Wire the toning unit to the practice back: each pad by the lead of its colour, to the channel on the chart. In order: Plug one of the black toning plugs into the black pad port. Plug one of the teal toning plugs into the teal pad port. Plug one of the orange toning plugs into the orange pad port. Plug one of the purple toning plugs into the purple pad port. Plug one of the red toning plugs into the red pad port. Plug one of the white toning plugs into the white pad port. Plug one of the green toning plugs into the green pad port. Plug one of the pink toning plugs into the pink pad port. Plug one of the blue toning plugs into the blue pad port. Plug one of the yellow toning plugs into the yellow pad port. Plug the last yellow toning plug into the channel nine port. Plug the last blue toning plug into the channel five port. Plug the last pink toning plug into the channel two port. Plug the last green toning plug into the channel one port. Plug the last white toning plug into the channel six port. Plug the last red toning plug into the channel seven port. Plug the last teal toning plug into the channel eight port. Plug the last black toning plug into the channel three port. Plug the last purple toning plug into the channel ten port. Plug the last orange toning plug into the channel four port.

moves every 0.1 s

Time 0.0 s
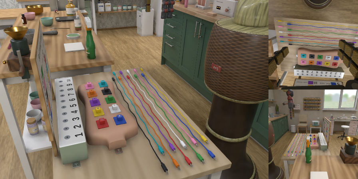C529 R519545478500600500543500410132e600412499

R501499501
B503500500
B509502500
B518503500
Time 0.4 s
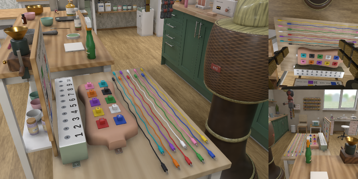C529 R519545478500600500543500410132e599412498

B526505500
B533506500
B536507500
B537506500
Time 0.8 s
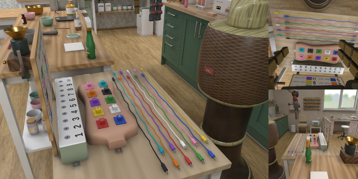C529 R506545469500600500543500410132e588412490

B534506500
B529505500
B521504500
B512502500
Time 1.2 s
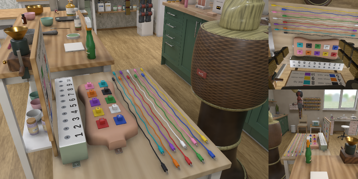C529 R498545463500600500543500410132e579411484

hold
hold
hold
R499499500
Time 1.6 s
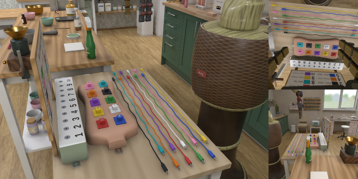C529 R498545463500600500543500410132e579411483

hold
hold
hold
hold
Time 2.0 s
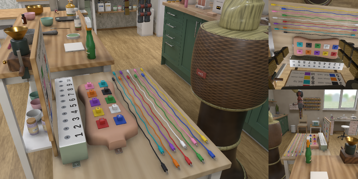C529 R497545463500600500543500410132e578412483

hold
hold
hold
Re498505499
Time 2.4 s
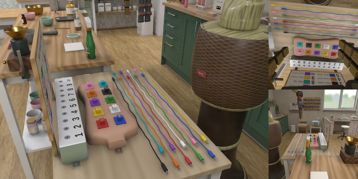C529 R497545463500600500543500410132e578412483

Re500507500
R501498501e502508500
Re502508500
Re502509500
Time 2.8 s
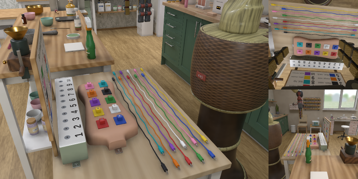C529 R497545463500600500543500410132e580414483

Re502511500
Re504512501
Re504513501
Re505514501
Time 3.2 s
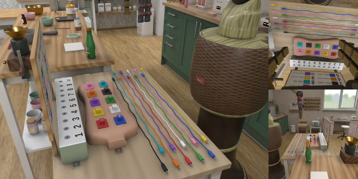C529 R497545463500600500543500410132e583418484

Re505515501
Re505516501
Re504516501
Re504516501
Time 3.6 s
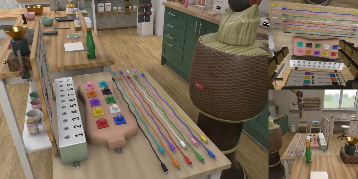C529 R497545463500600500543500410132e586424485

Re504516501
Re503516501
R500498500e503516500
Re503516500
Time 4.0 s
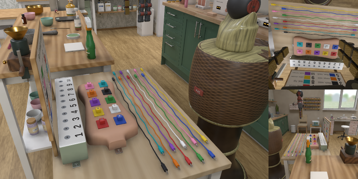C529 R497545463500600500543500410132e589430486

Re503516501
Re503516501
Re502516501
Re502516500
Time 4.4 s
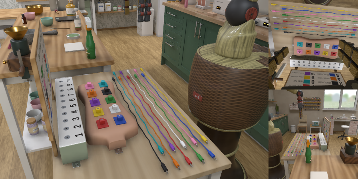C529 R497545462500600500543500410132e592437486

Re501516500
Re501516500
Re501516501
Re501516500
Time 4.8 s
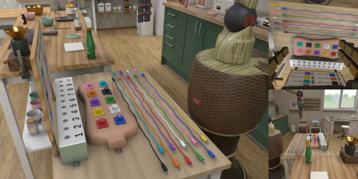C529 R497545462500600500543500410132e594443487

Re501516501
Re501516501
Re500516500
Re500516500
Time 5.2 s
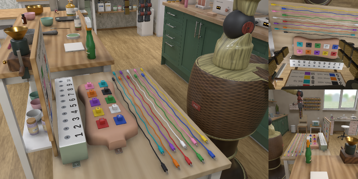C529 R497545462500600500543500410132e596449487

Re500516500
Re500516500
Re500516500
Re499516500
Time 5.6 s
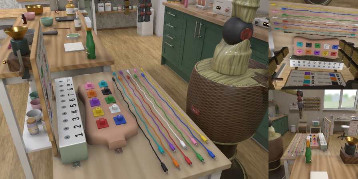C529 R497545463500600500543500410132e597455488

R500499501e499516500
Re499516500
Re499516500
R501499501e499516500
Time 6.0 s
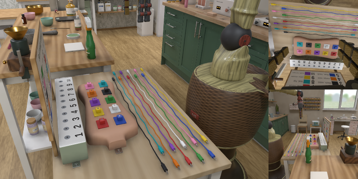C529 R497545463500600500543500410132e598462488

Re499516500
Re498516500
Re498516500
Re498516500
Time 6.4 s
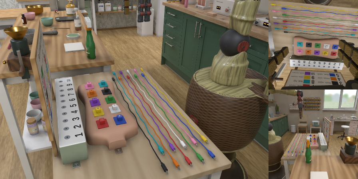C529 R497545463500600500543500410132e599468488

R501500501e498516500
Re497513500
Re497510500
Re497507500
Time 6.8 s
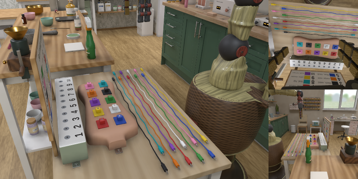C529 R497545463500600500543500410132e599473488

Re497505499
Re497503499
Re497502500
hold
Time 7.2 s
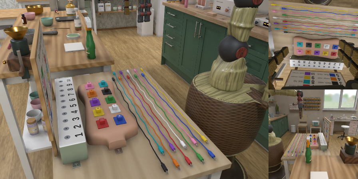C529 R497545463500600500543500410132e599475488

hold
hold
R496509505499501502460
R491520510498502504460
R485533517497503506460
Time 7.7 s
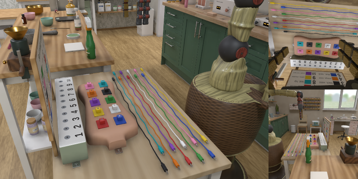C529 R495549464497600499542500409132e599475488

R482541520496504507500
R479548523496504509500
R478550524497504510460
R478549523497505511460
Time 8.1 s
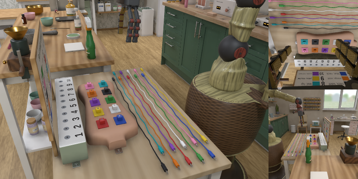C529 R488565471489599494538499407121e597476490

R479546522497505510460
R483538518497504509460
R487529514498502507460
R494515508499501504460
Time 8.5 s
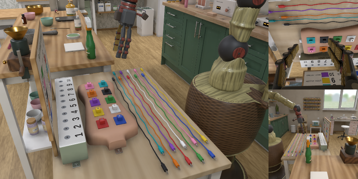C529 R479584480476597491532499405080e593478491

R499504503500501502460
R501498500500500501460
R501498500501500501460
R501499500500500500467
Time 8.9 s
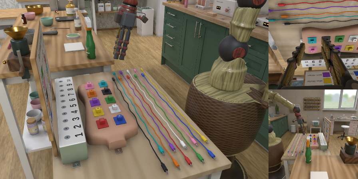C529 R479586481474596491531500405043e593479491

R501499500500500500500
hold
hold
hold
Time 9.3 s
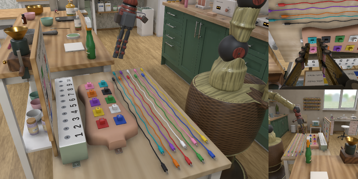C529 R479586481474596491531500405019e593479491

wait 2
R501498501
R501497501
hold
R502498500
hold
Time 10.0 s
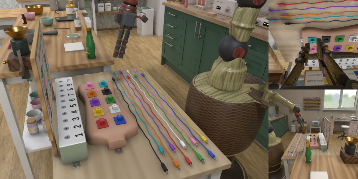C529 R479585481474596491531500405019e593479491

hold
R500501504499506500500
R499504508498513501500
R498508513496521502500
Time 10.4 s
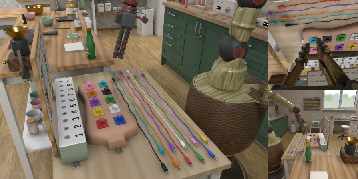C529 R479586482473596492526499404019e593479491

R498510517495526503500
R498511519495530503500
R498511519496531504500
R498513519496531505500
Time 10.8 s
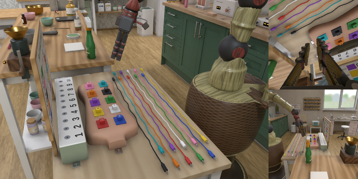C529 R477591489467594498484492402019e594479491

R498514519496532505500
R498514518497532505500
R498516518498532506500
R498517518498532506500
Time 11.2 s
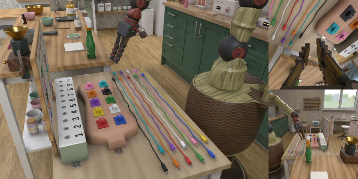C529 R476598497462592509444485419019e592480491

R499518517499532507500
R498520518500532507500
R498524518501532507500
R497532519503529507500
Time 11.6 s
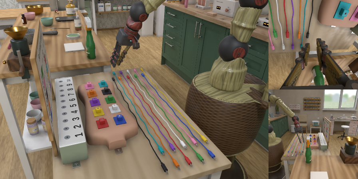C529 R475607504461589526416478451019e587485490

R496539519506523507500
R497538516507514505500
R498530510505506503500
R500515505
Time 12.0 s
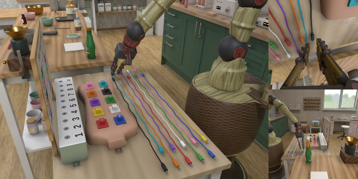C529 R473622510463584541408474470019e576494489

R501504502502500501500
hold
hold
R499502500501500498500
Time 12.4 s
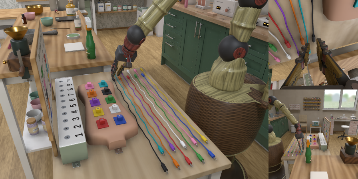C529 R473623511463583542408474469019e576495488

R497505500501500495500
R495507499502499494500
R496507499502499494500
R498508499
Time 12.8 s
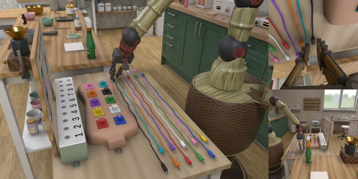C529 R472626510469584544407482468019e569496487

R499508499
R500508499
R500506499
R500503499
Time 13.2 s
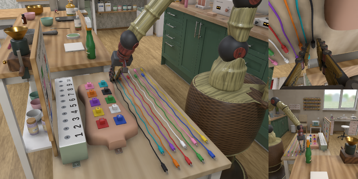C529 R471629510469584544407483468020e567498487

R500503500500500500480
hold
hold
hold
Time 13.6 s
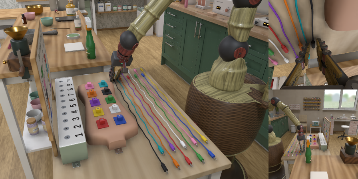C529 R471629510470584545407484468017e566498487

hold
hold
hold
hold
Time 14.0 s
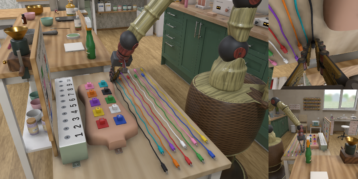C529 R470630510469584544407483468011e566498487

hold
hold
hold
hold
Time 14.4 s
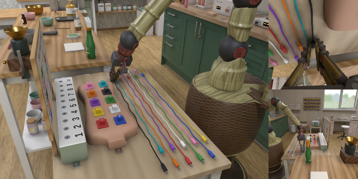C529 R470630510469584544407483468010e566498487

hold
hold
R505492499
R507479497499500499500
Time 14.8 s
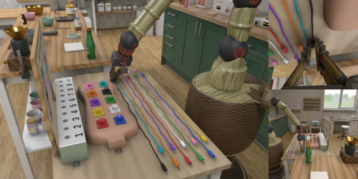C529 R471629510470584544407483468010e567498487

R506461491494497497500
R505451486489495493500
R501451481484492489500
R498456478480490485500
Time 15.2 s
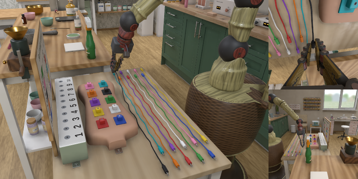C529 R473614506472590534408485465010e576488489

R494461475477489483500
R492462473475489482500
R492465471474489481500
R493469470474489480500
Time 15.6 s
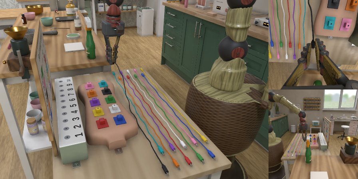C529 R470597494495600497412495453010e569486493

R493475469474489480500
R493481469475490480500
R494489469475490480500
R495496469474490481500
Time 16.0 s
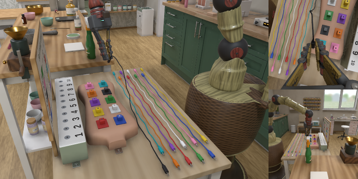C529 R467590482525591466419500442010e550495497

R495504468474491480500
R495511467475491480500
R495524469478492481500
R495536472481495484500
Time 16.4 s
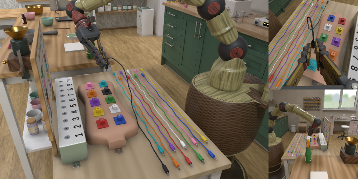C529 R464594469551565445427499432010e527515499

R497539479487497489500
R499532487493499494500
R500518494497500498500
R501507498
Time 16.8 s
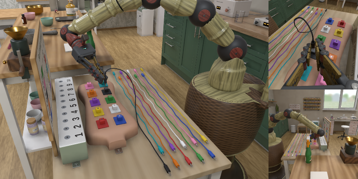C529 R462608463560552439429498430010e517529499

Re494502501
hold
hold
hold
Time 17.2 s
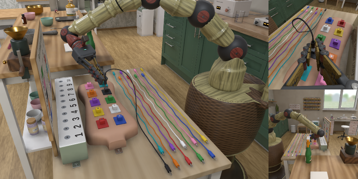C529 R462608463559552438429498430010e517529499

hold
hold
hold
hold
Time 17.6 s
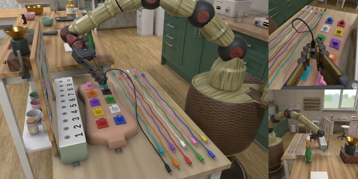C529 R462608463559552438429498430010e517529499

hold
hold
R503499499
R504500498
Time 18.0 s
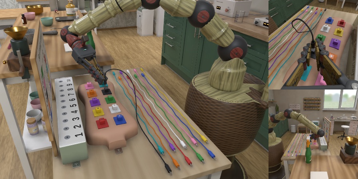C529 R462608463559552438429498430010e517529499

R504501498
R502501499
R501502500
R501504500
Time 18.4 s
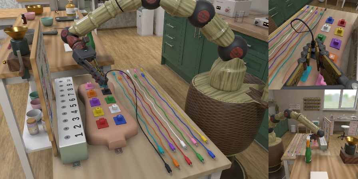C529 R463610463559552438429498430010e517529499

R502504499
R502503499
hold
R502501499
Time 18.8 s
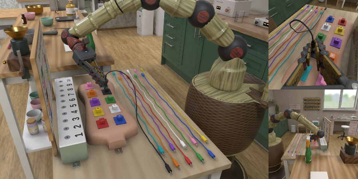C529 R463611463559551438429498430010e516530499

hold
hold
R502505499
R502509499
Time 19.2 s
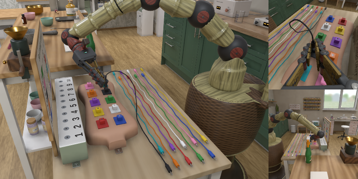C529 R463612463560551438429498430010e516530499

R502511499
R502512499
R502510499
hold
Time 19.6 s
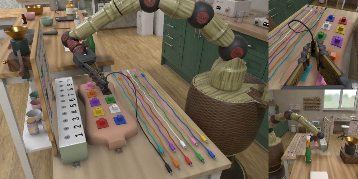C529 R463613463560550438429498430010e515532499

hold
hold
R501502499
R501496499
R502495499
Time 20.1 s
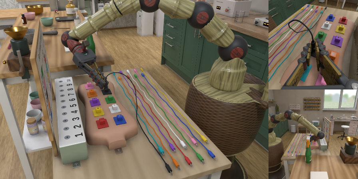C529 R463613463560551438429499430010e515532499

hold
hold
R501497499
R501499499499500500510
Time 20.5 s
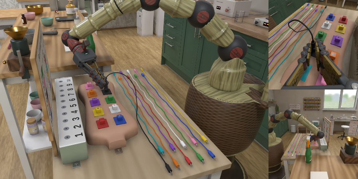C529 R463613463559552439429499430010e516530499

R501499499499500500508
hold
hold
hold
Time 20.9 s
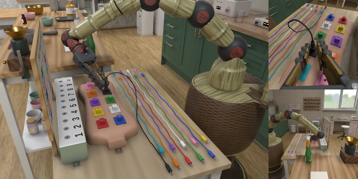C529 R463613463560552438429498430020e516531499

hold
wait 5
R502498499
hold
hold
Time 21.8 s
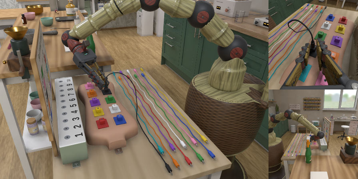C529 R463613462559552438429498430018e516531499

hold
R497489505505501504500
R492478510510501509500
R486461516515500515500
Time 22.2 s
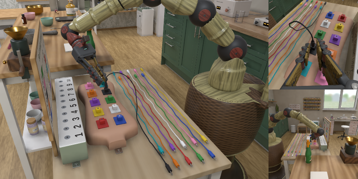C529 R460608465555561443428499430018e519526498

R483452519518500519500
R483443522521501521500
R489444525522503521500
R498456532523506520500
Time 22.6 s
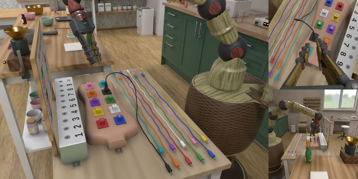C529 R455590473536585460427498431018e533507496

R508471539524510520500
R516487545524513519500
R521497547524514518500
R523510549523515518500
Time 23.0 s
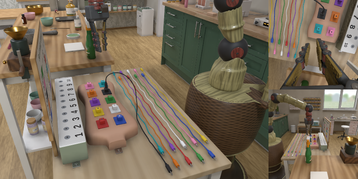C529 R461583493503600491416498446018e557489494

R524521549522516519500
R524532547520516519500
R523539544518516519500
R520545541516515518500
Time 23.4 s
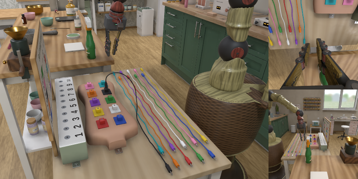C529 R468594510481597516408488463018e576483493

R518548538515514517500
R515551533514512514500
R510551527513510511500
R505544518510506507500
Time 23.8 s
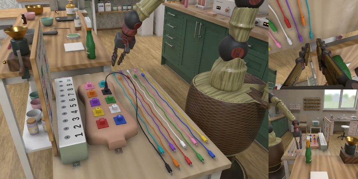C529 R474616525467585540406475476018e577488493

R502533510507503504500
R501518505
hold
hold
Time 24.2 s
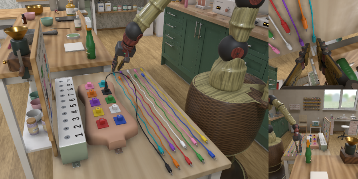C529 R473623527466583545406474476018e573493493

hold
R500503501500499499500
R497506502500498499500
R495508503500498500500
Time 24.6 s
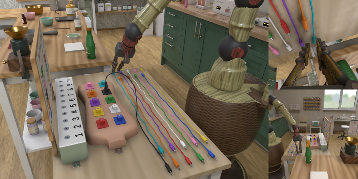C529 R472625528466583544407475475018e571494493

R495507503500498500500
R497508502
R499509500
R500508499
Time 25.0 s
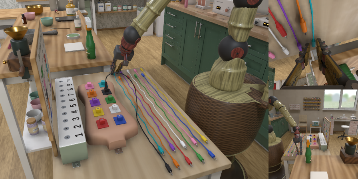C529 R471629529465583544407475474018e568496494

R499506499
hold
hold
R500502499500500500481
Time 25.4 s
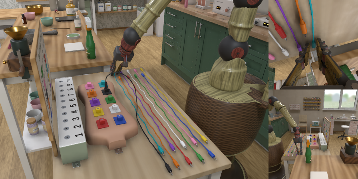C529 R471630528465583544407475474019e567497494

hold
Re491494501
hold
hold
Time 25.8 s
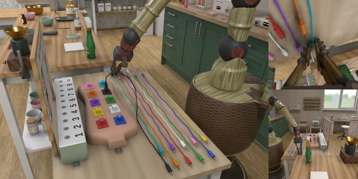C529 R470630528465583544407475474011e566497494

hold
Re495497500
hold
hold
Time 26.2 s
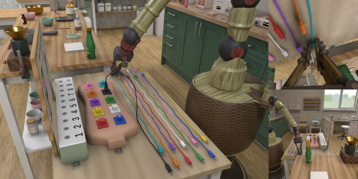C529 R470630528465583544407474474011e566496494

hold
R506491499
R508479497499499499500
R508461492495497497500
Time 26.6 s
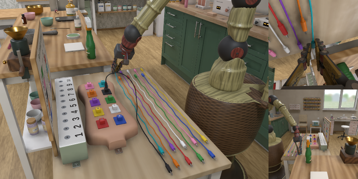C529 R472625527465583543407475473010e569494494

R506451486490494493500
R501454482485492489500
R497463480483491487500
R493468479482491485500
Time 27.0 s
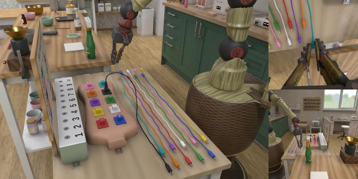C529 R472608520475594522407483467010e575483495

R491466476479490483500
R490464471476489481500
R489466469474489480500
R489471468474489480500
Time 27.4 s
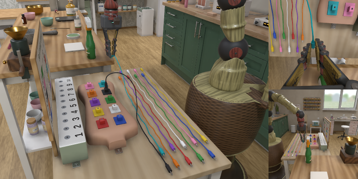C529 R468596511496600493409493458010e566485499

R490478468474490480500
R491484467474491481500
R491491467473492481500
R491497467473492482500
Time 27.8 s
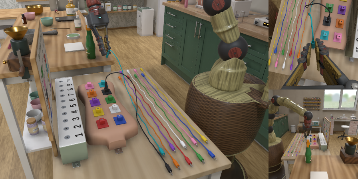C529 R464590498524589461415500448010e545496505

R492506467472492482500
R492515466473492482500
R493529469477494484500
R493538474482496487500
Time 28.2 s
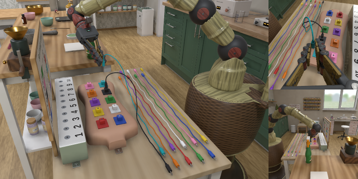C529 R459598484550559437421500438010e524518509

R496536482488498492500
R498527490494500496500
R501513496
R502504498
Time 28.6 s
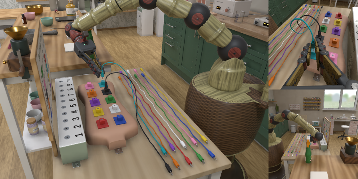C529 R458608480553551432422499438010e516531510

hold
hold
hold
hold
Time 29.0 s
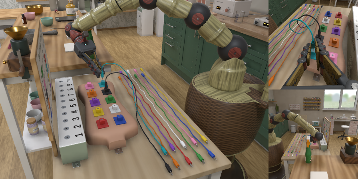C529 R457608480553551433422499438010e516531509

hold
hold
hold
hold
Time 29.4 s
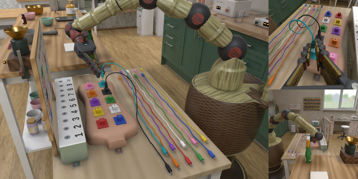C529 R458608480553551433422499438010e516531509

hold
R501499499
R501500499
R501501499
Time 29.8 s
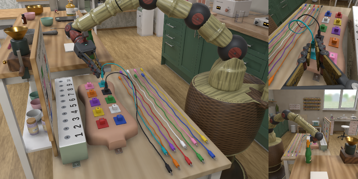C529 R457609480553551433422499438010e516531509

R502501499
R502502499
R502503500
R501504500
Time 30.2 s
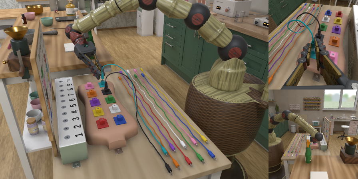C529 R457610480553551433422499438010e515532509

R501503500
hold
hold
hold
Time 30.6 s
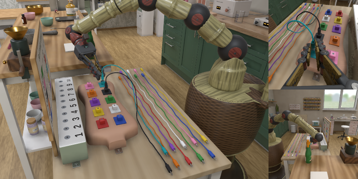C529 R457611480553551432422499438010e515533510

hold
R501503499
R501507499
R501510499
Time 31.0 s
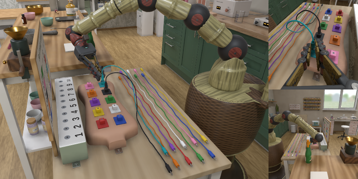C529 R457612480554551432422499438010e514533510

R501511499
R501509499
hold
hold
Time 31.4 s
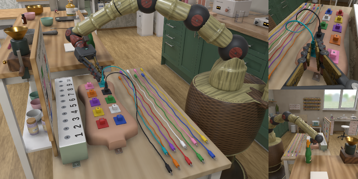C529 R457613480554549432422499437010e513535510

R501501499
R501496499
R501495499
hold
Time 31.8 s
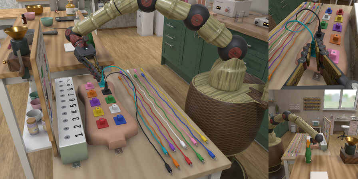C529 R458613480554551433422500437010e514534510

hold
R500497500
R500498500499500501510
R500498500499500501508
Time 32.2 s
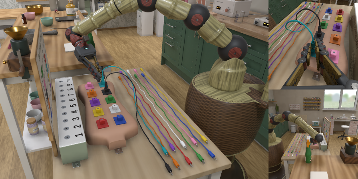C529 R458613480554551433422499437010e514533510

hold
hold
hold
hold
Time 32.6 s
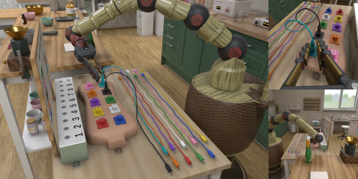C529 R457613480553551432422499437019e514534510

R502498499
hold
hold
hold
R497489505505500504500
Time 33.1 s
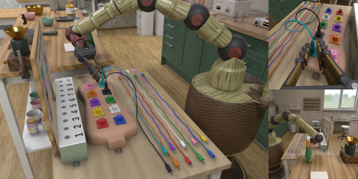C529 R457613480553551433422499437019e514533510

R492477512511500509500
R487458518518500514500
R486448522522501518500
R488441523525502520500
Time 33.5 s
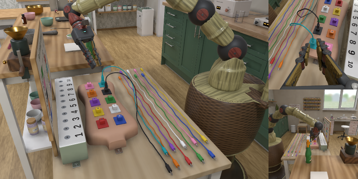C529 R451597488539576448422499438019e523519507

R495444523526503520500
R509458521526505519500
R521474520526507519500
R532491519526509518500
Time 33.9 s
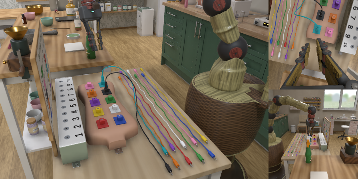C529 R454583496517595474418499443019e545496500

R537503519526510519500
R540520519525512520500
R542532520524513522500
R539542519520513521500
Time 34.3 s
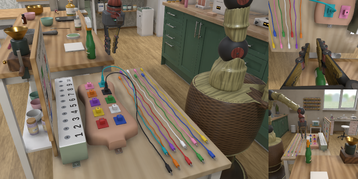C529 R471592505484598512410490458019e575481493

R534545516516511519500
R528547514513510517500
R521548513512509514500
R517548512511508511500
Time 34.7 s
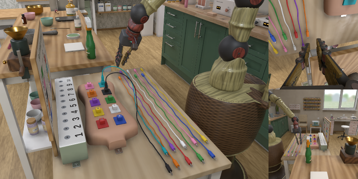C529 R481610511466588533408476468019e585481491

R509544511509505507500
R504537509507503504500
R501523506504501502500
Re479497497
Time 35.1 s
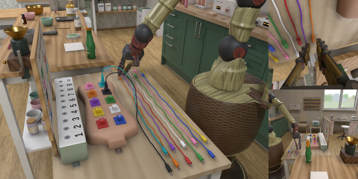C529 R482623513463583541408474469019e579489489

R501500501
R502499501
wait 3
R501499501
Re483491498
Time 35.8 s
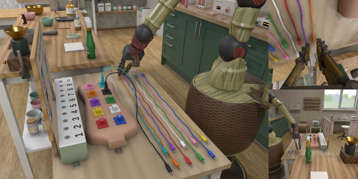C529 R482623514463583541408474469019e579489489

Re483491498
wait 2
R499502501
R498505502
R497507502501500500500
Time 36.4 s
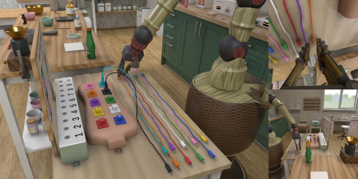C529 R481625514463583541408474469019e577490489

R497506501
R497507500
R498508500
R499508500
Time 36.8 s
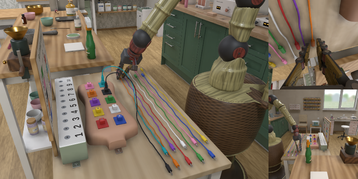C529 R480629514463583542408475469019e574492489

R499506499
R500503499
hold
hold
R500501500499500501481
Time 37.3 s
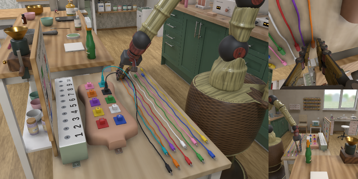C529 R480630514463583543408475469019e573493489

hold
hold
hold
hold
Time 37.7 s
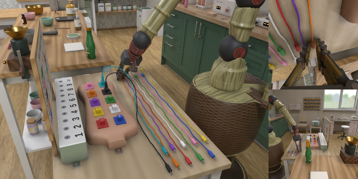C529 R479630514462582542409474469013e573493489

R501501500500500500500
R502501500
hold
hold
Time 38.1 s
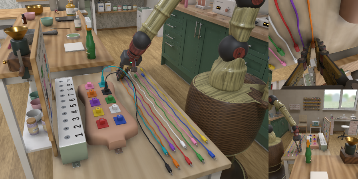C529 R479630514462582542409474469011e573494489

hold
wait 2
R505490499
R508478498
R508459494497501498500
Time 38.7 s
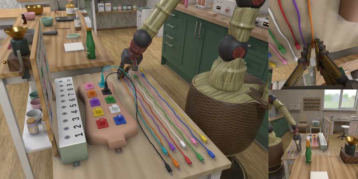C529 R480626514462582542409474469011e576491489

R507447491494503497500
R500439486490505495500
R494439482487506493500
R489440478483508492500
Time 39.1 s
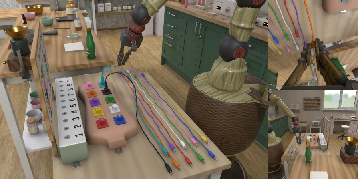C529 R481604509469589534406476477011e587481490

R486443474480509491500
R484450470477510491500
R483460467474511491500
R483473466473513492500
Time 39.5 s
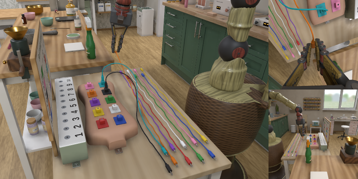C529 R475584497483598508401484497011e584479491

R483482465472514493500
R484491465471514495500
R485496466471515497500
R487501466471516500500
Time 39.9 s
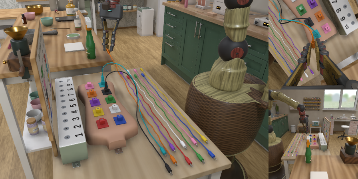C529 R468580483489596473402495521011e575481494

R487504467471517503500
R488508468472517507500
R489512469473517511500
R488521468474517513500
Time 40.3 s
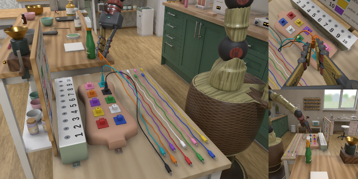C529 R463583472476581446409499540011e574483496

R487530470476517514500
R486543477482512511500
R486550485488507508500
R488544490493503505500
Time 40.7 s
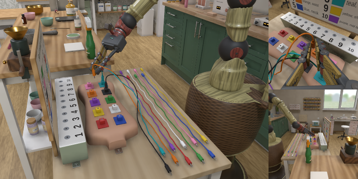C529 R457597460453557432418499557011e566491497

R492532494
R498516497499501501500
Re497511500
hold
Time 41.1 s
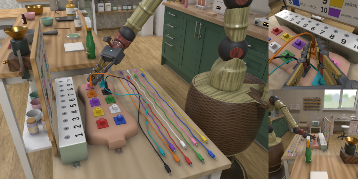C529 R454608458450552431419499558011e560496498

hold
hold
hold
hold
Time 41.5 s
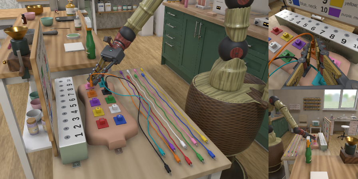C529 R454608458450552431419499558011e560496498

hold
R501499500
R500500499
R500501499
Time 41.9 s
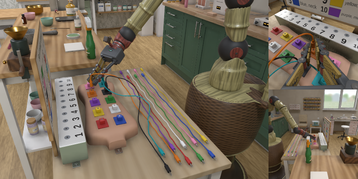C529 R454609458450552431419499558011e560496498

R501501499
R501502500
R501504500
R501504500
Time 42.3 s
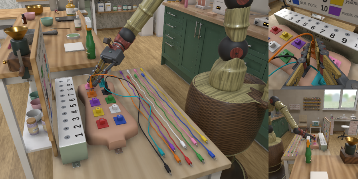C529 R454610458450552431419499558011e559497498

R502503500
R501503500
hold
hold
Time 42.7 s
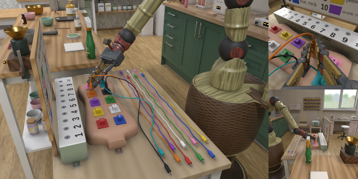C529 R454611458450552431419499558011e559498498

hold
hold
hold
hold
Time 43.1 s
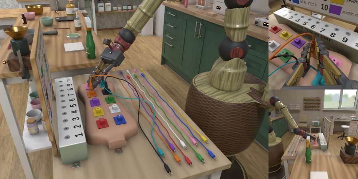C529 R454611458450552431419499558011e559498498

hold
hold
hold
R502505501
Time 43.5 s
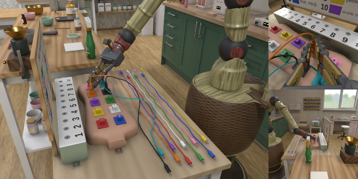C529 R454611458450552431419499558011e559498498

R502509501
R502512501
R502513501
hold
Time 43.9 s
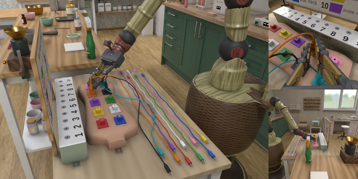C529 R454613458449552431419498558011e557499498

R502510501
hold
hold
hold
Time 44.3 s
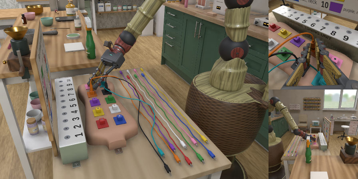C529 R454613458449552432419498559010e557499498

hold
hold
hold
hold
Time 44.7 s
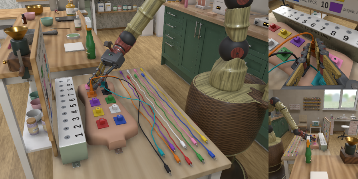C529 R454613458449552432419498559010e557499498

hold
hold
hold
R502502501
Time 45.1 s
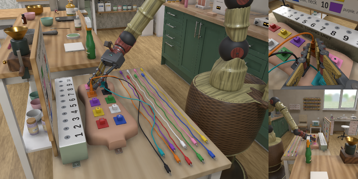C529 R454613458449552431419498559010e557499498

R502496501
R502495501
hold
hold
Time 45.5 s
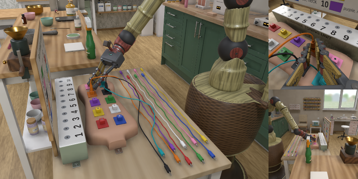C529 R454613458450553432419499559011e558498497

R502497502
R501499501498499501510
R501500501498499501508
hold
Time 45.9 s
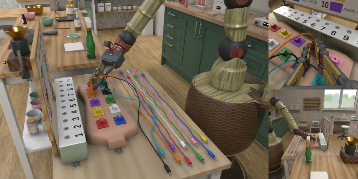C529 R454613458450552431419499558010e558499498

R501500501499500500500
hold
hold
hold
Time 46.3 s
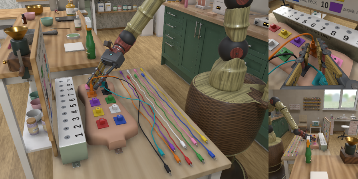C529 R454613458450552431419499559018e558499498

hold
hold
R502500501
hold
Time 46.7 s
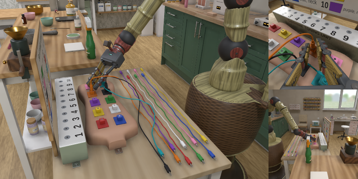C529 R454613458450552431419499559019e558499498

hold
R503499502500500499500
R506490507505500496500
R511478513510499492500
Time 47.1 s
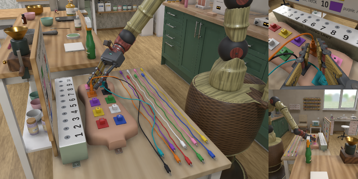C529 R455612459451555433419499559018e559497498

R514462518515499489500
R516453521519500487500
R515449523522499486500
R515451526523496485500
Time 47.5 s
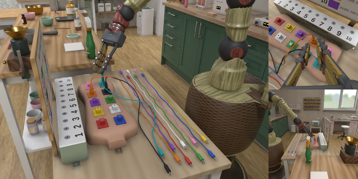C529 R460598466461574445419499558019e573484495

R514457532523492485500
R514469540524487486500
R515481548526482487500
R515492552526479489500
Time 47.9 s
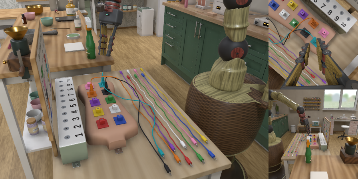C529 R466584479483593469411499546019e574481494

R515500552526477492500
R517510552527476496500
R519519551527476501500
R520529551525477506500
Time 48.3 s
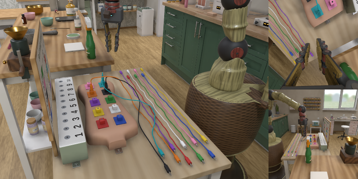C529 R472586500496600501401496515019e574481494

R520536550523478511500
R519543549521480513500
R517545545519483514500
R513546537516487512500
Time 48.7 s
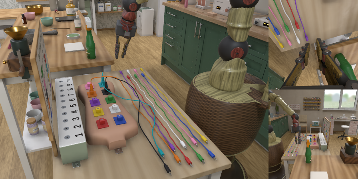C529 R480604523475592530404480481019e582480494

R509545529513491510500
R505542520510495507500
R501536513507498505500
R500522506
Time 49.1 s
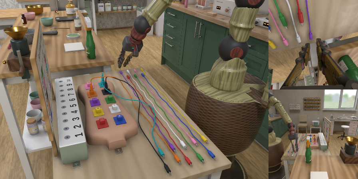C529 R481619532463584539408474470019e578487496

R501508502502500501500
hold
hold
hold
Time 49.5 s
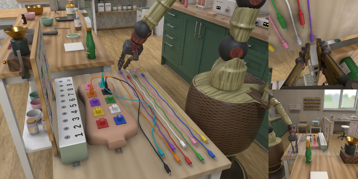C529 R481623533462583541409474469019e578489496

hold
R500505499
R500511499
R500513499
R499510499
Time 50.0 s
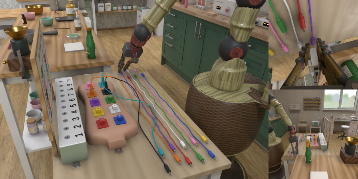C529 R481627533463583541408474469019e575492496

R499507498
R499506498
hold
R500502500500500500500
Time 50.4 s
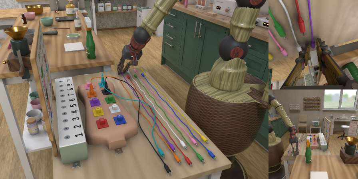C529 R480630532462583542408474469019e574493496

R500502500500500500481
hold
hold
hold
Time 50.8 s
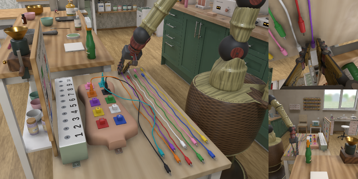C529 R480630532463583542408475469015e573493496

R500501500
hold
hold
hold
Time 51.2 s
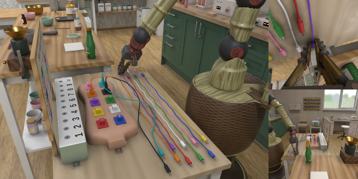C529 R480630532462583542409474469011e574494496

hold
hold
R505490499
R509477497
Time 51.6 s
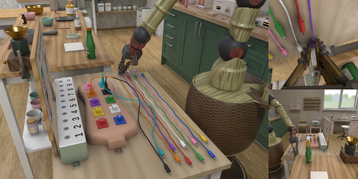C529 R481628532462583542409474469010e574493496

R509458492498501499500
R507447486495502497500
R501441478490503495500
R496442472487504493500
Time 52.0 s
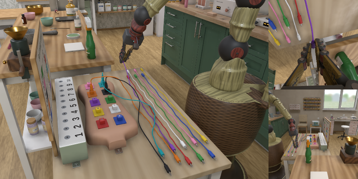C529 R483607525467587535407475474010e585482494

R492444466484505492500
R491447461482505492500
R489452456480505491500
R488459451478506490500
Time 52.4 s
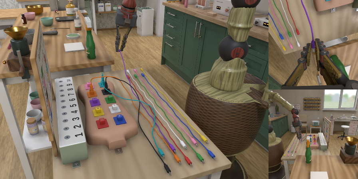C529 R479587509479597515403481486010e589477493

R486470446475508490500
R485479442473509490500
R485488440471510491500
R486494439470511493500
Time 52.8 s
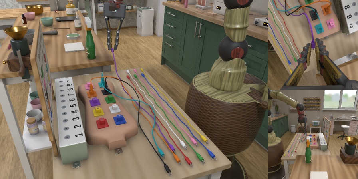C529 R472580486492598481400493504010e579479493

R488500439468513496500
R489503440468514499500
R490507442468514502500
R490511444469514505500
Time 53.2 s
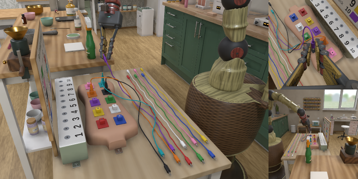C529 R468582465488584448402499521010e572482494

R489520447470514508500
R488530452472513510500
R487543464479510508500
R487549477486506506500
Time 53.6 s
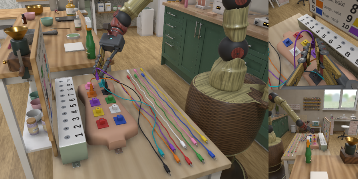C529 R462596444468556424408499538010e565487494

R490544487492503503500
R493533493496502502500
R497516497
hold
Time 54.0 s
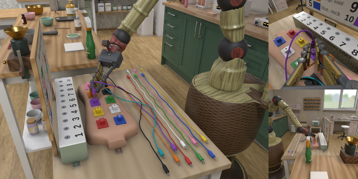C529 R459608442465551421408499540011e554496494

R502499500500500500500
hold
hold
hold
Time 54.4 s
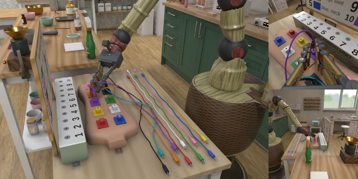C529 R459608442466551421408500540011e554496494

hold
R501498500
R501497499
hold
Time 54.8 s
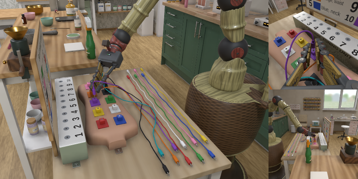C529 R459608441466551421408500540011e554496494

hold
hold
hold
R501500500
R500501500
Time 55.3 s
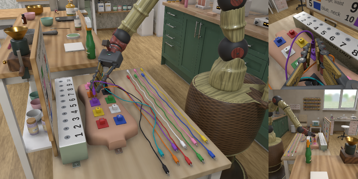C529 R459608441466551421408500540011e554496494

R500502500
R501503500
R502504500
R502504500
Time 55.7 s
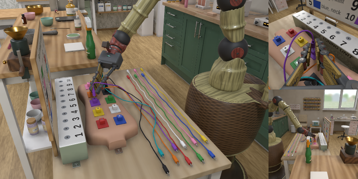C529 R459610441466551421408499540011e553497494

R501504500
R501503500
hold
R501500500
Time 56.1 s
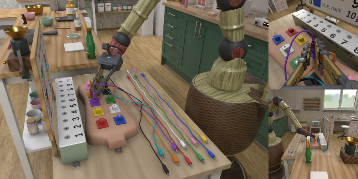C529 R459611441466551421408500540011e552497494

hold
hold
hold
hold
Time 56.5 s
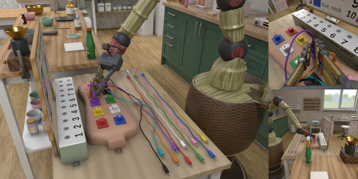C529 R459611441466551421408500540011e552497494

hold
R501503500
R501507500
R501510500
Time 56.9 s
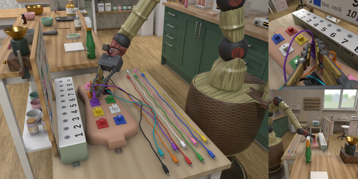C529 R459612442466551421408499540011e551498494

R501512500
hold
hold
hold
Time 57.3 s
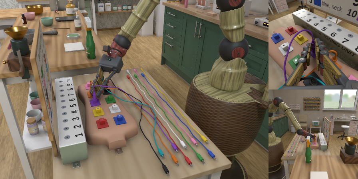C529 R459613441465549420408499539011e549499494

hold
R501502500
R501497500
R501495501
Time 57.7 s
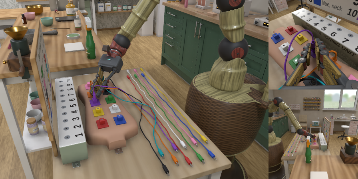C529 R459613441466551421408500540011e550499494

hold
hold
R501497501
R501499501500500501510
R500499501500500501508
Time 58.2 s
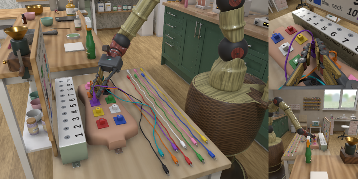C529 R459613441466551421408500540011e551498494

hold
hold
R501499500
hold
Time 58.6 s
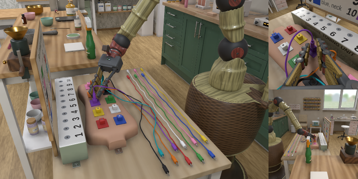C529 R458613442466551421408499540019e551498494

hold
hold
hold
hold
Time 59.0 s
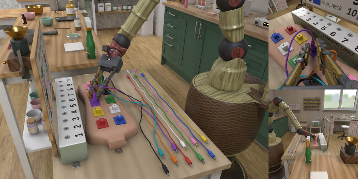C529 R459613442466551421408499540019e551498494

hold
R504489506505500498500
R507478513512500495500
R510460521520500492500
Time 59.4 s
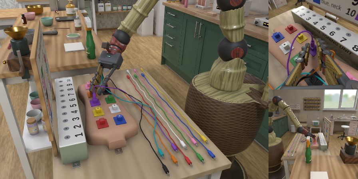C529 R459610444467558425408499540019e555494493

R513450524525499490500
R513443521527495490500
R515446514526490491500
R516459503522482493500
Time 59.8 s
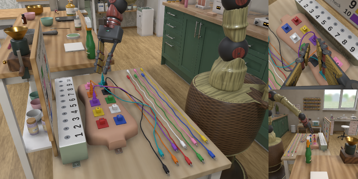C529 R464592452478581445407499536019e571482490

R517473492518475495500
R519486484514470497500
R519491480512468499500
R520494477510467500500
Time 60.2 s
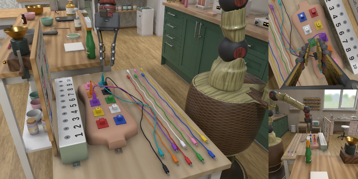C529 R472582447501593464400499496019e569482486

R520495476509467502500
R520496476508468503500
R520496476508468503500
R520496476507468504500
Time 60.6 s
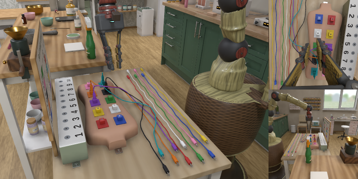C529 R479581437510597479412499452019e569483479

R520498475507468505500
R521499476506468506500
R522500476505468506500
R522501477503468507500
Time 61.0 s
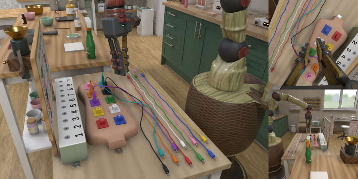C529 R488581427509599493443499418019e573482474

R521501477502468508500
R521502477501468508500
R522504477500468508500
R522506478498468507500
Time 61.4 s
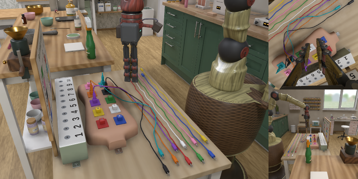C529 R496583416499600498485498401019e580480472

R522506479497468507500
R522507479496469507500
R523509479495469507500
R523511478494468506500
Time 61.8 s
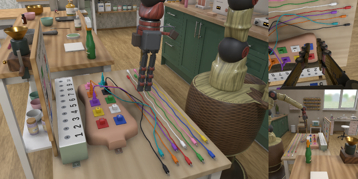C529 R504586408492599493525495403019e588478473

R522511479493468505500
R521512479492469503500
R521513480492469502500
R522515480492469502500
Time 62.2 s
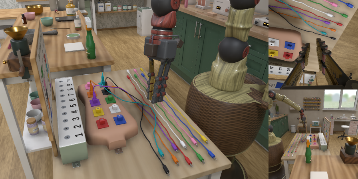C529 R514592398492597478569489428019e591478474

R522516480491468501500
R522516480491468499500
R520516480491469498500
R520516479491469497500
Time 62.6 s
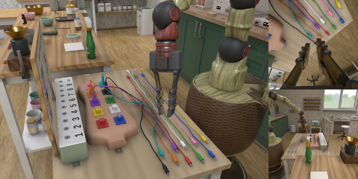C529 R522599389504594466593484466019e587480471

R521517479492469496500
R521518478492469496500
R520521478492471495500
R519529478491475494500
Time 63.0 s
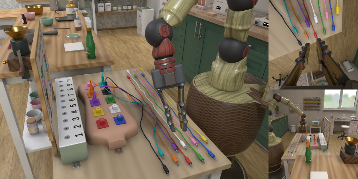C529 R530608379524590463597478510019e578486462

R517537478491480494500
R512538484491488496500
R506530490493496497500
R503516497
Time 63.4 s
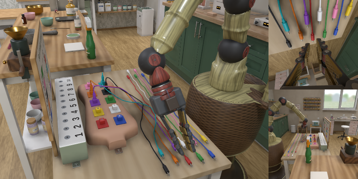C529 R535621372537584460592475531019e568495453

hold
hold
R500498501
hold
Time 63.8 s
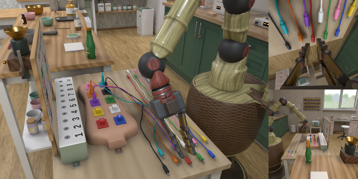C529 R535624371537583458592474531019e567496452

hold
hold
R499498502
hold
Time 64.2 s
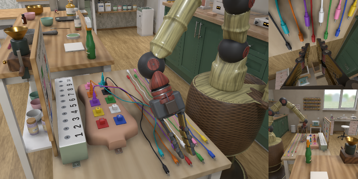C529 R535624372537583458592474531019e567496452

hold
hold
R504505501499500500500
R507510501
R507513501
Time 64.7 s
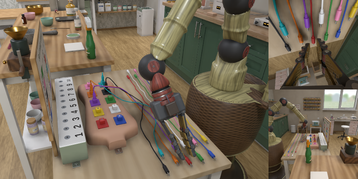C529 R536626372537583458592474531019e567497451

R505510501500501500500
R503508502
R502506503
hold
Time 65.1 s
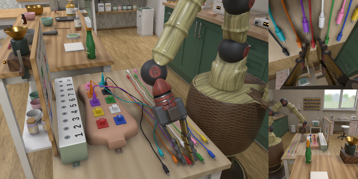C529 R537630371537583457592475530018e566498451

hold
R502503502500500500481
hold
hold
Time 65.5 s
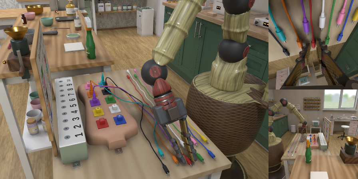C529 R537630371537582456592475530017e566498451

hold
hold
hold
R500502502
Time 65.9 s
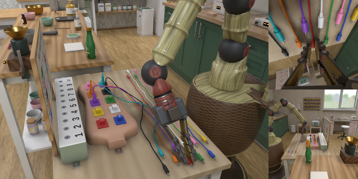C529 R538630371537582457592474530011e566498450

hold
hold
hold
R496491503
R492478505501499501500
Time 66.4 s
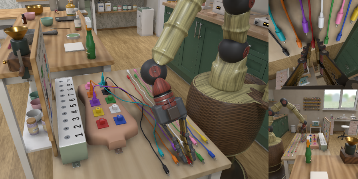C529 R537628372537582457592475530010e566498451

R484460507505495504500
R478449510509489508500
R471445513514483513500
R467447516518479517500
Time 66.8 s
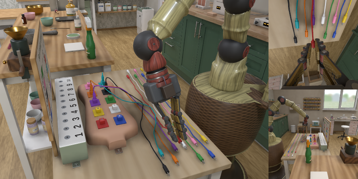C529 R527609376531592475588481543010e571491454

R466450517520478520500
R466453517519478522500
R466457518518478523500
R466461519517479524500
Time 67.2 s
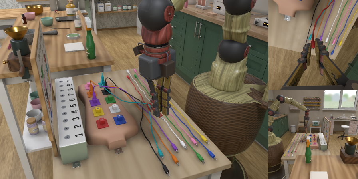C529 R513591383505600506576492565010e576488453

R466467520516479525500
R467474521516480526500
R466483521515480526500
R465491521515480526500
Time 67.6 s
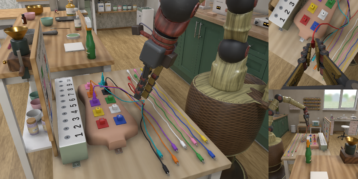C529 R502583390472594522559499580010e582485454

R464500522514481526500
R464507522513481527500
R463517522511481528500
R463527520510482527500
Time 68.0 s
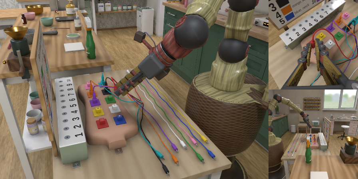C529 R485588400431568524534500594010e585486456

R468541514507486521500
R474549507504491515500
R482545502502496509500
R489533500501498505500
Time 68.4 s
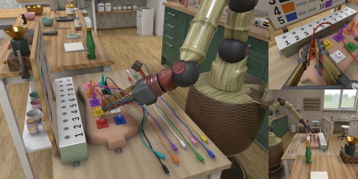C529 R474606402418553520524500597010e578495449

R495516501
R499505502500500501500
R501498502
hold
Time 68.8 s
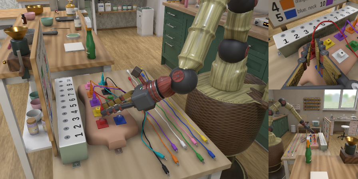C529 R474608402417552520524500597010e576497446

hold
R500499501
R499499500
R498500499
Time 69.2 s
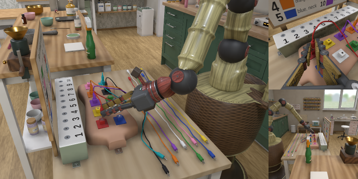C529 R474609402417552520524500597010e576498446

R498501499
R499502500
R500503502
R501504502
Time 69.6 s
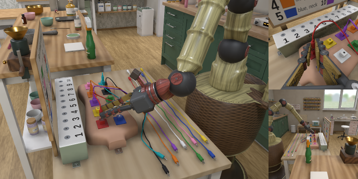C529 R473610401417552520524500597010e575499445

R501504502
R501504501
hold
R501501501
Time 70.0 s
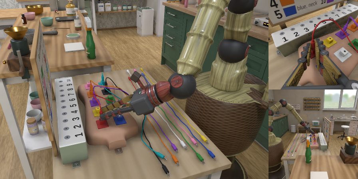C529 R473612402417551521524500597010e575500444

hold
hold
R501504501
R501508501
R502510501
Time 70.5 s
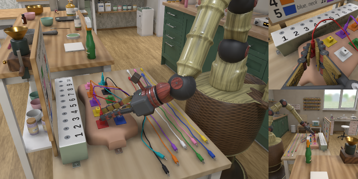C529 R473613401416551521524500597010e574500443

R501511502
R501509502
hold
hold
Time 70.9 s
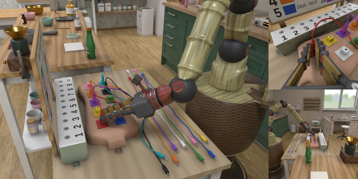C529 R473614401416550521524500597010e574502442

R501502502
R501497502
R501495502
hold
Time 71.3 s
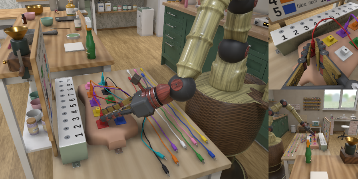C529 R473614401417552520524500597010e574501443

hold
R501497501
R501499501500500501510
R501499501500500500509
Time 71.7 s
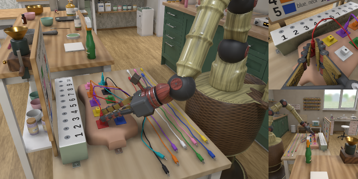C529 R473614401417552520524500597010e574500444

R501499501500500500500
hold
hold
hold
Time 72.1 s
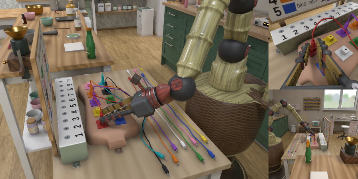C529 R473614401417552520523500597019e574501443

hold
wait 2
R508488500498500493500
R516476499497500486500
R522458497495500480500
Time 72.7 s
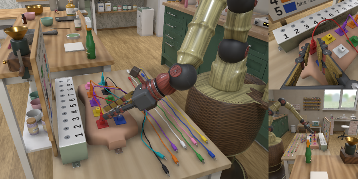C529 R476610401422559519523500597019e577496447

R526451496494501475500
R528445494493503473500
R529447493492505472500
R532457493491510472500
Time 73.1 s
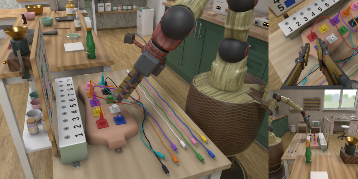C529 R489588398451586514528501596019e584484459

R535469494490516472500
R539484495489520473500
R539494496489523475500
R539503497489525476500
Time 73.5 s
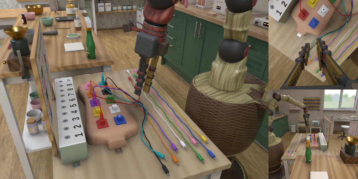C529 R504583396488599508555500584019e583482462

R539511498489526476500
R539521498488526477500
R539530499489527477500
R540539499489528477500
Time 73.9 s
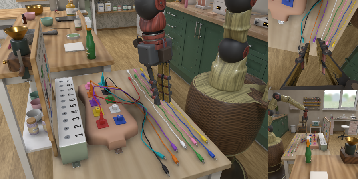C529 R519593394519598491580490559019e580483464

R540546499488528477500
R536552498487526479500
R531555495487522483500
R522551493489516488500
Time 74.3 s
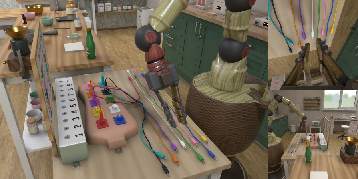C529 R533614392536587465591476533019e574486464

R512542493492508494500
R505526495495503497500
R502511498497501499500
hold
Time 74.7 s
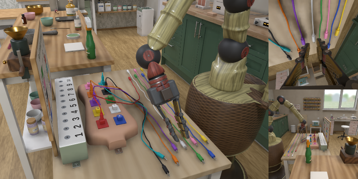C529 R534624390538583458591474531019e568491461

hold
hold
hold
R503505502
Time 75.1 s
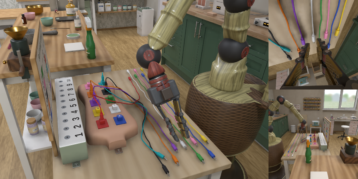C529 R535624390538583458592474531019e568491461

R505511502
R506513503
R504510503
R503508503
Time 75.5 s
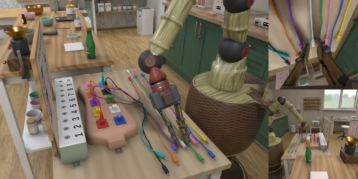C529 R536629390538583458592474531019e567493460

R503506502
hold
hold
R502502501500500500481
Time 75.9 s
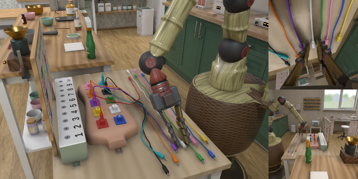C529 R536630390537583458592475531019e566493459

hold
hold
hold
hold
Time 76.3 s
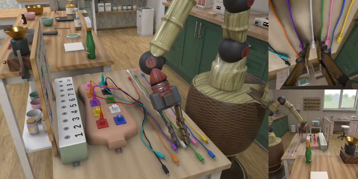C529 R536630390537583457592475531015e566493460

hold
hold
hold
hold
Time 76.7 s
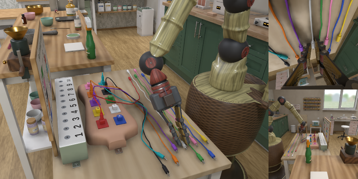C529 R537630390537583458592474531011e566493459

hold
hold
hold
R497490502
R493478504501500501500
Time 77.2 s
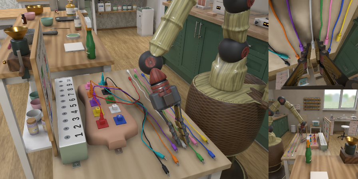C529 R536628390537583458592474531010e566493460

R485461507505500504500
R478453511510500508500
R471449514517501512500
R467452517523503514500
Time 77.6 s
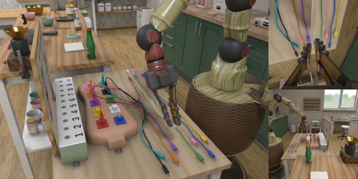C529 R527610395526592472595481526010e575486465

R464456518527504516500
R463461518528505516500
R463465518529505515500
R462469519530507513500
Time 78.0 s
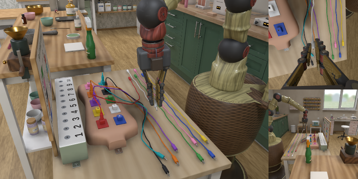C529 R512595402506599509599493514010e579483462

R461476519531508511500
R461482519532508509500
R461490520532508506500
R461497521533509504500
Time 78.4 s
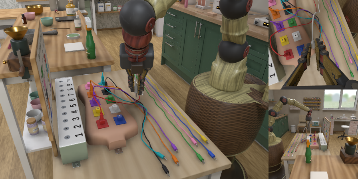C529 R496589410501587549600499500010e568492448

R460506522533509501500
R460514522532509500500
R464527520528507499500
R471537518523505499500
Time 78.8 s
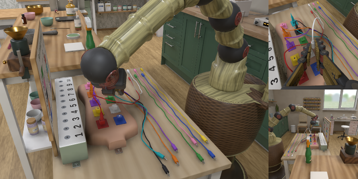C529 R481597417510561579599500488010e548514432

R482537512516502499500
R491529508508500500500
R498516504503499501500
hold
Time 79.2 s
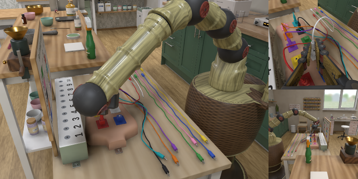C529 R477608420510551585599501487010e541528426

hold
hold
hold
hold
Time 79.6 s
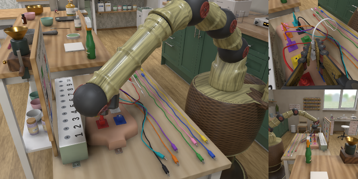C529 R477608420510551585599501487010e541529426

hold
hold
hold
hold
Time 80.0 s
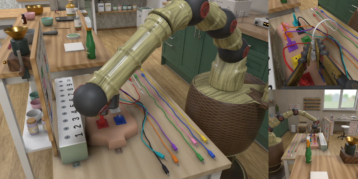C529 R477608420510551585599501487010e541529426

hold
R501500502
R502501503
R502502503
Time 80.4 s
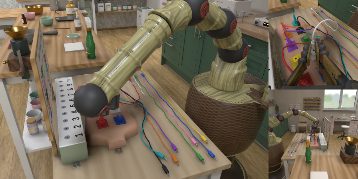C529 R477608420510551585599501487010e541529426

R502503502
R501504501
R501504501
R500504501
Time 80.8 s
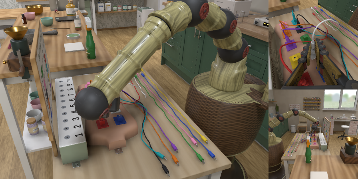C529 R477611420510551585599501487010e540529426

R501503501
hold
hold
hold
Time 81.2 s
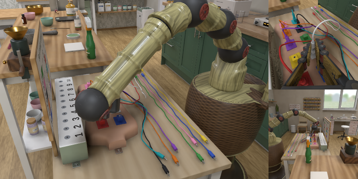C529 R477611420510551585599501487010e540530426

R500505501
R500509501
R500511501
R500512502
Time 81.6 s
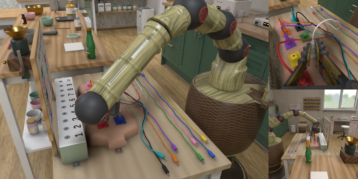C529 R477613420511550586599501487010e539532425

R501509502
hold
hold
R501502502
R500496502
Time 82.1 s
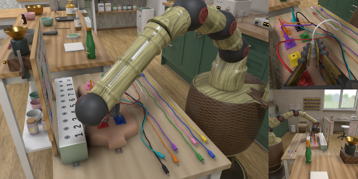C529 R477613420510550586599502487010e539533425

R501495502
hold
R501495501
R501495501500500500500
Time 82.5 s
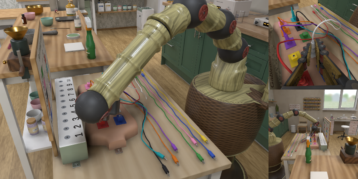C529 R477613420510552585599501487010e540530426

hold
hold
R501497501
R501499501501500500510
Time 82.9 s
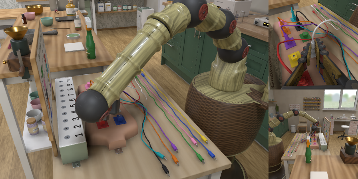C529 R477613420510552585599501487010e540530426

R501499501501500500509
hold
hold
hold
hold
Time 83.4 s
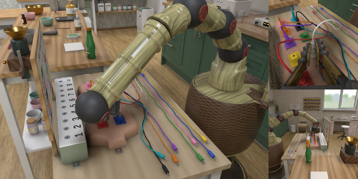C529 R477613420510551585599501487010e540531426

hold
R500499501
hold
hold
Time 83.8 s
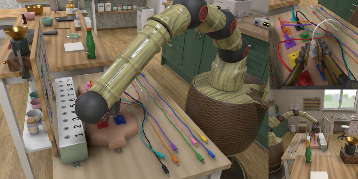C529 R477613420510551585599501487019e540531425

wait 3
R501498502
hold
hold
R501499502
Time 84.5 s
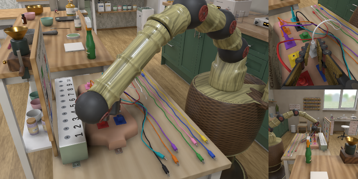C529 R477613420510551585599501487019e540531425

hold
hold
R500489495494500501500
R499478487487500501500
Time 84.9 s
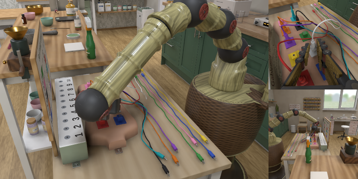C529 R477612419510555583599501487019e540530426

R498462480479500503500
R498453476474500503500
R501445474471499503500
R508445474470498503500
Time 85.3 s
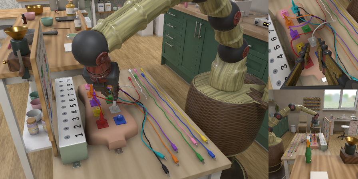C529 R477593408506581558599501488019e548513435

R525456475470496502500
R540469476471493502500
R553484478472491500500
R558493479473490499500
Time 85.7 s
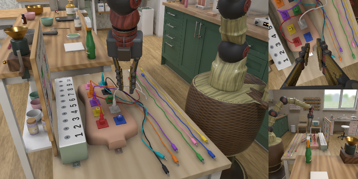C529 R494582398500597522600500498019e566492450

R560504480474490496500
R558511481476490494500
R556520482478490491500
R553526483480491489500
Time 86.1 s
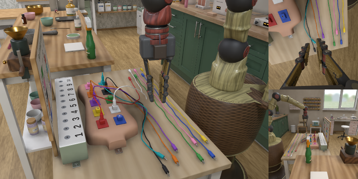C529 R516588390507599491599495513019e582482463

R551531483483492487500e503498504
R549535484485493486500e496502496
R547539484486494486500e490507490
R544542484486495486500e485512486
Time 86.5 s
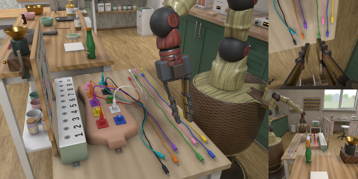C529 R535602382525593472595482524019e583482464

R537545485487496487500e480516481
R529547486488498489500e476520477
R519542489491499493500e478520478
R510533492493500496500e481516482
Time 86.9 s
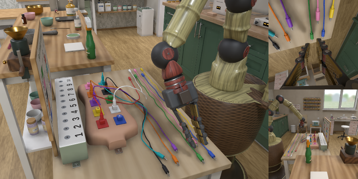C529 R545618377537584461592474530019e575488457

R504518496
R502508501
hold
hold
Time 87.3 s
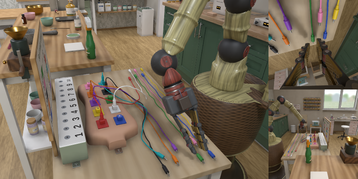C529 R546623375538583458592474531019e572491455

R503506500500501500500
R505512500
R506514501
R504511502
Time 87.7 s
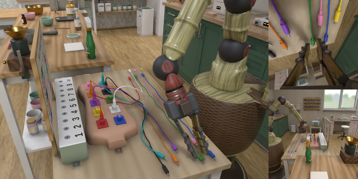C529 R547628375537583458592474530019e572492453

R504508502
R503506502
hold
hold
hold
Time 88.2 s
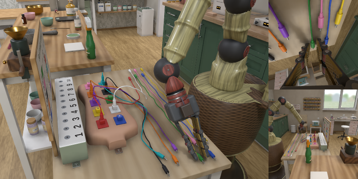C529 R548630375537583457592474530019e571493452

R501502502500500500481
hold
hold
hold
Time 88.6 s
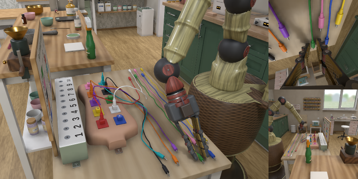C529 R548630375537582457592475530018e571493452

hold
R502501502
hold
hold
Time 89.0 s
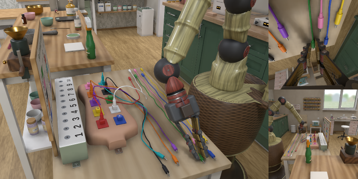C529 R548630375537582457592474530011e571493452

hold
hold
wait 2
R497490503
R492477504501500501500
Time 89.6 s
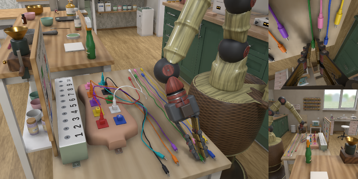C529 R548629375537582457592474530011e571493453

R485459508503500502500
R479448514507501503500
R474444520511501505500
R470446525515502507500
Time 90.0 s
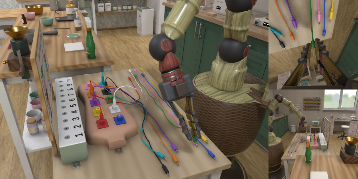C529 R540611380533587464593476527011e578485461

R466451529519503509500
R462455532522503510500
R458464536524504511500
R455473539525505512500
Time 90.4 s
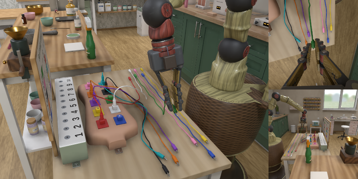C529 R527595391522596485596481518011e582481464

R453483541527506512500
R451488542528507511500
R450494543529508510500
R450498543530509509500
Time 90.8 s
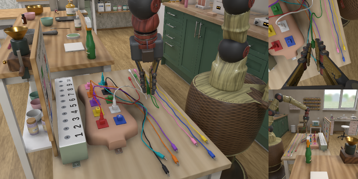C529 R508589407508598519600491504011e574485459

R450501543532509506500
R450504543533510503500
R450509542534511500500
R453515540533510497500
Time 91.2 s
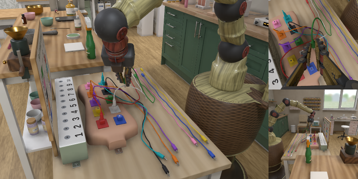C529 R486590426510578562599498486011e555500446

R461528534529508496500
R470539527523506496500
R481539518515503498500
R490531509508500499500
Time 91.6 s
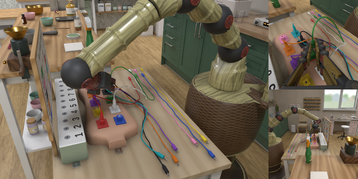C529 R472604437522554582597498476011e536523437

R498516504
R501506502
hold
hold
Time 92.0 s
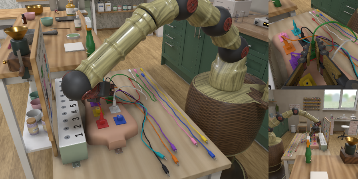C529 R472608437520552583597499477011e534526436

hold
hold
hold
R500499501
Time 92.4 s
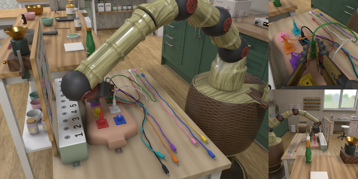C529 R471609437521552583597499477011e534527436

hold
hold
hold
hold
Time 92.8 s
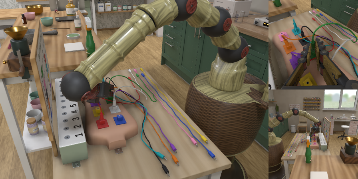C529 R471609437521552583597499477011e534527436

R501499502
R500501502
R500501502
R500502502
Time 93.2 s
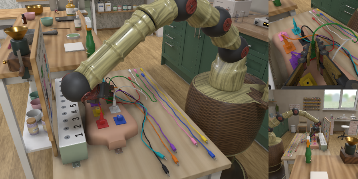C529 R471610437521552583597499477011e534527435

R501502502
R501504502
R501503501
R501503501
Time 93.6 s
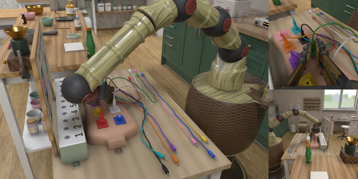C529 R471611437521552583597499477011e533528435

R501502501
hold
hold
hold
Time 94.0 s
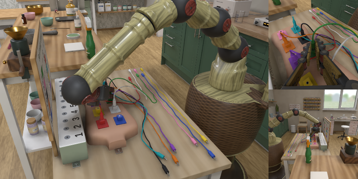C529 R471612437521551583597499477010e533529435

hold
hold
R501504501
R501508501
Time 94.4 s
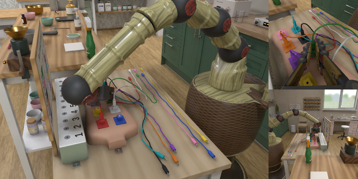C529 R471612437521551583597499477010e533529435

R501511501
R501512501
R501510501
R501509501
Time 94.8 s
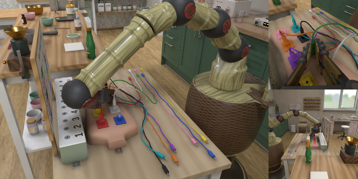C529 R471614437521550584597500476010e532531434

hold
hold
hold
hold
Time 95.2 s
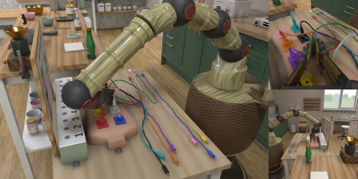C529 R471614437521550584597500476010e532532434

hold
R501502501
R501496501
R501495501
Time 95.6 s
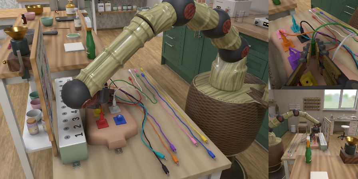C529 R471614437521551584597499476011e532531434

hold
hold
R501495501
R501496501
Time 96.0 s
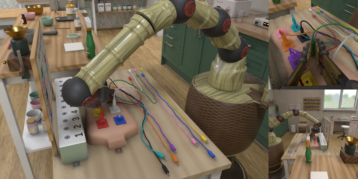C529 R471614437521552583597499477010e533529435

R501498501
R501499501501500500510
R501499501501500500508
hold
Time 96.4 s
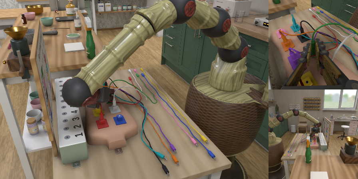C529 R471614437520552583597499477010e533529435

hold
hold
hold
hold
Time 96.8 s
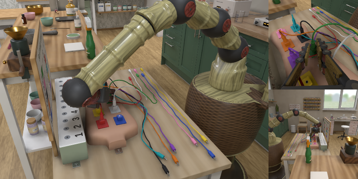C529 R471614437520551583597499477019e533529435

hold
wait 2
R499489495494500501500
R497478487487500503500
R495460479478501505500
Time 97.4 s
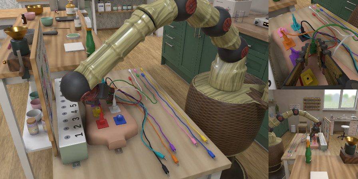C529 R470612435520555581597499477019e535525436

R496450475473501506500
R500442473471499507500
R510444474471497507500
R528457476471494506500
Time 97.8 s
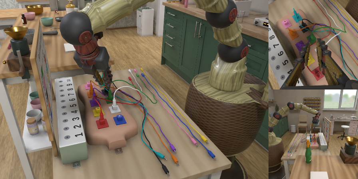C529 R471590424512585552598500478019e547505446

R544471478472492505500
R557486480473489503500
R562494481474488501500
R563504482476488498500
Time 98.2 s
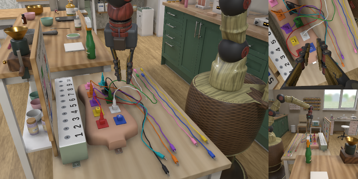C529 R491582415501598518600500493019e572485462

R562511483477488496500
R560519483478488493500
R558524484480489491500
R555530485482490489500
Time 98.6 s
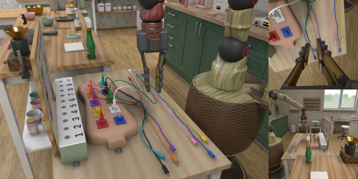C529 R515589407507599488599494510019e587479473

R553535485484491487500
R550538485485492486500
R548540485486492486500
R542544486487494487500
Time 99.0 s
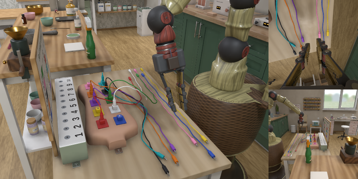C529 R535604400526592470595481524019e586480472

R535547486488496489500
R523544488490499492500
R512536491493500495500
R504521496496501498500
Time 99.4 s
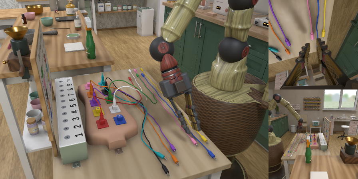C529 R545621394537584460592474530019e577487465

R502509500
hold
hold
R503501502499500502511
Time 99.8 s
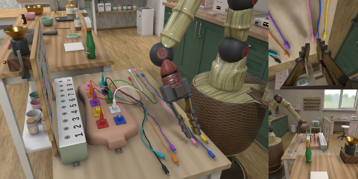C529 R545624394537583458592474530019e575488464

R506504502498499503500
R509505503498499504500
R508506503498500504500
R506507503499500503500
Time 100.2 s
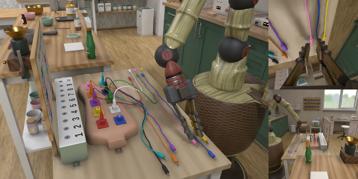C529 R548626394533584456593480531019e578488465

R504508502
R503508502
R501507502
R498503501
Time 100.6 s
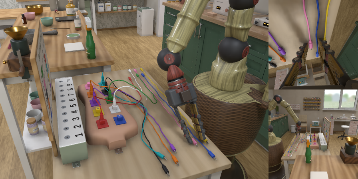C529 R549630394532584456593481531029e577489464

R496501500
R497501500500500500500
hold
R499500501500500500490
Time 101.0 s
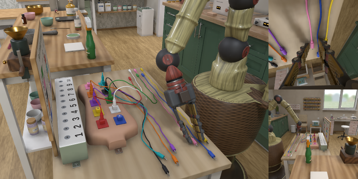C529 R548630394532584456593481532030e576489464

R499500501500500500490
R499500501500500501490
hold
R499500501500500501490
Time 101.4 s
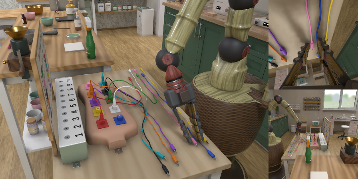C529 R548630394533584456593480532023e576489464

R498500500500500501477
hold
hold
hold
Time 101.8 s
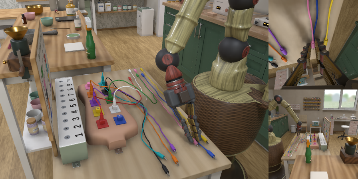C529 R548630394533584456593480531011e576489464

hold
hold
hold
hold
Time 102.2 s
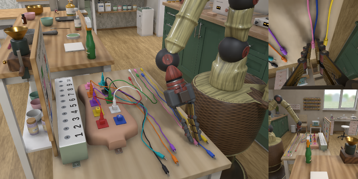C529 R548630394533584456593480532010e576489464

hold
R497489502
R492475504
R486457509502498502500
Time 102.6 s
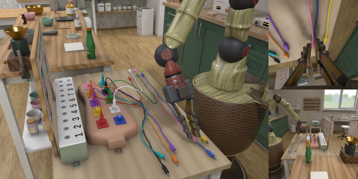C529 R546624395532584456593481532010e578488466

R480447515506496503500
R473442520510494505500
R468443523512493506500
R465446526514492507500
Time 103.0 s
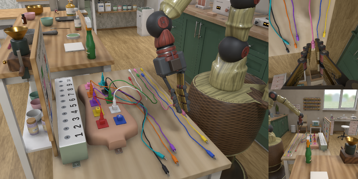C529 R535602403528591470591484537010e586481473

R463450529515491508500
R460456532517491510500
R457462535517490512500
R453470537518490514500
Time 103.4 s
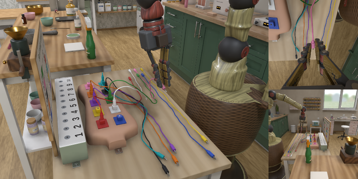C529 R518585416517598494588487546010e587479475

R451478539518490515500
R450486541518490516500
R449491542517490517500
R448496543517490518500
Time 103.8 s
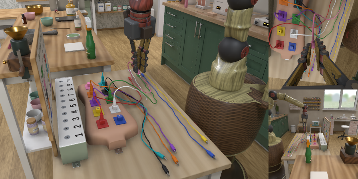C529 R498580432495598518583494555010e585479474

R448499544518490519500
R448502543519490520500
R448504543519490520500
R448507543520490520500
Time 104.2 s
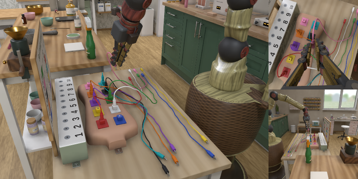C529 R477582449468586540576499565010e582480473

R448511543520490520500
R450520541521490521500
R453529537519491520500
R461542526515493516500
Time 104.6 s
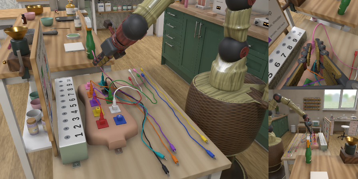C529 R457591465443561555568499573010e573486469

R470549516510495512500
R481546507506497507500
R490534503503498504500
R497517502501499502500
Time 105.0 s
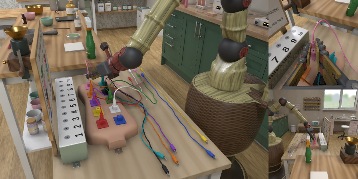C529 R449608467436551557566499575010e560497464

R500506502
hold
hold
hold
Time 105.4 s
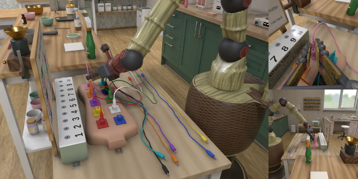C529 R449608468435551557566499575010e559498463

hold
hold
R500499501
R500500502
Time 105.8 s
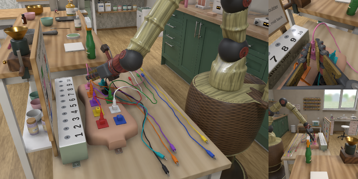C529 R449608468436551557566499575010e559498463

R500502502
R500502502
R500503501
R501503501
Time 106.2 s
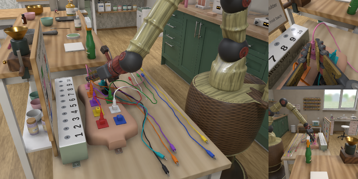C529 R449610468436551557566499575010e558499463

R501504501
R501503501
hold
hold
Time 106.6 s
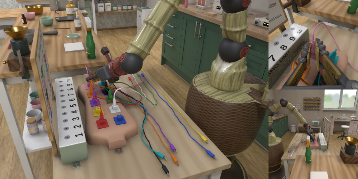C529 R449611468435551557566499575010e557499462

hold
hold
R501506501
R501510501
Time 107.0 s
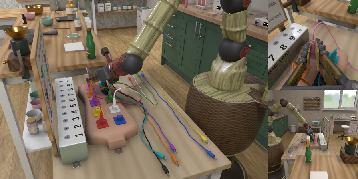C529 R449612468435551557566499575010e557500462

R501512501
R501514501500500500500
R501514502
hold
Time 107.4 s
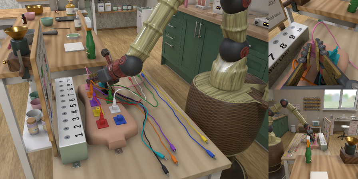C529 R449613467436551558566499575010e555501461

R501512503
hold
hold
hold
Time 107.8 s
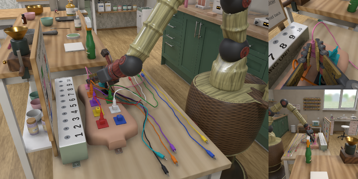C529 R449613467436551558567499575010e555501461

hold
R501505503
R500500503500499499510
R500499503500499500508
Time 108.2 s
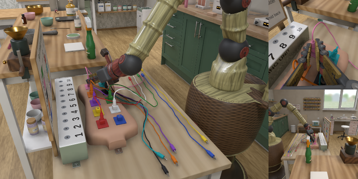C529 R449613467436551557566499575010e556501462

hold
hold
hold
hold
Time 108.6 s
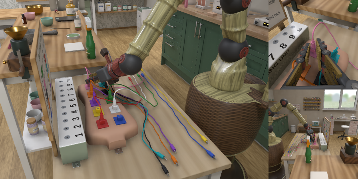C529 R449613468436552557566499575016e556500462

hold
R501499502
hold
hold
R500498503493500492500
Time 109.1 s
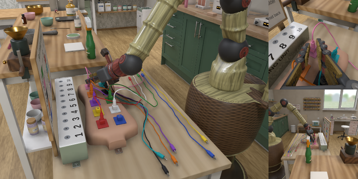C529 R449613468436551557566499575018e556500462

R499496504486501484500
R497491504481501480500
R497492503480500479500
R497492503480500479500
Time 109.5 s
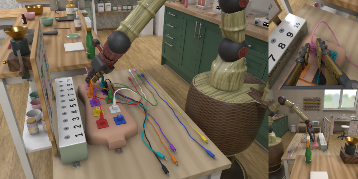C529 R448611469453577543567499575018e558493470

R497494503481500480482
R497495501487499487500
hold
hold
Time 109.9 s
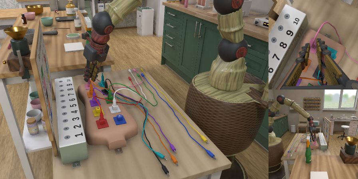C529 R447610470468591528566500575018e555491475

hold
hold
hold
hold
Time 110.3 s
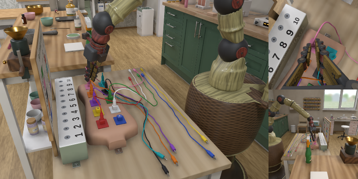C529 R447610469468591527566501575011e555491475

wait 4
R502497500
hold
hold
R502501500
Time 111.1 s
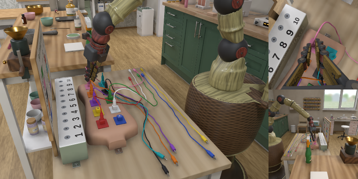C529 R447610469468591527566501575010e555491475

R502506500
R502510500
R502514500
hold
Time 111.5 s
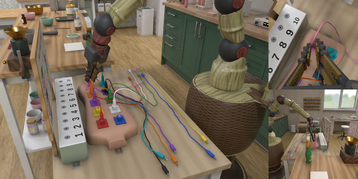C529 R447610469466590528566501575010e555492475

R502512500
hold
hold
R502503500
R502495500
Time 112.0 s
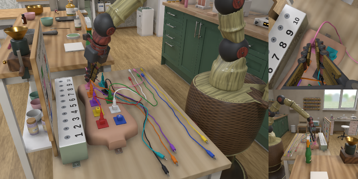C529 R447610469467590528566501575010e554492475

R502493500
hold
hold
R503495500
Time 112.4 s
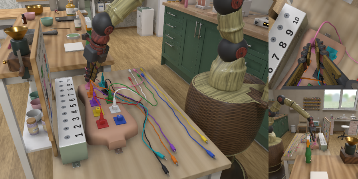C529 R447610469468591528566500575010e555491475

R502497500500500500510
R502498500500500500509
hold
hold
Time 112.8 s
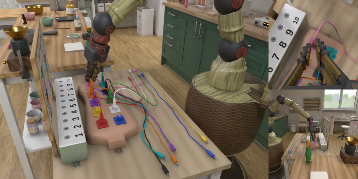C529 R447610469468591527566501575013e555491475

hold
hold
hold
hold
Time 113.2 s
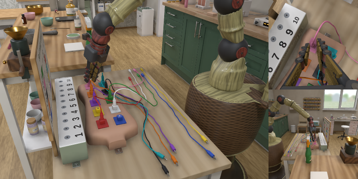C529 R447610469468591527566501575019e555491475

R506496496
R511493492
R513484490
R513473490
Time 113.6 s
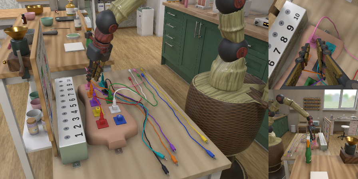C529 R451608467468591527566500575019e558490475

R512457490499501498500
R515448488497501495500
R521445482494501493500
R530452476492502491500
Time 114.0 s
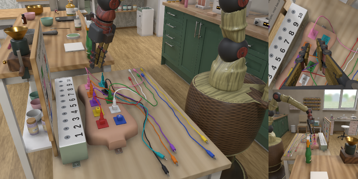C529 R457589461473593524567500575019e567484476

R539465469491504490500
R546479463491505490500
R550490459491506490500
R551495459492506491500
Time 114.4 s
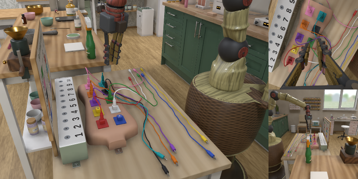C529 R474580447485598514571501570019e576480476

R551499459492506491500
R552501460492506491500
R552505460492506491500
R551508460492506490500
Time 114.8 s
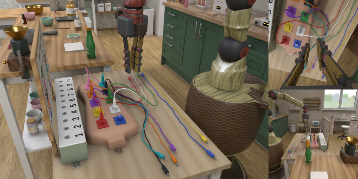C529 R497581428498600503577499563019e583478476

R550512460492506489500
R549515461493506489500
R548518462493506489500
R548520462493507488500
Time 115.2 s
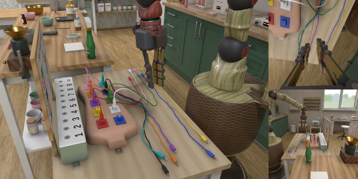C529 R516587411512599494582493557019e586478473

R548523463493507487500
R547526464493507487500
R546527464493507487500
R545529465493507488500
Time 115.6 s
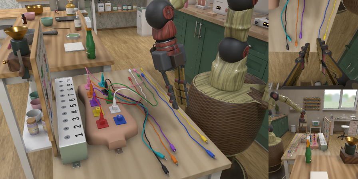C529 R535598396528595484585484550019e584480468

R544530465492508488500
R543533466492508488500
R537537469492507489500
R530541474491506491500
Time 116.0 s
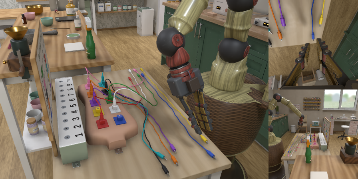C529 R551613382539588472587475544019e581484461

R519540482492505493500e479517477
R510532490494503496500e481515481
R503517496496502498500e487510489
R501506500e493505495
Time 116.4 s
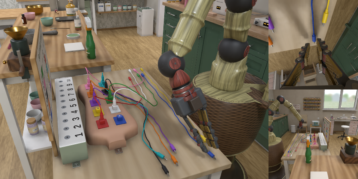C529 R554624377543583464587474542019e575490454

Re496502498
hold
hold
R500499501
hold
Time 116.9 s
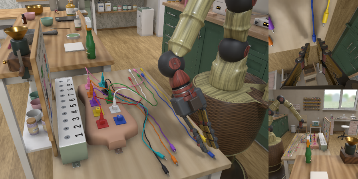C529 R554624378543583464587474542019e575490454

R499499502
hold
hold
hold
R503501501500499500500
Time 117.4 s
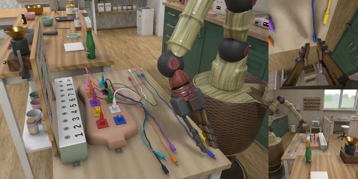C529 R554624378543583464587474542019e574490454

R505504502
R506505503499499500500
R506505503499499500500
R505507503
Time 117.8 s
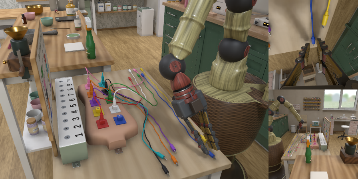C529 R556626378543583464586474543019e574490453

R504509502
R502508502
R502505502
R501502502
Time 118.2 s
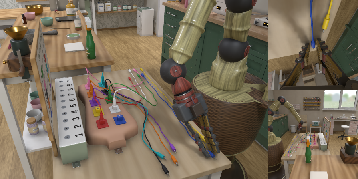C529 R557630378543583464586474544019e573492452

hold
hold
R502501502500499500481
hold
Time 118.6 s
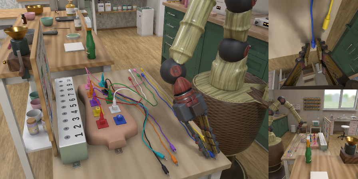C529 R557630378543582463586475545019e573492452

R502501502501500500500
hold
hold
R500501502
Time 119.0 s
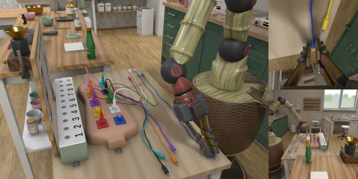C529 R557630378543583464586474544011e573492452

hold
hold
hold
hold
R497490502
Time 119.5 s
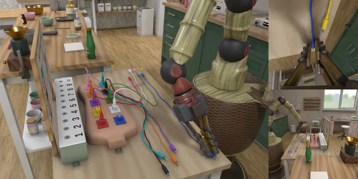C529 R557630379544583464586474544010e573492452

R492477503
R482461505504500505500
R474453509509501509500
R466451511515502514500
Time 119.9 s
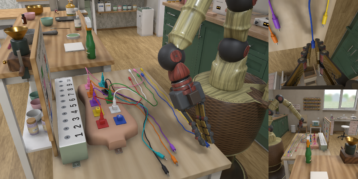C529 R551617380538587468588477542010e578486458

R460454513520503517500
R456457513524504519500
R454460514526505520500
R454465515527507519500
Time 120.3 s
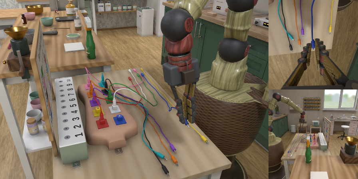C529 R534600386514599496594488532010e584482459

R453469515528508517500
R452475516530508515500
R451482516531509513500
R451491516532509510500
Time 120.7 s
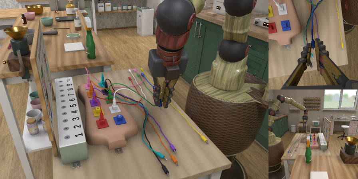C529 R515590392497594534598497518010e577488446

R451497516532510507500
R451506517532509505500
R452513518531509503500
R457526518528507502500
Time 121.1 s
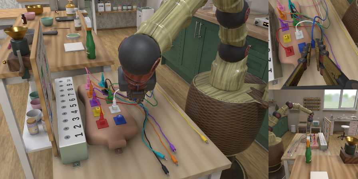C529 R497591397498574567600498505010e559509427

R464537516524505501500
R477538512517502501500
R488531508509501501500
R497517504
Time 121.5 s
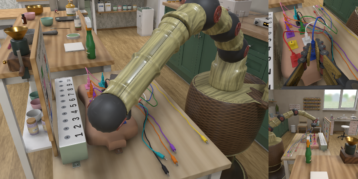C529 R484606402503551586600499497010e547531417

hold
R500499501500499500500
R500499501
hold
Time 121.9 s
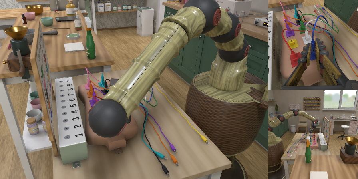C529 R484608403502551586600499498010e546532417

hold
hold
R501498502502500500500
R501499502505500500500
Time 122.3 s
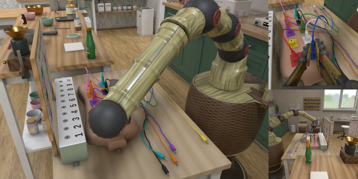C529 R484608403502550587600499498010e546533416

R501500502508500500500
R501500502508500500500
hold
hold
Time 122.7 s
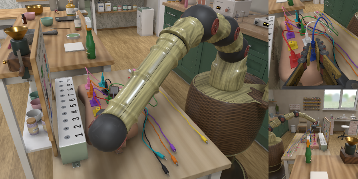C529 R484609403502542591600499498010e545538414

hold
R500498503500500500500
hold
R500500502
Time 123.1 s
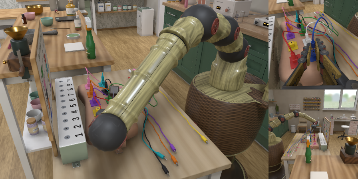C529 R483609403502542591600499498010e545538414

R500501502
R501503503
R501505503
R501506502
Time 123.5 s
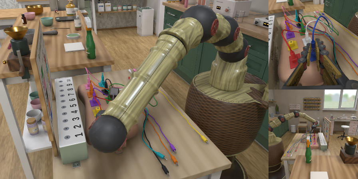C529 R483610403502542591600499498010e545538414

R500505501
R500507501
R500510501
hold
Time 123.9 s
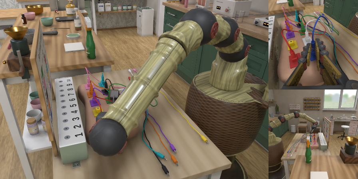C529 R483611403502540592600500498010e544541413

hold
hold
hold
hold
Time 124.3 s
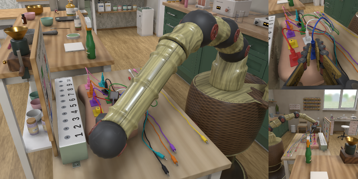C529 R483611402502540592600500498010e544542413

hold
hold
hold
hold
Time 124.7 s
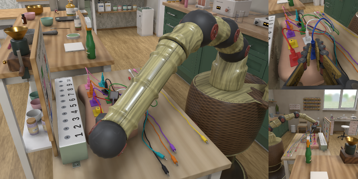C529 R483611402502540592600500498010e544541413

R502505505
R502501505
R502498505
R502495505
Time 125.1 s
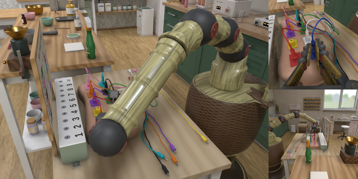C529 R483611403502541591600499498010e544540413

R501494504
hold
hold
hold
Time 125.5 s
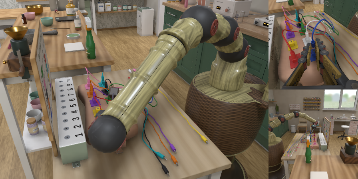C529 R483610403502542591600499498010e545539414

hold
hold
R502498502
hold
R501498502
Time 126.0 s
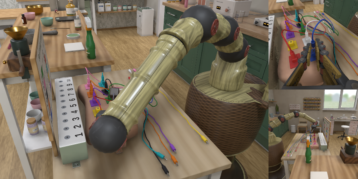C529 R484610403502542591600499498010e545538414

hold
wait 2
R501499501
R501500501
R501501501
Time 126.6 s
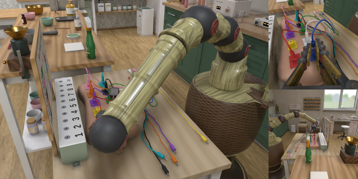C529 R484610403502542591600499498010e545538414

R501502501
R501504502
R501504502
R501505502
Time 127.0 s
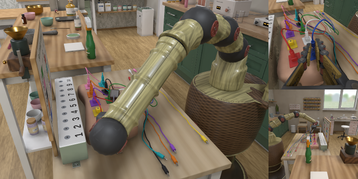C529 R484611403502541591600499498010e545539413

hold
hold
hold
hold
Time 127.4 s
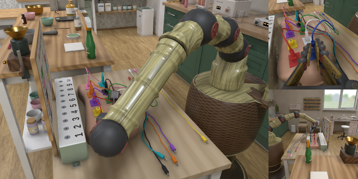C529 R484611403502540591600499498010e544540413

hold
R501502503
R501499503
R501496503
R501494503
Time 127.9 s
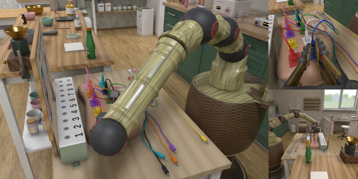C529 R484611403502541591600499498010e545539414

R501494503
hold
hold
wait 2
R500499502
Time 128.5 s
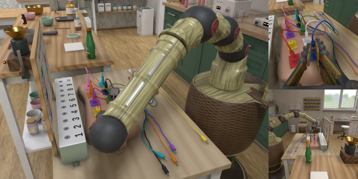C529 R484610403502542591600499498010e545538414

R500500502
R501502501
R501503501
R501504501
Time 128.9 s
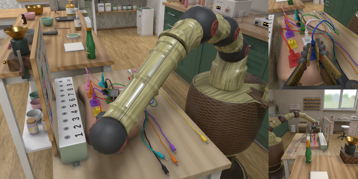C529 R484611403502542591600499498010e545539414

R500505502
R500508502
hold
R501508503
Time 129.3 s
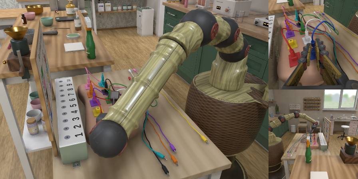C529 R484612402502540592600499498010e544541413

hold
hold
R501503506
R501500506
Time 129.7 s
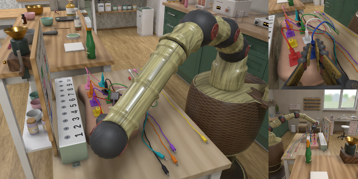C529 R484612402502540591600499498010e544541413

R501497505
R501494504
R501493503
hold
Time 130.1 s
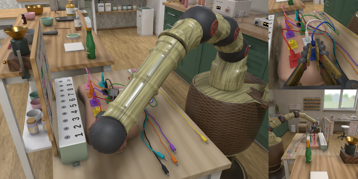C529 R483611403502542591600499498010e545539414

hold
hold
R501495501496500501500
R501491501492500502500
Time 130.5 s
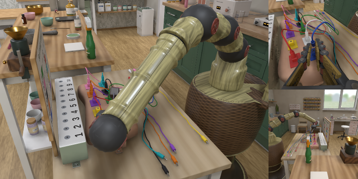C529 R484610403502544590600500498010e545538414

R501488500487500503500
R501491500484500503500
R501494500483500503500
R501496500485500503500
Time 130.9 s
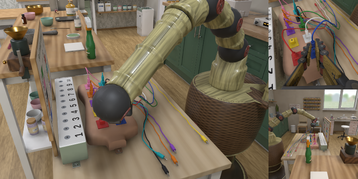C529 R484607403499562578600504498010e549525421

R501496500488500502500
R501497500491500501500
R500498501
hold
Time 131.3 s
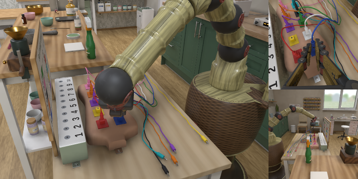C529 R484607402498570572600505498010e551518425

hold
hold
R501499502
R501500503
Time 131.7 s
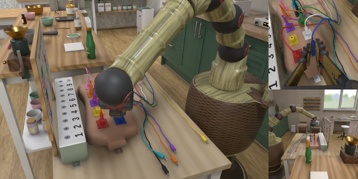C529 R484607402498570572600505497010e551518425

R501502503
R501503502
R501504501
R501505501
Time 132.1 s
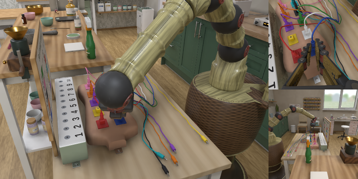C529 R484609403498569572600505497010e550519425

R501505501
R501505501
R501504501
R501502502499500500500
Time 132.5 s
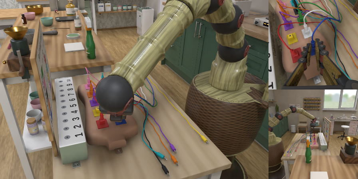C529 R484611403498569572600505498010e550520424

hold
hold
hold
R501499501500500500510
R501499501500500500508
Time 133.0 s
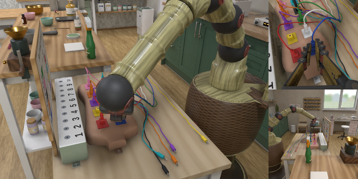C529 R484611403498570572600506498010e550519424

hold
hold
hold
hold
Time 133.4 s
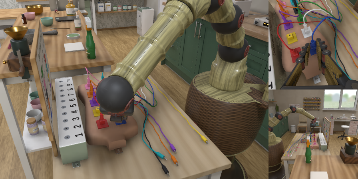C529 R484611403498569572600506498018e550520424

hold
hold
R500496504489500499500
R500495506479499498500
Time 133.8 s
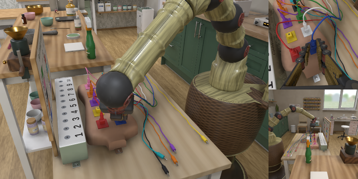C529 R484611403498576566600504497018e551517426

R500491509474499497500
R501493508475500497482
R500495504483500498500
hold
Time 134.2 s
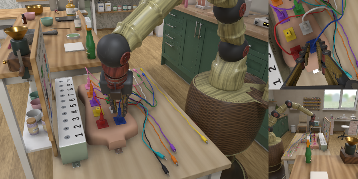C529 R484609406500591542600501498018e555503440

hold
hold
hold
hold
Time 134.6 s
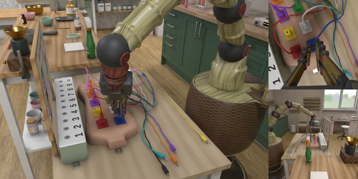C529 R484609405500591542600501498011e555503441

hold
hold
hold
R501502502
R501507502
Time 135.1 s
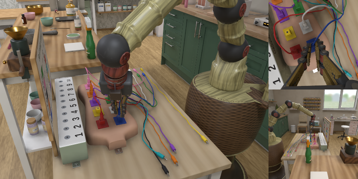C529 R484610405500591541600501498010e555503441

R500512502
R500514502
R501513501
R501509501
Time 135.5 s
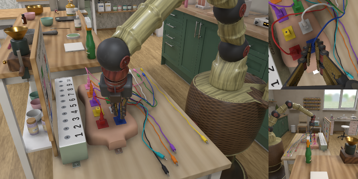C529 R484612405500591542600501498010e554504440

hold
hold
R501502501
R501496501
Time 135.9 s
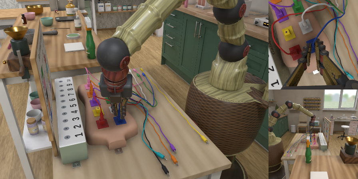C529 R484612405500591543600501498010e554505440

R501494501
hold
hold
R501496501
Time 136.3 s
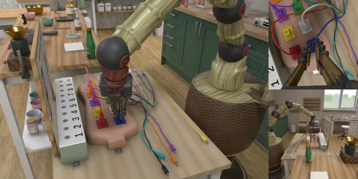C529 R484612405500591542600501498010e555504441

R501498501500500500510
R501499500500500500509
hold
hold
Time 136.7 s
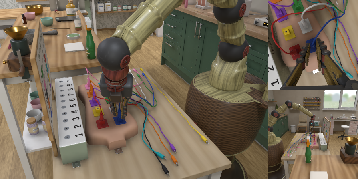C529 R484611405500591542600501498019e555504440

hold
R500499502
hold
hold
hold
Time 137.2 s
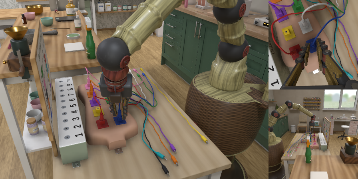C529 R484612405500591542600501498019e554504440

R501497495
R501493488
R500484485
R500473486
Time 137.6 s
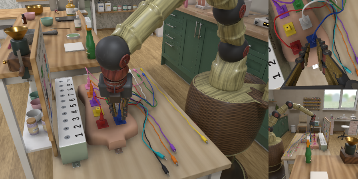C529 R484608400500591542600501498019e554505438

R500455485497500500500
R501443487494501500500
R502440502490508501500
R505448521488517501500
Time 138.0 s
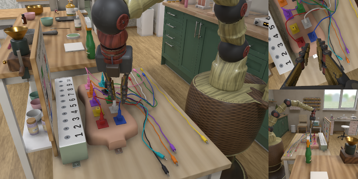C529 R484587398502594533600501491019e558499442

R506463541488525501500
R507478553489530502500
R508490559491533503500
R509493560493534503500
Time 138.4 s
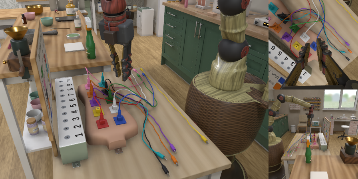C529 R487579419508598516587501450019e566487461

R511495561494534504500
R510496561494534505500
R511498562494533506500
R511500562495533506500
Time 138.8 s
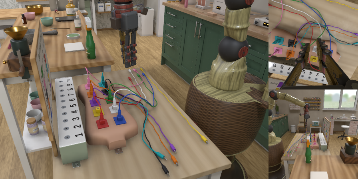C529 R492578443505600503554499416019e579479477

R511503561496533506500
R511505560496533506500
R512508560496533508500
R513510561496533508500
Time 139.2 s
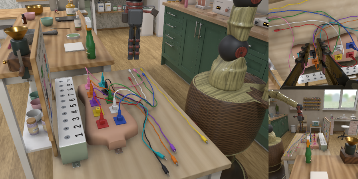C529 R496581468495600495510496401019e594475488

R513513560497533509500
R513515560498533509500
R513518559499534510500
R513520558500534510500
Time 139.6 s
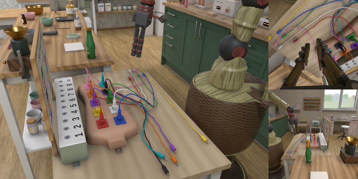C529 R502589492480598497464489407019e608475491

R513522557501534510500
R514524557502534511500
R514525557503534511500
R514525556504533511500
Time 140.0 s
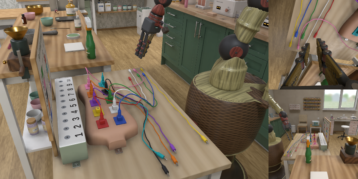C529 R506598512468594508431483430019e615476491

R512525553505532510500
R511526550506531509500
R508530545507527508500
R505534540509523507500
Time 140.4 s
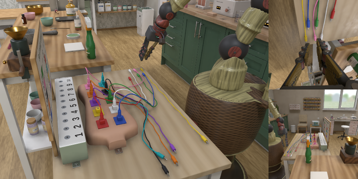C529 R511611535464588531409475467019e611479491

R503536531509517505500
R500533521508509504500
R499525511506503502500
R499512504504500501500
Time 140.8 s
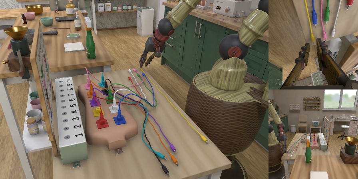C529 R512624543466583543406474477019e606491493

hold
hold
hold
R500499500
hold
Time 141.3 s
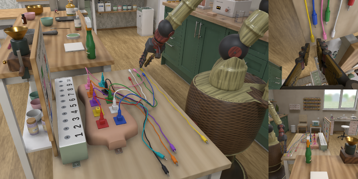C529 R511624542465583544407474476019e606492493

R499503501501497500500
R498508501501493500500
R499512501
R499511499500497500500
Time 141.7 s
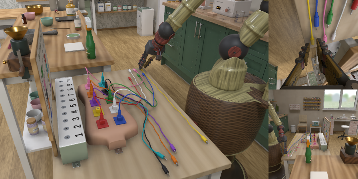C529 R511627543463582543408474470019e605494493

R499509499
R498506499
Re502508499
R500502500499500500480
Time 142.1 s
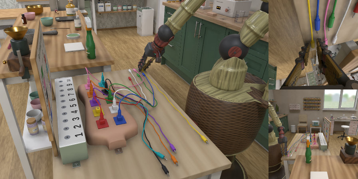C529 R510630542463582543408475469019e604497493

hold
hold
hold
hold
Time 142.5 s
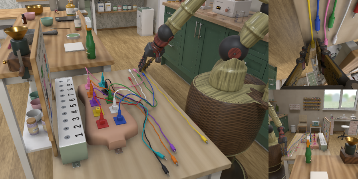C529 R510630542463583542408475469016e604497493

R501501500500500500500
hold
hold
hold
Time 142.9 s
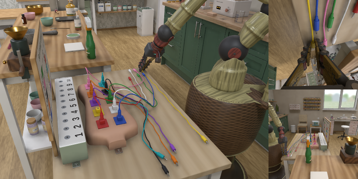C529 R510630542462583542408474469011e605498493

hold
R505491499
R508478497
R507460491498500499500
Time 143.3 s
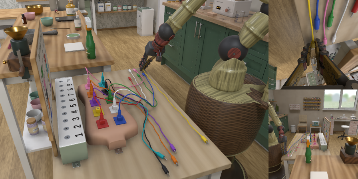C529 R511626542462583542409474469011e607495492

R504449483495501497500
R496445474491502495500
R489446468489503493500
R485449462486503493500
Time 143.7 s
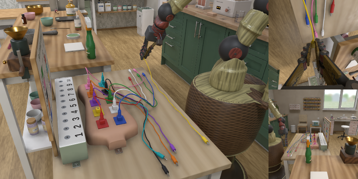C529 R510606532468588535406476474011e613481491

R483451458485502493500
R482456455483502493500
R480461451482503492500
R478469447481504491500
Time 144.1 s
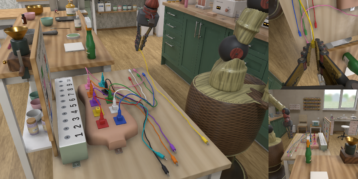C529 R503588515478596516404481482011e611477491

R477475445481504491500
R476482443480505492500
R476487441479506492500
R477493440478506493500
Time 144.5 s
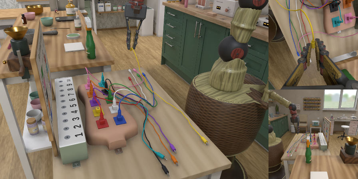C529 R494581495489599495401488491011e598477492

R477496440478506493500
R478498440477507495500
R478500440476508496500
R478503440475509498500
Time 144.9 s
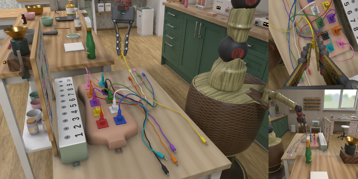C529 R483581468496593463400497504011e584480492

R478505440474509499500
R478508440474510501500
R479512440473510503500
R480520443474510505500
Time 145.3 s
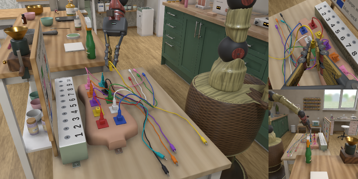C529 R474584443490575435401501517011e574484491

R480529448476510506500
R482540461481507505500
R485547474487504504500
R489543486492502502500
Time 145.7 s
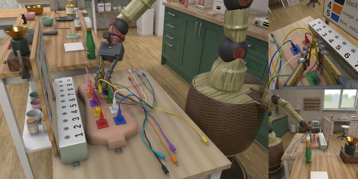C529 R466600427479555419403500525011e560494488

R493531493496502501500
R498515497498501501500
R501504499
hold
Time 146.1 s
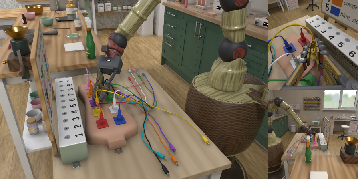C529 R464608425477551417404500526011e554499487

hold
R500499500
hold
R500499499
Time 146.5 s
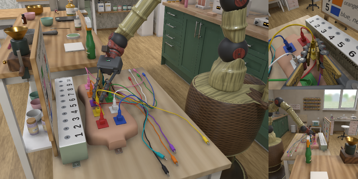C529 R464608425477551417404500526011e554499487

hold
hold
hold
hold
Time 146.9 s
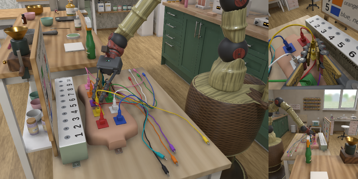C529 R464609424477551417404500526011e553499487

hold
R501499500
R501500501
R501501501
R501502501
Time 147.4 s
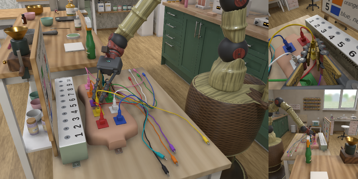C529 R464609425477551417404500526011e553499487

R501503500
R501504500
R501503500
R501503500
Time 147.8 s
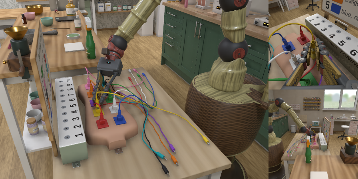C529 R464611424477551417404500526011e552500487

hold
hold
hold
hold
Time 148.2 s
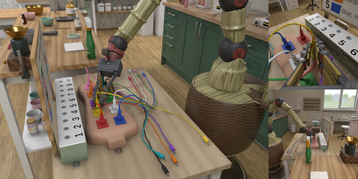C529 R464611424477551417404500526011e552501487

hold
hold
hold
hold
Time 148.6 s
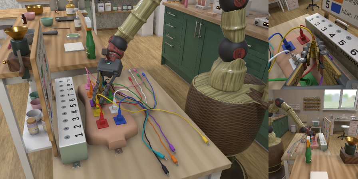C529 R464611424477551417404500526011e552501487

hold
hold
R501504500
R501508501
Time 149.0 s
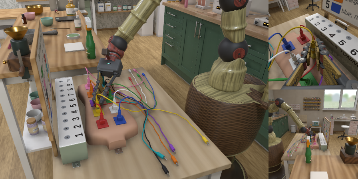C529 R464612424477551417404500526011e552501487

R501511501
R501512501
R501510500
hold
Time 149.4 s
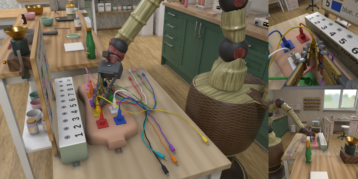C529 R464614425477550417404500526011e550502487

hold
hold
hold
R501502501
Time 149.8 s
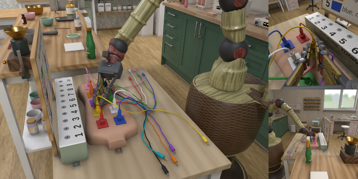C529 R464614425477550416404500526010e550503487

R501497501
R501495501
hold
hold
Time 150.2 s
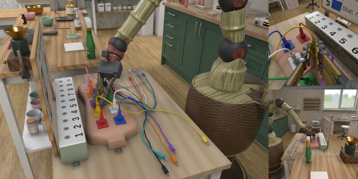C529 R464613424478552417404501526010e551501487

hold
R501497501
R501499501499500501510
R501499501499500501508
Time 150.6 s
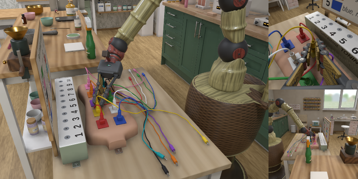C529 R464613425477551417404500526010e551501487

R500499501500500500500
hold
hold
hold
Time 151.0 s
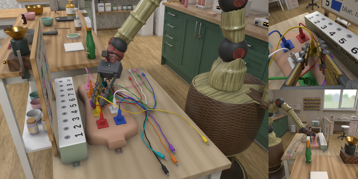C529 R463613425477551417404500526019e551502487

R502499500
hold
hold
hold
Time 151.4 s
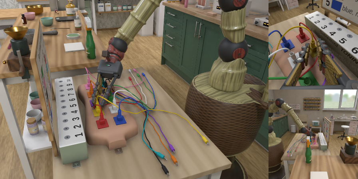C529 R464614425478551417404500526019e551502487

hold
hold
R502498500
hold
hold
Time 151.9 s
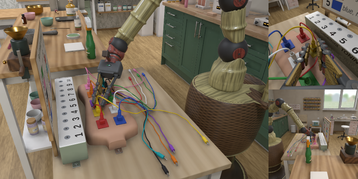C529 R464613425478551417404500526019e551501487

hold
hold
R503489507506500498500
R505478514513500497500
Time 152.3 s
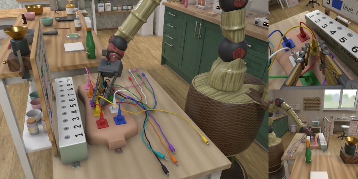C529 R464612426479556420404501526019e552500487

R507459522520500495500
R509449526526499494500
R510442525528495494500
R513445519527490495500
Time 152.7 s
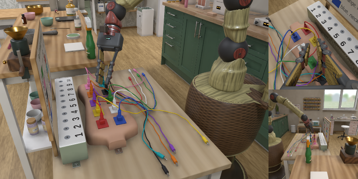C529 R469592436487581443403500522019e568487487

R516459510523482496500
R520472501519474498500
R524485494515469499500
R525490490512468501500
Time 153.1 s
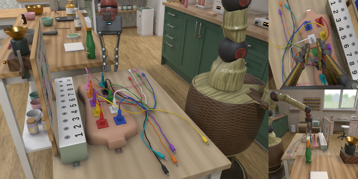C529 R476582435504593463401500487019e570484483

R526493489510467502500
R527495488509467503500
R526495487509467504500
R526496486508468505500
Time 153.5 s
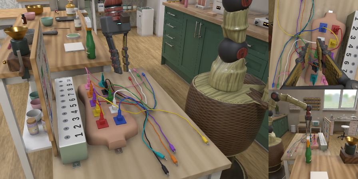C529 R487581430513597481417499444019e572483478

R527497486507468506500
R528498487506468506500
R527498488505467507500
R527500488504468507500
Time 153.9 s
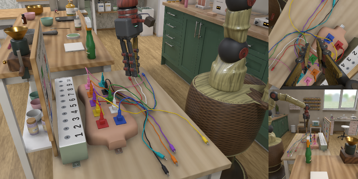C529 R497581424508599494451499413019e579481475

R527502488502468508500
R529504488501468508500
R529504489499468508500
R528505489498468508500
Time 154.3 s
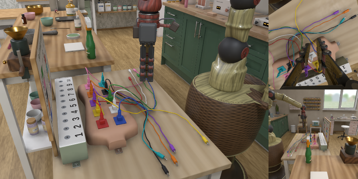C529 R509583418498600497494497400019e590479477

R528507489497468508500
R529509489496468507500
R529509489494469506500
R529511490493469505500
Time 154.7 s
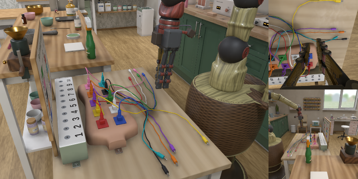C529 R519587414491599491534494406019e600477482

R528512491493468505500
R528514491492468504500
R528515490491469502500
R527516491491469501500
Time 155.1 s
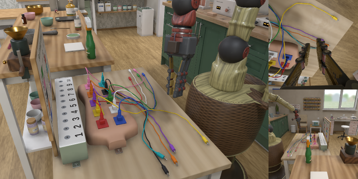C529 R530593409492597476571489431019e606478486

R527517491491469500500
R527517491491468499500
R527517490491468498500
R527517490491469497500
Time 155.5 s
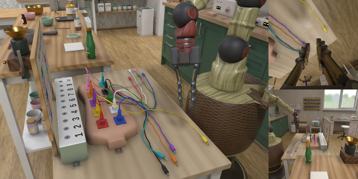C529 R543601404508593464595482475019e604479486

R527519490491469496500
R527522489491470495500
R524531487491474495500
R521538486490479495500
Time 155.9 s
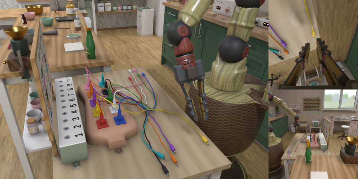C529 R552610400526588460596477512019e595483478

R514538488491488496500
R507531492493497497500
R502516496
R501505500
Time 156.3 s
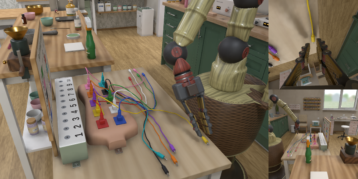C529 R555624395534583456594474524019e586489471

hold
hold
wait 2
R500498501
R499498502
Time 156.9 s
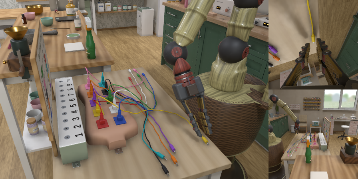C529 R555624395534583455594474524019e586489471

hold
hold
hold
R504504501
R506510501
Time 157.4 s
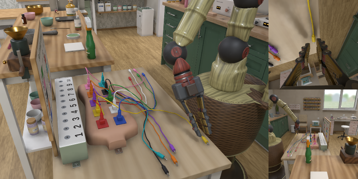C529 R555624395534583455594474524019e586489471

R506512501
R504510501
R503508502
R503506502
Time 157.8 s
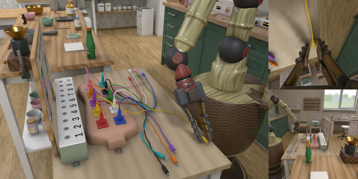C529 R557630396534583456594474524019e584491469

R502502502
hold
hold
R502501502500500499481
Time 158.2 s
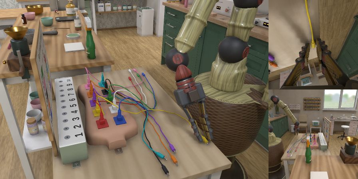C529 R557630396534583455594475524018e584491469

hold
hold
hold
hold
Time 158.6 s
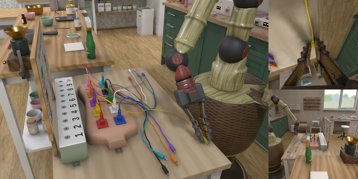C529 R557630396534582455594474524011e584491469

hold
hold
hold
hold
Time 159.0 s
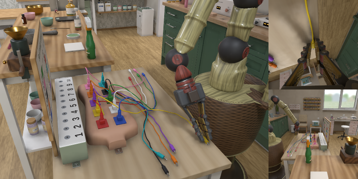C529 R558630396535582455594474524011e584491469

hold
R497490502
R493477504500499501500
R485459507501498502500
R480448510504496502500
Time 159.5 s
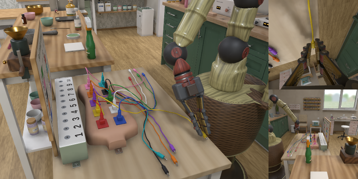C529 R555622397534583456594475525010e587488472

R474443511506493503500
R470443513508491503500
R468443514509489504500
R466443515510489505500
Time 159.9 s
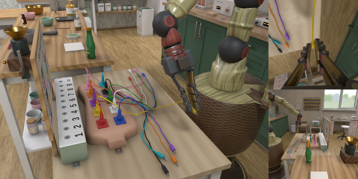C529 R543600402534588468592476533010e591483477

R463447517511488507500
R459453520511486508500
R454460523512485510500
R450467525512484511500
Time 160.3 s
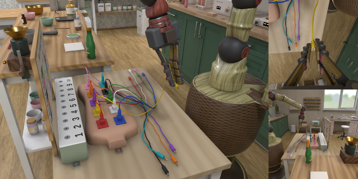C529 R530582408530594485587480544010e589481475

R447475527513484513500
R445482528512483515500
R444488528511484516500
R444493529511484517500
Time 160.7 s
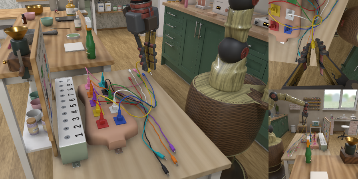C529 R505573420510599508578487562010e583482472

R443497530510484517500
R443499530510484518500
R443501531509484518500
R443503531509484519500
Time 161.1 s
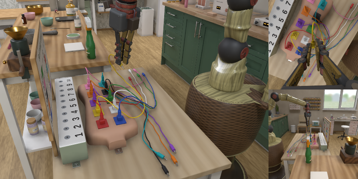C529 R485573431488597520567493574010e580483472

R443505531509484520500
R443507531508483520500
R444509531508483521500
R444512531508483521500
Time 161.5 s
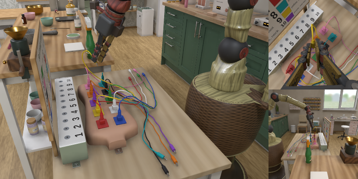C529 R462576443460588525549498587010e578484474

R444515531508483522500
R445519530508483522500
R450524526506484520500
R456528521505486518500
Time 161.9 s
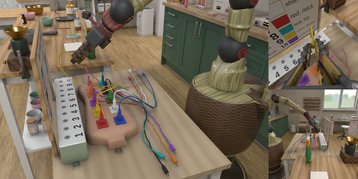C529 R439582455431569521529499596011e573489476

R463536515503490515500
R471546508502493512500
R480546503501496509500
R487538500501498506500
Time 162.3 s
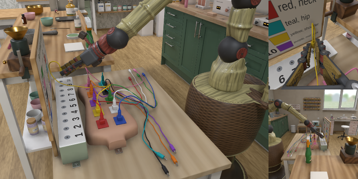C529 R423601461417554514516499599010e565506477

R494521500
R499509500500500502500
hold
hold
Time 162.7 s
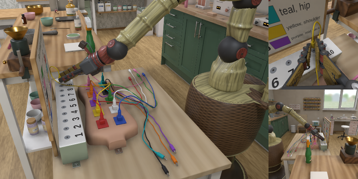C529 R422606460415551514516499599010e563512476

R500499500
R499500501
R499501502
R500502502
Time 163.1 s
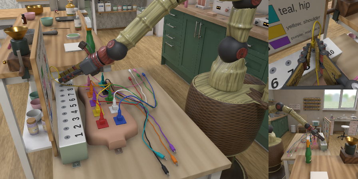C529 R421607461415551514516499599010e562512476

R501504502
R501504501
R501505501
R501505500
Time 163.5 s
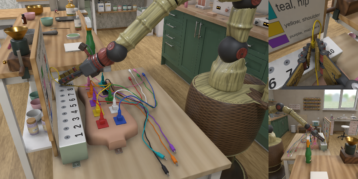C529 R421609461415550514516499599011e562513476

R501507500
hold
hold
R501507501
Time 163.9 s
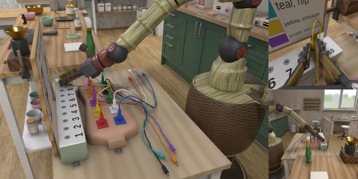C529 R421609461415550515516499599010e561514476

R501508501
hold
hold
hold
R501504501
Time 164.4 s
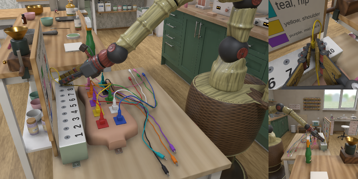C529 R421609461414549515516499599010e561514476

R501501501
R501497501
R501494501
hold
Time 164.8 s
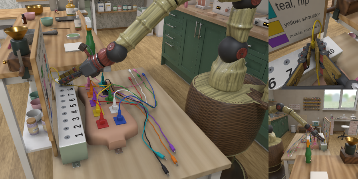C529 R421609461415551514516499599010e562513476

hold
hold
R501497500
hold
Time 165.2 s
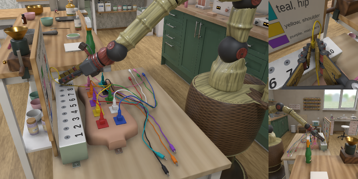C529 R421608461415551514516499599010e562513476

hold
R500499501
R499499501
R500500501
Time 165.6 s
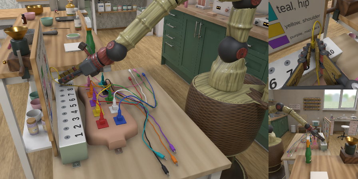C529 R421608461415551514516499599010e562513476

R500501500
R501503500
R501504501
R501507501
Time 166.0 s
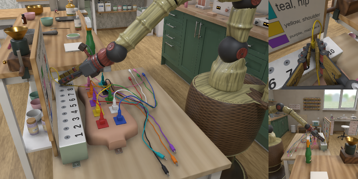C529 R421609461415550514516499599010e561514476

R501507501
hold
hold
hold
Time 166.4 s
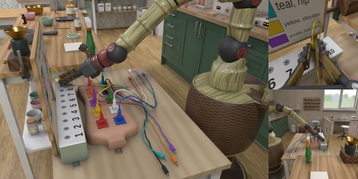C529 R421609461414550515516499599010e561514476

R500503501
R500500501
R500496501
R501494501
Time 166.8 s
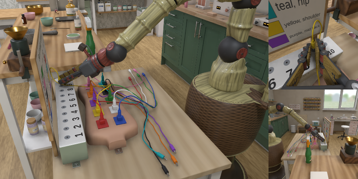C529 R421609461415551514516499599010e561513476

R501494501
hold
hold
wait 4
R502498500
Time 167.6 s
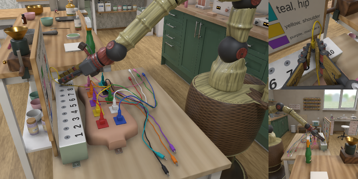C529 R421608461415551514516499599010e562513476

hold
hold
hold
R499500501
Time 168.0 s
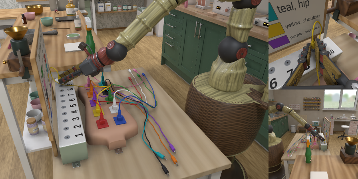C529 R421608461415551514516499599010e562513476

R498500502
R499501502
R500501501
R501503500
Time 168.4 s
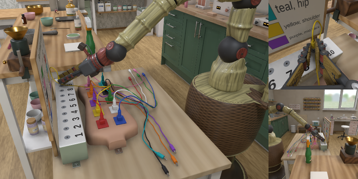C529 R420608461415550514516499599010e561513476

R501505500
R501508501
R501510501
hold
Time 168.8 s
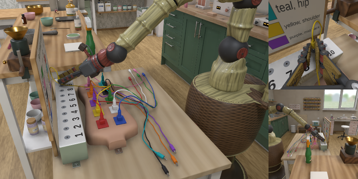C529 R420609461414549514516499599010e561515476

hold
R502506501
R502502501
R502498501
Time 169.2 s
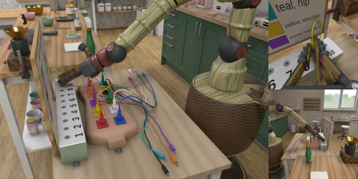C529 R420609461414550514516499599010e561514476

R502493502
hold
R501494501500500500500
hold
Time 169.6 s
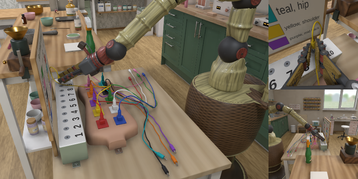C529 R420607461415551514516499599010e562512476

hold
R501496500500504501500
R500493500499509501500
R500494498499514501500
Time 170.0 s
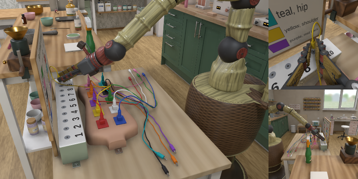C529 R420606461416550519521500598010e561512475

R499496498500518502500
R500498497501520502500
R500498497501520502500
R500498498501520502500
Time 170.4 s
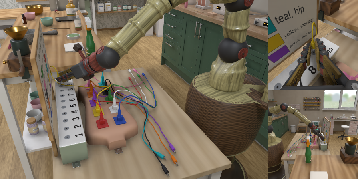C529 R420606460424548543549500587010e554514467

R500499499501519502500
R500500499500517501500
R500501499500515501500
R500500499501511501500
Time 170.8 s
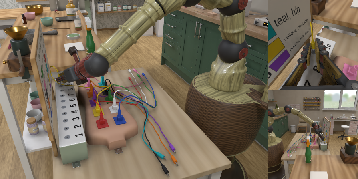C529 R419607459435547560568501573010e546520459

R501500500501507501500
R501499501500503501500
hold
hold
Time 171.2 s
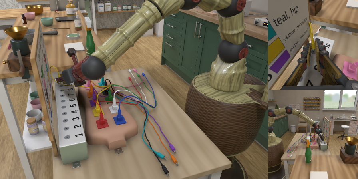C529 R420607459437546563571501570010e544522457

R500499501500500500500
hold
R499500501
R499501502
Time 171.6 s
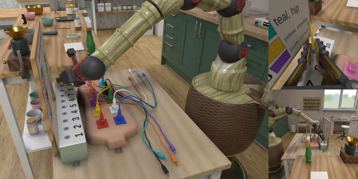C529 R419607459437546563571501570010e544522457

R500503502
R501503501
R501502501
R501502501
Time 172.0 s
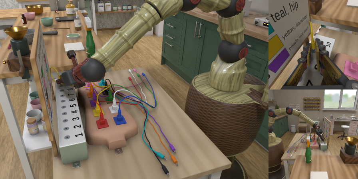C529 R419609459437546563571501570010e543523457

R500502501
R500503501
hold
hold
R500500501
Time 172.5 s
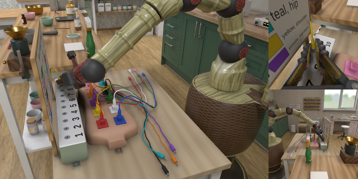C529 R419609459437546563571501570010e543524456

R500499502499501500500
R499498501499505500500
R498498501500510500500
R498499500501514500500
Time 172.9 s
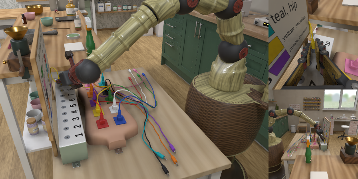C529 R419609459444547568577500563010e540526455

R499500500500513501500
R500501500500508501500
R501503501
R501502501499500500500
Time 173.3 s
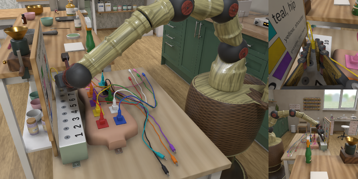C529 R418610458451546574583501555010e536531451

hold
hold
R501501501496500497500
R501500501493500495500
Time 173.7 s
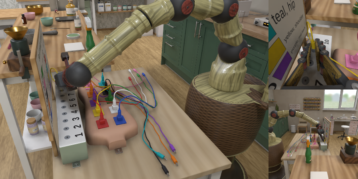C529 R418610458452549573584501555011e536531452

R501499501490500493500
R502499501489500493500
R502500501489500493500
R501501501490500493500
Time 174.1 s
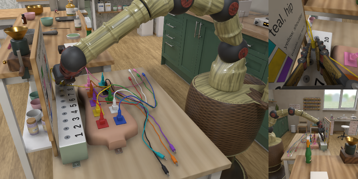C529 R418609458456562565584501555011e536526455

R501501501493500495500
hold
hold
R502502500
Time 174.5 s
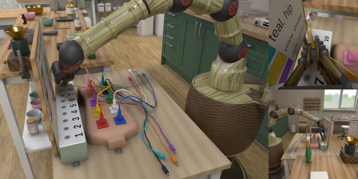C529 R418609458459567562584501555010e536525457

R503502499
R504503498
R504503498
hold
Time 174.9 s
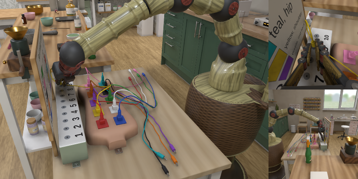C529 R419609457459567562584501555010e536524456

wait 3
R501500502
R500499502500500500510
R500499502500500500508
hold
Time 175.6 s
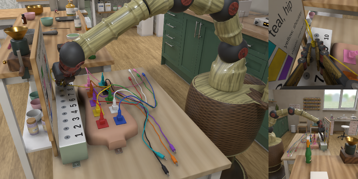C529 R419610457459567562584501555010e536524456

hold
hold
hold
hold
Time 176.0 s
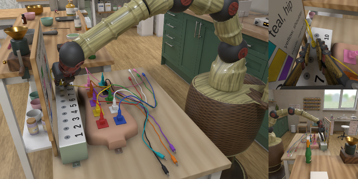C529 R419610457459567562584501555018e536524456

hold
hold
R500496503491495493500
R500494505482491486500
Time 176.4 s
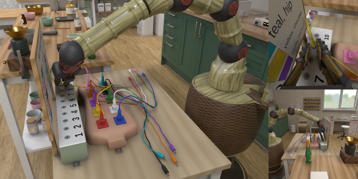C529 R419610457460570558582500557018e537523458

R499491508478489482500
R499492507479490483482
R498494503486493489500
R499497501494497495500
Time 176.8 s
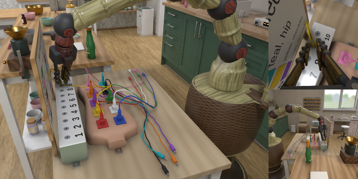C529 R418607460470589534575500566018e535516468

hold
hold
hold
hold
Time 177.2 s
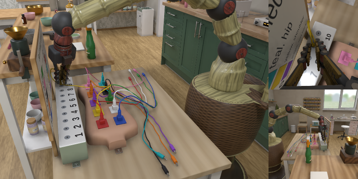C529 R418607460472591531574500567011e535517468

hold
hold
hold
hold
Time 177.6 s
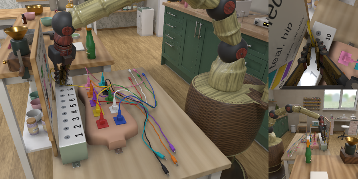C529 R418607460472591531574500567010e535516468

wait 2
R502497501499500502500
R503498501498500504500
R503501501
R503505500500500502500
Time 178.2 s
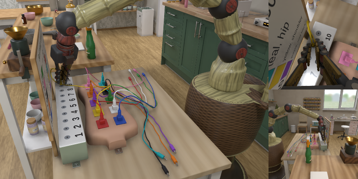C529 R418608460468590529574504567010e537515469

R502509500
R502512500
R502515500
R502518500
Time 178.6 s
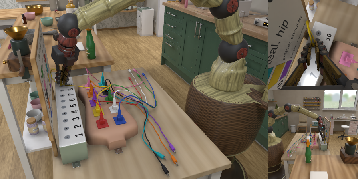C529 R419608460466589530574505567010e537515469

R502518500
hold
hold
hold
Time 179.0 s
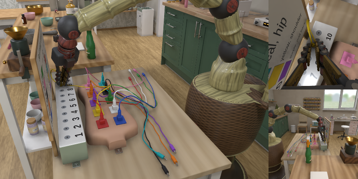C529 R418609460466589531574505567010e537516468

R503504501
R503496500
R503494500499500498500
hold
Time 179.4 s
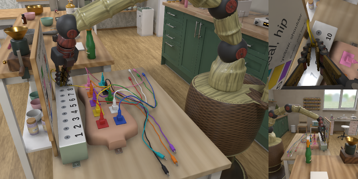C529 R418609460468590530574504567010e537515469

hold
R503496500
R503498500500500500510
R503499500500500500509
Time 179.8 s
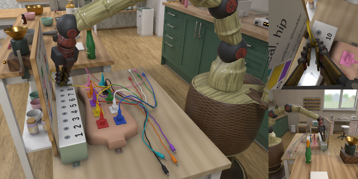C529 R418609460468590529574504567010e537515469

hold
hold
hold
hold
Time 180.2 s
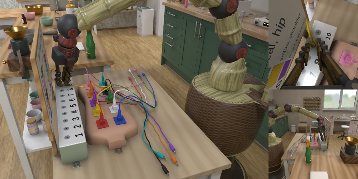C529 R419609460468590529574504567019e537515469

hold
hold
hold
R506497495
R510493490
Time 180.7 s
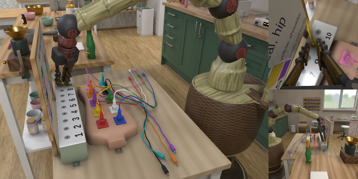C529 R419610460468590530574504567019e537515469

R512484488
R511472489
R512457488498500498500
R514447488495501495500
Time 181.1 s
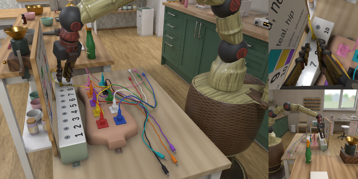C529 R424600454469590529574504567019e542510467

R517444495492508493500
R522451504490517492500
R525466513491525492500
R526481519492530494500
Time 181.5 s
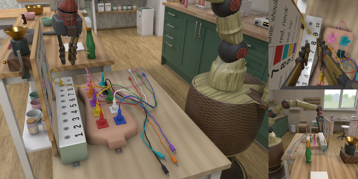C529 R432581454482596522586504551019e545504470

R526492522493533495500
R527494523493534497500
R527495524494534498500
R528496525494534498500
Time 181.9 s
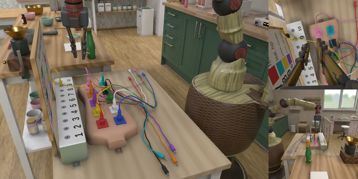C529 R443578463495598518600504506019e548500476

R527497525494533499500
R527498524493533500500
R527498524493533500500
R528499525493533501500
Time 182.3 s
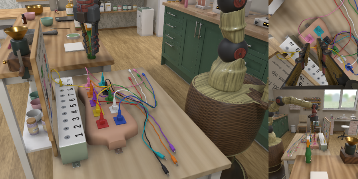C529 R453578472502600508592502460019e555495483

R528502525494532501500
R528502524494533502500
R528504524494533503500
R528505525494533504500
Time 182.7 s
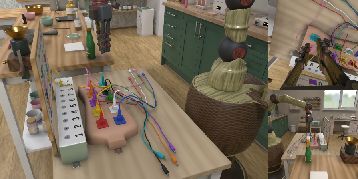C529 R464580482500600498564499423019e567490489

R529508525494532504500
R530509524494533505500
R530510524495533505500
R530511524496533506500
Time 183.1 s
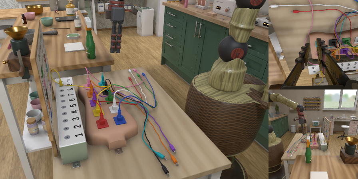C529 R476584493490599492522494403019e583486493

R530513524496532506500
R531515523497533507500
R531516523497533507500
R531517522498533508500
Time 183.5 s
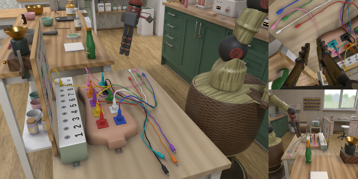C529 R488591502476597494477488403019e600484493

R531519523499533508500
R531519522500533509500
R531519522501534509500
R531519522502534508500
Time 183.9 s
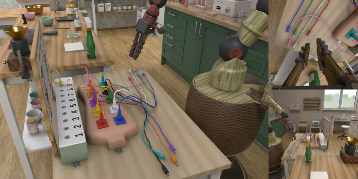C529 R501599511464593507437482424019e616486490

R529520521503533508500
R527522520504531507500
R524530521506529507500
R519538522508526507500
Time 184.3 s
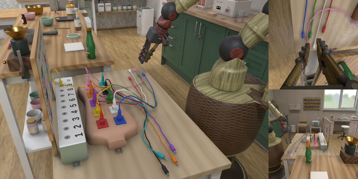C529 R512609519462588528413476457019e624491490

R511539519508518505500
R503532514507508503500
R499519508505502502500
R499507503
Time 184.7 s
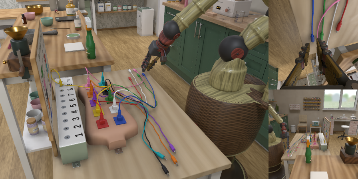C529 R514623525463583541408474470019e620500491

R500499501
hold
hold
R499501501
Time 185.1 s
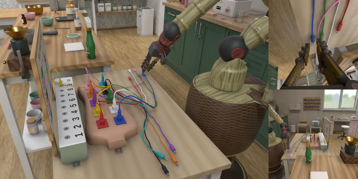C529 R514623525463583542408474470019e621501491

R499504502500499500500
R498507503
R498507503500499500500
R498508502
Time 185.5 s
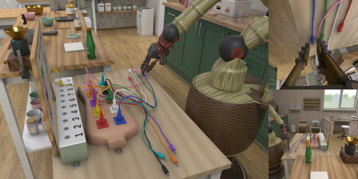C529 R513626526462583542409474469019e618502491

R498509500
R499509500
R499507500
R500503500
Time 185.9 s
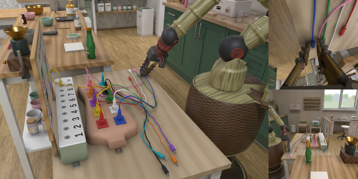C529 R512630526462583542409474469019e616504491

hold
hold
R500502500500500499481
hold
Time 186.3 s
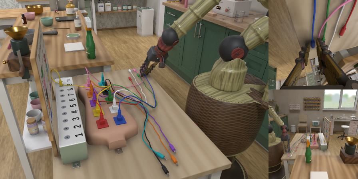C529 R512630526462582542409474469019e616504491

hold
hold
hold
hold
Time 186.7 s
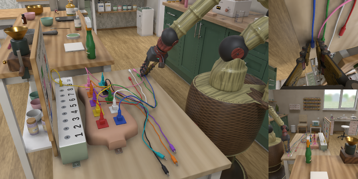C529 R512630526462582542409474469013e616504491

hold
hold
hold
hold
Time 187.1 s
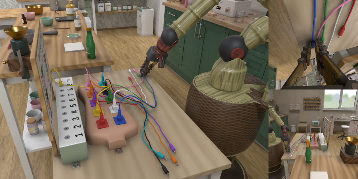C529 R511630526462582542409474469011e616504491

hold
hold
R507491500
R509479498
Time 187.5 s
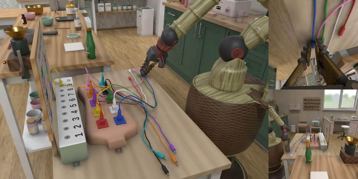C529 R512629526462583542409474469010e617503491

R506461494498500499500
R502449489496502498500
R493441484494503496500
R486440480492504495500
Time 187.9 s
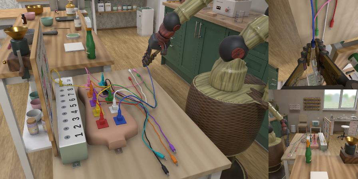C529 R513611521465585539408475471010e624495491

R481441477490505495500
R479443474489505495500
R475446470488506494500
R472451466486507494500
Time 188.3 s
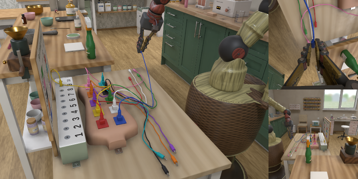C529 R505588511473592528404478482010e620487491

R467460461484508494500
R465468457482509494500
R462477454481510494500
R461484453480510494500
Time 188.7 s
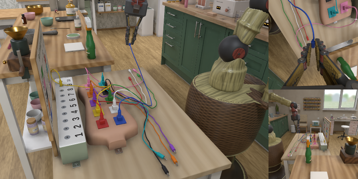C529 R493576496483598512401483496010e603484491

R461491451479511495500
R462495451478511496500
R462499450478512498500
R462501450477513499500
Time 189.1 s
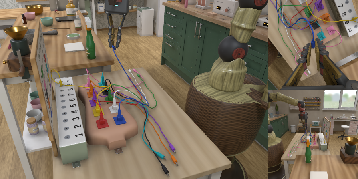C529 R474573475490598483402493517010e584486490

R462504449477514501500
R463505449477514503500
R464509449477515506500
R465511450476516509500
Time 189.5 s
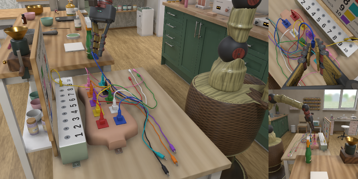C529 R459576454482588457407499536010e573490489

R465516450477516511500
R466520451478516513500
R467528453480516514500
R469535459482514513500
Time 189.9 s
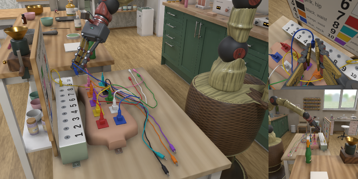C529 R444585434459568440417499556010e569496487

R474544470486510511500
R480548481490506508500
R487542490494503505500
R492530495497501503500
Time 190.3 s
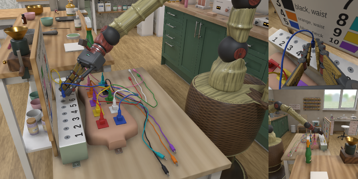C529 R435603425446554435423499563010e560511484

R497514498
R500504500
hold
hold
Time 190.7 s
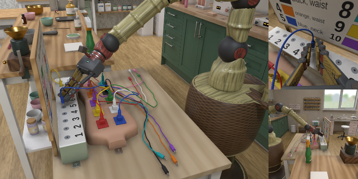C529 R434607424445552435423498563010e559514483

hold
R501499500
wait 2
R501499500
R501500500
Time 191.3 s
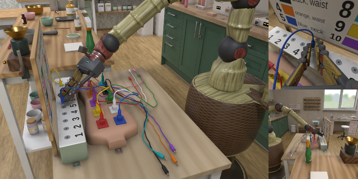C529 R434607424445552435423498563010e558514483

R501501500
R501501500
R501502500
R501503500
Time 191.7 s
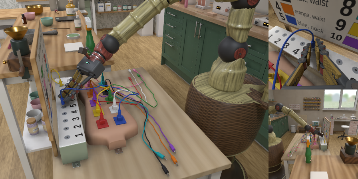C529 R434609424445552435423498563010e558514483

R501505500
R501505501
R501504501
hold
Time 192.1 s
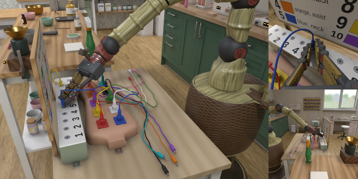C529 R434610424445552434422498563010e557515483

hold
R501501500
R501499500500500500510
R501499500500500500507
hold
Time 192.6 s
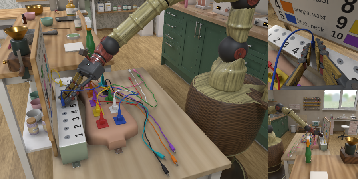C529 R434610424445552434422498563010e557515483

hold
hold
hold
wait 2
R501497499507500493500
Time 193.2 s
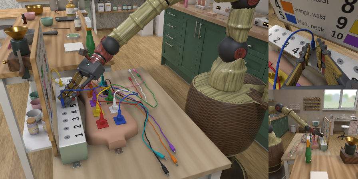C529 R434610424445552434422498563017e558515483

R500495498515500487500
R498494497519500484500
R498493498519501484500
R498492497519501484500
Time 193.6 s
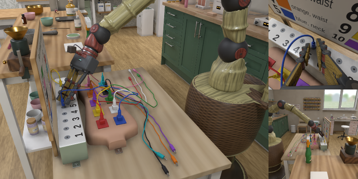C529 R433609422458575449422500563017e551504478

R498492497520500483500
R498493499517500486482
hold
R501497502503501498500
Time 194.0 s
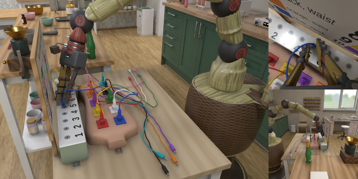C529 R432607422473590467423500563017e544504472

hold
hold
hold
hold
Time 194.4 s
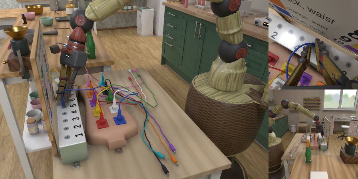C529 R432607422473591467423500564011e544504472

hold
hold
hold
R501502500499500502500
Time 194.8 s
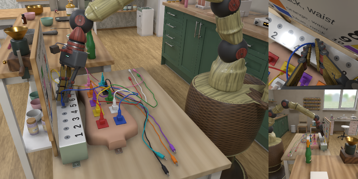C529 R432607422473591467423500564010e544504472

R501506501498500502500
R502509502
R502511501
R502513501500500500500
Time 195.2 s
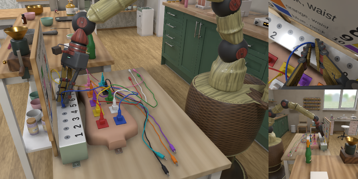C529 R432609422471589465423500564010e544504472

R502515501
hold
R501513501
hold
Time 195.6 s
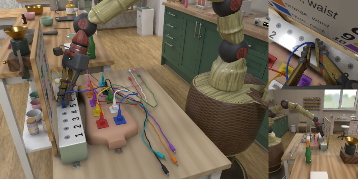C529 R433609422470589465423499564010e544504472

hold
R501503501
R501496501
R502494501
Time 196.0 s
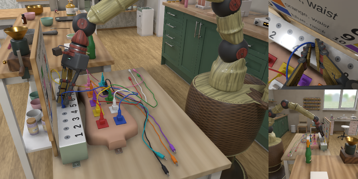C529 R432609422472590466423500564010e544504472

hold
hold
hold
R502496501
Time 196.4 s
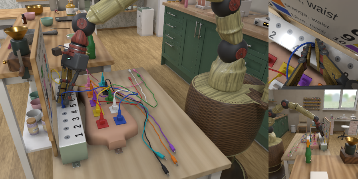C529 R432609422472590466423500564010e545504472

R501498501500500500510
R501499501500500500509
hold
hold
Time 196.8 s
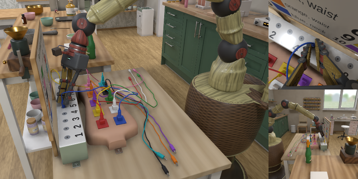C529 R432609422471590466423500564011e545504472

hold
hold
hold
hold
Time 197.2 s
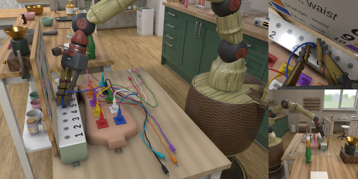C529 R432609422472590466423500564019e544504472

hold
R506497506
R510493511
R512483514
R511471514
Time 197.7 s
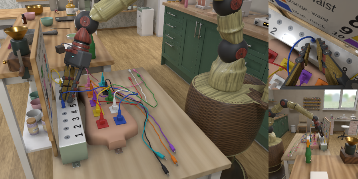C529 R435608425471590466423500564019e548501474

R511455514503500498500
R513444517506499495500
R518445527510495493500
R524456539512490491500
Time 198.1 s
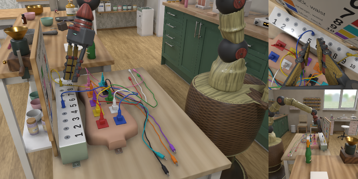C529 R440590431475592470422500563019e555494477

R529471551513486491500
R532483558512484492500
R534493560512482493500
R535497560511481494500
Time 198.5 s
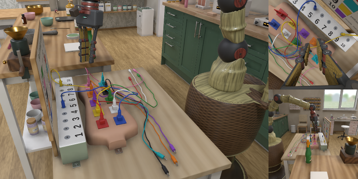C529 R452580451490598482412499547019e561489483

R535501560512481495500
R535504560513481497500
R535508559514481499500
R535513558514482501500
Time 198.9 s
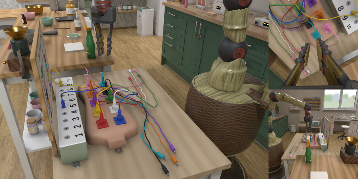C529 R467582478497600499402497519019e570485488

R535516557513482502500
R535519556513482504500
R534523556513483506500
R535526555513484507500
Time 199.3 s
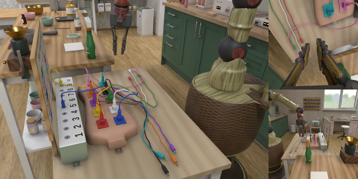C529 R481590501489598514401490494019e585482491

R535528554513485508500
R534530553512485510500
R533532552511485511500
R532535551510486511500
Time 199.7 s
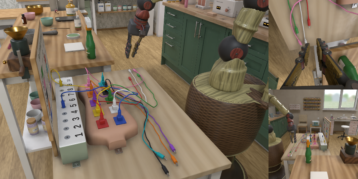C529 R494602523472593526406480471019e600481493

R526540547510489510500
R519544540510492509500
R509542526509496506500
R502534514507499504500
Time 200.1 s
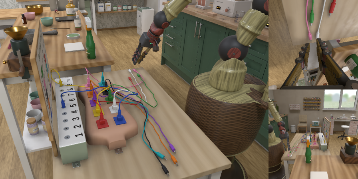C529 R502617538459585532413474458019e603488494

R499518505
R500506501502501501500
hold
hold
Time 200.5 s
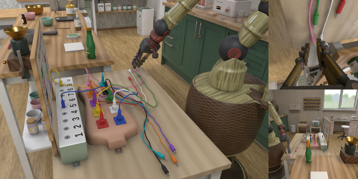C529 R502624540457583536413474457019e604495494

R499504501500496500500
R498509502500493500500
R498512501500494500500
R498510500
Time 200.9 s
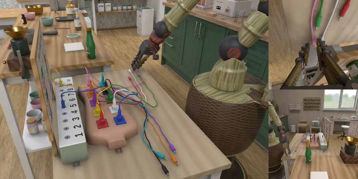C529 R501628540455583533416474452019e601496495

R499508499
R499505499
R500502499
R500502499500500500480
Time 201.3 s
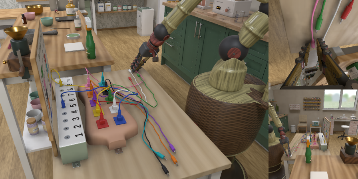C529 R500630540455583534417474451019e601498495

hold
hold
hold
hold
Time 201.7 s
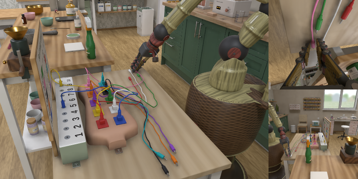C529 R500630540455583534416474451018e601499495

hold
hold
hold
hold
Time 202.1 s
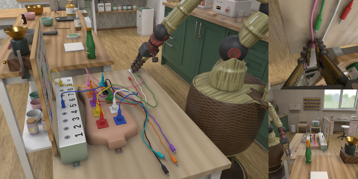C529 R500630540454582534417474451011e601499495

hold
hold
hold
R506489500
R509476499500500499500
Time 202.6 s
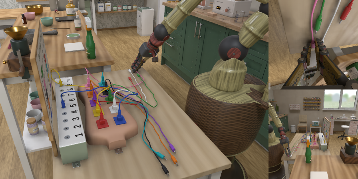C529 R500629540455583533417474451011e602498494

R507456492498501498500
R504445484496503496500e517466494
R496440476494505495500
R491440468492506494500
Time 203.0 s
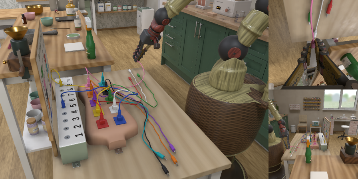C529 R502612536458585532415475454011e609486492

R488442463491507493500
R485444460490507493500
R483449456488508493500
R481455451487508492500
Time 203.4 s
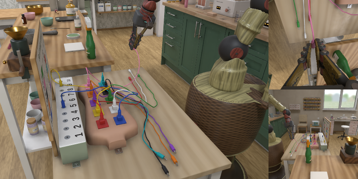C529 R496587519470592524408478468011e611480491

R479463446486509492500
R477470442485511492500
R477478439483512492500
R477484438482512493500
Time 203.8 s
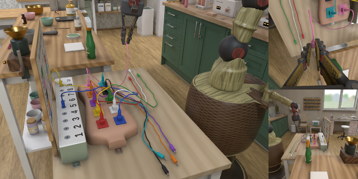C529 R486575496483598509402484486011e599479491

R477490437482512494500
R478493437482512494500
R478497436481513495500
R478499436480514497500
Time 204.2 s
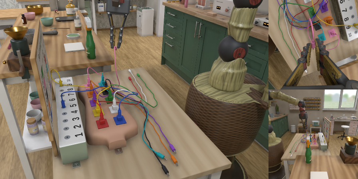C529 R476573471491599487401492506011e584481489

R478501436480514498500
R479502436480515500500
R479504436479516501500
R480506435479516503500
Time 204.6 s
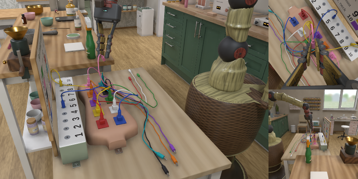C529 R468574448488594467403497525011e576484486

R480508436479517505500
R480510435479517507500
R481514436479518509500
R481517438480518511500
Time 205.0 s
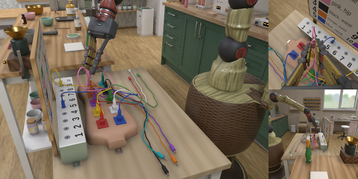C529 R459578422473580447411500546011e573487481

R483521445482517511500
R484524453485515511500
R484530462488512510500
R483542471490508509500
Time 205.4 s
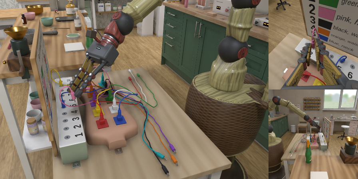C529 R450590398448560439424501565011e571496475

R485547480492505507500
R488542489494503505500
R493525496
R498510500
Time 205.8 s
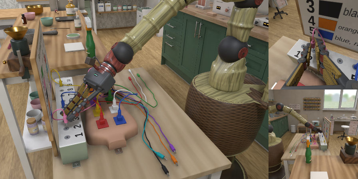C529 R445606392441551437427501569011e566514472

hold
hold
hold
R499501500
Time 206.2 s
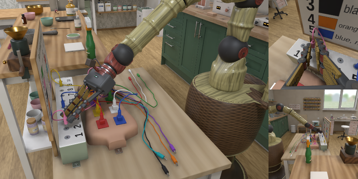C529 R445607392441551437427501569011e566514471

R498501500
R499502500
R500502501
R501503501
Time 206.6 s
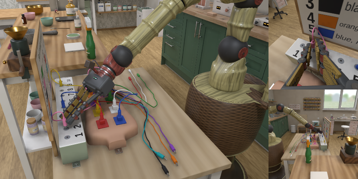C529 R444608392441551437427501569011e565516471

R500504501
R501505501
R501506501
R501504501
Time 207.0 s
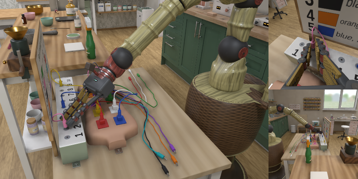C529 R444610392441550437428501569011e565517471

hold
hold
R501501501
R501500501500500499510
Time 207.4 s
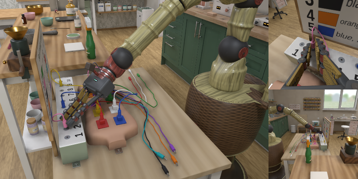C529 R444610392441551437428501569011e565517471

R501500501500500500507
hold
hold
hold
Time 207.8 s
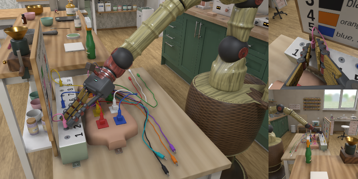C529 R444610392441550437428500569016e565517471

hold
hold
hold
R500499501504499495500
R500497500509499491500
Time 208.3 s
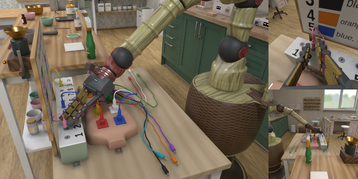C529 R444610392442553438427501569017e564515470

R499496500512500489500
R500495499512500489500
R500494499511500489500
R500494500511500489500e482486486
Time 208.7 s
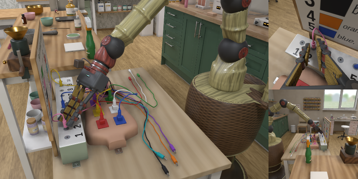C529 R444609391450568447427501568018e555500464

R500495500512500489500
R499494500514500488500
R498494499516500486500
R497496501515500487482
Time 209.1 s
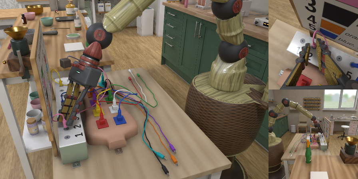C529 R444607390465586462427501568018e550499459

hold
hold
R502497502500500500500
hold
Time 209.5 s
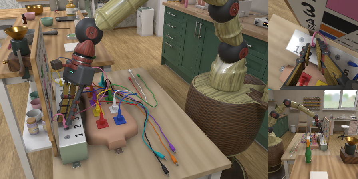C529 R443607390471591469427500569013e548501457

hold
hold
hold
hold
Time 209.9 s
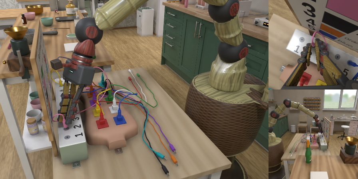C529 R443607390471591469427500569011e548501457

hold
hold
hold
R501499502495500502500
R501500503492500503500
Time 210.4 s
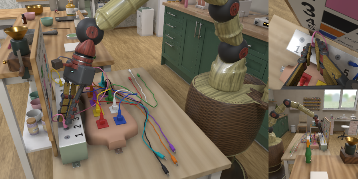C529 R443607390470589466427502569011e548500458

R502503504494500503500
R501507503
R501510502
R501511502
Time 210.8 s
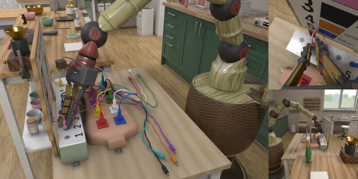C529 R443608391467587462427502568011e549500459

R502514502
R502515502
R502513502
R502513502501500498500
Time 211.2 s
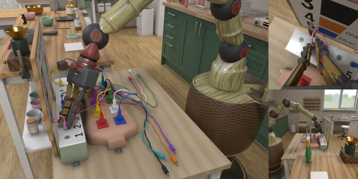C529 R443609391466586462427502568010e548500459

hold
hold
R501504502
R501497502
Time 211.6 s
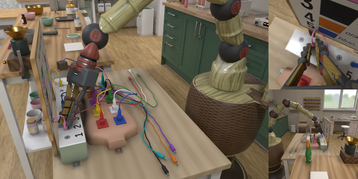C529 R443609391467586462427503568010e548500459

R502495502
R502495502
hold
hold
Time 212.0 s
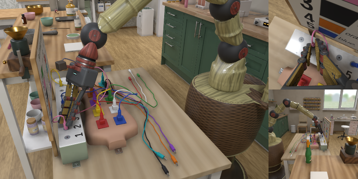C529 R443609391468587463427503569011e549500460

R502497502
R501499502500500500510
R501499502500500500508
hold
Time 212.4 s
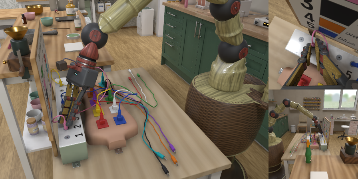C529 R443609391468587462427503569010e549500460

hold
hold
hold
R501499501
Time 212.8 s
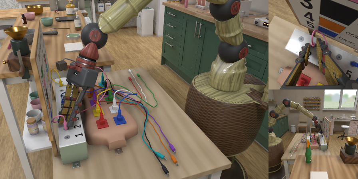C529 R443610391468587463427503569019e549500460

hold
hold
hold
R505496506
R509493511
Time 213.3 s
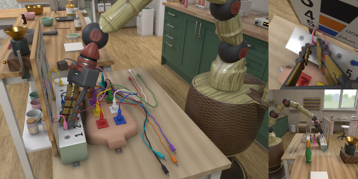C529 R445609392468587463427503569019e549499460

R512484514
R512473514500500499500
R513457515503500497500
R514447518507499494500
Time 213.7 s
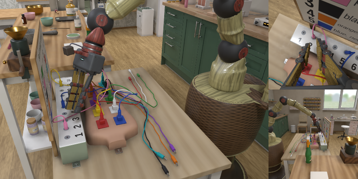C529 R449600397469588464427503569019e556493464

R517445527511496491500
R520453538514493488500
R522468550514489489500
R524481558512486491500
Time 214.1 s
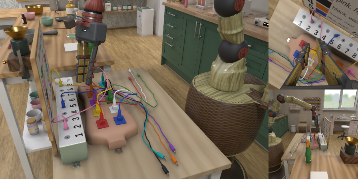C529 R458581413486597478420502560019e561488469

R527491563511484493500
R527494563511484494500
R528499562511484495500
R527502562511484496500
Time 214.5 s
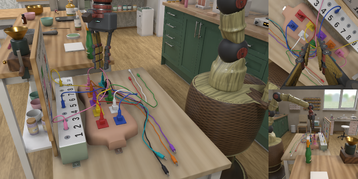C529 R468579435495599488410501544019e567484476

R527505563512483497500
R527507562512484499500
R528511561513484500500
R528514560513484501500
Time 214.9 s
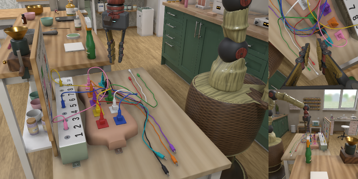C529 R480584463497600505402496520019e577480482

R528518559513485502500
R527520559513486504500
R528523557513486506500
R528524557512486507500
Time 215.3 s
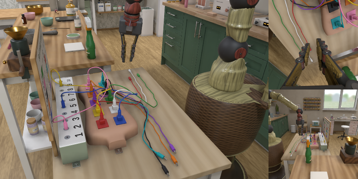C529 R491593486488597520401488499019e589477487

R528526556512486507500
R527528556512487508500
R526530555511488509500e522499506
R525532553511489509500e516501505
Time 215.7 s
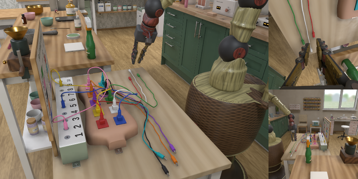C529 R502604508473591531405478479019e601476491

R520536547510491508500e501505503
R515541539510494507500
R508539526508497505500
R502533515507499503500
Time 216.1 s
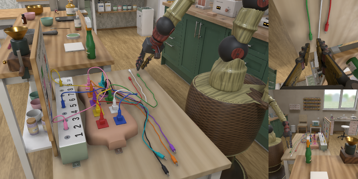C529 R506620522463584539408474470019e599480492

R500519506
R500507502
hold
hold
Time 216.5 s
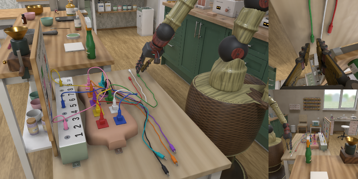C529 R506624523462583541409474469019e596484492

R500505501501501500500
R499511502501502500500
R498513501
R498510500
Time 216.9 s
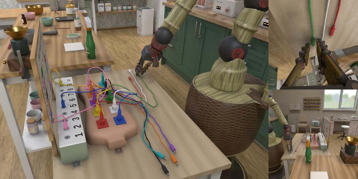C529 R505628523463583543408475471019e592486492

R498508500
R499506500
R500503500
hold
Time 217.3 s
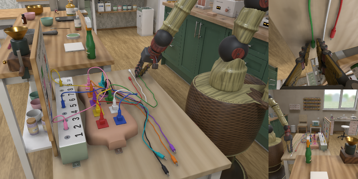C529 R505630523463582543408474470018e590488492

R500502500499500500482
hold
hold
R500502500500500501500
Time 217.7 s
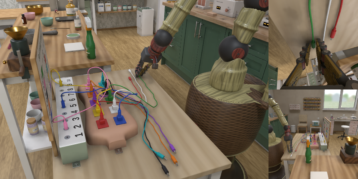C529 R505630523464583543408475471016e590488492

hold
hold
hold
hold
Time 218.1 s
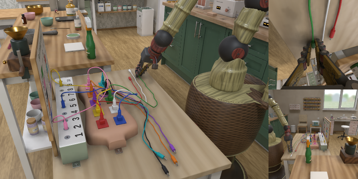C529 R504630523463582543408474471011e590488492

hold
hold
R505490499
R508477497499500499500
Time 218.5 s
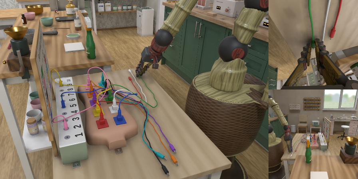C529 R505628523463582543408474471010e591487492

R507458491498501499500
R504446484496502498500
R497440476494504497500
R491441471492505495500
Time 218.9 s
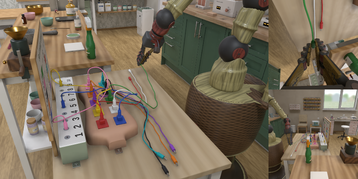C529 R506607516466586539406474476010e605478491

R487443466490505495500
R485444463489505495500
R483448459488506495500
R481454455486507495500
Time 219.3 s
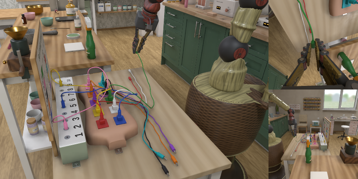C529 R501588503474592530404478485010e610475491

R478462449485507495500
R477469446484508494500
R476477442483509494500
R476483441481509495500
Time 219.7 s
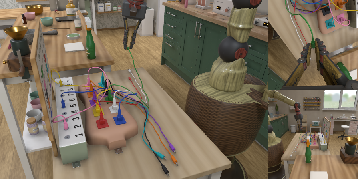C529 R491576481484598513401484501010e600475489

R476489440481510497500
R476493440481510497500
R476496439481511498500
R476499438480511499500
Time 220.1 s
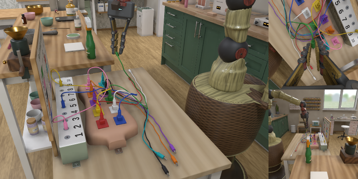C529 R481573457489599490402491518010e587477486

R477501438479512501500
R477502438479512502500
R477504439479513503500
R477506439479513505500
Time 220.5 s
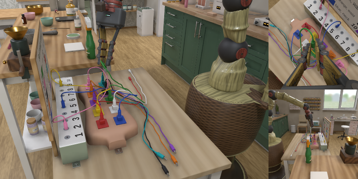C529 R470575429483592464407498538010e578479482

R478508439479514507500
R479510439480514509500
R479514440480515511500
R480517442481514512500
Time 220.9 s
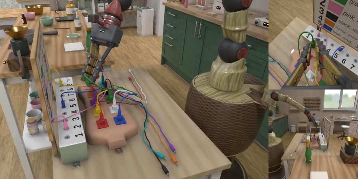C529 R460581404464576446417499555010e574482477

R482519452484513511500
R484520462487511510500
R485521468489509509500
R485529474491507508500
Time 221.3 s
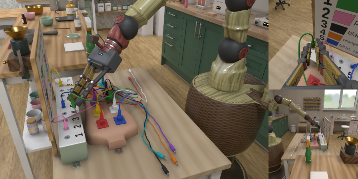C529 R453590387447561441425499566010e569490470

R485539480493505507500
R487542487494503506500
R490535493496501504500
R494522498
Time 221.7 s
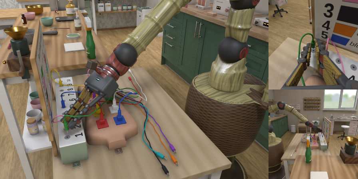C529 R448606382442553439427499569010e565508466

R497509500499500501500
hold
hold
hold
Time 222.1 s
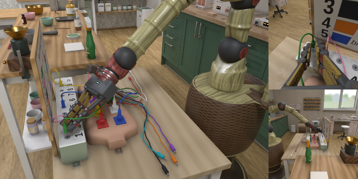C529 R448607382441552438427499569010e564511466

R501499501
R502500500
R502501500
R501501501
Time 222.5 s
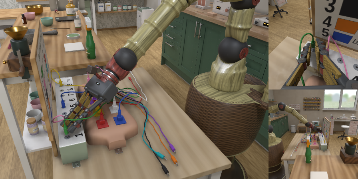C529 R448608381441553439427499569010e564511466

R500502502
R500503502
R501504501
R501505501
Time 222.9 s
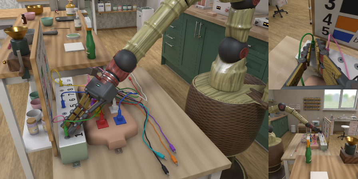C529 R448609382441552438427499569010e564512466

hold
hold
hold
R501501501
R501499501500500500510
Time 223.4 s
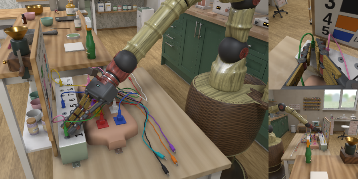C529 R448610382441552438427499569010e564513465

R501499501500500500507
hold
hold
hold
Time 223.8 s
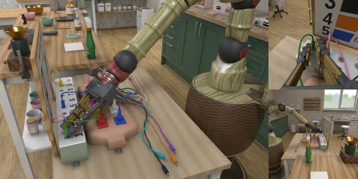C529 R448610381441552438427499569017e564513466

hold
hold
hold
R500498501503500497500e496498497
R500497500506500494500
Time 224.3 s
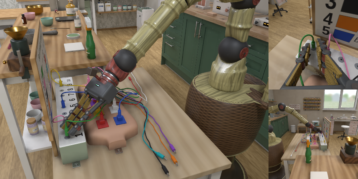C529 R448610381442555440427499569018e564513465

R499496500508500492500
R499496500508500492500
R499495500508500492500
R500494500508500493500
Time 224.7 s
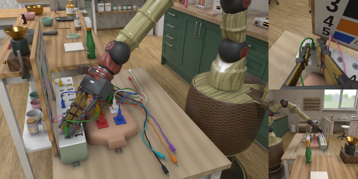C529 R447609381449568447427500569018e557501461

R500495500507500493500
R500495500507500493500
R500495500507500493500
R499494500507500494500
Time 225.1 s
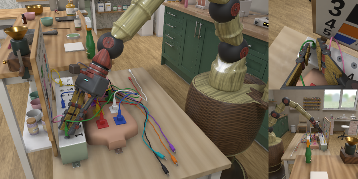C529 R448608380457578454427500569018e553495457

R499494499509500491500
R498493499514500487500
R496494501514501487482
R497496502509501492500
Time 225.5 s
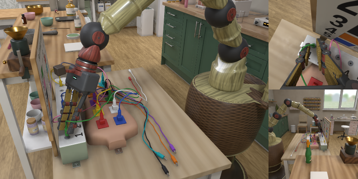C529 R446607380470590469428500569018e549499453

hold
hold
hold
hold
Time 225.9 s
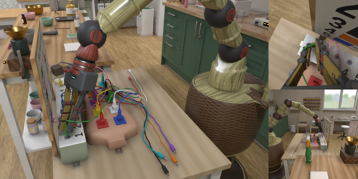C529 R447607380471591469428500569011e548500452

hold
hold
R500498501
hold
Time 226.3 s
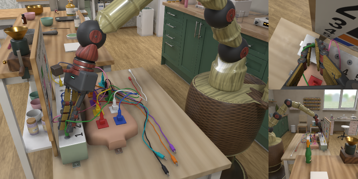C529 R447607380471591470428500569010e548500452

hold
hold
R500502501501500500500
R500506500502500500500
R500510501
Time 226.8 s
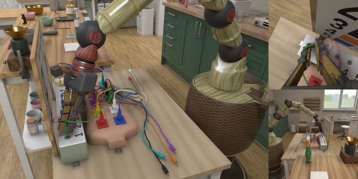C529 R447607380471591471428499569010e548501451

R501513501
R501514502
R501517503
hold
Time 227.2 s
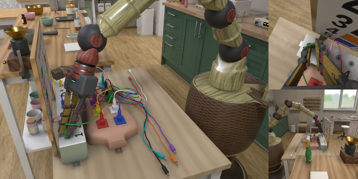C529 R446609380470591470428499569010e547502451

R502512503
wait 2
R502503503
R502496503
R502494503
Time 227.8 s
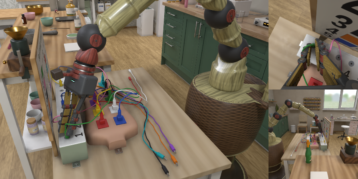C529 R446609380471591471428499569010e547501451

hold
R502494503
hold
hold
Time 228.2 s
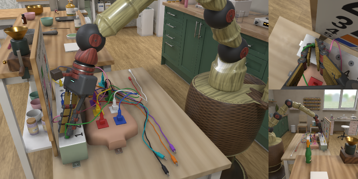C529 R446609380471591471428499569010e547501451

R501496503
R501498503500500500510
R501498503500500500509
hold
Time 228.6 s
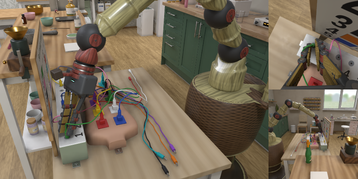C529 R446609380471591471428500569010e547501451

R501499502501500500500
hold
R501498502
hold
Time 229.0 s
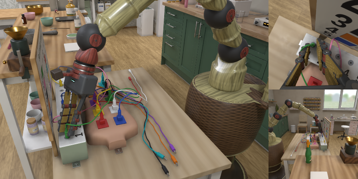C529 R447609380471591471428499569019e547501451

hold
hold
hold
R506497506
R510493511
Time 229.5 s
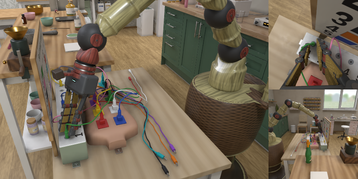C529 R448609381471592472428499569019e548501451

R512482513
R511471513
R511455513502500498500
R512445517504499496500
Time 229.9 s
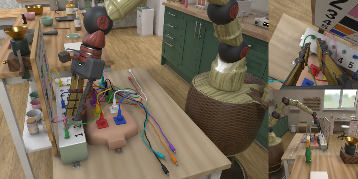C529 R453596386473592473428499569019e554494456

R514444528507497494500
R516455543508493492500
R517471556509490492500
R517484565509487493500
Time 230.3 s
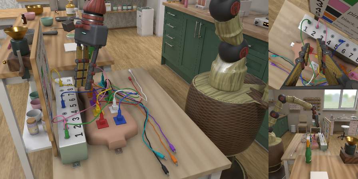C529 R459580404483597480421499561019e560488464

R518493568509486493500
R518496568509486494500
R518500568509486494500
R518501568509485495500
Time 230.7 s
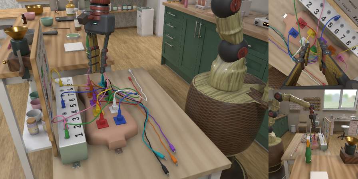C529 R466579431494599489410499544019e565484473

R518503568510485496500
R518505568511486498500
R518508567511486499500
R518510566511486499500
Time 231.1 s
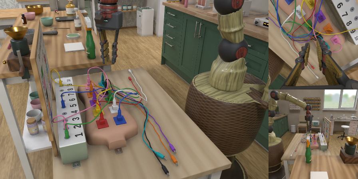C529 R474582457497600502403497525019e571480481

R519513566512486500500
R519515565512487502500
R519517564512487503500
R519519564511487504500
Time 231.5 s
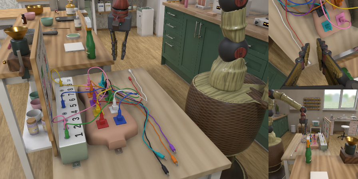C529 R481589483493598516401491506019e579477486

R519523563511487505500
R519524563511488507500
R519525562511488507500
R520525561511488508500
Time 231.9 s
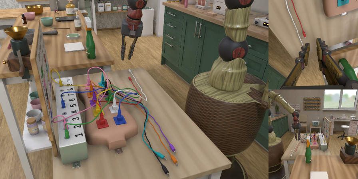C529 R488599509480594527402483488019e588475491

R519527561510489508500
R518528559510490508500
R514530549509492507500
R510531537508495506500
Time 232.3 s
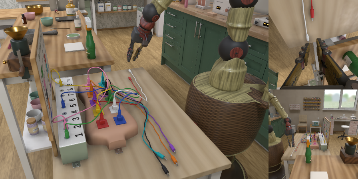C529 R495611530467588534407475473019e591476494

R506532528508497505500
R502532519507499504500
R500528511506500502500e479518504
R500516504e485510502
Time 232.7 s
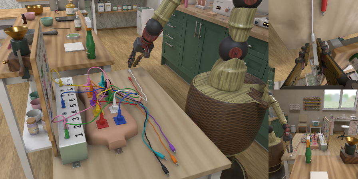C529 R495623538463583541408474470019e583482497

Re493504501
hold
hold
hold
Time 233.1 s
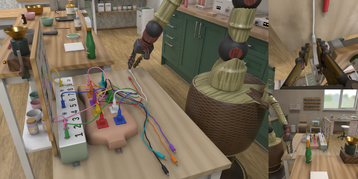C529 R495624538463583542408474470019e582483497

R498504501
R495510501
R495512500
R497510499
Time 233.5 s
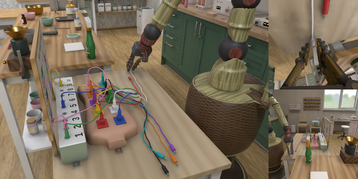C529 R493628538463583542408474470019e578485498

R499507499
R500505499
R500502499
hold
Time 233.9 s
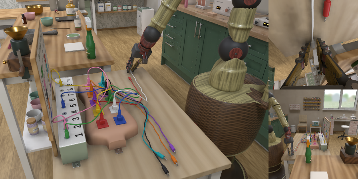C529 R493630538463583542408474470019e576487498

hold
R501501499500499501481
hold
hold
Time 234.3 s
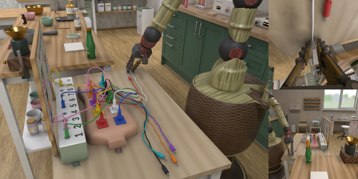C529 R493630538462582543409474469019e577487498

R500501499499500500500
hold
hold
R502501500
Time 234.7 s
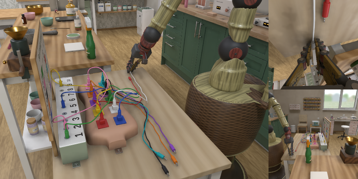C529 R492630537462582542409474469011e577487498

hold
hold
hold
hold
hold
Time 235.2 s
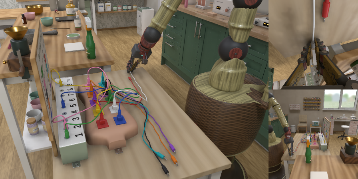C529 R492630537462582542409473469010e577487498

R506489499
R509476497
R507457493498501499500
R504446488496503498500
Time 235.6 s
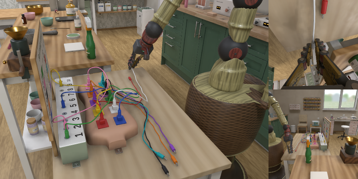C529 R495621536462583541408474470010e584482496

R497444484495503497500
R492449482493503496500
R488450479492504495500
R484446475490505495500
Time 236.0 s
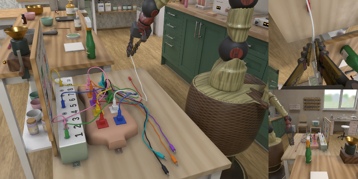C529 R492600529468588536406476476010e595475494

R481445469488506495500
R477447463485507494500
R474455457483508493500
R470465453480509493500
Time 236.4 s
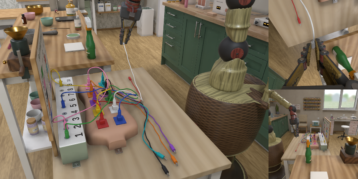C529 R483580515478595521403480490010e594474493

R468475449479510493500
R466483447478511494500
R466490445477511495500
R466495444476512497500
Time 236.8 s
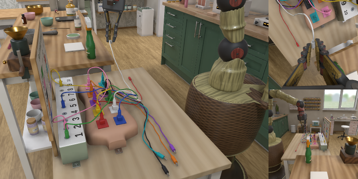C529 R469573494488599495401489509010e578478493

R467499443475513498500
R468503443475515500500
R468506443474516502500
R469508444474516505500
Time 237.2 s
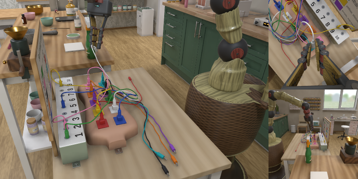C529 R455574471486593465405497531010e566482493

R470512443474516508500
R470516443474517511500
R472521447476517513500
R475526455480516513500
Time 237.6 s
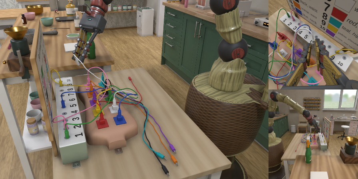C529 R442581449465573441414499551010e561485491

R477530462483513512500
R479540471487510510500
R481549479491506508500
R486546487494503505500
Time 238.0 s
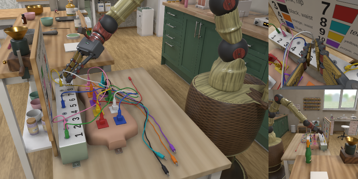C529 R433597436447555435422499562010e551492487

R491534493496501503500
R497517498498501502500
hold
R502499500
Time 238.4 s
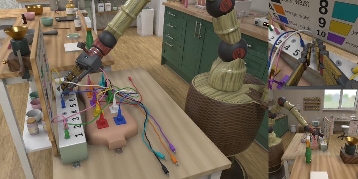C529 R430606434445551434423499564010e544498486

hold
hold
hold
R501499499
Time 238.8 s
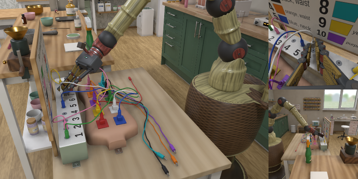C529 R430607434445551434423499564010e544498486

hold
hold
hold
R501499500
R501501500
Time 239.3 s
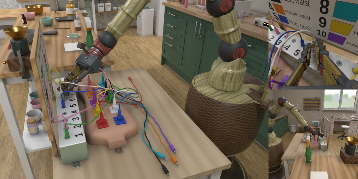C529 R430607434445551434423499564010e544498486

R501502500
R501503500
R501503500
R501504500
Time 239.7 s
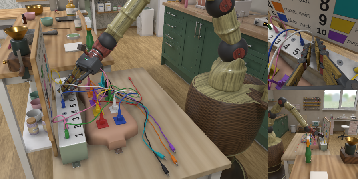C529 R430609434445551434423499564010e543499486

R501504500
R501505500
hold
hold
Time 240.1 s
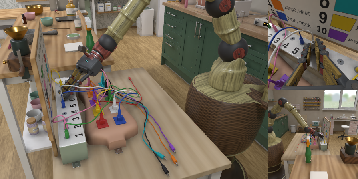C529 R430610434445551434423498563010e542500486

R501501499
R501499499500500499510
R501499499500500499507
R501499500500500500500
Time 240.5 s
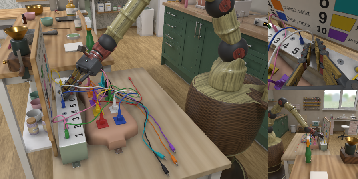C529 R430610434445551434423499563011e542500486

hold
hold
hold
hold
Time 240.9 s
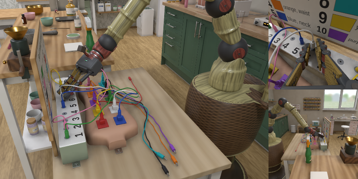C529 R430610434445551434423499564017e542500486

hold
R501498498507500494500
R501496497514500488500
R500495498517500486500
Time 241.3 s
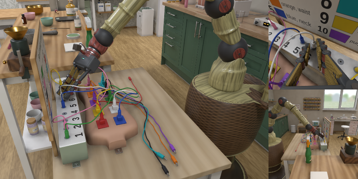C529 R430610433451564441423499563017e543498484

R499494498516500487500
R499493499515500487500
R499493498515500487500
R499494498517500486500
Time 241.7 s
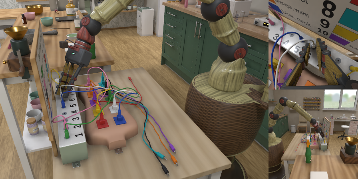C529 R429608433463581454422501563018e543497480

R499495498516500487482
R499496500511501492500
hold
hold
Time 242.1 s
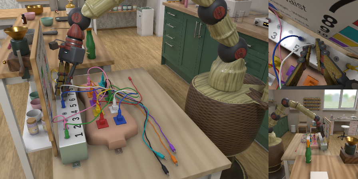C529 R428607432473591468423500564012e540499476

hold
hold
hold
hold
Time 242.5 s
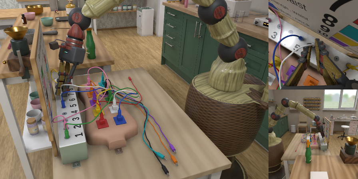C529 R429607432473591468423500564010e540499476

hold
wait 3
R502497500
hold
hold
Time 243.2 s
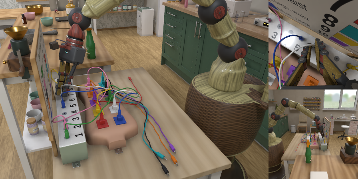C529 R429607432473591468423500564010e540499476

R501501501
R501504501
R502508501
R502511501
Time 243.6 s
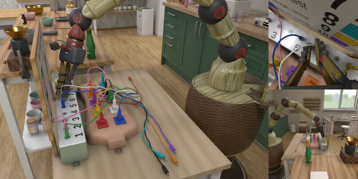C529 R429608432473590467423500564010e540500476

R502513501
R502514501
R502512502
R502512502
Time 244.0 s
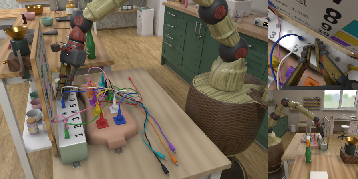C529 R429609432472590466423500564010e539500476

hold
hold
R502503502
R502495502
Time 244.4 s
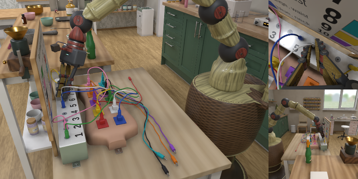C529 R429609432472590466423500564010e539500476

R502493502
hold
hold
R502495502
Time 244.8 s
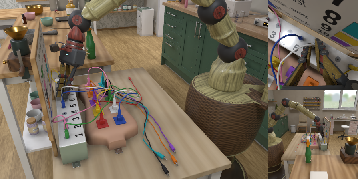C529 R429609432474591467423501564010e540500476

R502497502500500501510
R502498502500500500509
hold
hold
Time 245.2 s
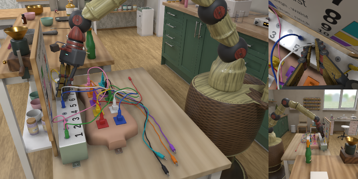C529 R429609432473591467423501564010e540500476

hold
hold
hold
hold
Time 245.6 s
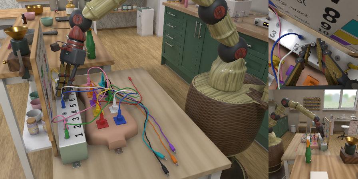C529 R429609433474591467423501564019e540500476

hold
hold
R505496506
R509493511
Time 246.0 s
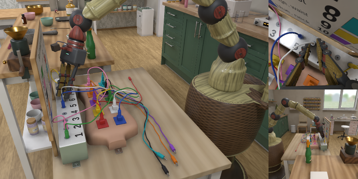C529 R430609434474591467423501564019e540499476

R511483513
R511471512
R512455513503500498500
R514445516505499496500
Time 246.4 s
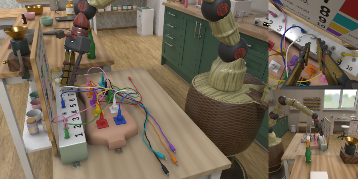C529 R434596439475592469423500564019e547494479

R519444523509494494500
R527454533512489491500
R534469543514484490500
R540484549515481491500
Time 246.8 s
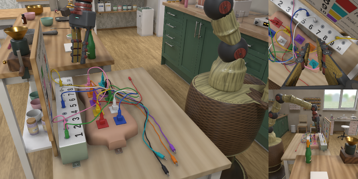C529 R446580453489598481413500550019e554489482

R544496551516479493500
R545501551516478495500
R545508550517478497500
R544515549517479499500
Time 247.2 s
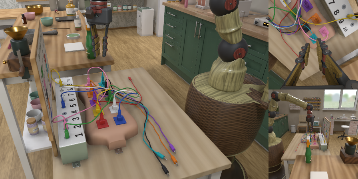C529 R461581471496600498403497526019e564483485

R543522547518480502500
R543527546518481504500
R542531544517482507500
R541535543516483509500
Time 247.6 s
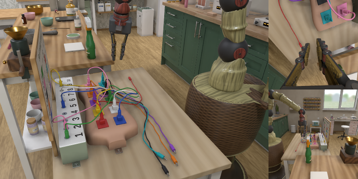C529 R480594492486596522401487495019e580478487

R539538542515484510500
R537540541514485511500e522495504
R529541535512488510500
R522542528510492508500
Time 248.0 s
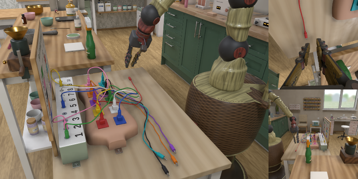C529 R492608506469589534406476475019e590475489

R514540520509496505500
R506536514507498504500
R501526508505500502500
R500513504
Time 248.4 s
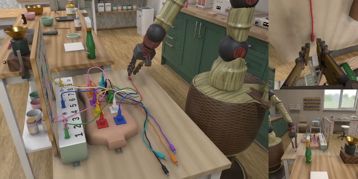C529 R495623512463583542408474470019e582480489

hold
hold
R499505500500502501500
R497511500500504501500
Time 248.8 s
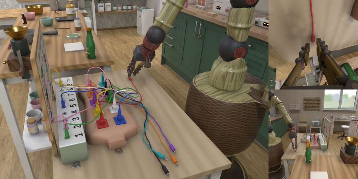C529 R495625513463583543408474471019e580481489

R496514500
R498511500
R499508500
R500506500
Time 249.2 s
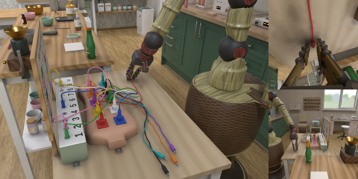C529 R493629512464583543407474473019e574484488

hold
R500501499
hold
R500501500499500500481
hold
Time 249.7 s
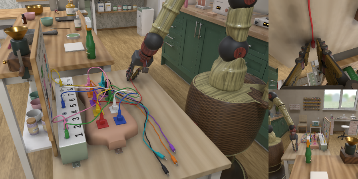C529 R493630512464583544407474473019e573484488

hold
hold
hold
hold
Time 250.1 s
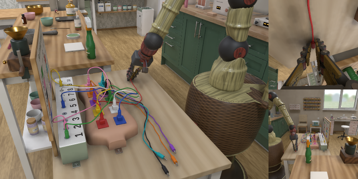C529 R493630512464583543407474473012e573485488

hold
hold
hold
hold
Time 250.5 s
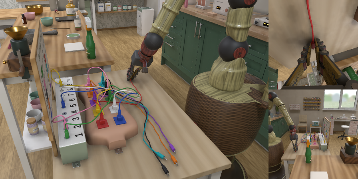C529 R493630512464583543407473473011e574485488

hold
hold
R505489499
R508476498
R506458495499501499500
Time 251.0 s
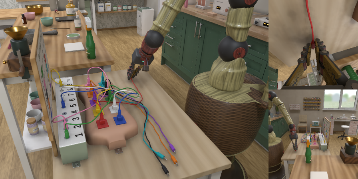C529 R494626512464583543407473473010e578482488

R503446492496502498500
R495439487493503496500
R488437484491504496500
R483438482490505495500
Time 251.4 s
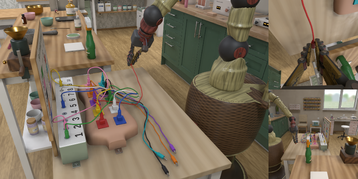C529 R494606508467586538406474477010e594475490

R479439481488505495500
R475443477485507494500
R470449472482508493500
R463459466478510492500
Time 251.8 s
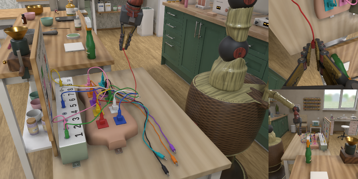C529 R485583500477594525403479490010e594474490

R458470462475511493500
R456482459473513494500
R456491458472514495500
R457498457471515497500
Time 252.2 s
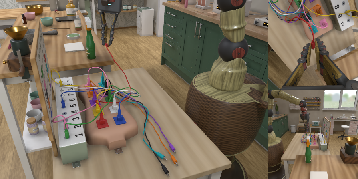C529 R466573482489599490402490515010e575478491

R458503458470516500500
R461507458470517504500
R463510459471517507500
R464514460472518510500
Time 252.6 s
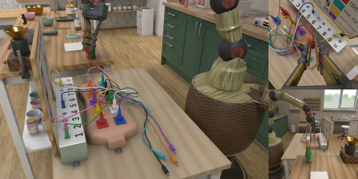C529 R449575465480587455408498538010e563483493

R466519462474518512500
R469526466477516514500
R472530470480514514500
R476538476484512512500
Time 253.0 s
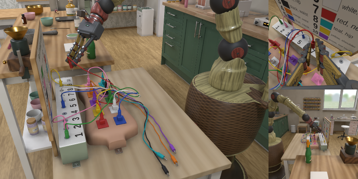C529 R435585451455564437418499557010e557487493

R479547481489508509500
R484547487493504506500
R489539492496502504500
R494523496497501502500
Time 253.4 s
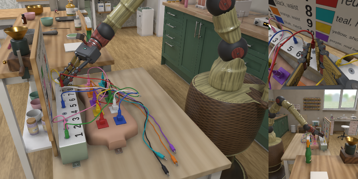C529 R428603445446552434422498563010e544497491

R499509498
hold
hold
hold
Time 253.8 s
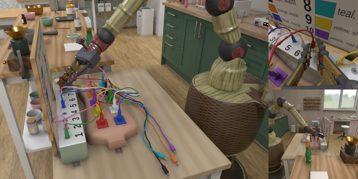C529 R427606445445551434423499563010e542499491

R501500499
R501500499
R501500499
hold
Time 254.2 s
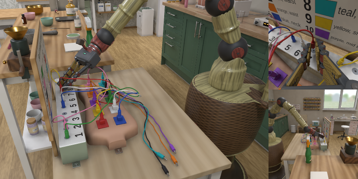C529 R427606444445551434423499563010e542499491

hold
hold
R501499500
R500501501
R500502501
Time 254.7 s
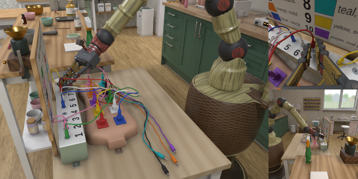C529 R427607445445551434423499563010e541500491

R501503500
R502503500
R502504499
R501504500
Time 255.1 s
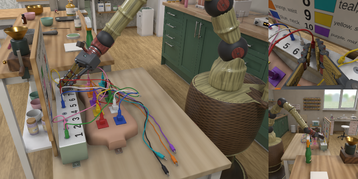C529 R427609445445551434423499563010e540501491

R501505500
hold
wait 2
R501500499
R501499499501500500510
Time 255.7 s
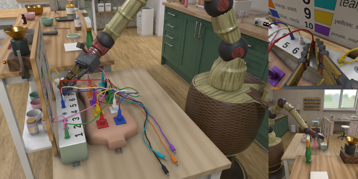C529 R427610445445550433422499563010e540502491

R501499500501500500507
hold
R501499500
hold
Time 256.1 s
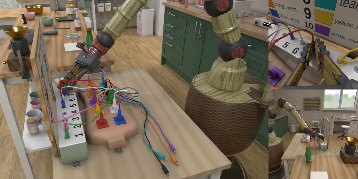C529 R427610445445551434422498563015e540501491

hold
hold
hold
R501498498507500494500
R501496497514500487500
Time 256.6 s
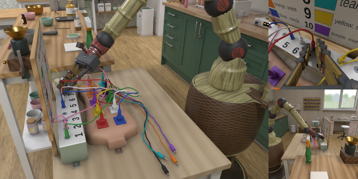C529 R427610444447554435422499563017e540501490

R500495497518500485500
R499493498518501486500
R499492498518501486500
R499493497518500485500
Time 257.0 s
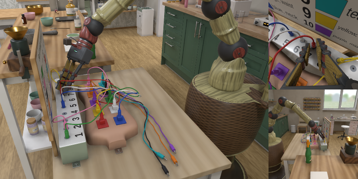C529 R426608443460578452423500563018e542497485

R498494497518500485482
R499496499514500490500
R500497500
hold
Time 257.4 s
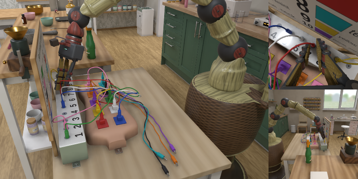C529 R425608443473591468422499563018e538500480

hold
hold
R501499500500500499500
hold
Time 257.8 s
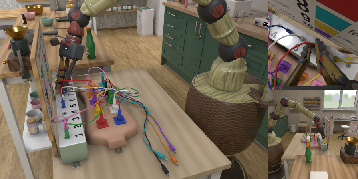C529 R425607443473591468422499563011e538500480

hold
hold
hold
hold
R502504500500500501500
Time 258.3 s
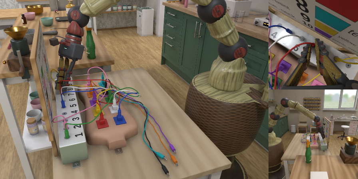C529 R425607443473591468422500563010e538500480

R503509500
R503514500500500501500
R502517500
R502516500
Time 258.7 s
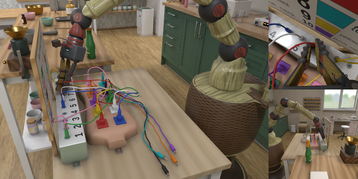C529 R425609443471590467423498563011e538500480

hold
hold
R502503501
R502496501
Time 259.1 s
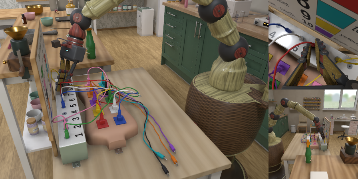C529 R425609443471590467422499563010e538500480

R502494501
R503494501
hold
hold
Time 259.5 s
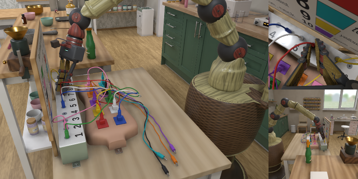C529 R425609443472590468422499563010e539500480

R502496501
R502498501500500500510
R502498501500500500508
hold
hold
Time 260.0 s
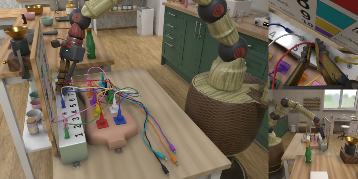C529 R425609443472590468422499563012e539500480

hold
hold
R501499499
hold
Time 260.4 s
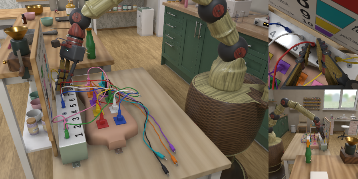C529 R426609443472590468423499563019e538500480

hold
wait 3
R501498501
R501497501
hold
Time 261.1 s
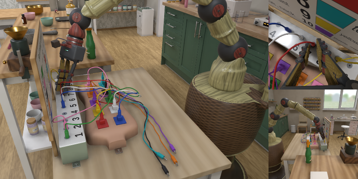C529 R426609443472590468422499563019e539500480

hold
hold
R506497505
R510494510
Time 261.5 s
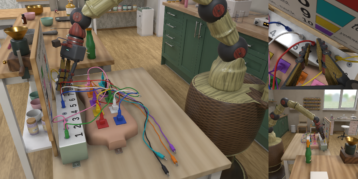C529 R427609444472590468422499563019e539499481

R512483513
R511472513
R511457513502500498500
R513447512505499496500
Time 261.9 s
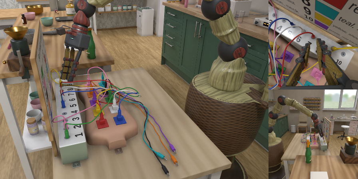C529 R431596450473591469423499563019e545494483

R518444508508491494500
R524452501510482493500
R526468494510474494500
R528483489508469496500
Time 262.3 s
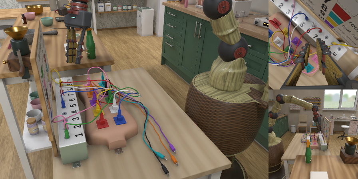C529 R440580450487596476409498540019e551490483

R529493486506466497500
R530495485505466498500
R530496485506466499500
R530496485506466500500
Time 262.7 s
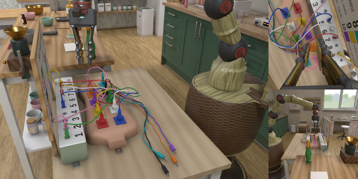C529 R452578444500598481400498494019e553489479

R529497484505466500500
R529497484505467500500
R529498484505467501500
R529498483504467502500
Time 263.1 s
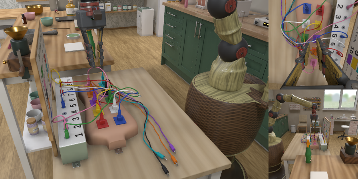C529 R463578437505599490414499449019e557487475

R529499483504467503500
R528498483504467503500
R527500483503467504500
R526501483502467504500
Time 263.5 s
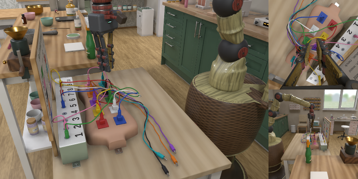C529 R474579429503600497447499415019e565484472

R525502483501466505500
R524503482501466505500
R524504482500467505500
R523504482499468505500
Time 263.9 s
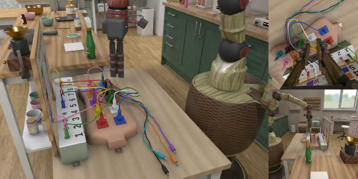C529 R484581421496600498492498400019e573481471

R522506483497467505500
R521507483497467505500
R519507483496467504500
R518508481495467504500
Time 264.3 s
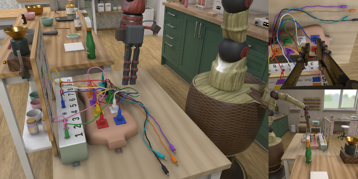C529 R492584414492599491538495408019e580478472

R517510482495467503500
R517510482494468503500
R515511481493468502500
R515513482493467501500
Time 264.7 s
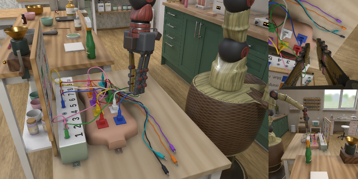C529 R499589405494598480575491434019e582478472

R513514481493467500500
R511514481492468499500
R511514481492468498500
R511515481493468498500
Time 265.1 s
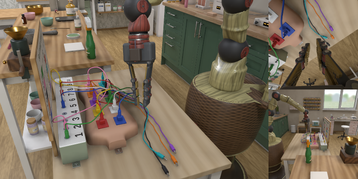C529 R503596397507595471596485475019e577481469

R511515480493468497500
R510515480493468496500
R510515481494468495500
R510516480494468495500
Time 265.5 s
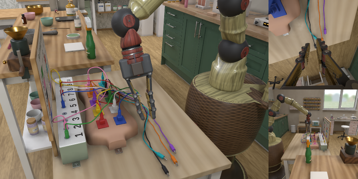C529 R507602388526592471596480521019e567487461

R511517480495468495500
R511520479495469494500
R513528479494473493500
R513537480494479492500
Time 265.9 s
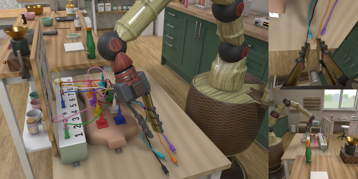C529 R511613379545587479577475559019e555498450

R512537486494488493500
R508530492495496496500
R504516498496501498500
hold
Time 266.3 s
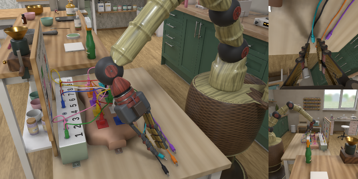C529 R514624375551583477571474565019e548507444

hold
hold
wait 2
R500498502
hold
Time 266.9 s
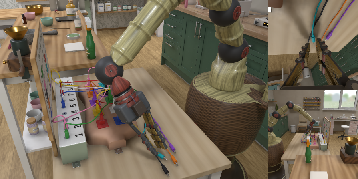C529 R514624376551583477571474565019e548507444

R500498502
hold
hold
R503503503497497504500
R506508505494495506500
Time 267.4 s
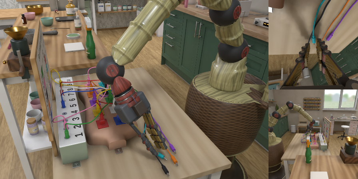C529 R514625376549584476571478567019e548506444

R507510505495497505500
R503509504497499502500
R501508502
R501507502
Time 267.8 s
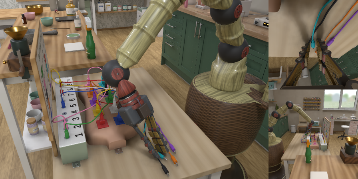C529 R515629377547584474570483570019e549506445

hold
R501501502500500500481
hold
hold
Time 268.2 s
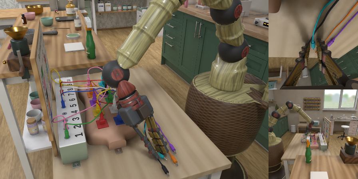C529 R515630377547584473570483570019e549506445

hold
hold
hold
R500501500500500501500
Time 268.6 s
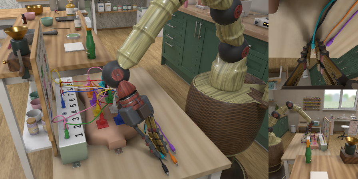C529 R516630377548584474570482569011e549506445

hold
hold
hold
hold
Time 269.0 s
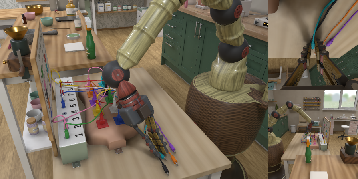C529 R516630377547584474570482569010e549506445

R497489500
R493477501
R489458504501499502500
R486447508502498503500
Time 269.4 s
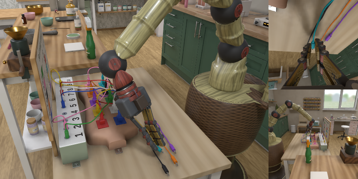C529 R512619378546585475570483570010e551503447

R483439512504496506500
R481440516506495507500
R478440518507494509500
R477442520507493509500
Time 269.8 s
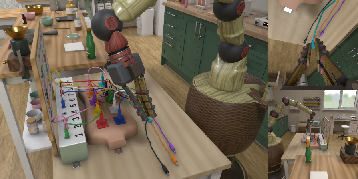C529 R504595384538591485567485573010e557495452

R474445524508492511500
R469451528509492514500
R464460533510491517500
R460468537510490518500
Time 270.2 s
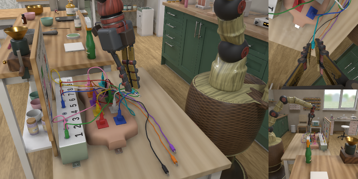C529 R491577396520598500560488579010e562490456

R457478541510489520500
R455486543509489521500
R454494544509490523500
R453498544508490524500
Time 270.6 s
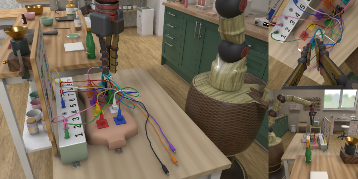C529 R473572412490599512551494586010e566487461

R453502544509490524500
R453505544509490524500
R453509544509490525500
R454511544509490526500
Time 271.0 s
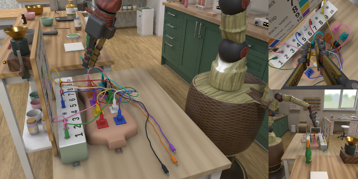C529 R454575430457588520540499592010e570484467

R456515542509490526500
R458518540508490525500
R463524533507491522500
R467527528506492519500
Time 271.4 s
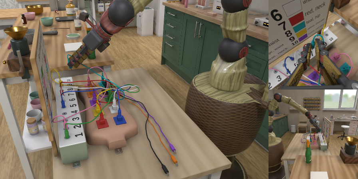C529 R437583445429567522529499596010e570485470

R470533522505493517500
R474542515504495514500
R479549507503497511500
R485544502502499507500
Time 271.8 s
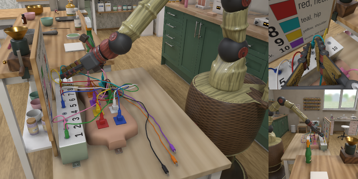C529 R428597450418553521524498597010e560495469

R491532500501499504500
R497515500
hold
hold
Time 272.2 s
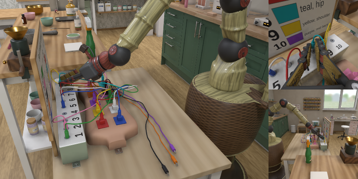C529 R425606450416550521523498597010e555501467

hold
hold
hold
R501500501
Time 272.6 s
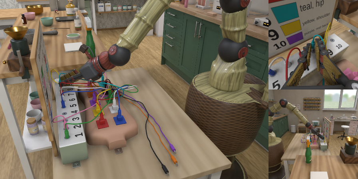C529 R425606450416550521523498597010e555501467

hold
hold
hold
R500500501
R499502501
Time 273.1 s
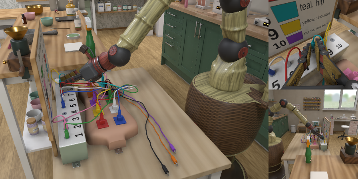C529 R425607450416550521523498597010e554501467

R499503501
R499502501
R497500500
R494499499
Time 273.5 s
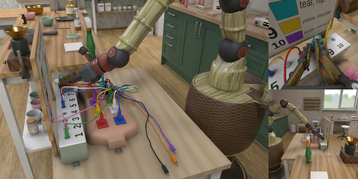C529 R424608450416550521523498597010e553502466

R492498498
R492498498
R492498498
R491499498
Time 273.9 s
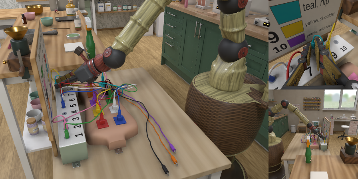C529 R421608449416550521523498597010e551503466

R490499498
R491498499
R497495500
R503492502
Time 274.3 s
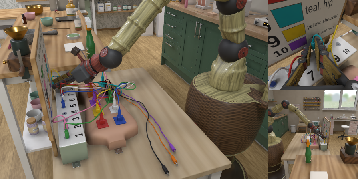C529 R418607448416550521523498597010e549504465

R511492504
R518494506
R519498506
R513500504
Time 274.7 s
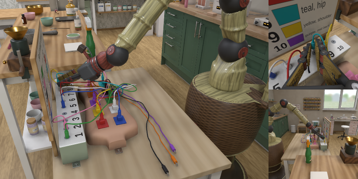C529 R424606450416550521523498597010e554501467

R506502503
R502500501
hold
hold
hold
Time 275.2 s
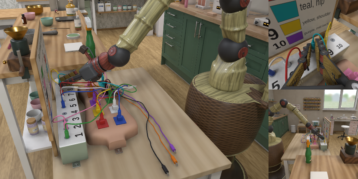C529 R425607450416550521523498597010e554501467

hold
R501498501
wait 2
R501498502
hold
R500499502
R500501502
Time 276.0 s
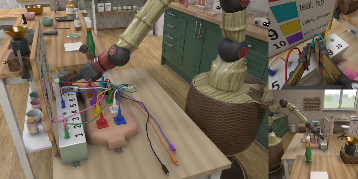C529 R425606450416550521523498597010e554501467

R501503501
R501504501
R501504501
R500504501
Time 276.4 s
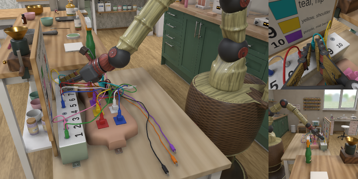C529 R425608450416550521523498597010e554502467

R501504501
hold
R501504501
hold
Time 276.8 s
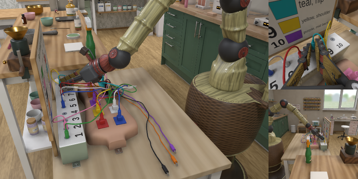C529 R425608450415549521523498597010e553503466

hold
R501506501
R502507501
hold
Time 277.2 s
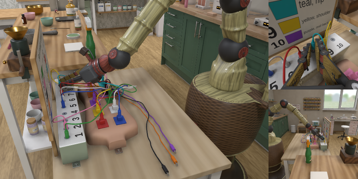C529 R424608450415549521523498597010e553503466

hold
hold
R502501501
R502495502
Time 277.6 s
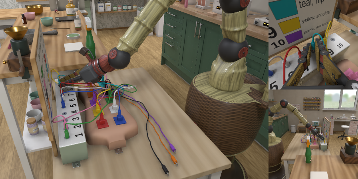C529 R424608450416549521523498597010e553503466

R502494502500500502500
R501494502501500507500
R500497501502500509500
R500498500502500509500
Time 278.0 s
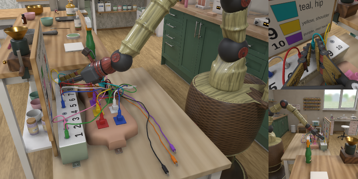C529 R424607450412542522523498597010e554504466

R500499500501500506500
hold
hold
hold
R501499502
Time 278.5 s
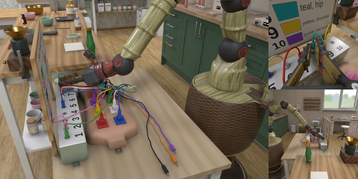C529 R424607450410539522523499597010e553505465

R501500501
R501501501
R501502501
R501502501
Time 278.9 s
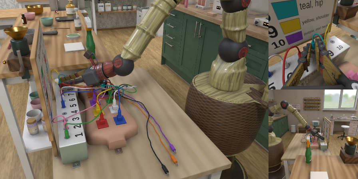C529 R424608450410539522523499597010e553506465

R501503501
R501503501
R502503501
R502503501
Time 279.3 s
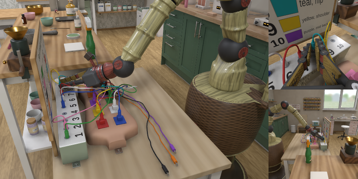C529 R424609450410538522523499597010e553507465

R502503501
hold
hold
R502502501
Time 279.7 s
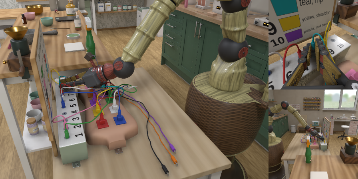C529 R425610450410538522523499597010e552507465

hold
hold
R501500501
R500499502500500499510
R500498502500500500508
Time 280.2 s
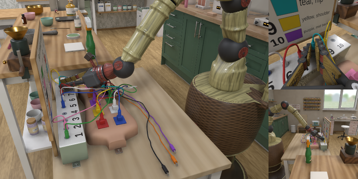C529 R424610450410538522523499597010e552507465

hold
hold
hold
hold
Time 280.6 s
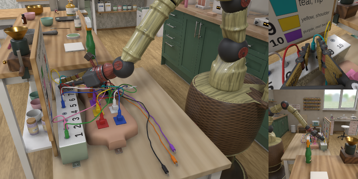C529 R424610450410538522523499597018e552507465

hold
hold
R501497501498500490500
R500496502495500480500
R500493501494500478500
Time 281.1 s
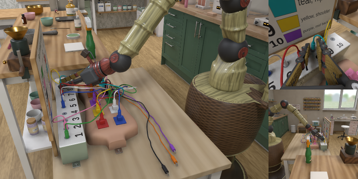C529 R424609451416550521523498597018e553503467

R500495501495500480500
R499495501496500482500
R498495501495500483500
R499495501495500483500
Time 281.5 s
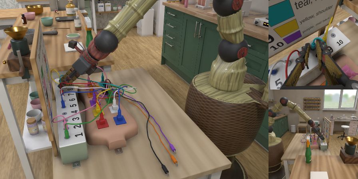C529 R424608451432571517523499597018e550496469

R499495502496501483500
R500496502496500482500
R499497501495500480482
R500497500495500484500
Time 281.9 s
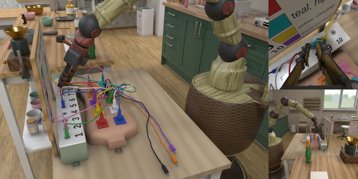C529 R423606451452587512524500597018e545497471

R501498500497500491500
hold
R502497500
hold
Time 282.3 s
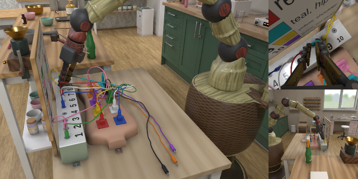C529 R423606451459591509523501597012e543498471

hold
hold
hold
hold
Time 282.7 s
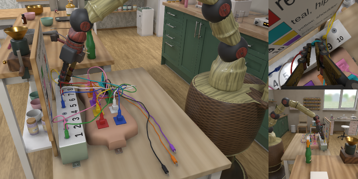C529 R423606451459591510524500597011e543498471

hold
hold
R501499500
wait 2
R503500499502499504500
R504501498505499508500
R504503498
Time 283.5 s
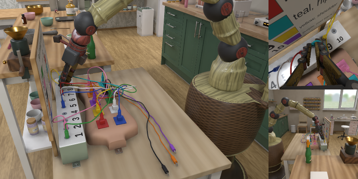C529 R424607450453587513523497597011e544497470

R503506499
R502509500
R502511500
R502513500
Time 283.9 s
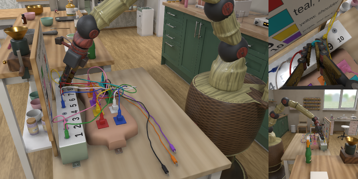C529 R424608450452586514523497597011e545497470

R502515500
R503515501
hold
hold
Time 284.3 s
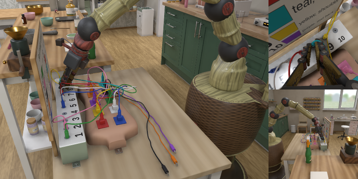C529 R423609450451586514523498597010e544498469

R503502500
R503495500
R503494500
hold
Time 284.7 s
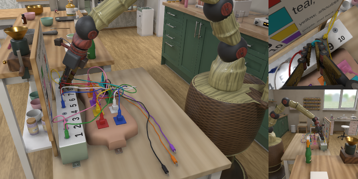C529 R423609450453587514523497597010e544498469

hold
R503496500
R503497500500500501510
R503498500500500500508
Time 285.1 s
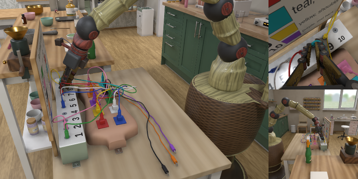C529 R424609450452587513523498597010e545497470

hold
hold
hold
hold
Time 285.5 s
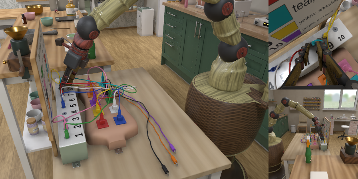C529 R424609450453587513523497597021e545497470

hold
hold
hold
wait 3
R508496499
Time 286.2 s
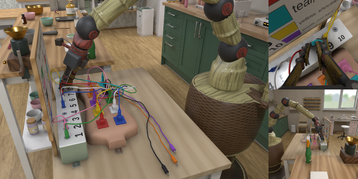C529 R424609450453587513523497597019e544498470

R514493498
R518484497
R517474497
R519459496499500496500
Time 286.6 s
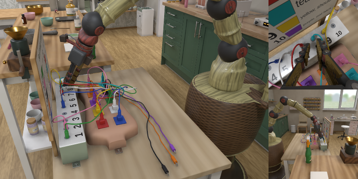C529 R430604449452587513523498597019e550493470

R522449495498501491500
R527446487496504486500
R533454479495508482500
R540468468494512482500
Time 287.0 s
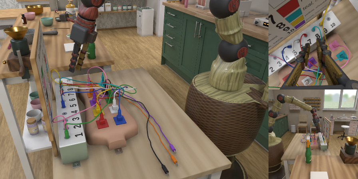C529 R441584444468594511528498596019e557488471

R546482461494514484500
R550491457494516487500
R551495456494517488500
R550500456494517488500
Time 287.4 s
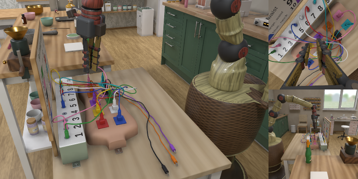C529 R457579429485599508545499589019e560487467

R549504457494517488500
R547509456494517488500
R547512456494517488500
R545517456494517487500
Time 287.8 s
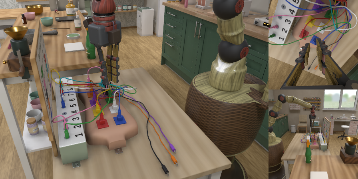C529 R478582408504600501566497575019e563488462

R544520457494517486500
R541524458493517486500
R540527458493517486500
R539529458493518486500
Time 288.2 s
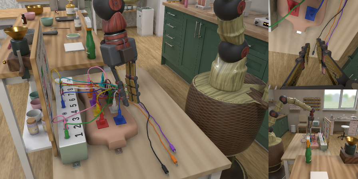C529 R495592391520597490581489558019e562490456

R538532459493518486500
R537534460492518487500
R535536462491517487500
R531540466490515489500
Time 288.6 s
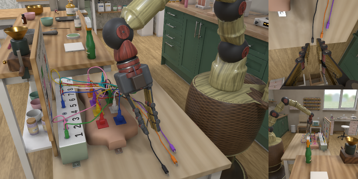C529 R508604376532592476589480541019e560494450

R524543471490512491500
R515540480491508494500
R508532488493504496500
R503518496
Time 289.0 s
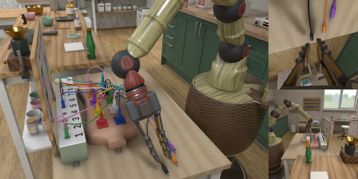C529 R516622364538584460591474531019e555500445

R501506500498501500500
hold
hold
hold
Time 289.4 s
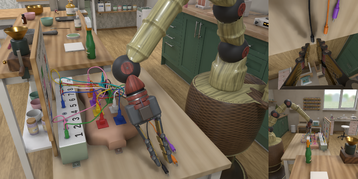C529 R517624364537583458592474531019e555501445

hold
hold
R499498502
hold
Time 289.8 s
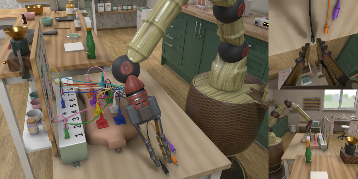C529 R516624364537583458592474531019e555501445

hold
hold
R502501500500499500500
R503504500
R504506500499498500500
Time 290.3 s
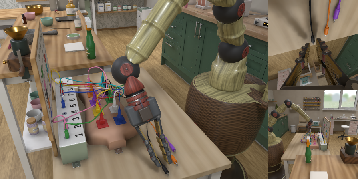C529 R517625364538583459591474531019e554502445

R503506500
R503507501
R503508501
R504508502
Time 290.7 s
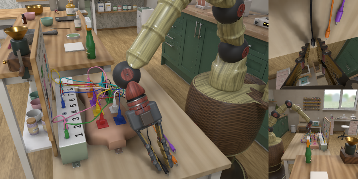C529 R518628363538583459591474533019e553503444

R503506502
hold
hold
hold
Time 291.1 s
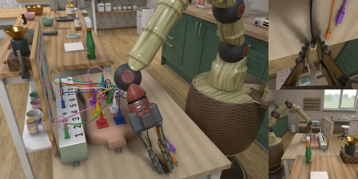C529 R518630363538583458591475533018e553504443

R501501502501500499481
hold
hold
hold
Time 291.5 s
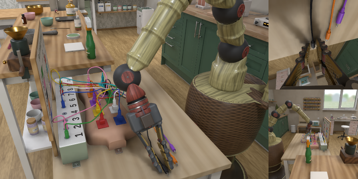C529 R518630363538582458591474533017e553504443

hold
hold
hold
hold
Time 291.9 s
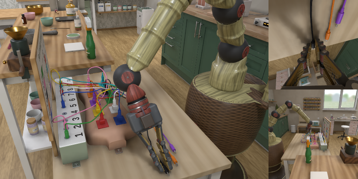C529 R518630364539582459591474533011e553504443

hold
hold
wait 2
R497490502
R493477503500499501500
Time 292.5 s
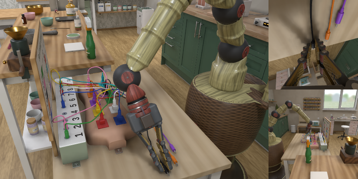C529 R518629364539582459591473532010e553504443

R488458504501498502500
R485447506503496503500
R483439508506493504500
R482437508508491505500
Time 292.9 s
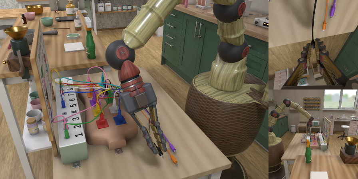C529 R513613365538585462590476535010e557498448

R480437508510490506500
R479438509511488507500
R475442513513485510500
R470447516514483514500
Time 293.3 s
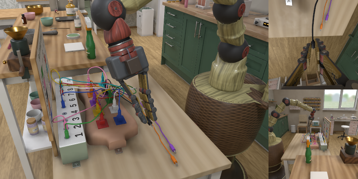C529 R503586369532593483585479548010e559496447

R464458518516481518500
R459469521516479521500
R457483522516479523500
R457492524515479524500
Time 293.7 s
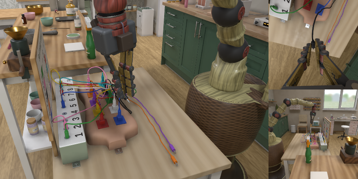C529 R487573377507599510574488566010e559498443

R458499524514480526500
R459503524513480526500
R459507524512480527500
R460511524511481527500
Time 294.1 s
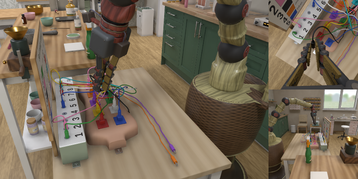C529 R470574387468592525556497583010e565494444

R462516523511481527500
R463520521511481526500
R464528519510482525500
R466536517508484524500
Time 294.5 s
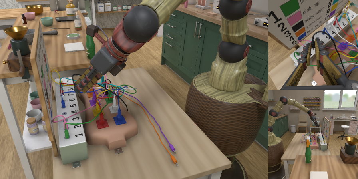C529 R454583395433570525534500594010e568492447

R472545511506488519500
R478551505504493513500
R484546501502497508500
R489536501501498505500
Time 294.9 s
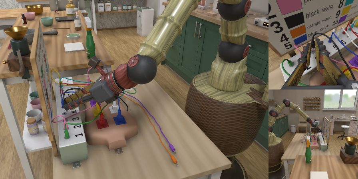C529 R444602398418553521524499597010e561501442

R495519501
hold
hold
hold
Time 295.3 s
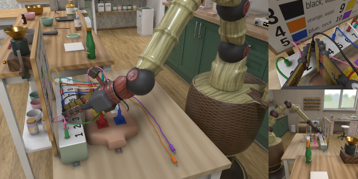C529 R443606398416551520523499597010e559503440

hold
R499500502
R498501503
R499503502
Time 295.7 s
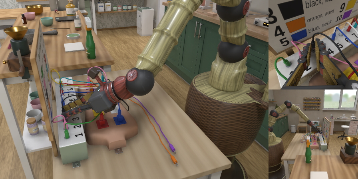C529 R442607398417551520523499597010e558504440

R500504501
R501505501
R501505502
R501505502
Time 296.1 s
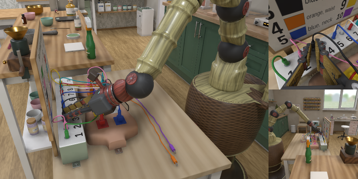C529 R442610398416551520523499597010e557505440

R501505502
hold
hold
R500502502
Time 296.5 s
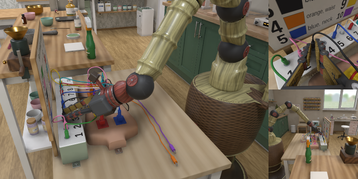C529 R442610398416551520522499597010e557506439

R500501502499501499510
R500500502499501499507
hold
R501500502500500500500
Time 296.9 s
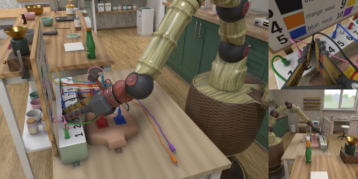C529 R442610398417551520523500597010e557506439

hold
hold
hold
hold
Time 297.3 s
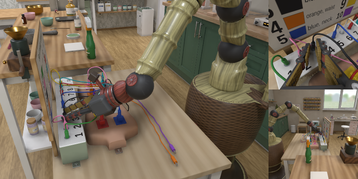C529 R442610398416551520523499597017e557506439

R499499503497500489500
R498497503495500478500
R497495503493500473500
R497493502493500474500
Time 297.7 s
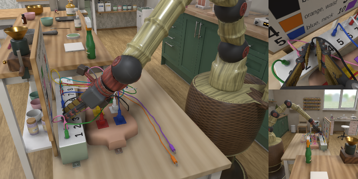C529 R441610399431570517524499597018e555502444

R496492501493500474500
R497492501493500474482
R498494500495499482500
R500496500497499492500
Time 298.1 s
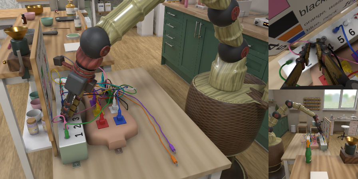C529 R440608399458590510523500597018e549503447

R501497501499500498500
hold
hold
hold
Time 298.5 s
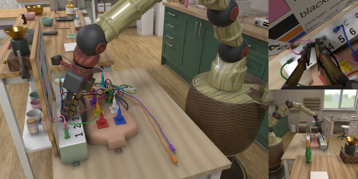C529 R440608398459591509523501597011e548503448

hold
hold
hold
R501502502500500502500
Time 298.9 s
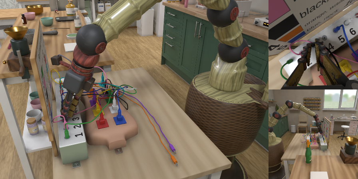C529 R440608398460591509523501597010e548503448

R502506502499500503500
R502510502
R502511502
R501514502500500499500
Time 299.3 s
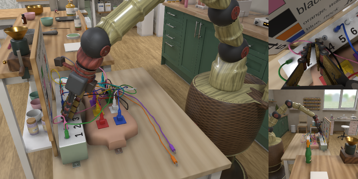C529 R440609399456590508523503597010e549503448

R501516502
R501514502
hold
hold
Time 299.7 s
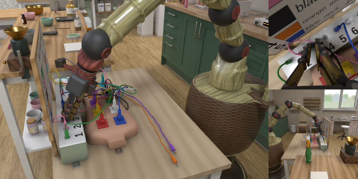C529 R440610398456589508523503597010e548503447

hold
hold
R501505502
R501497502
R502495502
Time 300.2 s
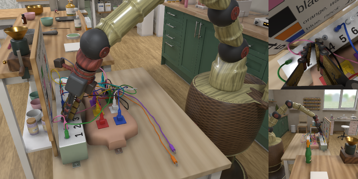C529 R440610398457590508523502597010e548503447

hold
hold
hold
R502498502
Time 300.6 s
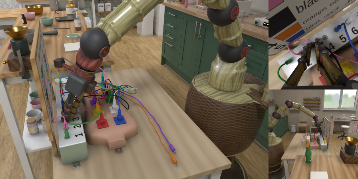C529 R440610399457590508523503597010e549503448

R502499502500500500510
R502500502500500500508
hold
hold
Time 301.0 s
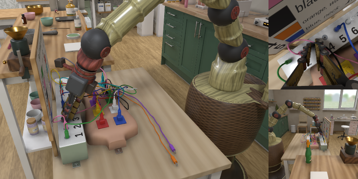C529 R440610399456590507523503597011e549502448

hold
hold
hold
hold
R506497500
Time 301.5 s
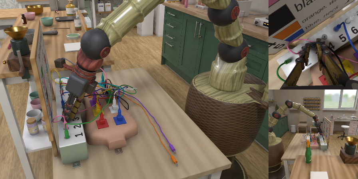C529 R441610399457590508523503597019e549503448

R513494498
R517483497
R516471498500500499500
R516455498499500496500
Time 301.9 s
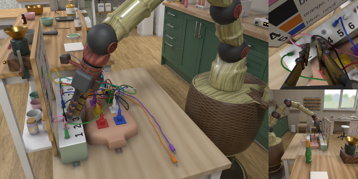C529 R446605397457590508523503597019e553499449

R520445497498501493500
R529442496497506488500
R540451495496511483500
R552467494494518481500
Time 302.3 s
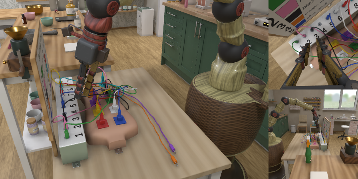C529 R458584395471596506530503595019e559493452

R560484494493523481500
R565499495493526480500
R565508496493527480500
R563518497493526480500
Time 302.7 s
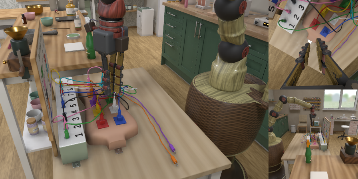C529 R482582392498600501561500579019e565489455

R560525497492526480500
R557533497492525480500
R554538498492524480500
R551543498491524480500
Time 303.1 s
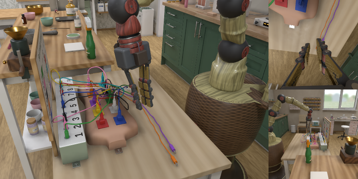C529 R506594390522597487583488555019e568487458

R548545498489523481500
R542548496489520484500
R534550494489516488500
R520545493491511492500
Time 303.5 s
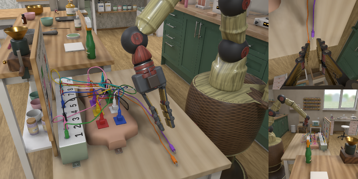C529 R523614388536587465591476533019e565489459

R509535494493506496500
R503519496
hold
R501499501499500500500
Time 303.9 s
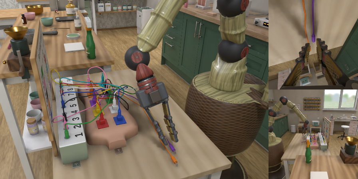C529 R525624386537583458592474530019e561493457

hold
hold
R503504502499501504500
R506509503498502508500
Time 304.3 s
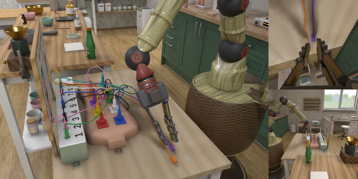C529 R525624386536583457592476530019e562493457

R507511503498502507500
R504509503
R501508502
R501507501
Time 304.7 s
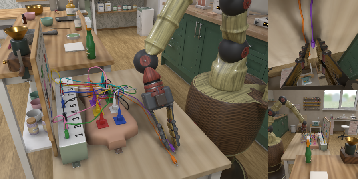C529 R527629386530584455594482529019e563492458

hold
hold
R502502501500500500482
hold
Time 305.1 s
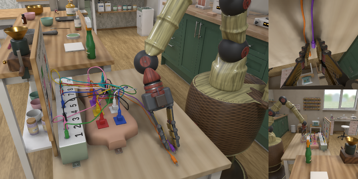C529 R527630386529584455594483529018e563492457

hold
hold
hold
hold
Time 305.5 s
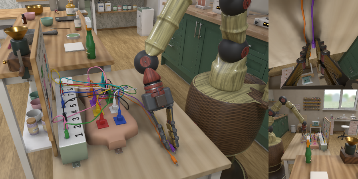C529 R527630386529584455594483529014e563493457

hold
hold
hold
hold
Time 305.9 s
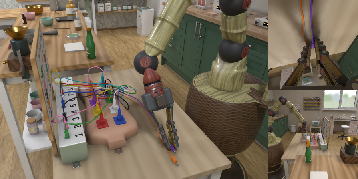C529 R527630386530584455594482529011e563493457

hold
hold
R498489503
R495476506500500501500
R494461518502497503500
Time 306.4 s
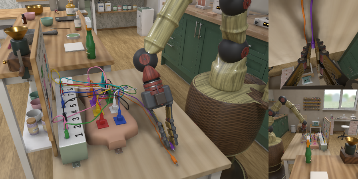C529 R526626387529584455594482528010e565491459

R496455532505494505500
R497456546508491508500
R499462555510489510500
R501467560511488511500
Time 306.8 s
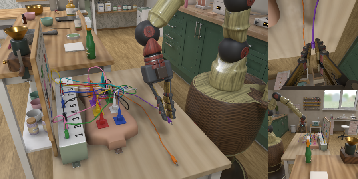C529 R525610403524591465592490537010e578482471

R501470562512487511500
R497472562513487512500
R493474563513487512500
R489477563513488512500
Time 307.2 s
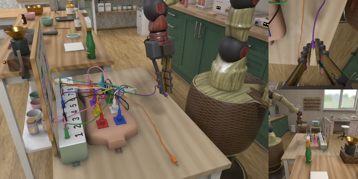C529 R524599428513598483586497552010e593476482

R485479564513488511500
R480482563513487512500
R476483562514487512500
R473485560514487512500
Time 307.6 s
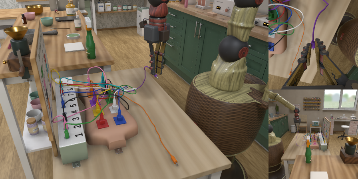C529 R517591453498600501576501566010e603474488

R469485559514487513500
R463486554514487514500
R457484548513486515500
R450484539513486516500
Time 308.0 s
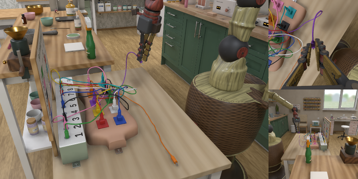C529 R502586475479596516562500578010e607474490

R444483530512486518500e490499498
R439484518511486518500e483499496
R437484508509486517500e477501494
R436486500508487517500e472504493
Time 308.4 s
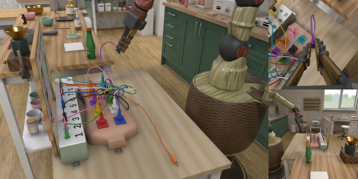C529 R479580483455586523546500589010e601474489

R435488496507487517500e469506493
R434493492506488517500e464508492
R434499490505488516500e458511491
R436507485504489515500e453514490
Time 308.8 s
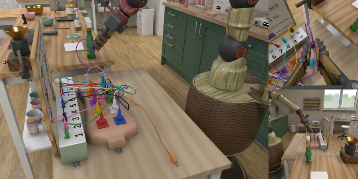C529 R452577481434572521531500595010e587477486

R439514482504490514500
R443525481503491513500
R448534482502492512500
R459545486501495511500
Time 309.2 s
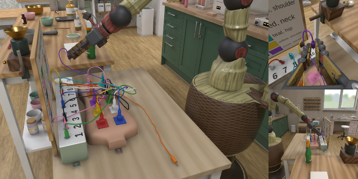C529 R428587474421559516519499598010e567487482

R470550491501497509500
R482544495501498507500
R490532497
R496516499
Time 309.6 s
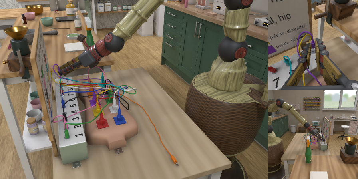C529 R418605471415551514516499599010e556502479

R500506500499500501500
hold
hold
hold
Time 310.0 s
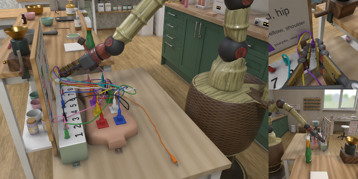C529 R418606471415551514516500599010e555504479

R500500500
R500501500
R500502500
R501503500
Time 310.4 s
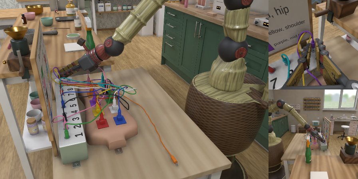C529 R418607471415551514516500599010e555504479

R501504500
R501504500
R501505500
R501506501
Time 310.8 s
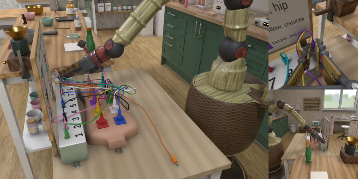C529 R418609471415551514517500599010e554506479

R501504501
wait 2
R501501501
R501500501500500500510
R501500501500500500507
hold
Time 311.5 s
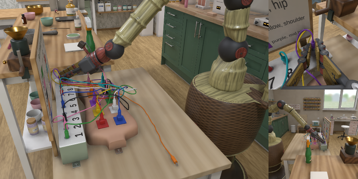C529 R418610471415550514516500599010e554506479

hold
hold
hold
hold
hold
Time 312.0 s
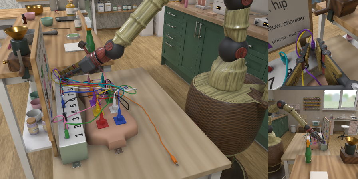C529 R418610471415550514516500599017e554506479

R500499501499500494500
R499498501498500488500
R499497501498500486500
R499496501498500486500
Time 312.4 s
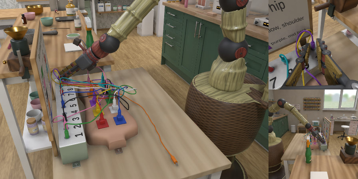C529 R417610472422561513516500599017e551501479

R500495501498500488500
R499495500498500489500
R500496501499500490500
R499496501499500490500
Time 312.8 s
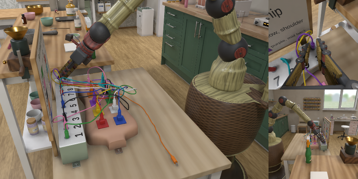C529 R416609472433573512517499599017e546495479

R500496500498500490500
R500495500498500487500
R499495500497500483500
R498496499497500481482
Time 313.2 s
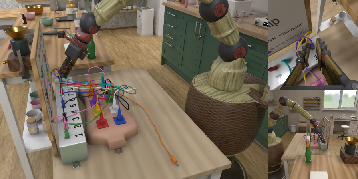C529 R416608472448585510517499599017e542497480

R499497498497500486500
hold
hold
hold
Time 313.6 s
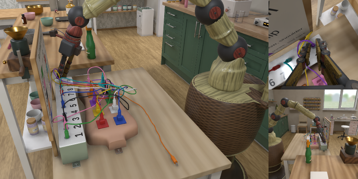C529 R415607472459591507517500599012e538499481

hold
hold
hold
hold
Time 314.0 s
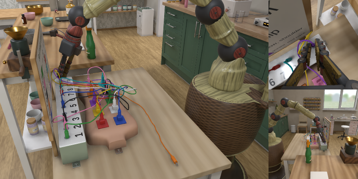C529 R415607472459591507517500599011e538499481

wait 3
R501497499
R502496499
hold
hold
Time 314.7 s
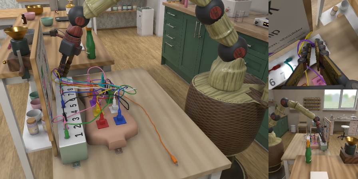C529 R415607472458591507517500599010e539499481

hold
R502501500499499501500
R503505500499500502500
R503509500
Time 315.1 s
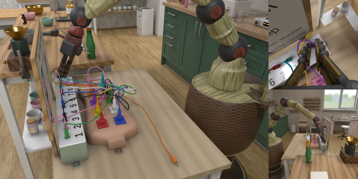C529 R416608472456590506517501599010e539499481

R503512499500500500500
R502513499
R502515500
R502513500
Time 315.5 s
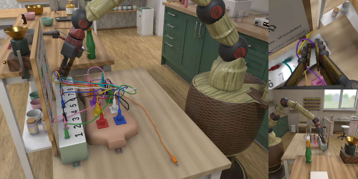C529 R416609472456589506516501599010e538499481

hold
hold
R503503500
R503495500
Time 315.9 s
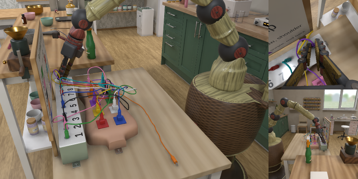C529 R416609472456589506516501599010e538499481

R503493500
hold
hold
hold
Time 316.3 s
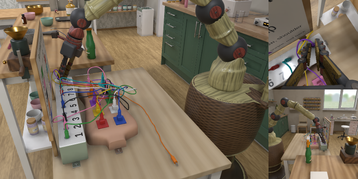C529 R416609472457590506516501599010e539499481

hold
R502496499
R502497500500500500510
R502498500500500500509
hold
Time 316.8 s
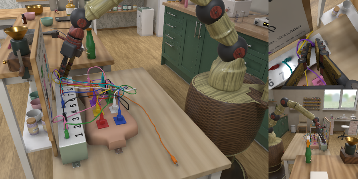C529 R416609472457590506516501599010e539499481

hold
hold
hold
hold
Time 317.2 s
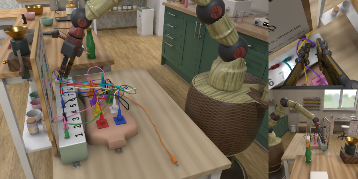C529 R416609472457590506516501599019e539499481

R501499499
hold
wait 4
R502499500
hold
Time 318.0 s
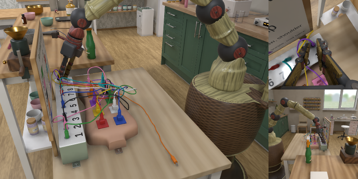C529 R416609472457590506516501599019e539499481

hold
hold
R508496499
R514493498
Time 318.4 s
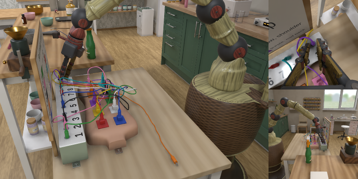C529 R418609471457590506516501599019e539499481

R517483497
R517471497
R518455497500500497500
R521445495499501493500
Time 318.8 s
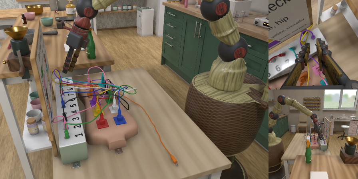C529 R425596470459591506516501599019e547492481

R528445485498504489500
R536455473498507486500
R543470461497511486500
R547483455497514487500
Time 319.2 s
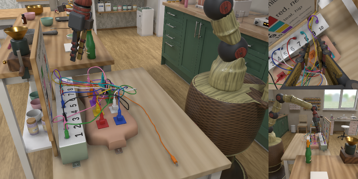C529 R439581459476597506528501596019e555488479

R550492453497516488500
R551496452497516489500
R551500452496516489500
R550502452496516489500
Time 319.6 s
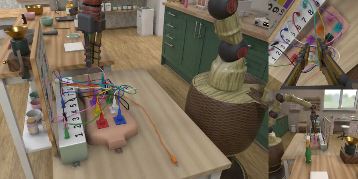C529 R459580439491599505549500587019e560486473

R549505453495516489500
R549508453495516489500
R549512454495516488500
R548514455496516488500
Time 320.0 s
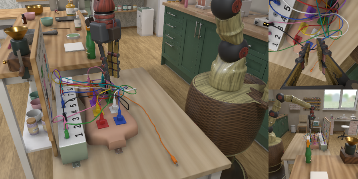C529 R476583422504600500564497576019e564485467

R547518455495516488500
R547520456495516487500
R547523457494516487500
R546525458494516487500
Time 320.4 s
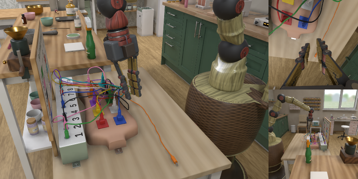C529 R497593402521597490580489559019e564487462

R545527459494516488500
R545528459493516488500
R544530459492517488500
R542532461492517488500
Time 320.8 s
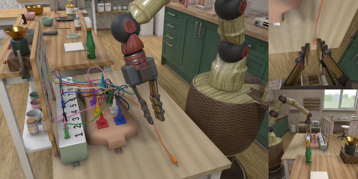C529 R514605384532591476589479541019e565488457

R537537464491515490500
R531541469491512491500
R520540479491508494500
R509533488493504496500
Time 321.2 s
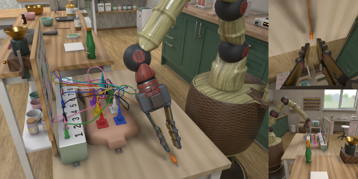C529 R525621373537584461592474531019e561493451

R502519496
R500506499498501500500
hold
R501498502
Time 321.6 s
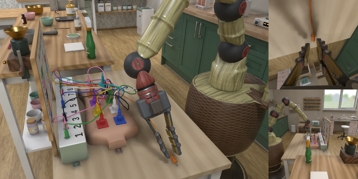C529 R525624372537583459592474530019e559495449

R501500502
R502505503
R504509504499500500500
R505511504
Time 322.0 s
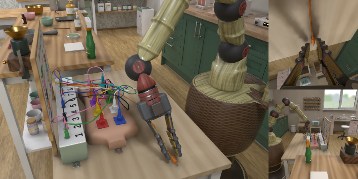C529 R526627373537583458592474530019e559496449

R504509503
R503507502
R502505502
R501503502
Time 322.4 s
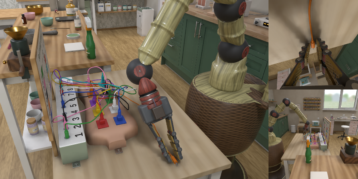C529 R526630373537583458592475531019e558497448

hold
hold
R502501502500500499481
hold
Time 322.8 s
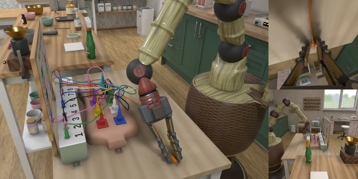C529 R526630373537582457592475531019e557497448

hold
R502501502501500500500
hold
hold
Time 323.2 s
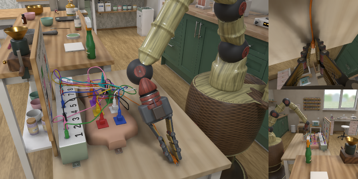C529 R527630373537583458592474530011e558497448

hold
hold
hold
hold
R497490502
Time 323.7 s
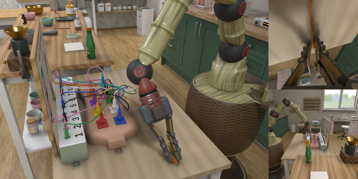C529 R527630373538582458592474530010e557497448

R493477504
R487458505502498501500
R484446507504495502500
R480439507506492504500
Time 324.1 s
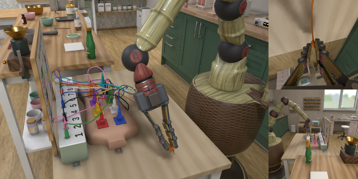C529 R522616375537584461591475532010e561493453

R478437508508491505500
R477437509510489506500
R476438510511488507500
R471443512513486510500
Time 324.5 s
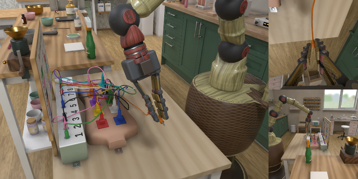C529 R513592378534591477588478542010e565489455

R465448515515483513500
R457458518516480517500
R452470521517479520500
R450483523516479523500
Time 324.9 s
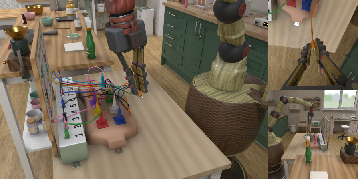C529 R496575385516599504579485560010e564491451

R449491524515479525500
R450498525514479526500
R450502525513479527500
R451507524513480527500
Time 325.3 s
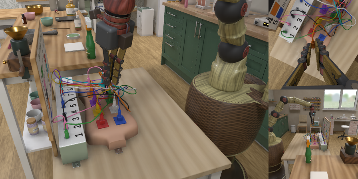C529 R478573393484596521565494576010e567490450

R452510524512480527500
R454515523512480527500
R457520522512480526500
R460526519510482525500
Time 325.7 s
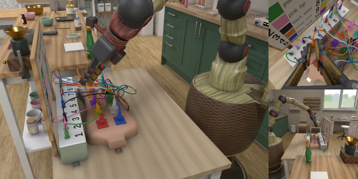C529 R457580404440576527540499592010e569488452

R463532516508484523500
R468541512506488519500
R474550506504492514500
R481548502502496509500
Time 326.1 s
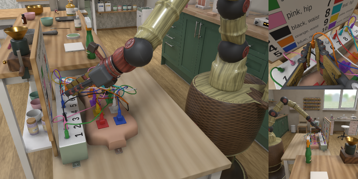C529 R443595409419555521525499597010e562494449

R487538500501498505500
R494522501
R498509502500499501500
R501501502
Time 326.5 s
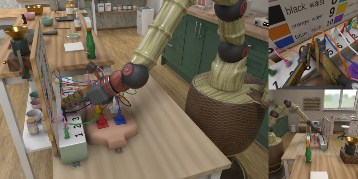C529 R439606408416551521523499597010e557501445

hold
hold
hold
R500499501
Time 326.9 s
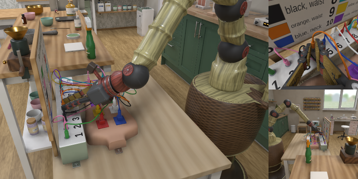C529 R439607408416551520523498597010e557501445

R499499502
hold
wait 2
R501499501
R500501501
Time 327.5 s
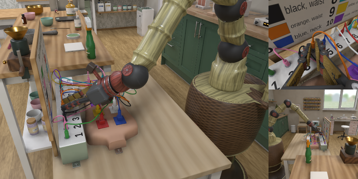C529 R439607408416551520523499597010e556501445

R500502501
R500502502
R501502502
R501503502
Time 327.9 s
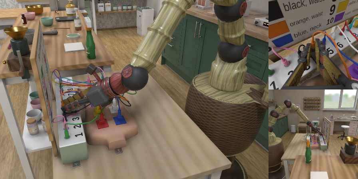C529 R439609409416551520523499597010e556502445

R501504501
R500506501
hold
hold
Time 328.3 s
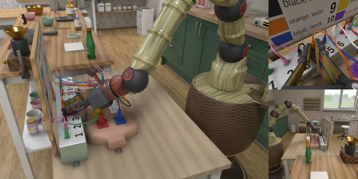C529 R439610408416550520523498597010e555503444

R500500502
R500499502500500500510
R501499502500500500507
hold
hold
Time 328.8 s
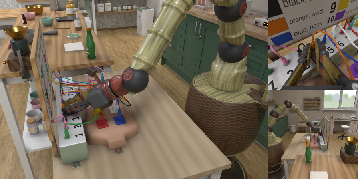C529 R439610408416550520522498597010e555503444

hold
hold
R500499501
hold
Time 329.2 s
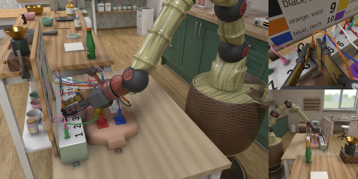C529 R439610408416550520523498597017e555503444

hold
hold
R499497503497501489500
R498496504495501479500
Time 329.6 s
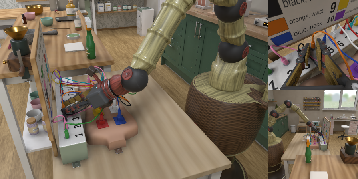C529 R439610409419555520523498597017e555502445

R497494503493501475500
R497493501493500476500
R496492500493500476500
R496493501493500475500
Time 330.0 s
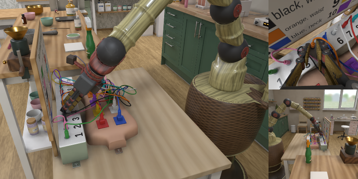C529 R438608409442580515524499597017e552499451

R497493501494500479482
R499495500496499488500
hold
hold
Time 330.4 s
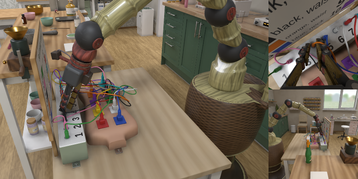C529 R437607409459591510523500597017e547501452

hold
hold
hold
hold
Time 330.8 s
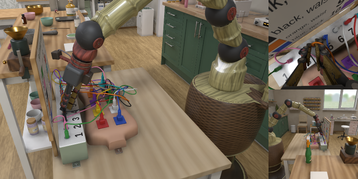C529 R437607409459591510523500597011e547501452

hold
R500498502500500500500
hold
hold
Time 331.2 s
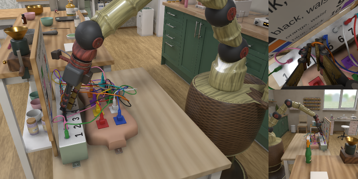C529 R437607409459591509523500597010e547501453

R501498501502500501500
R501499500504500502500
R501502500503500502500
R501505501
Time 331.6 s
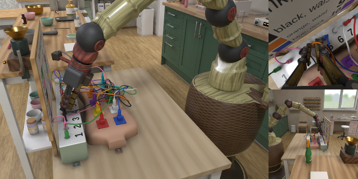C529 R437607409457590513523497597010e547501451

R501509502
R501511502
R501513501
R502514501
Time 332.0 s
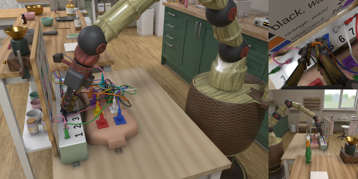C529 R437609409456589512523498597010e547502451

R502513501
hold
hold
R501503501
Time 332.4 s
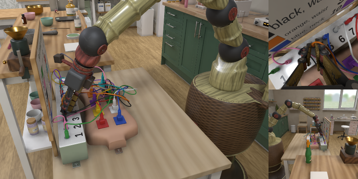C529 R437609409456589513523498597010e547502450

R501496501
R502494501
hold
hold
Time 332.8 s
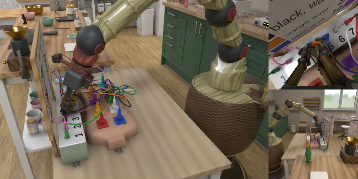C529 R437609409458590513523497597010e547502451

R502496501
R502498501500500500510
R502498501500500500509
hold
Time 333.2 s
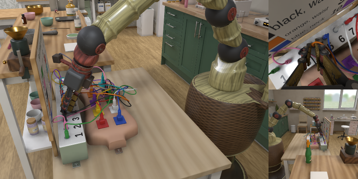C529 R437609409457589513523497597010e547502451

hold
hold
hold
R500500501
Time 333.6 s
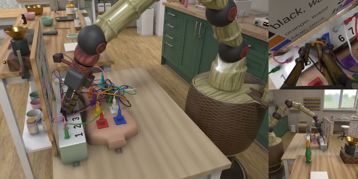C529 R437609409457589513523497597019e547502451

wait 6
R501498502
hold
hold
hold
R507496500
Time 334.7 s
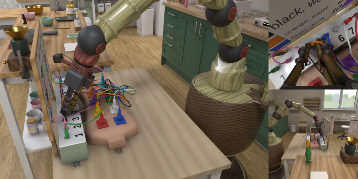C529 R437609409457590513523497597019e547502451

R513493498
R517484497
R516475498
R515462498499500498500
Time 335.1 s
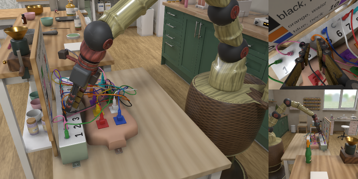C529 R443604407457589513523497597019e552498452

R516453498499500496540
R517447499499500494540
R520449501499500494540
R530457505499499499540
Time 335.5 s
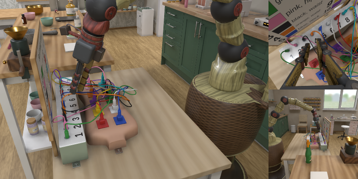C529 R449587406462592511523497597019e559491456

R541467509500498505540
R551476513502497511540
R553483515502497515540
R554490515503497517540
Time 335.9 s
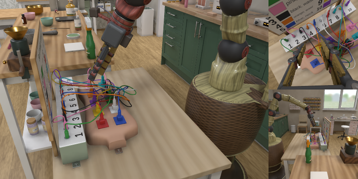C529 R469575410450586511519499598049e580480466

R553493515502497517540
R552494515502497517540
R550494515502497516540
R542494513502498514540
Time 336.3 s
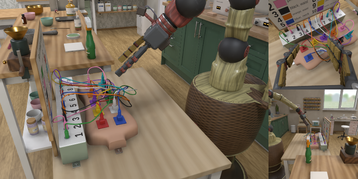C529 R490572416430570510515500599085e600474478

R531496510501498510540
R516498506500499505538e507497507
Re500498500
hold
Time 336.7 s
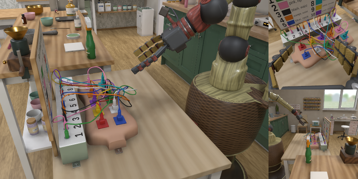C529 R499572418423563509513501599120e605473483

hold
R501497502
hold
hold
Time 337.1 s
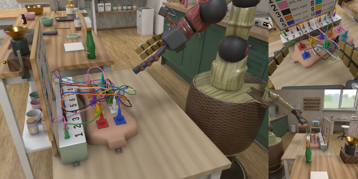C529 R499572418423563510513501599132e605473483

hold
hold
hold
hold
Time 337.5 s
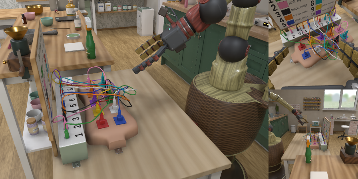C529 R499572418423563510513501599132e605473483

hold
hold
hold
hold
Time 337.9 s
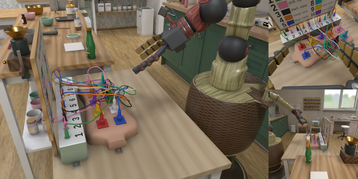C529 R499572418423563510513501599132e605473483

done
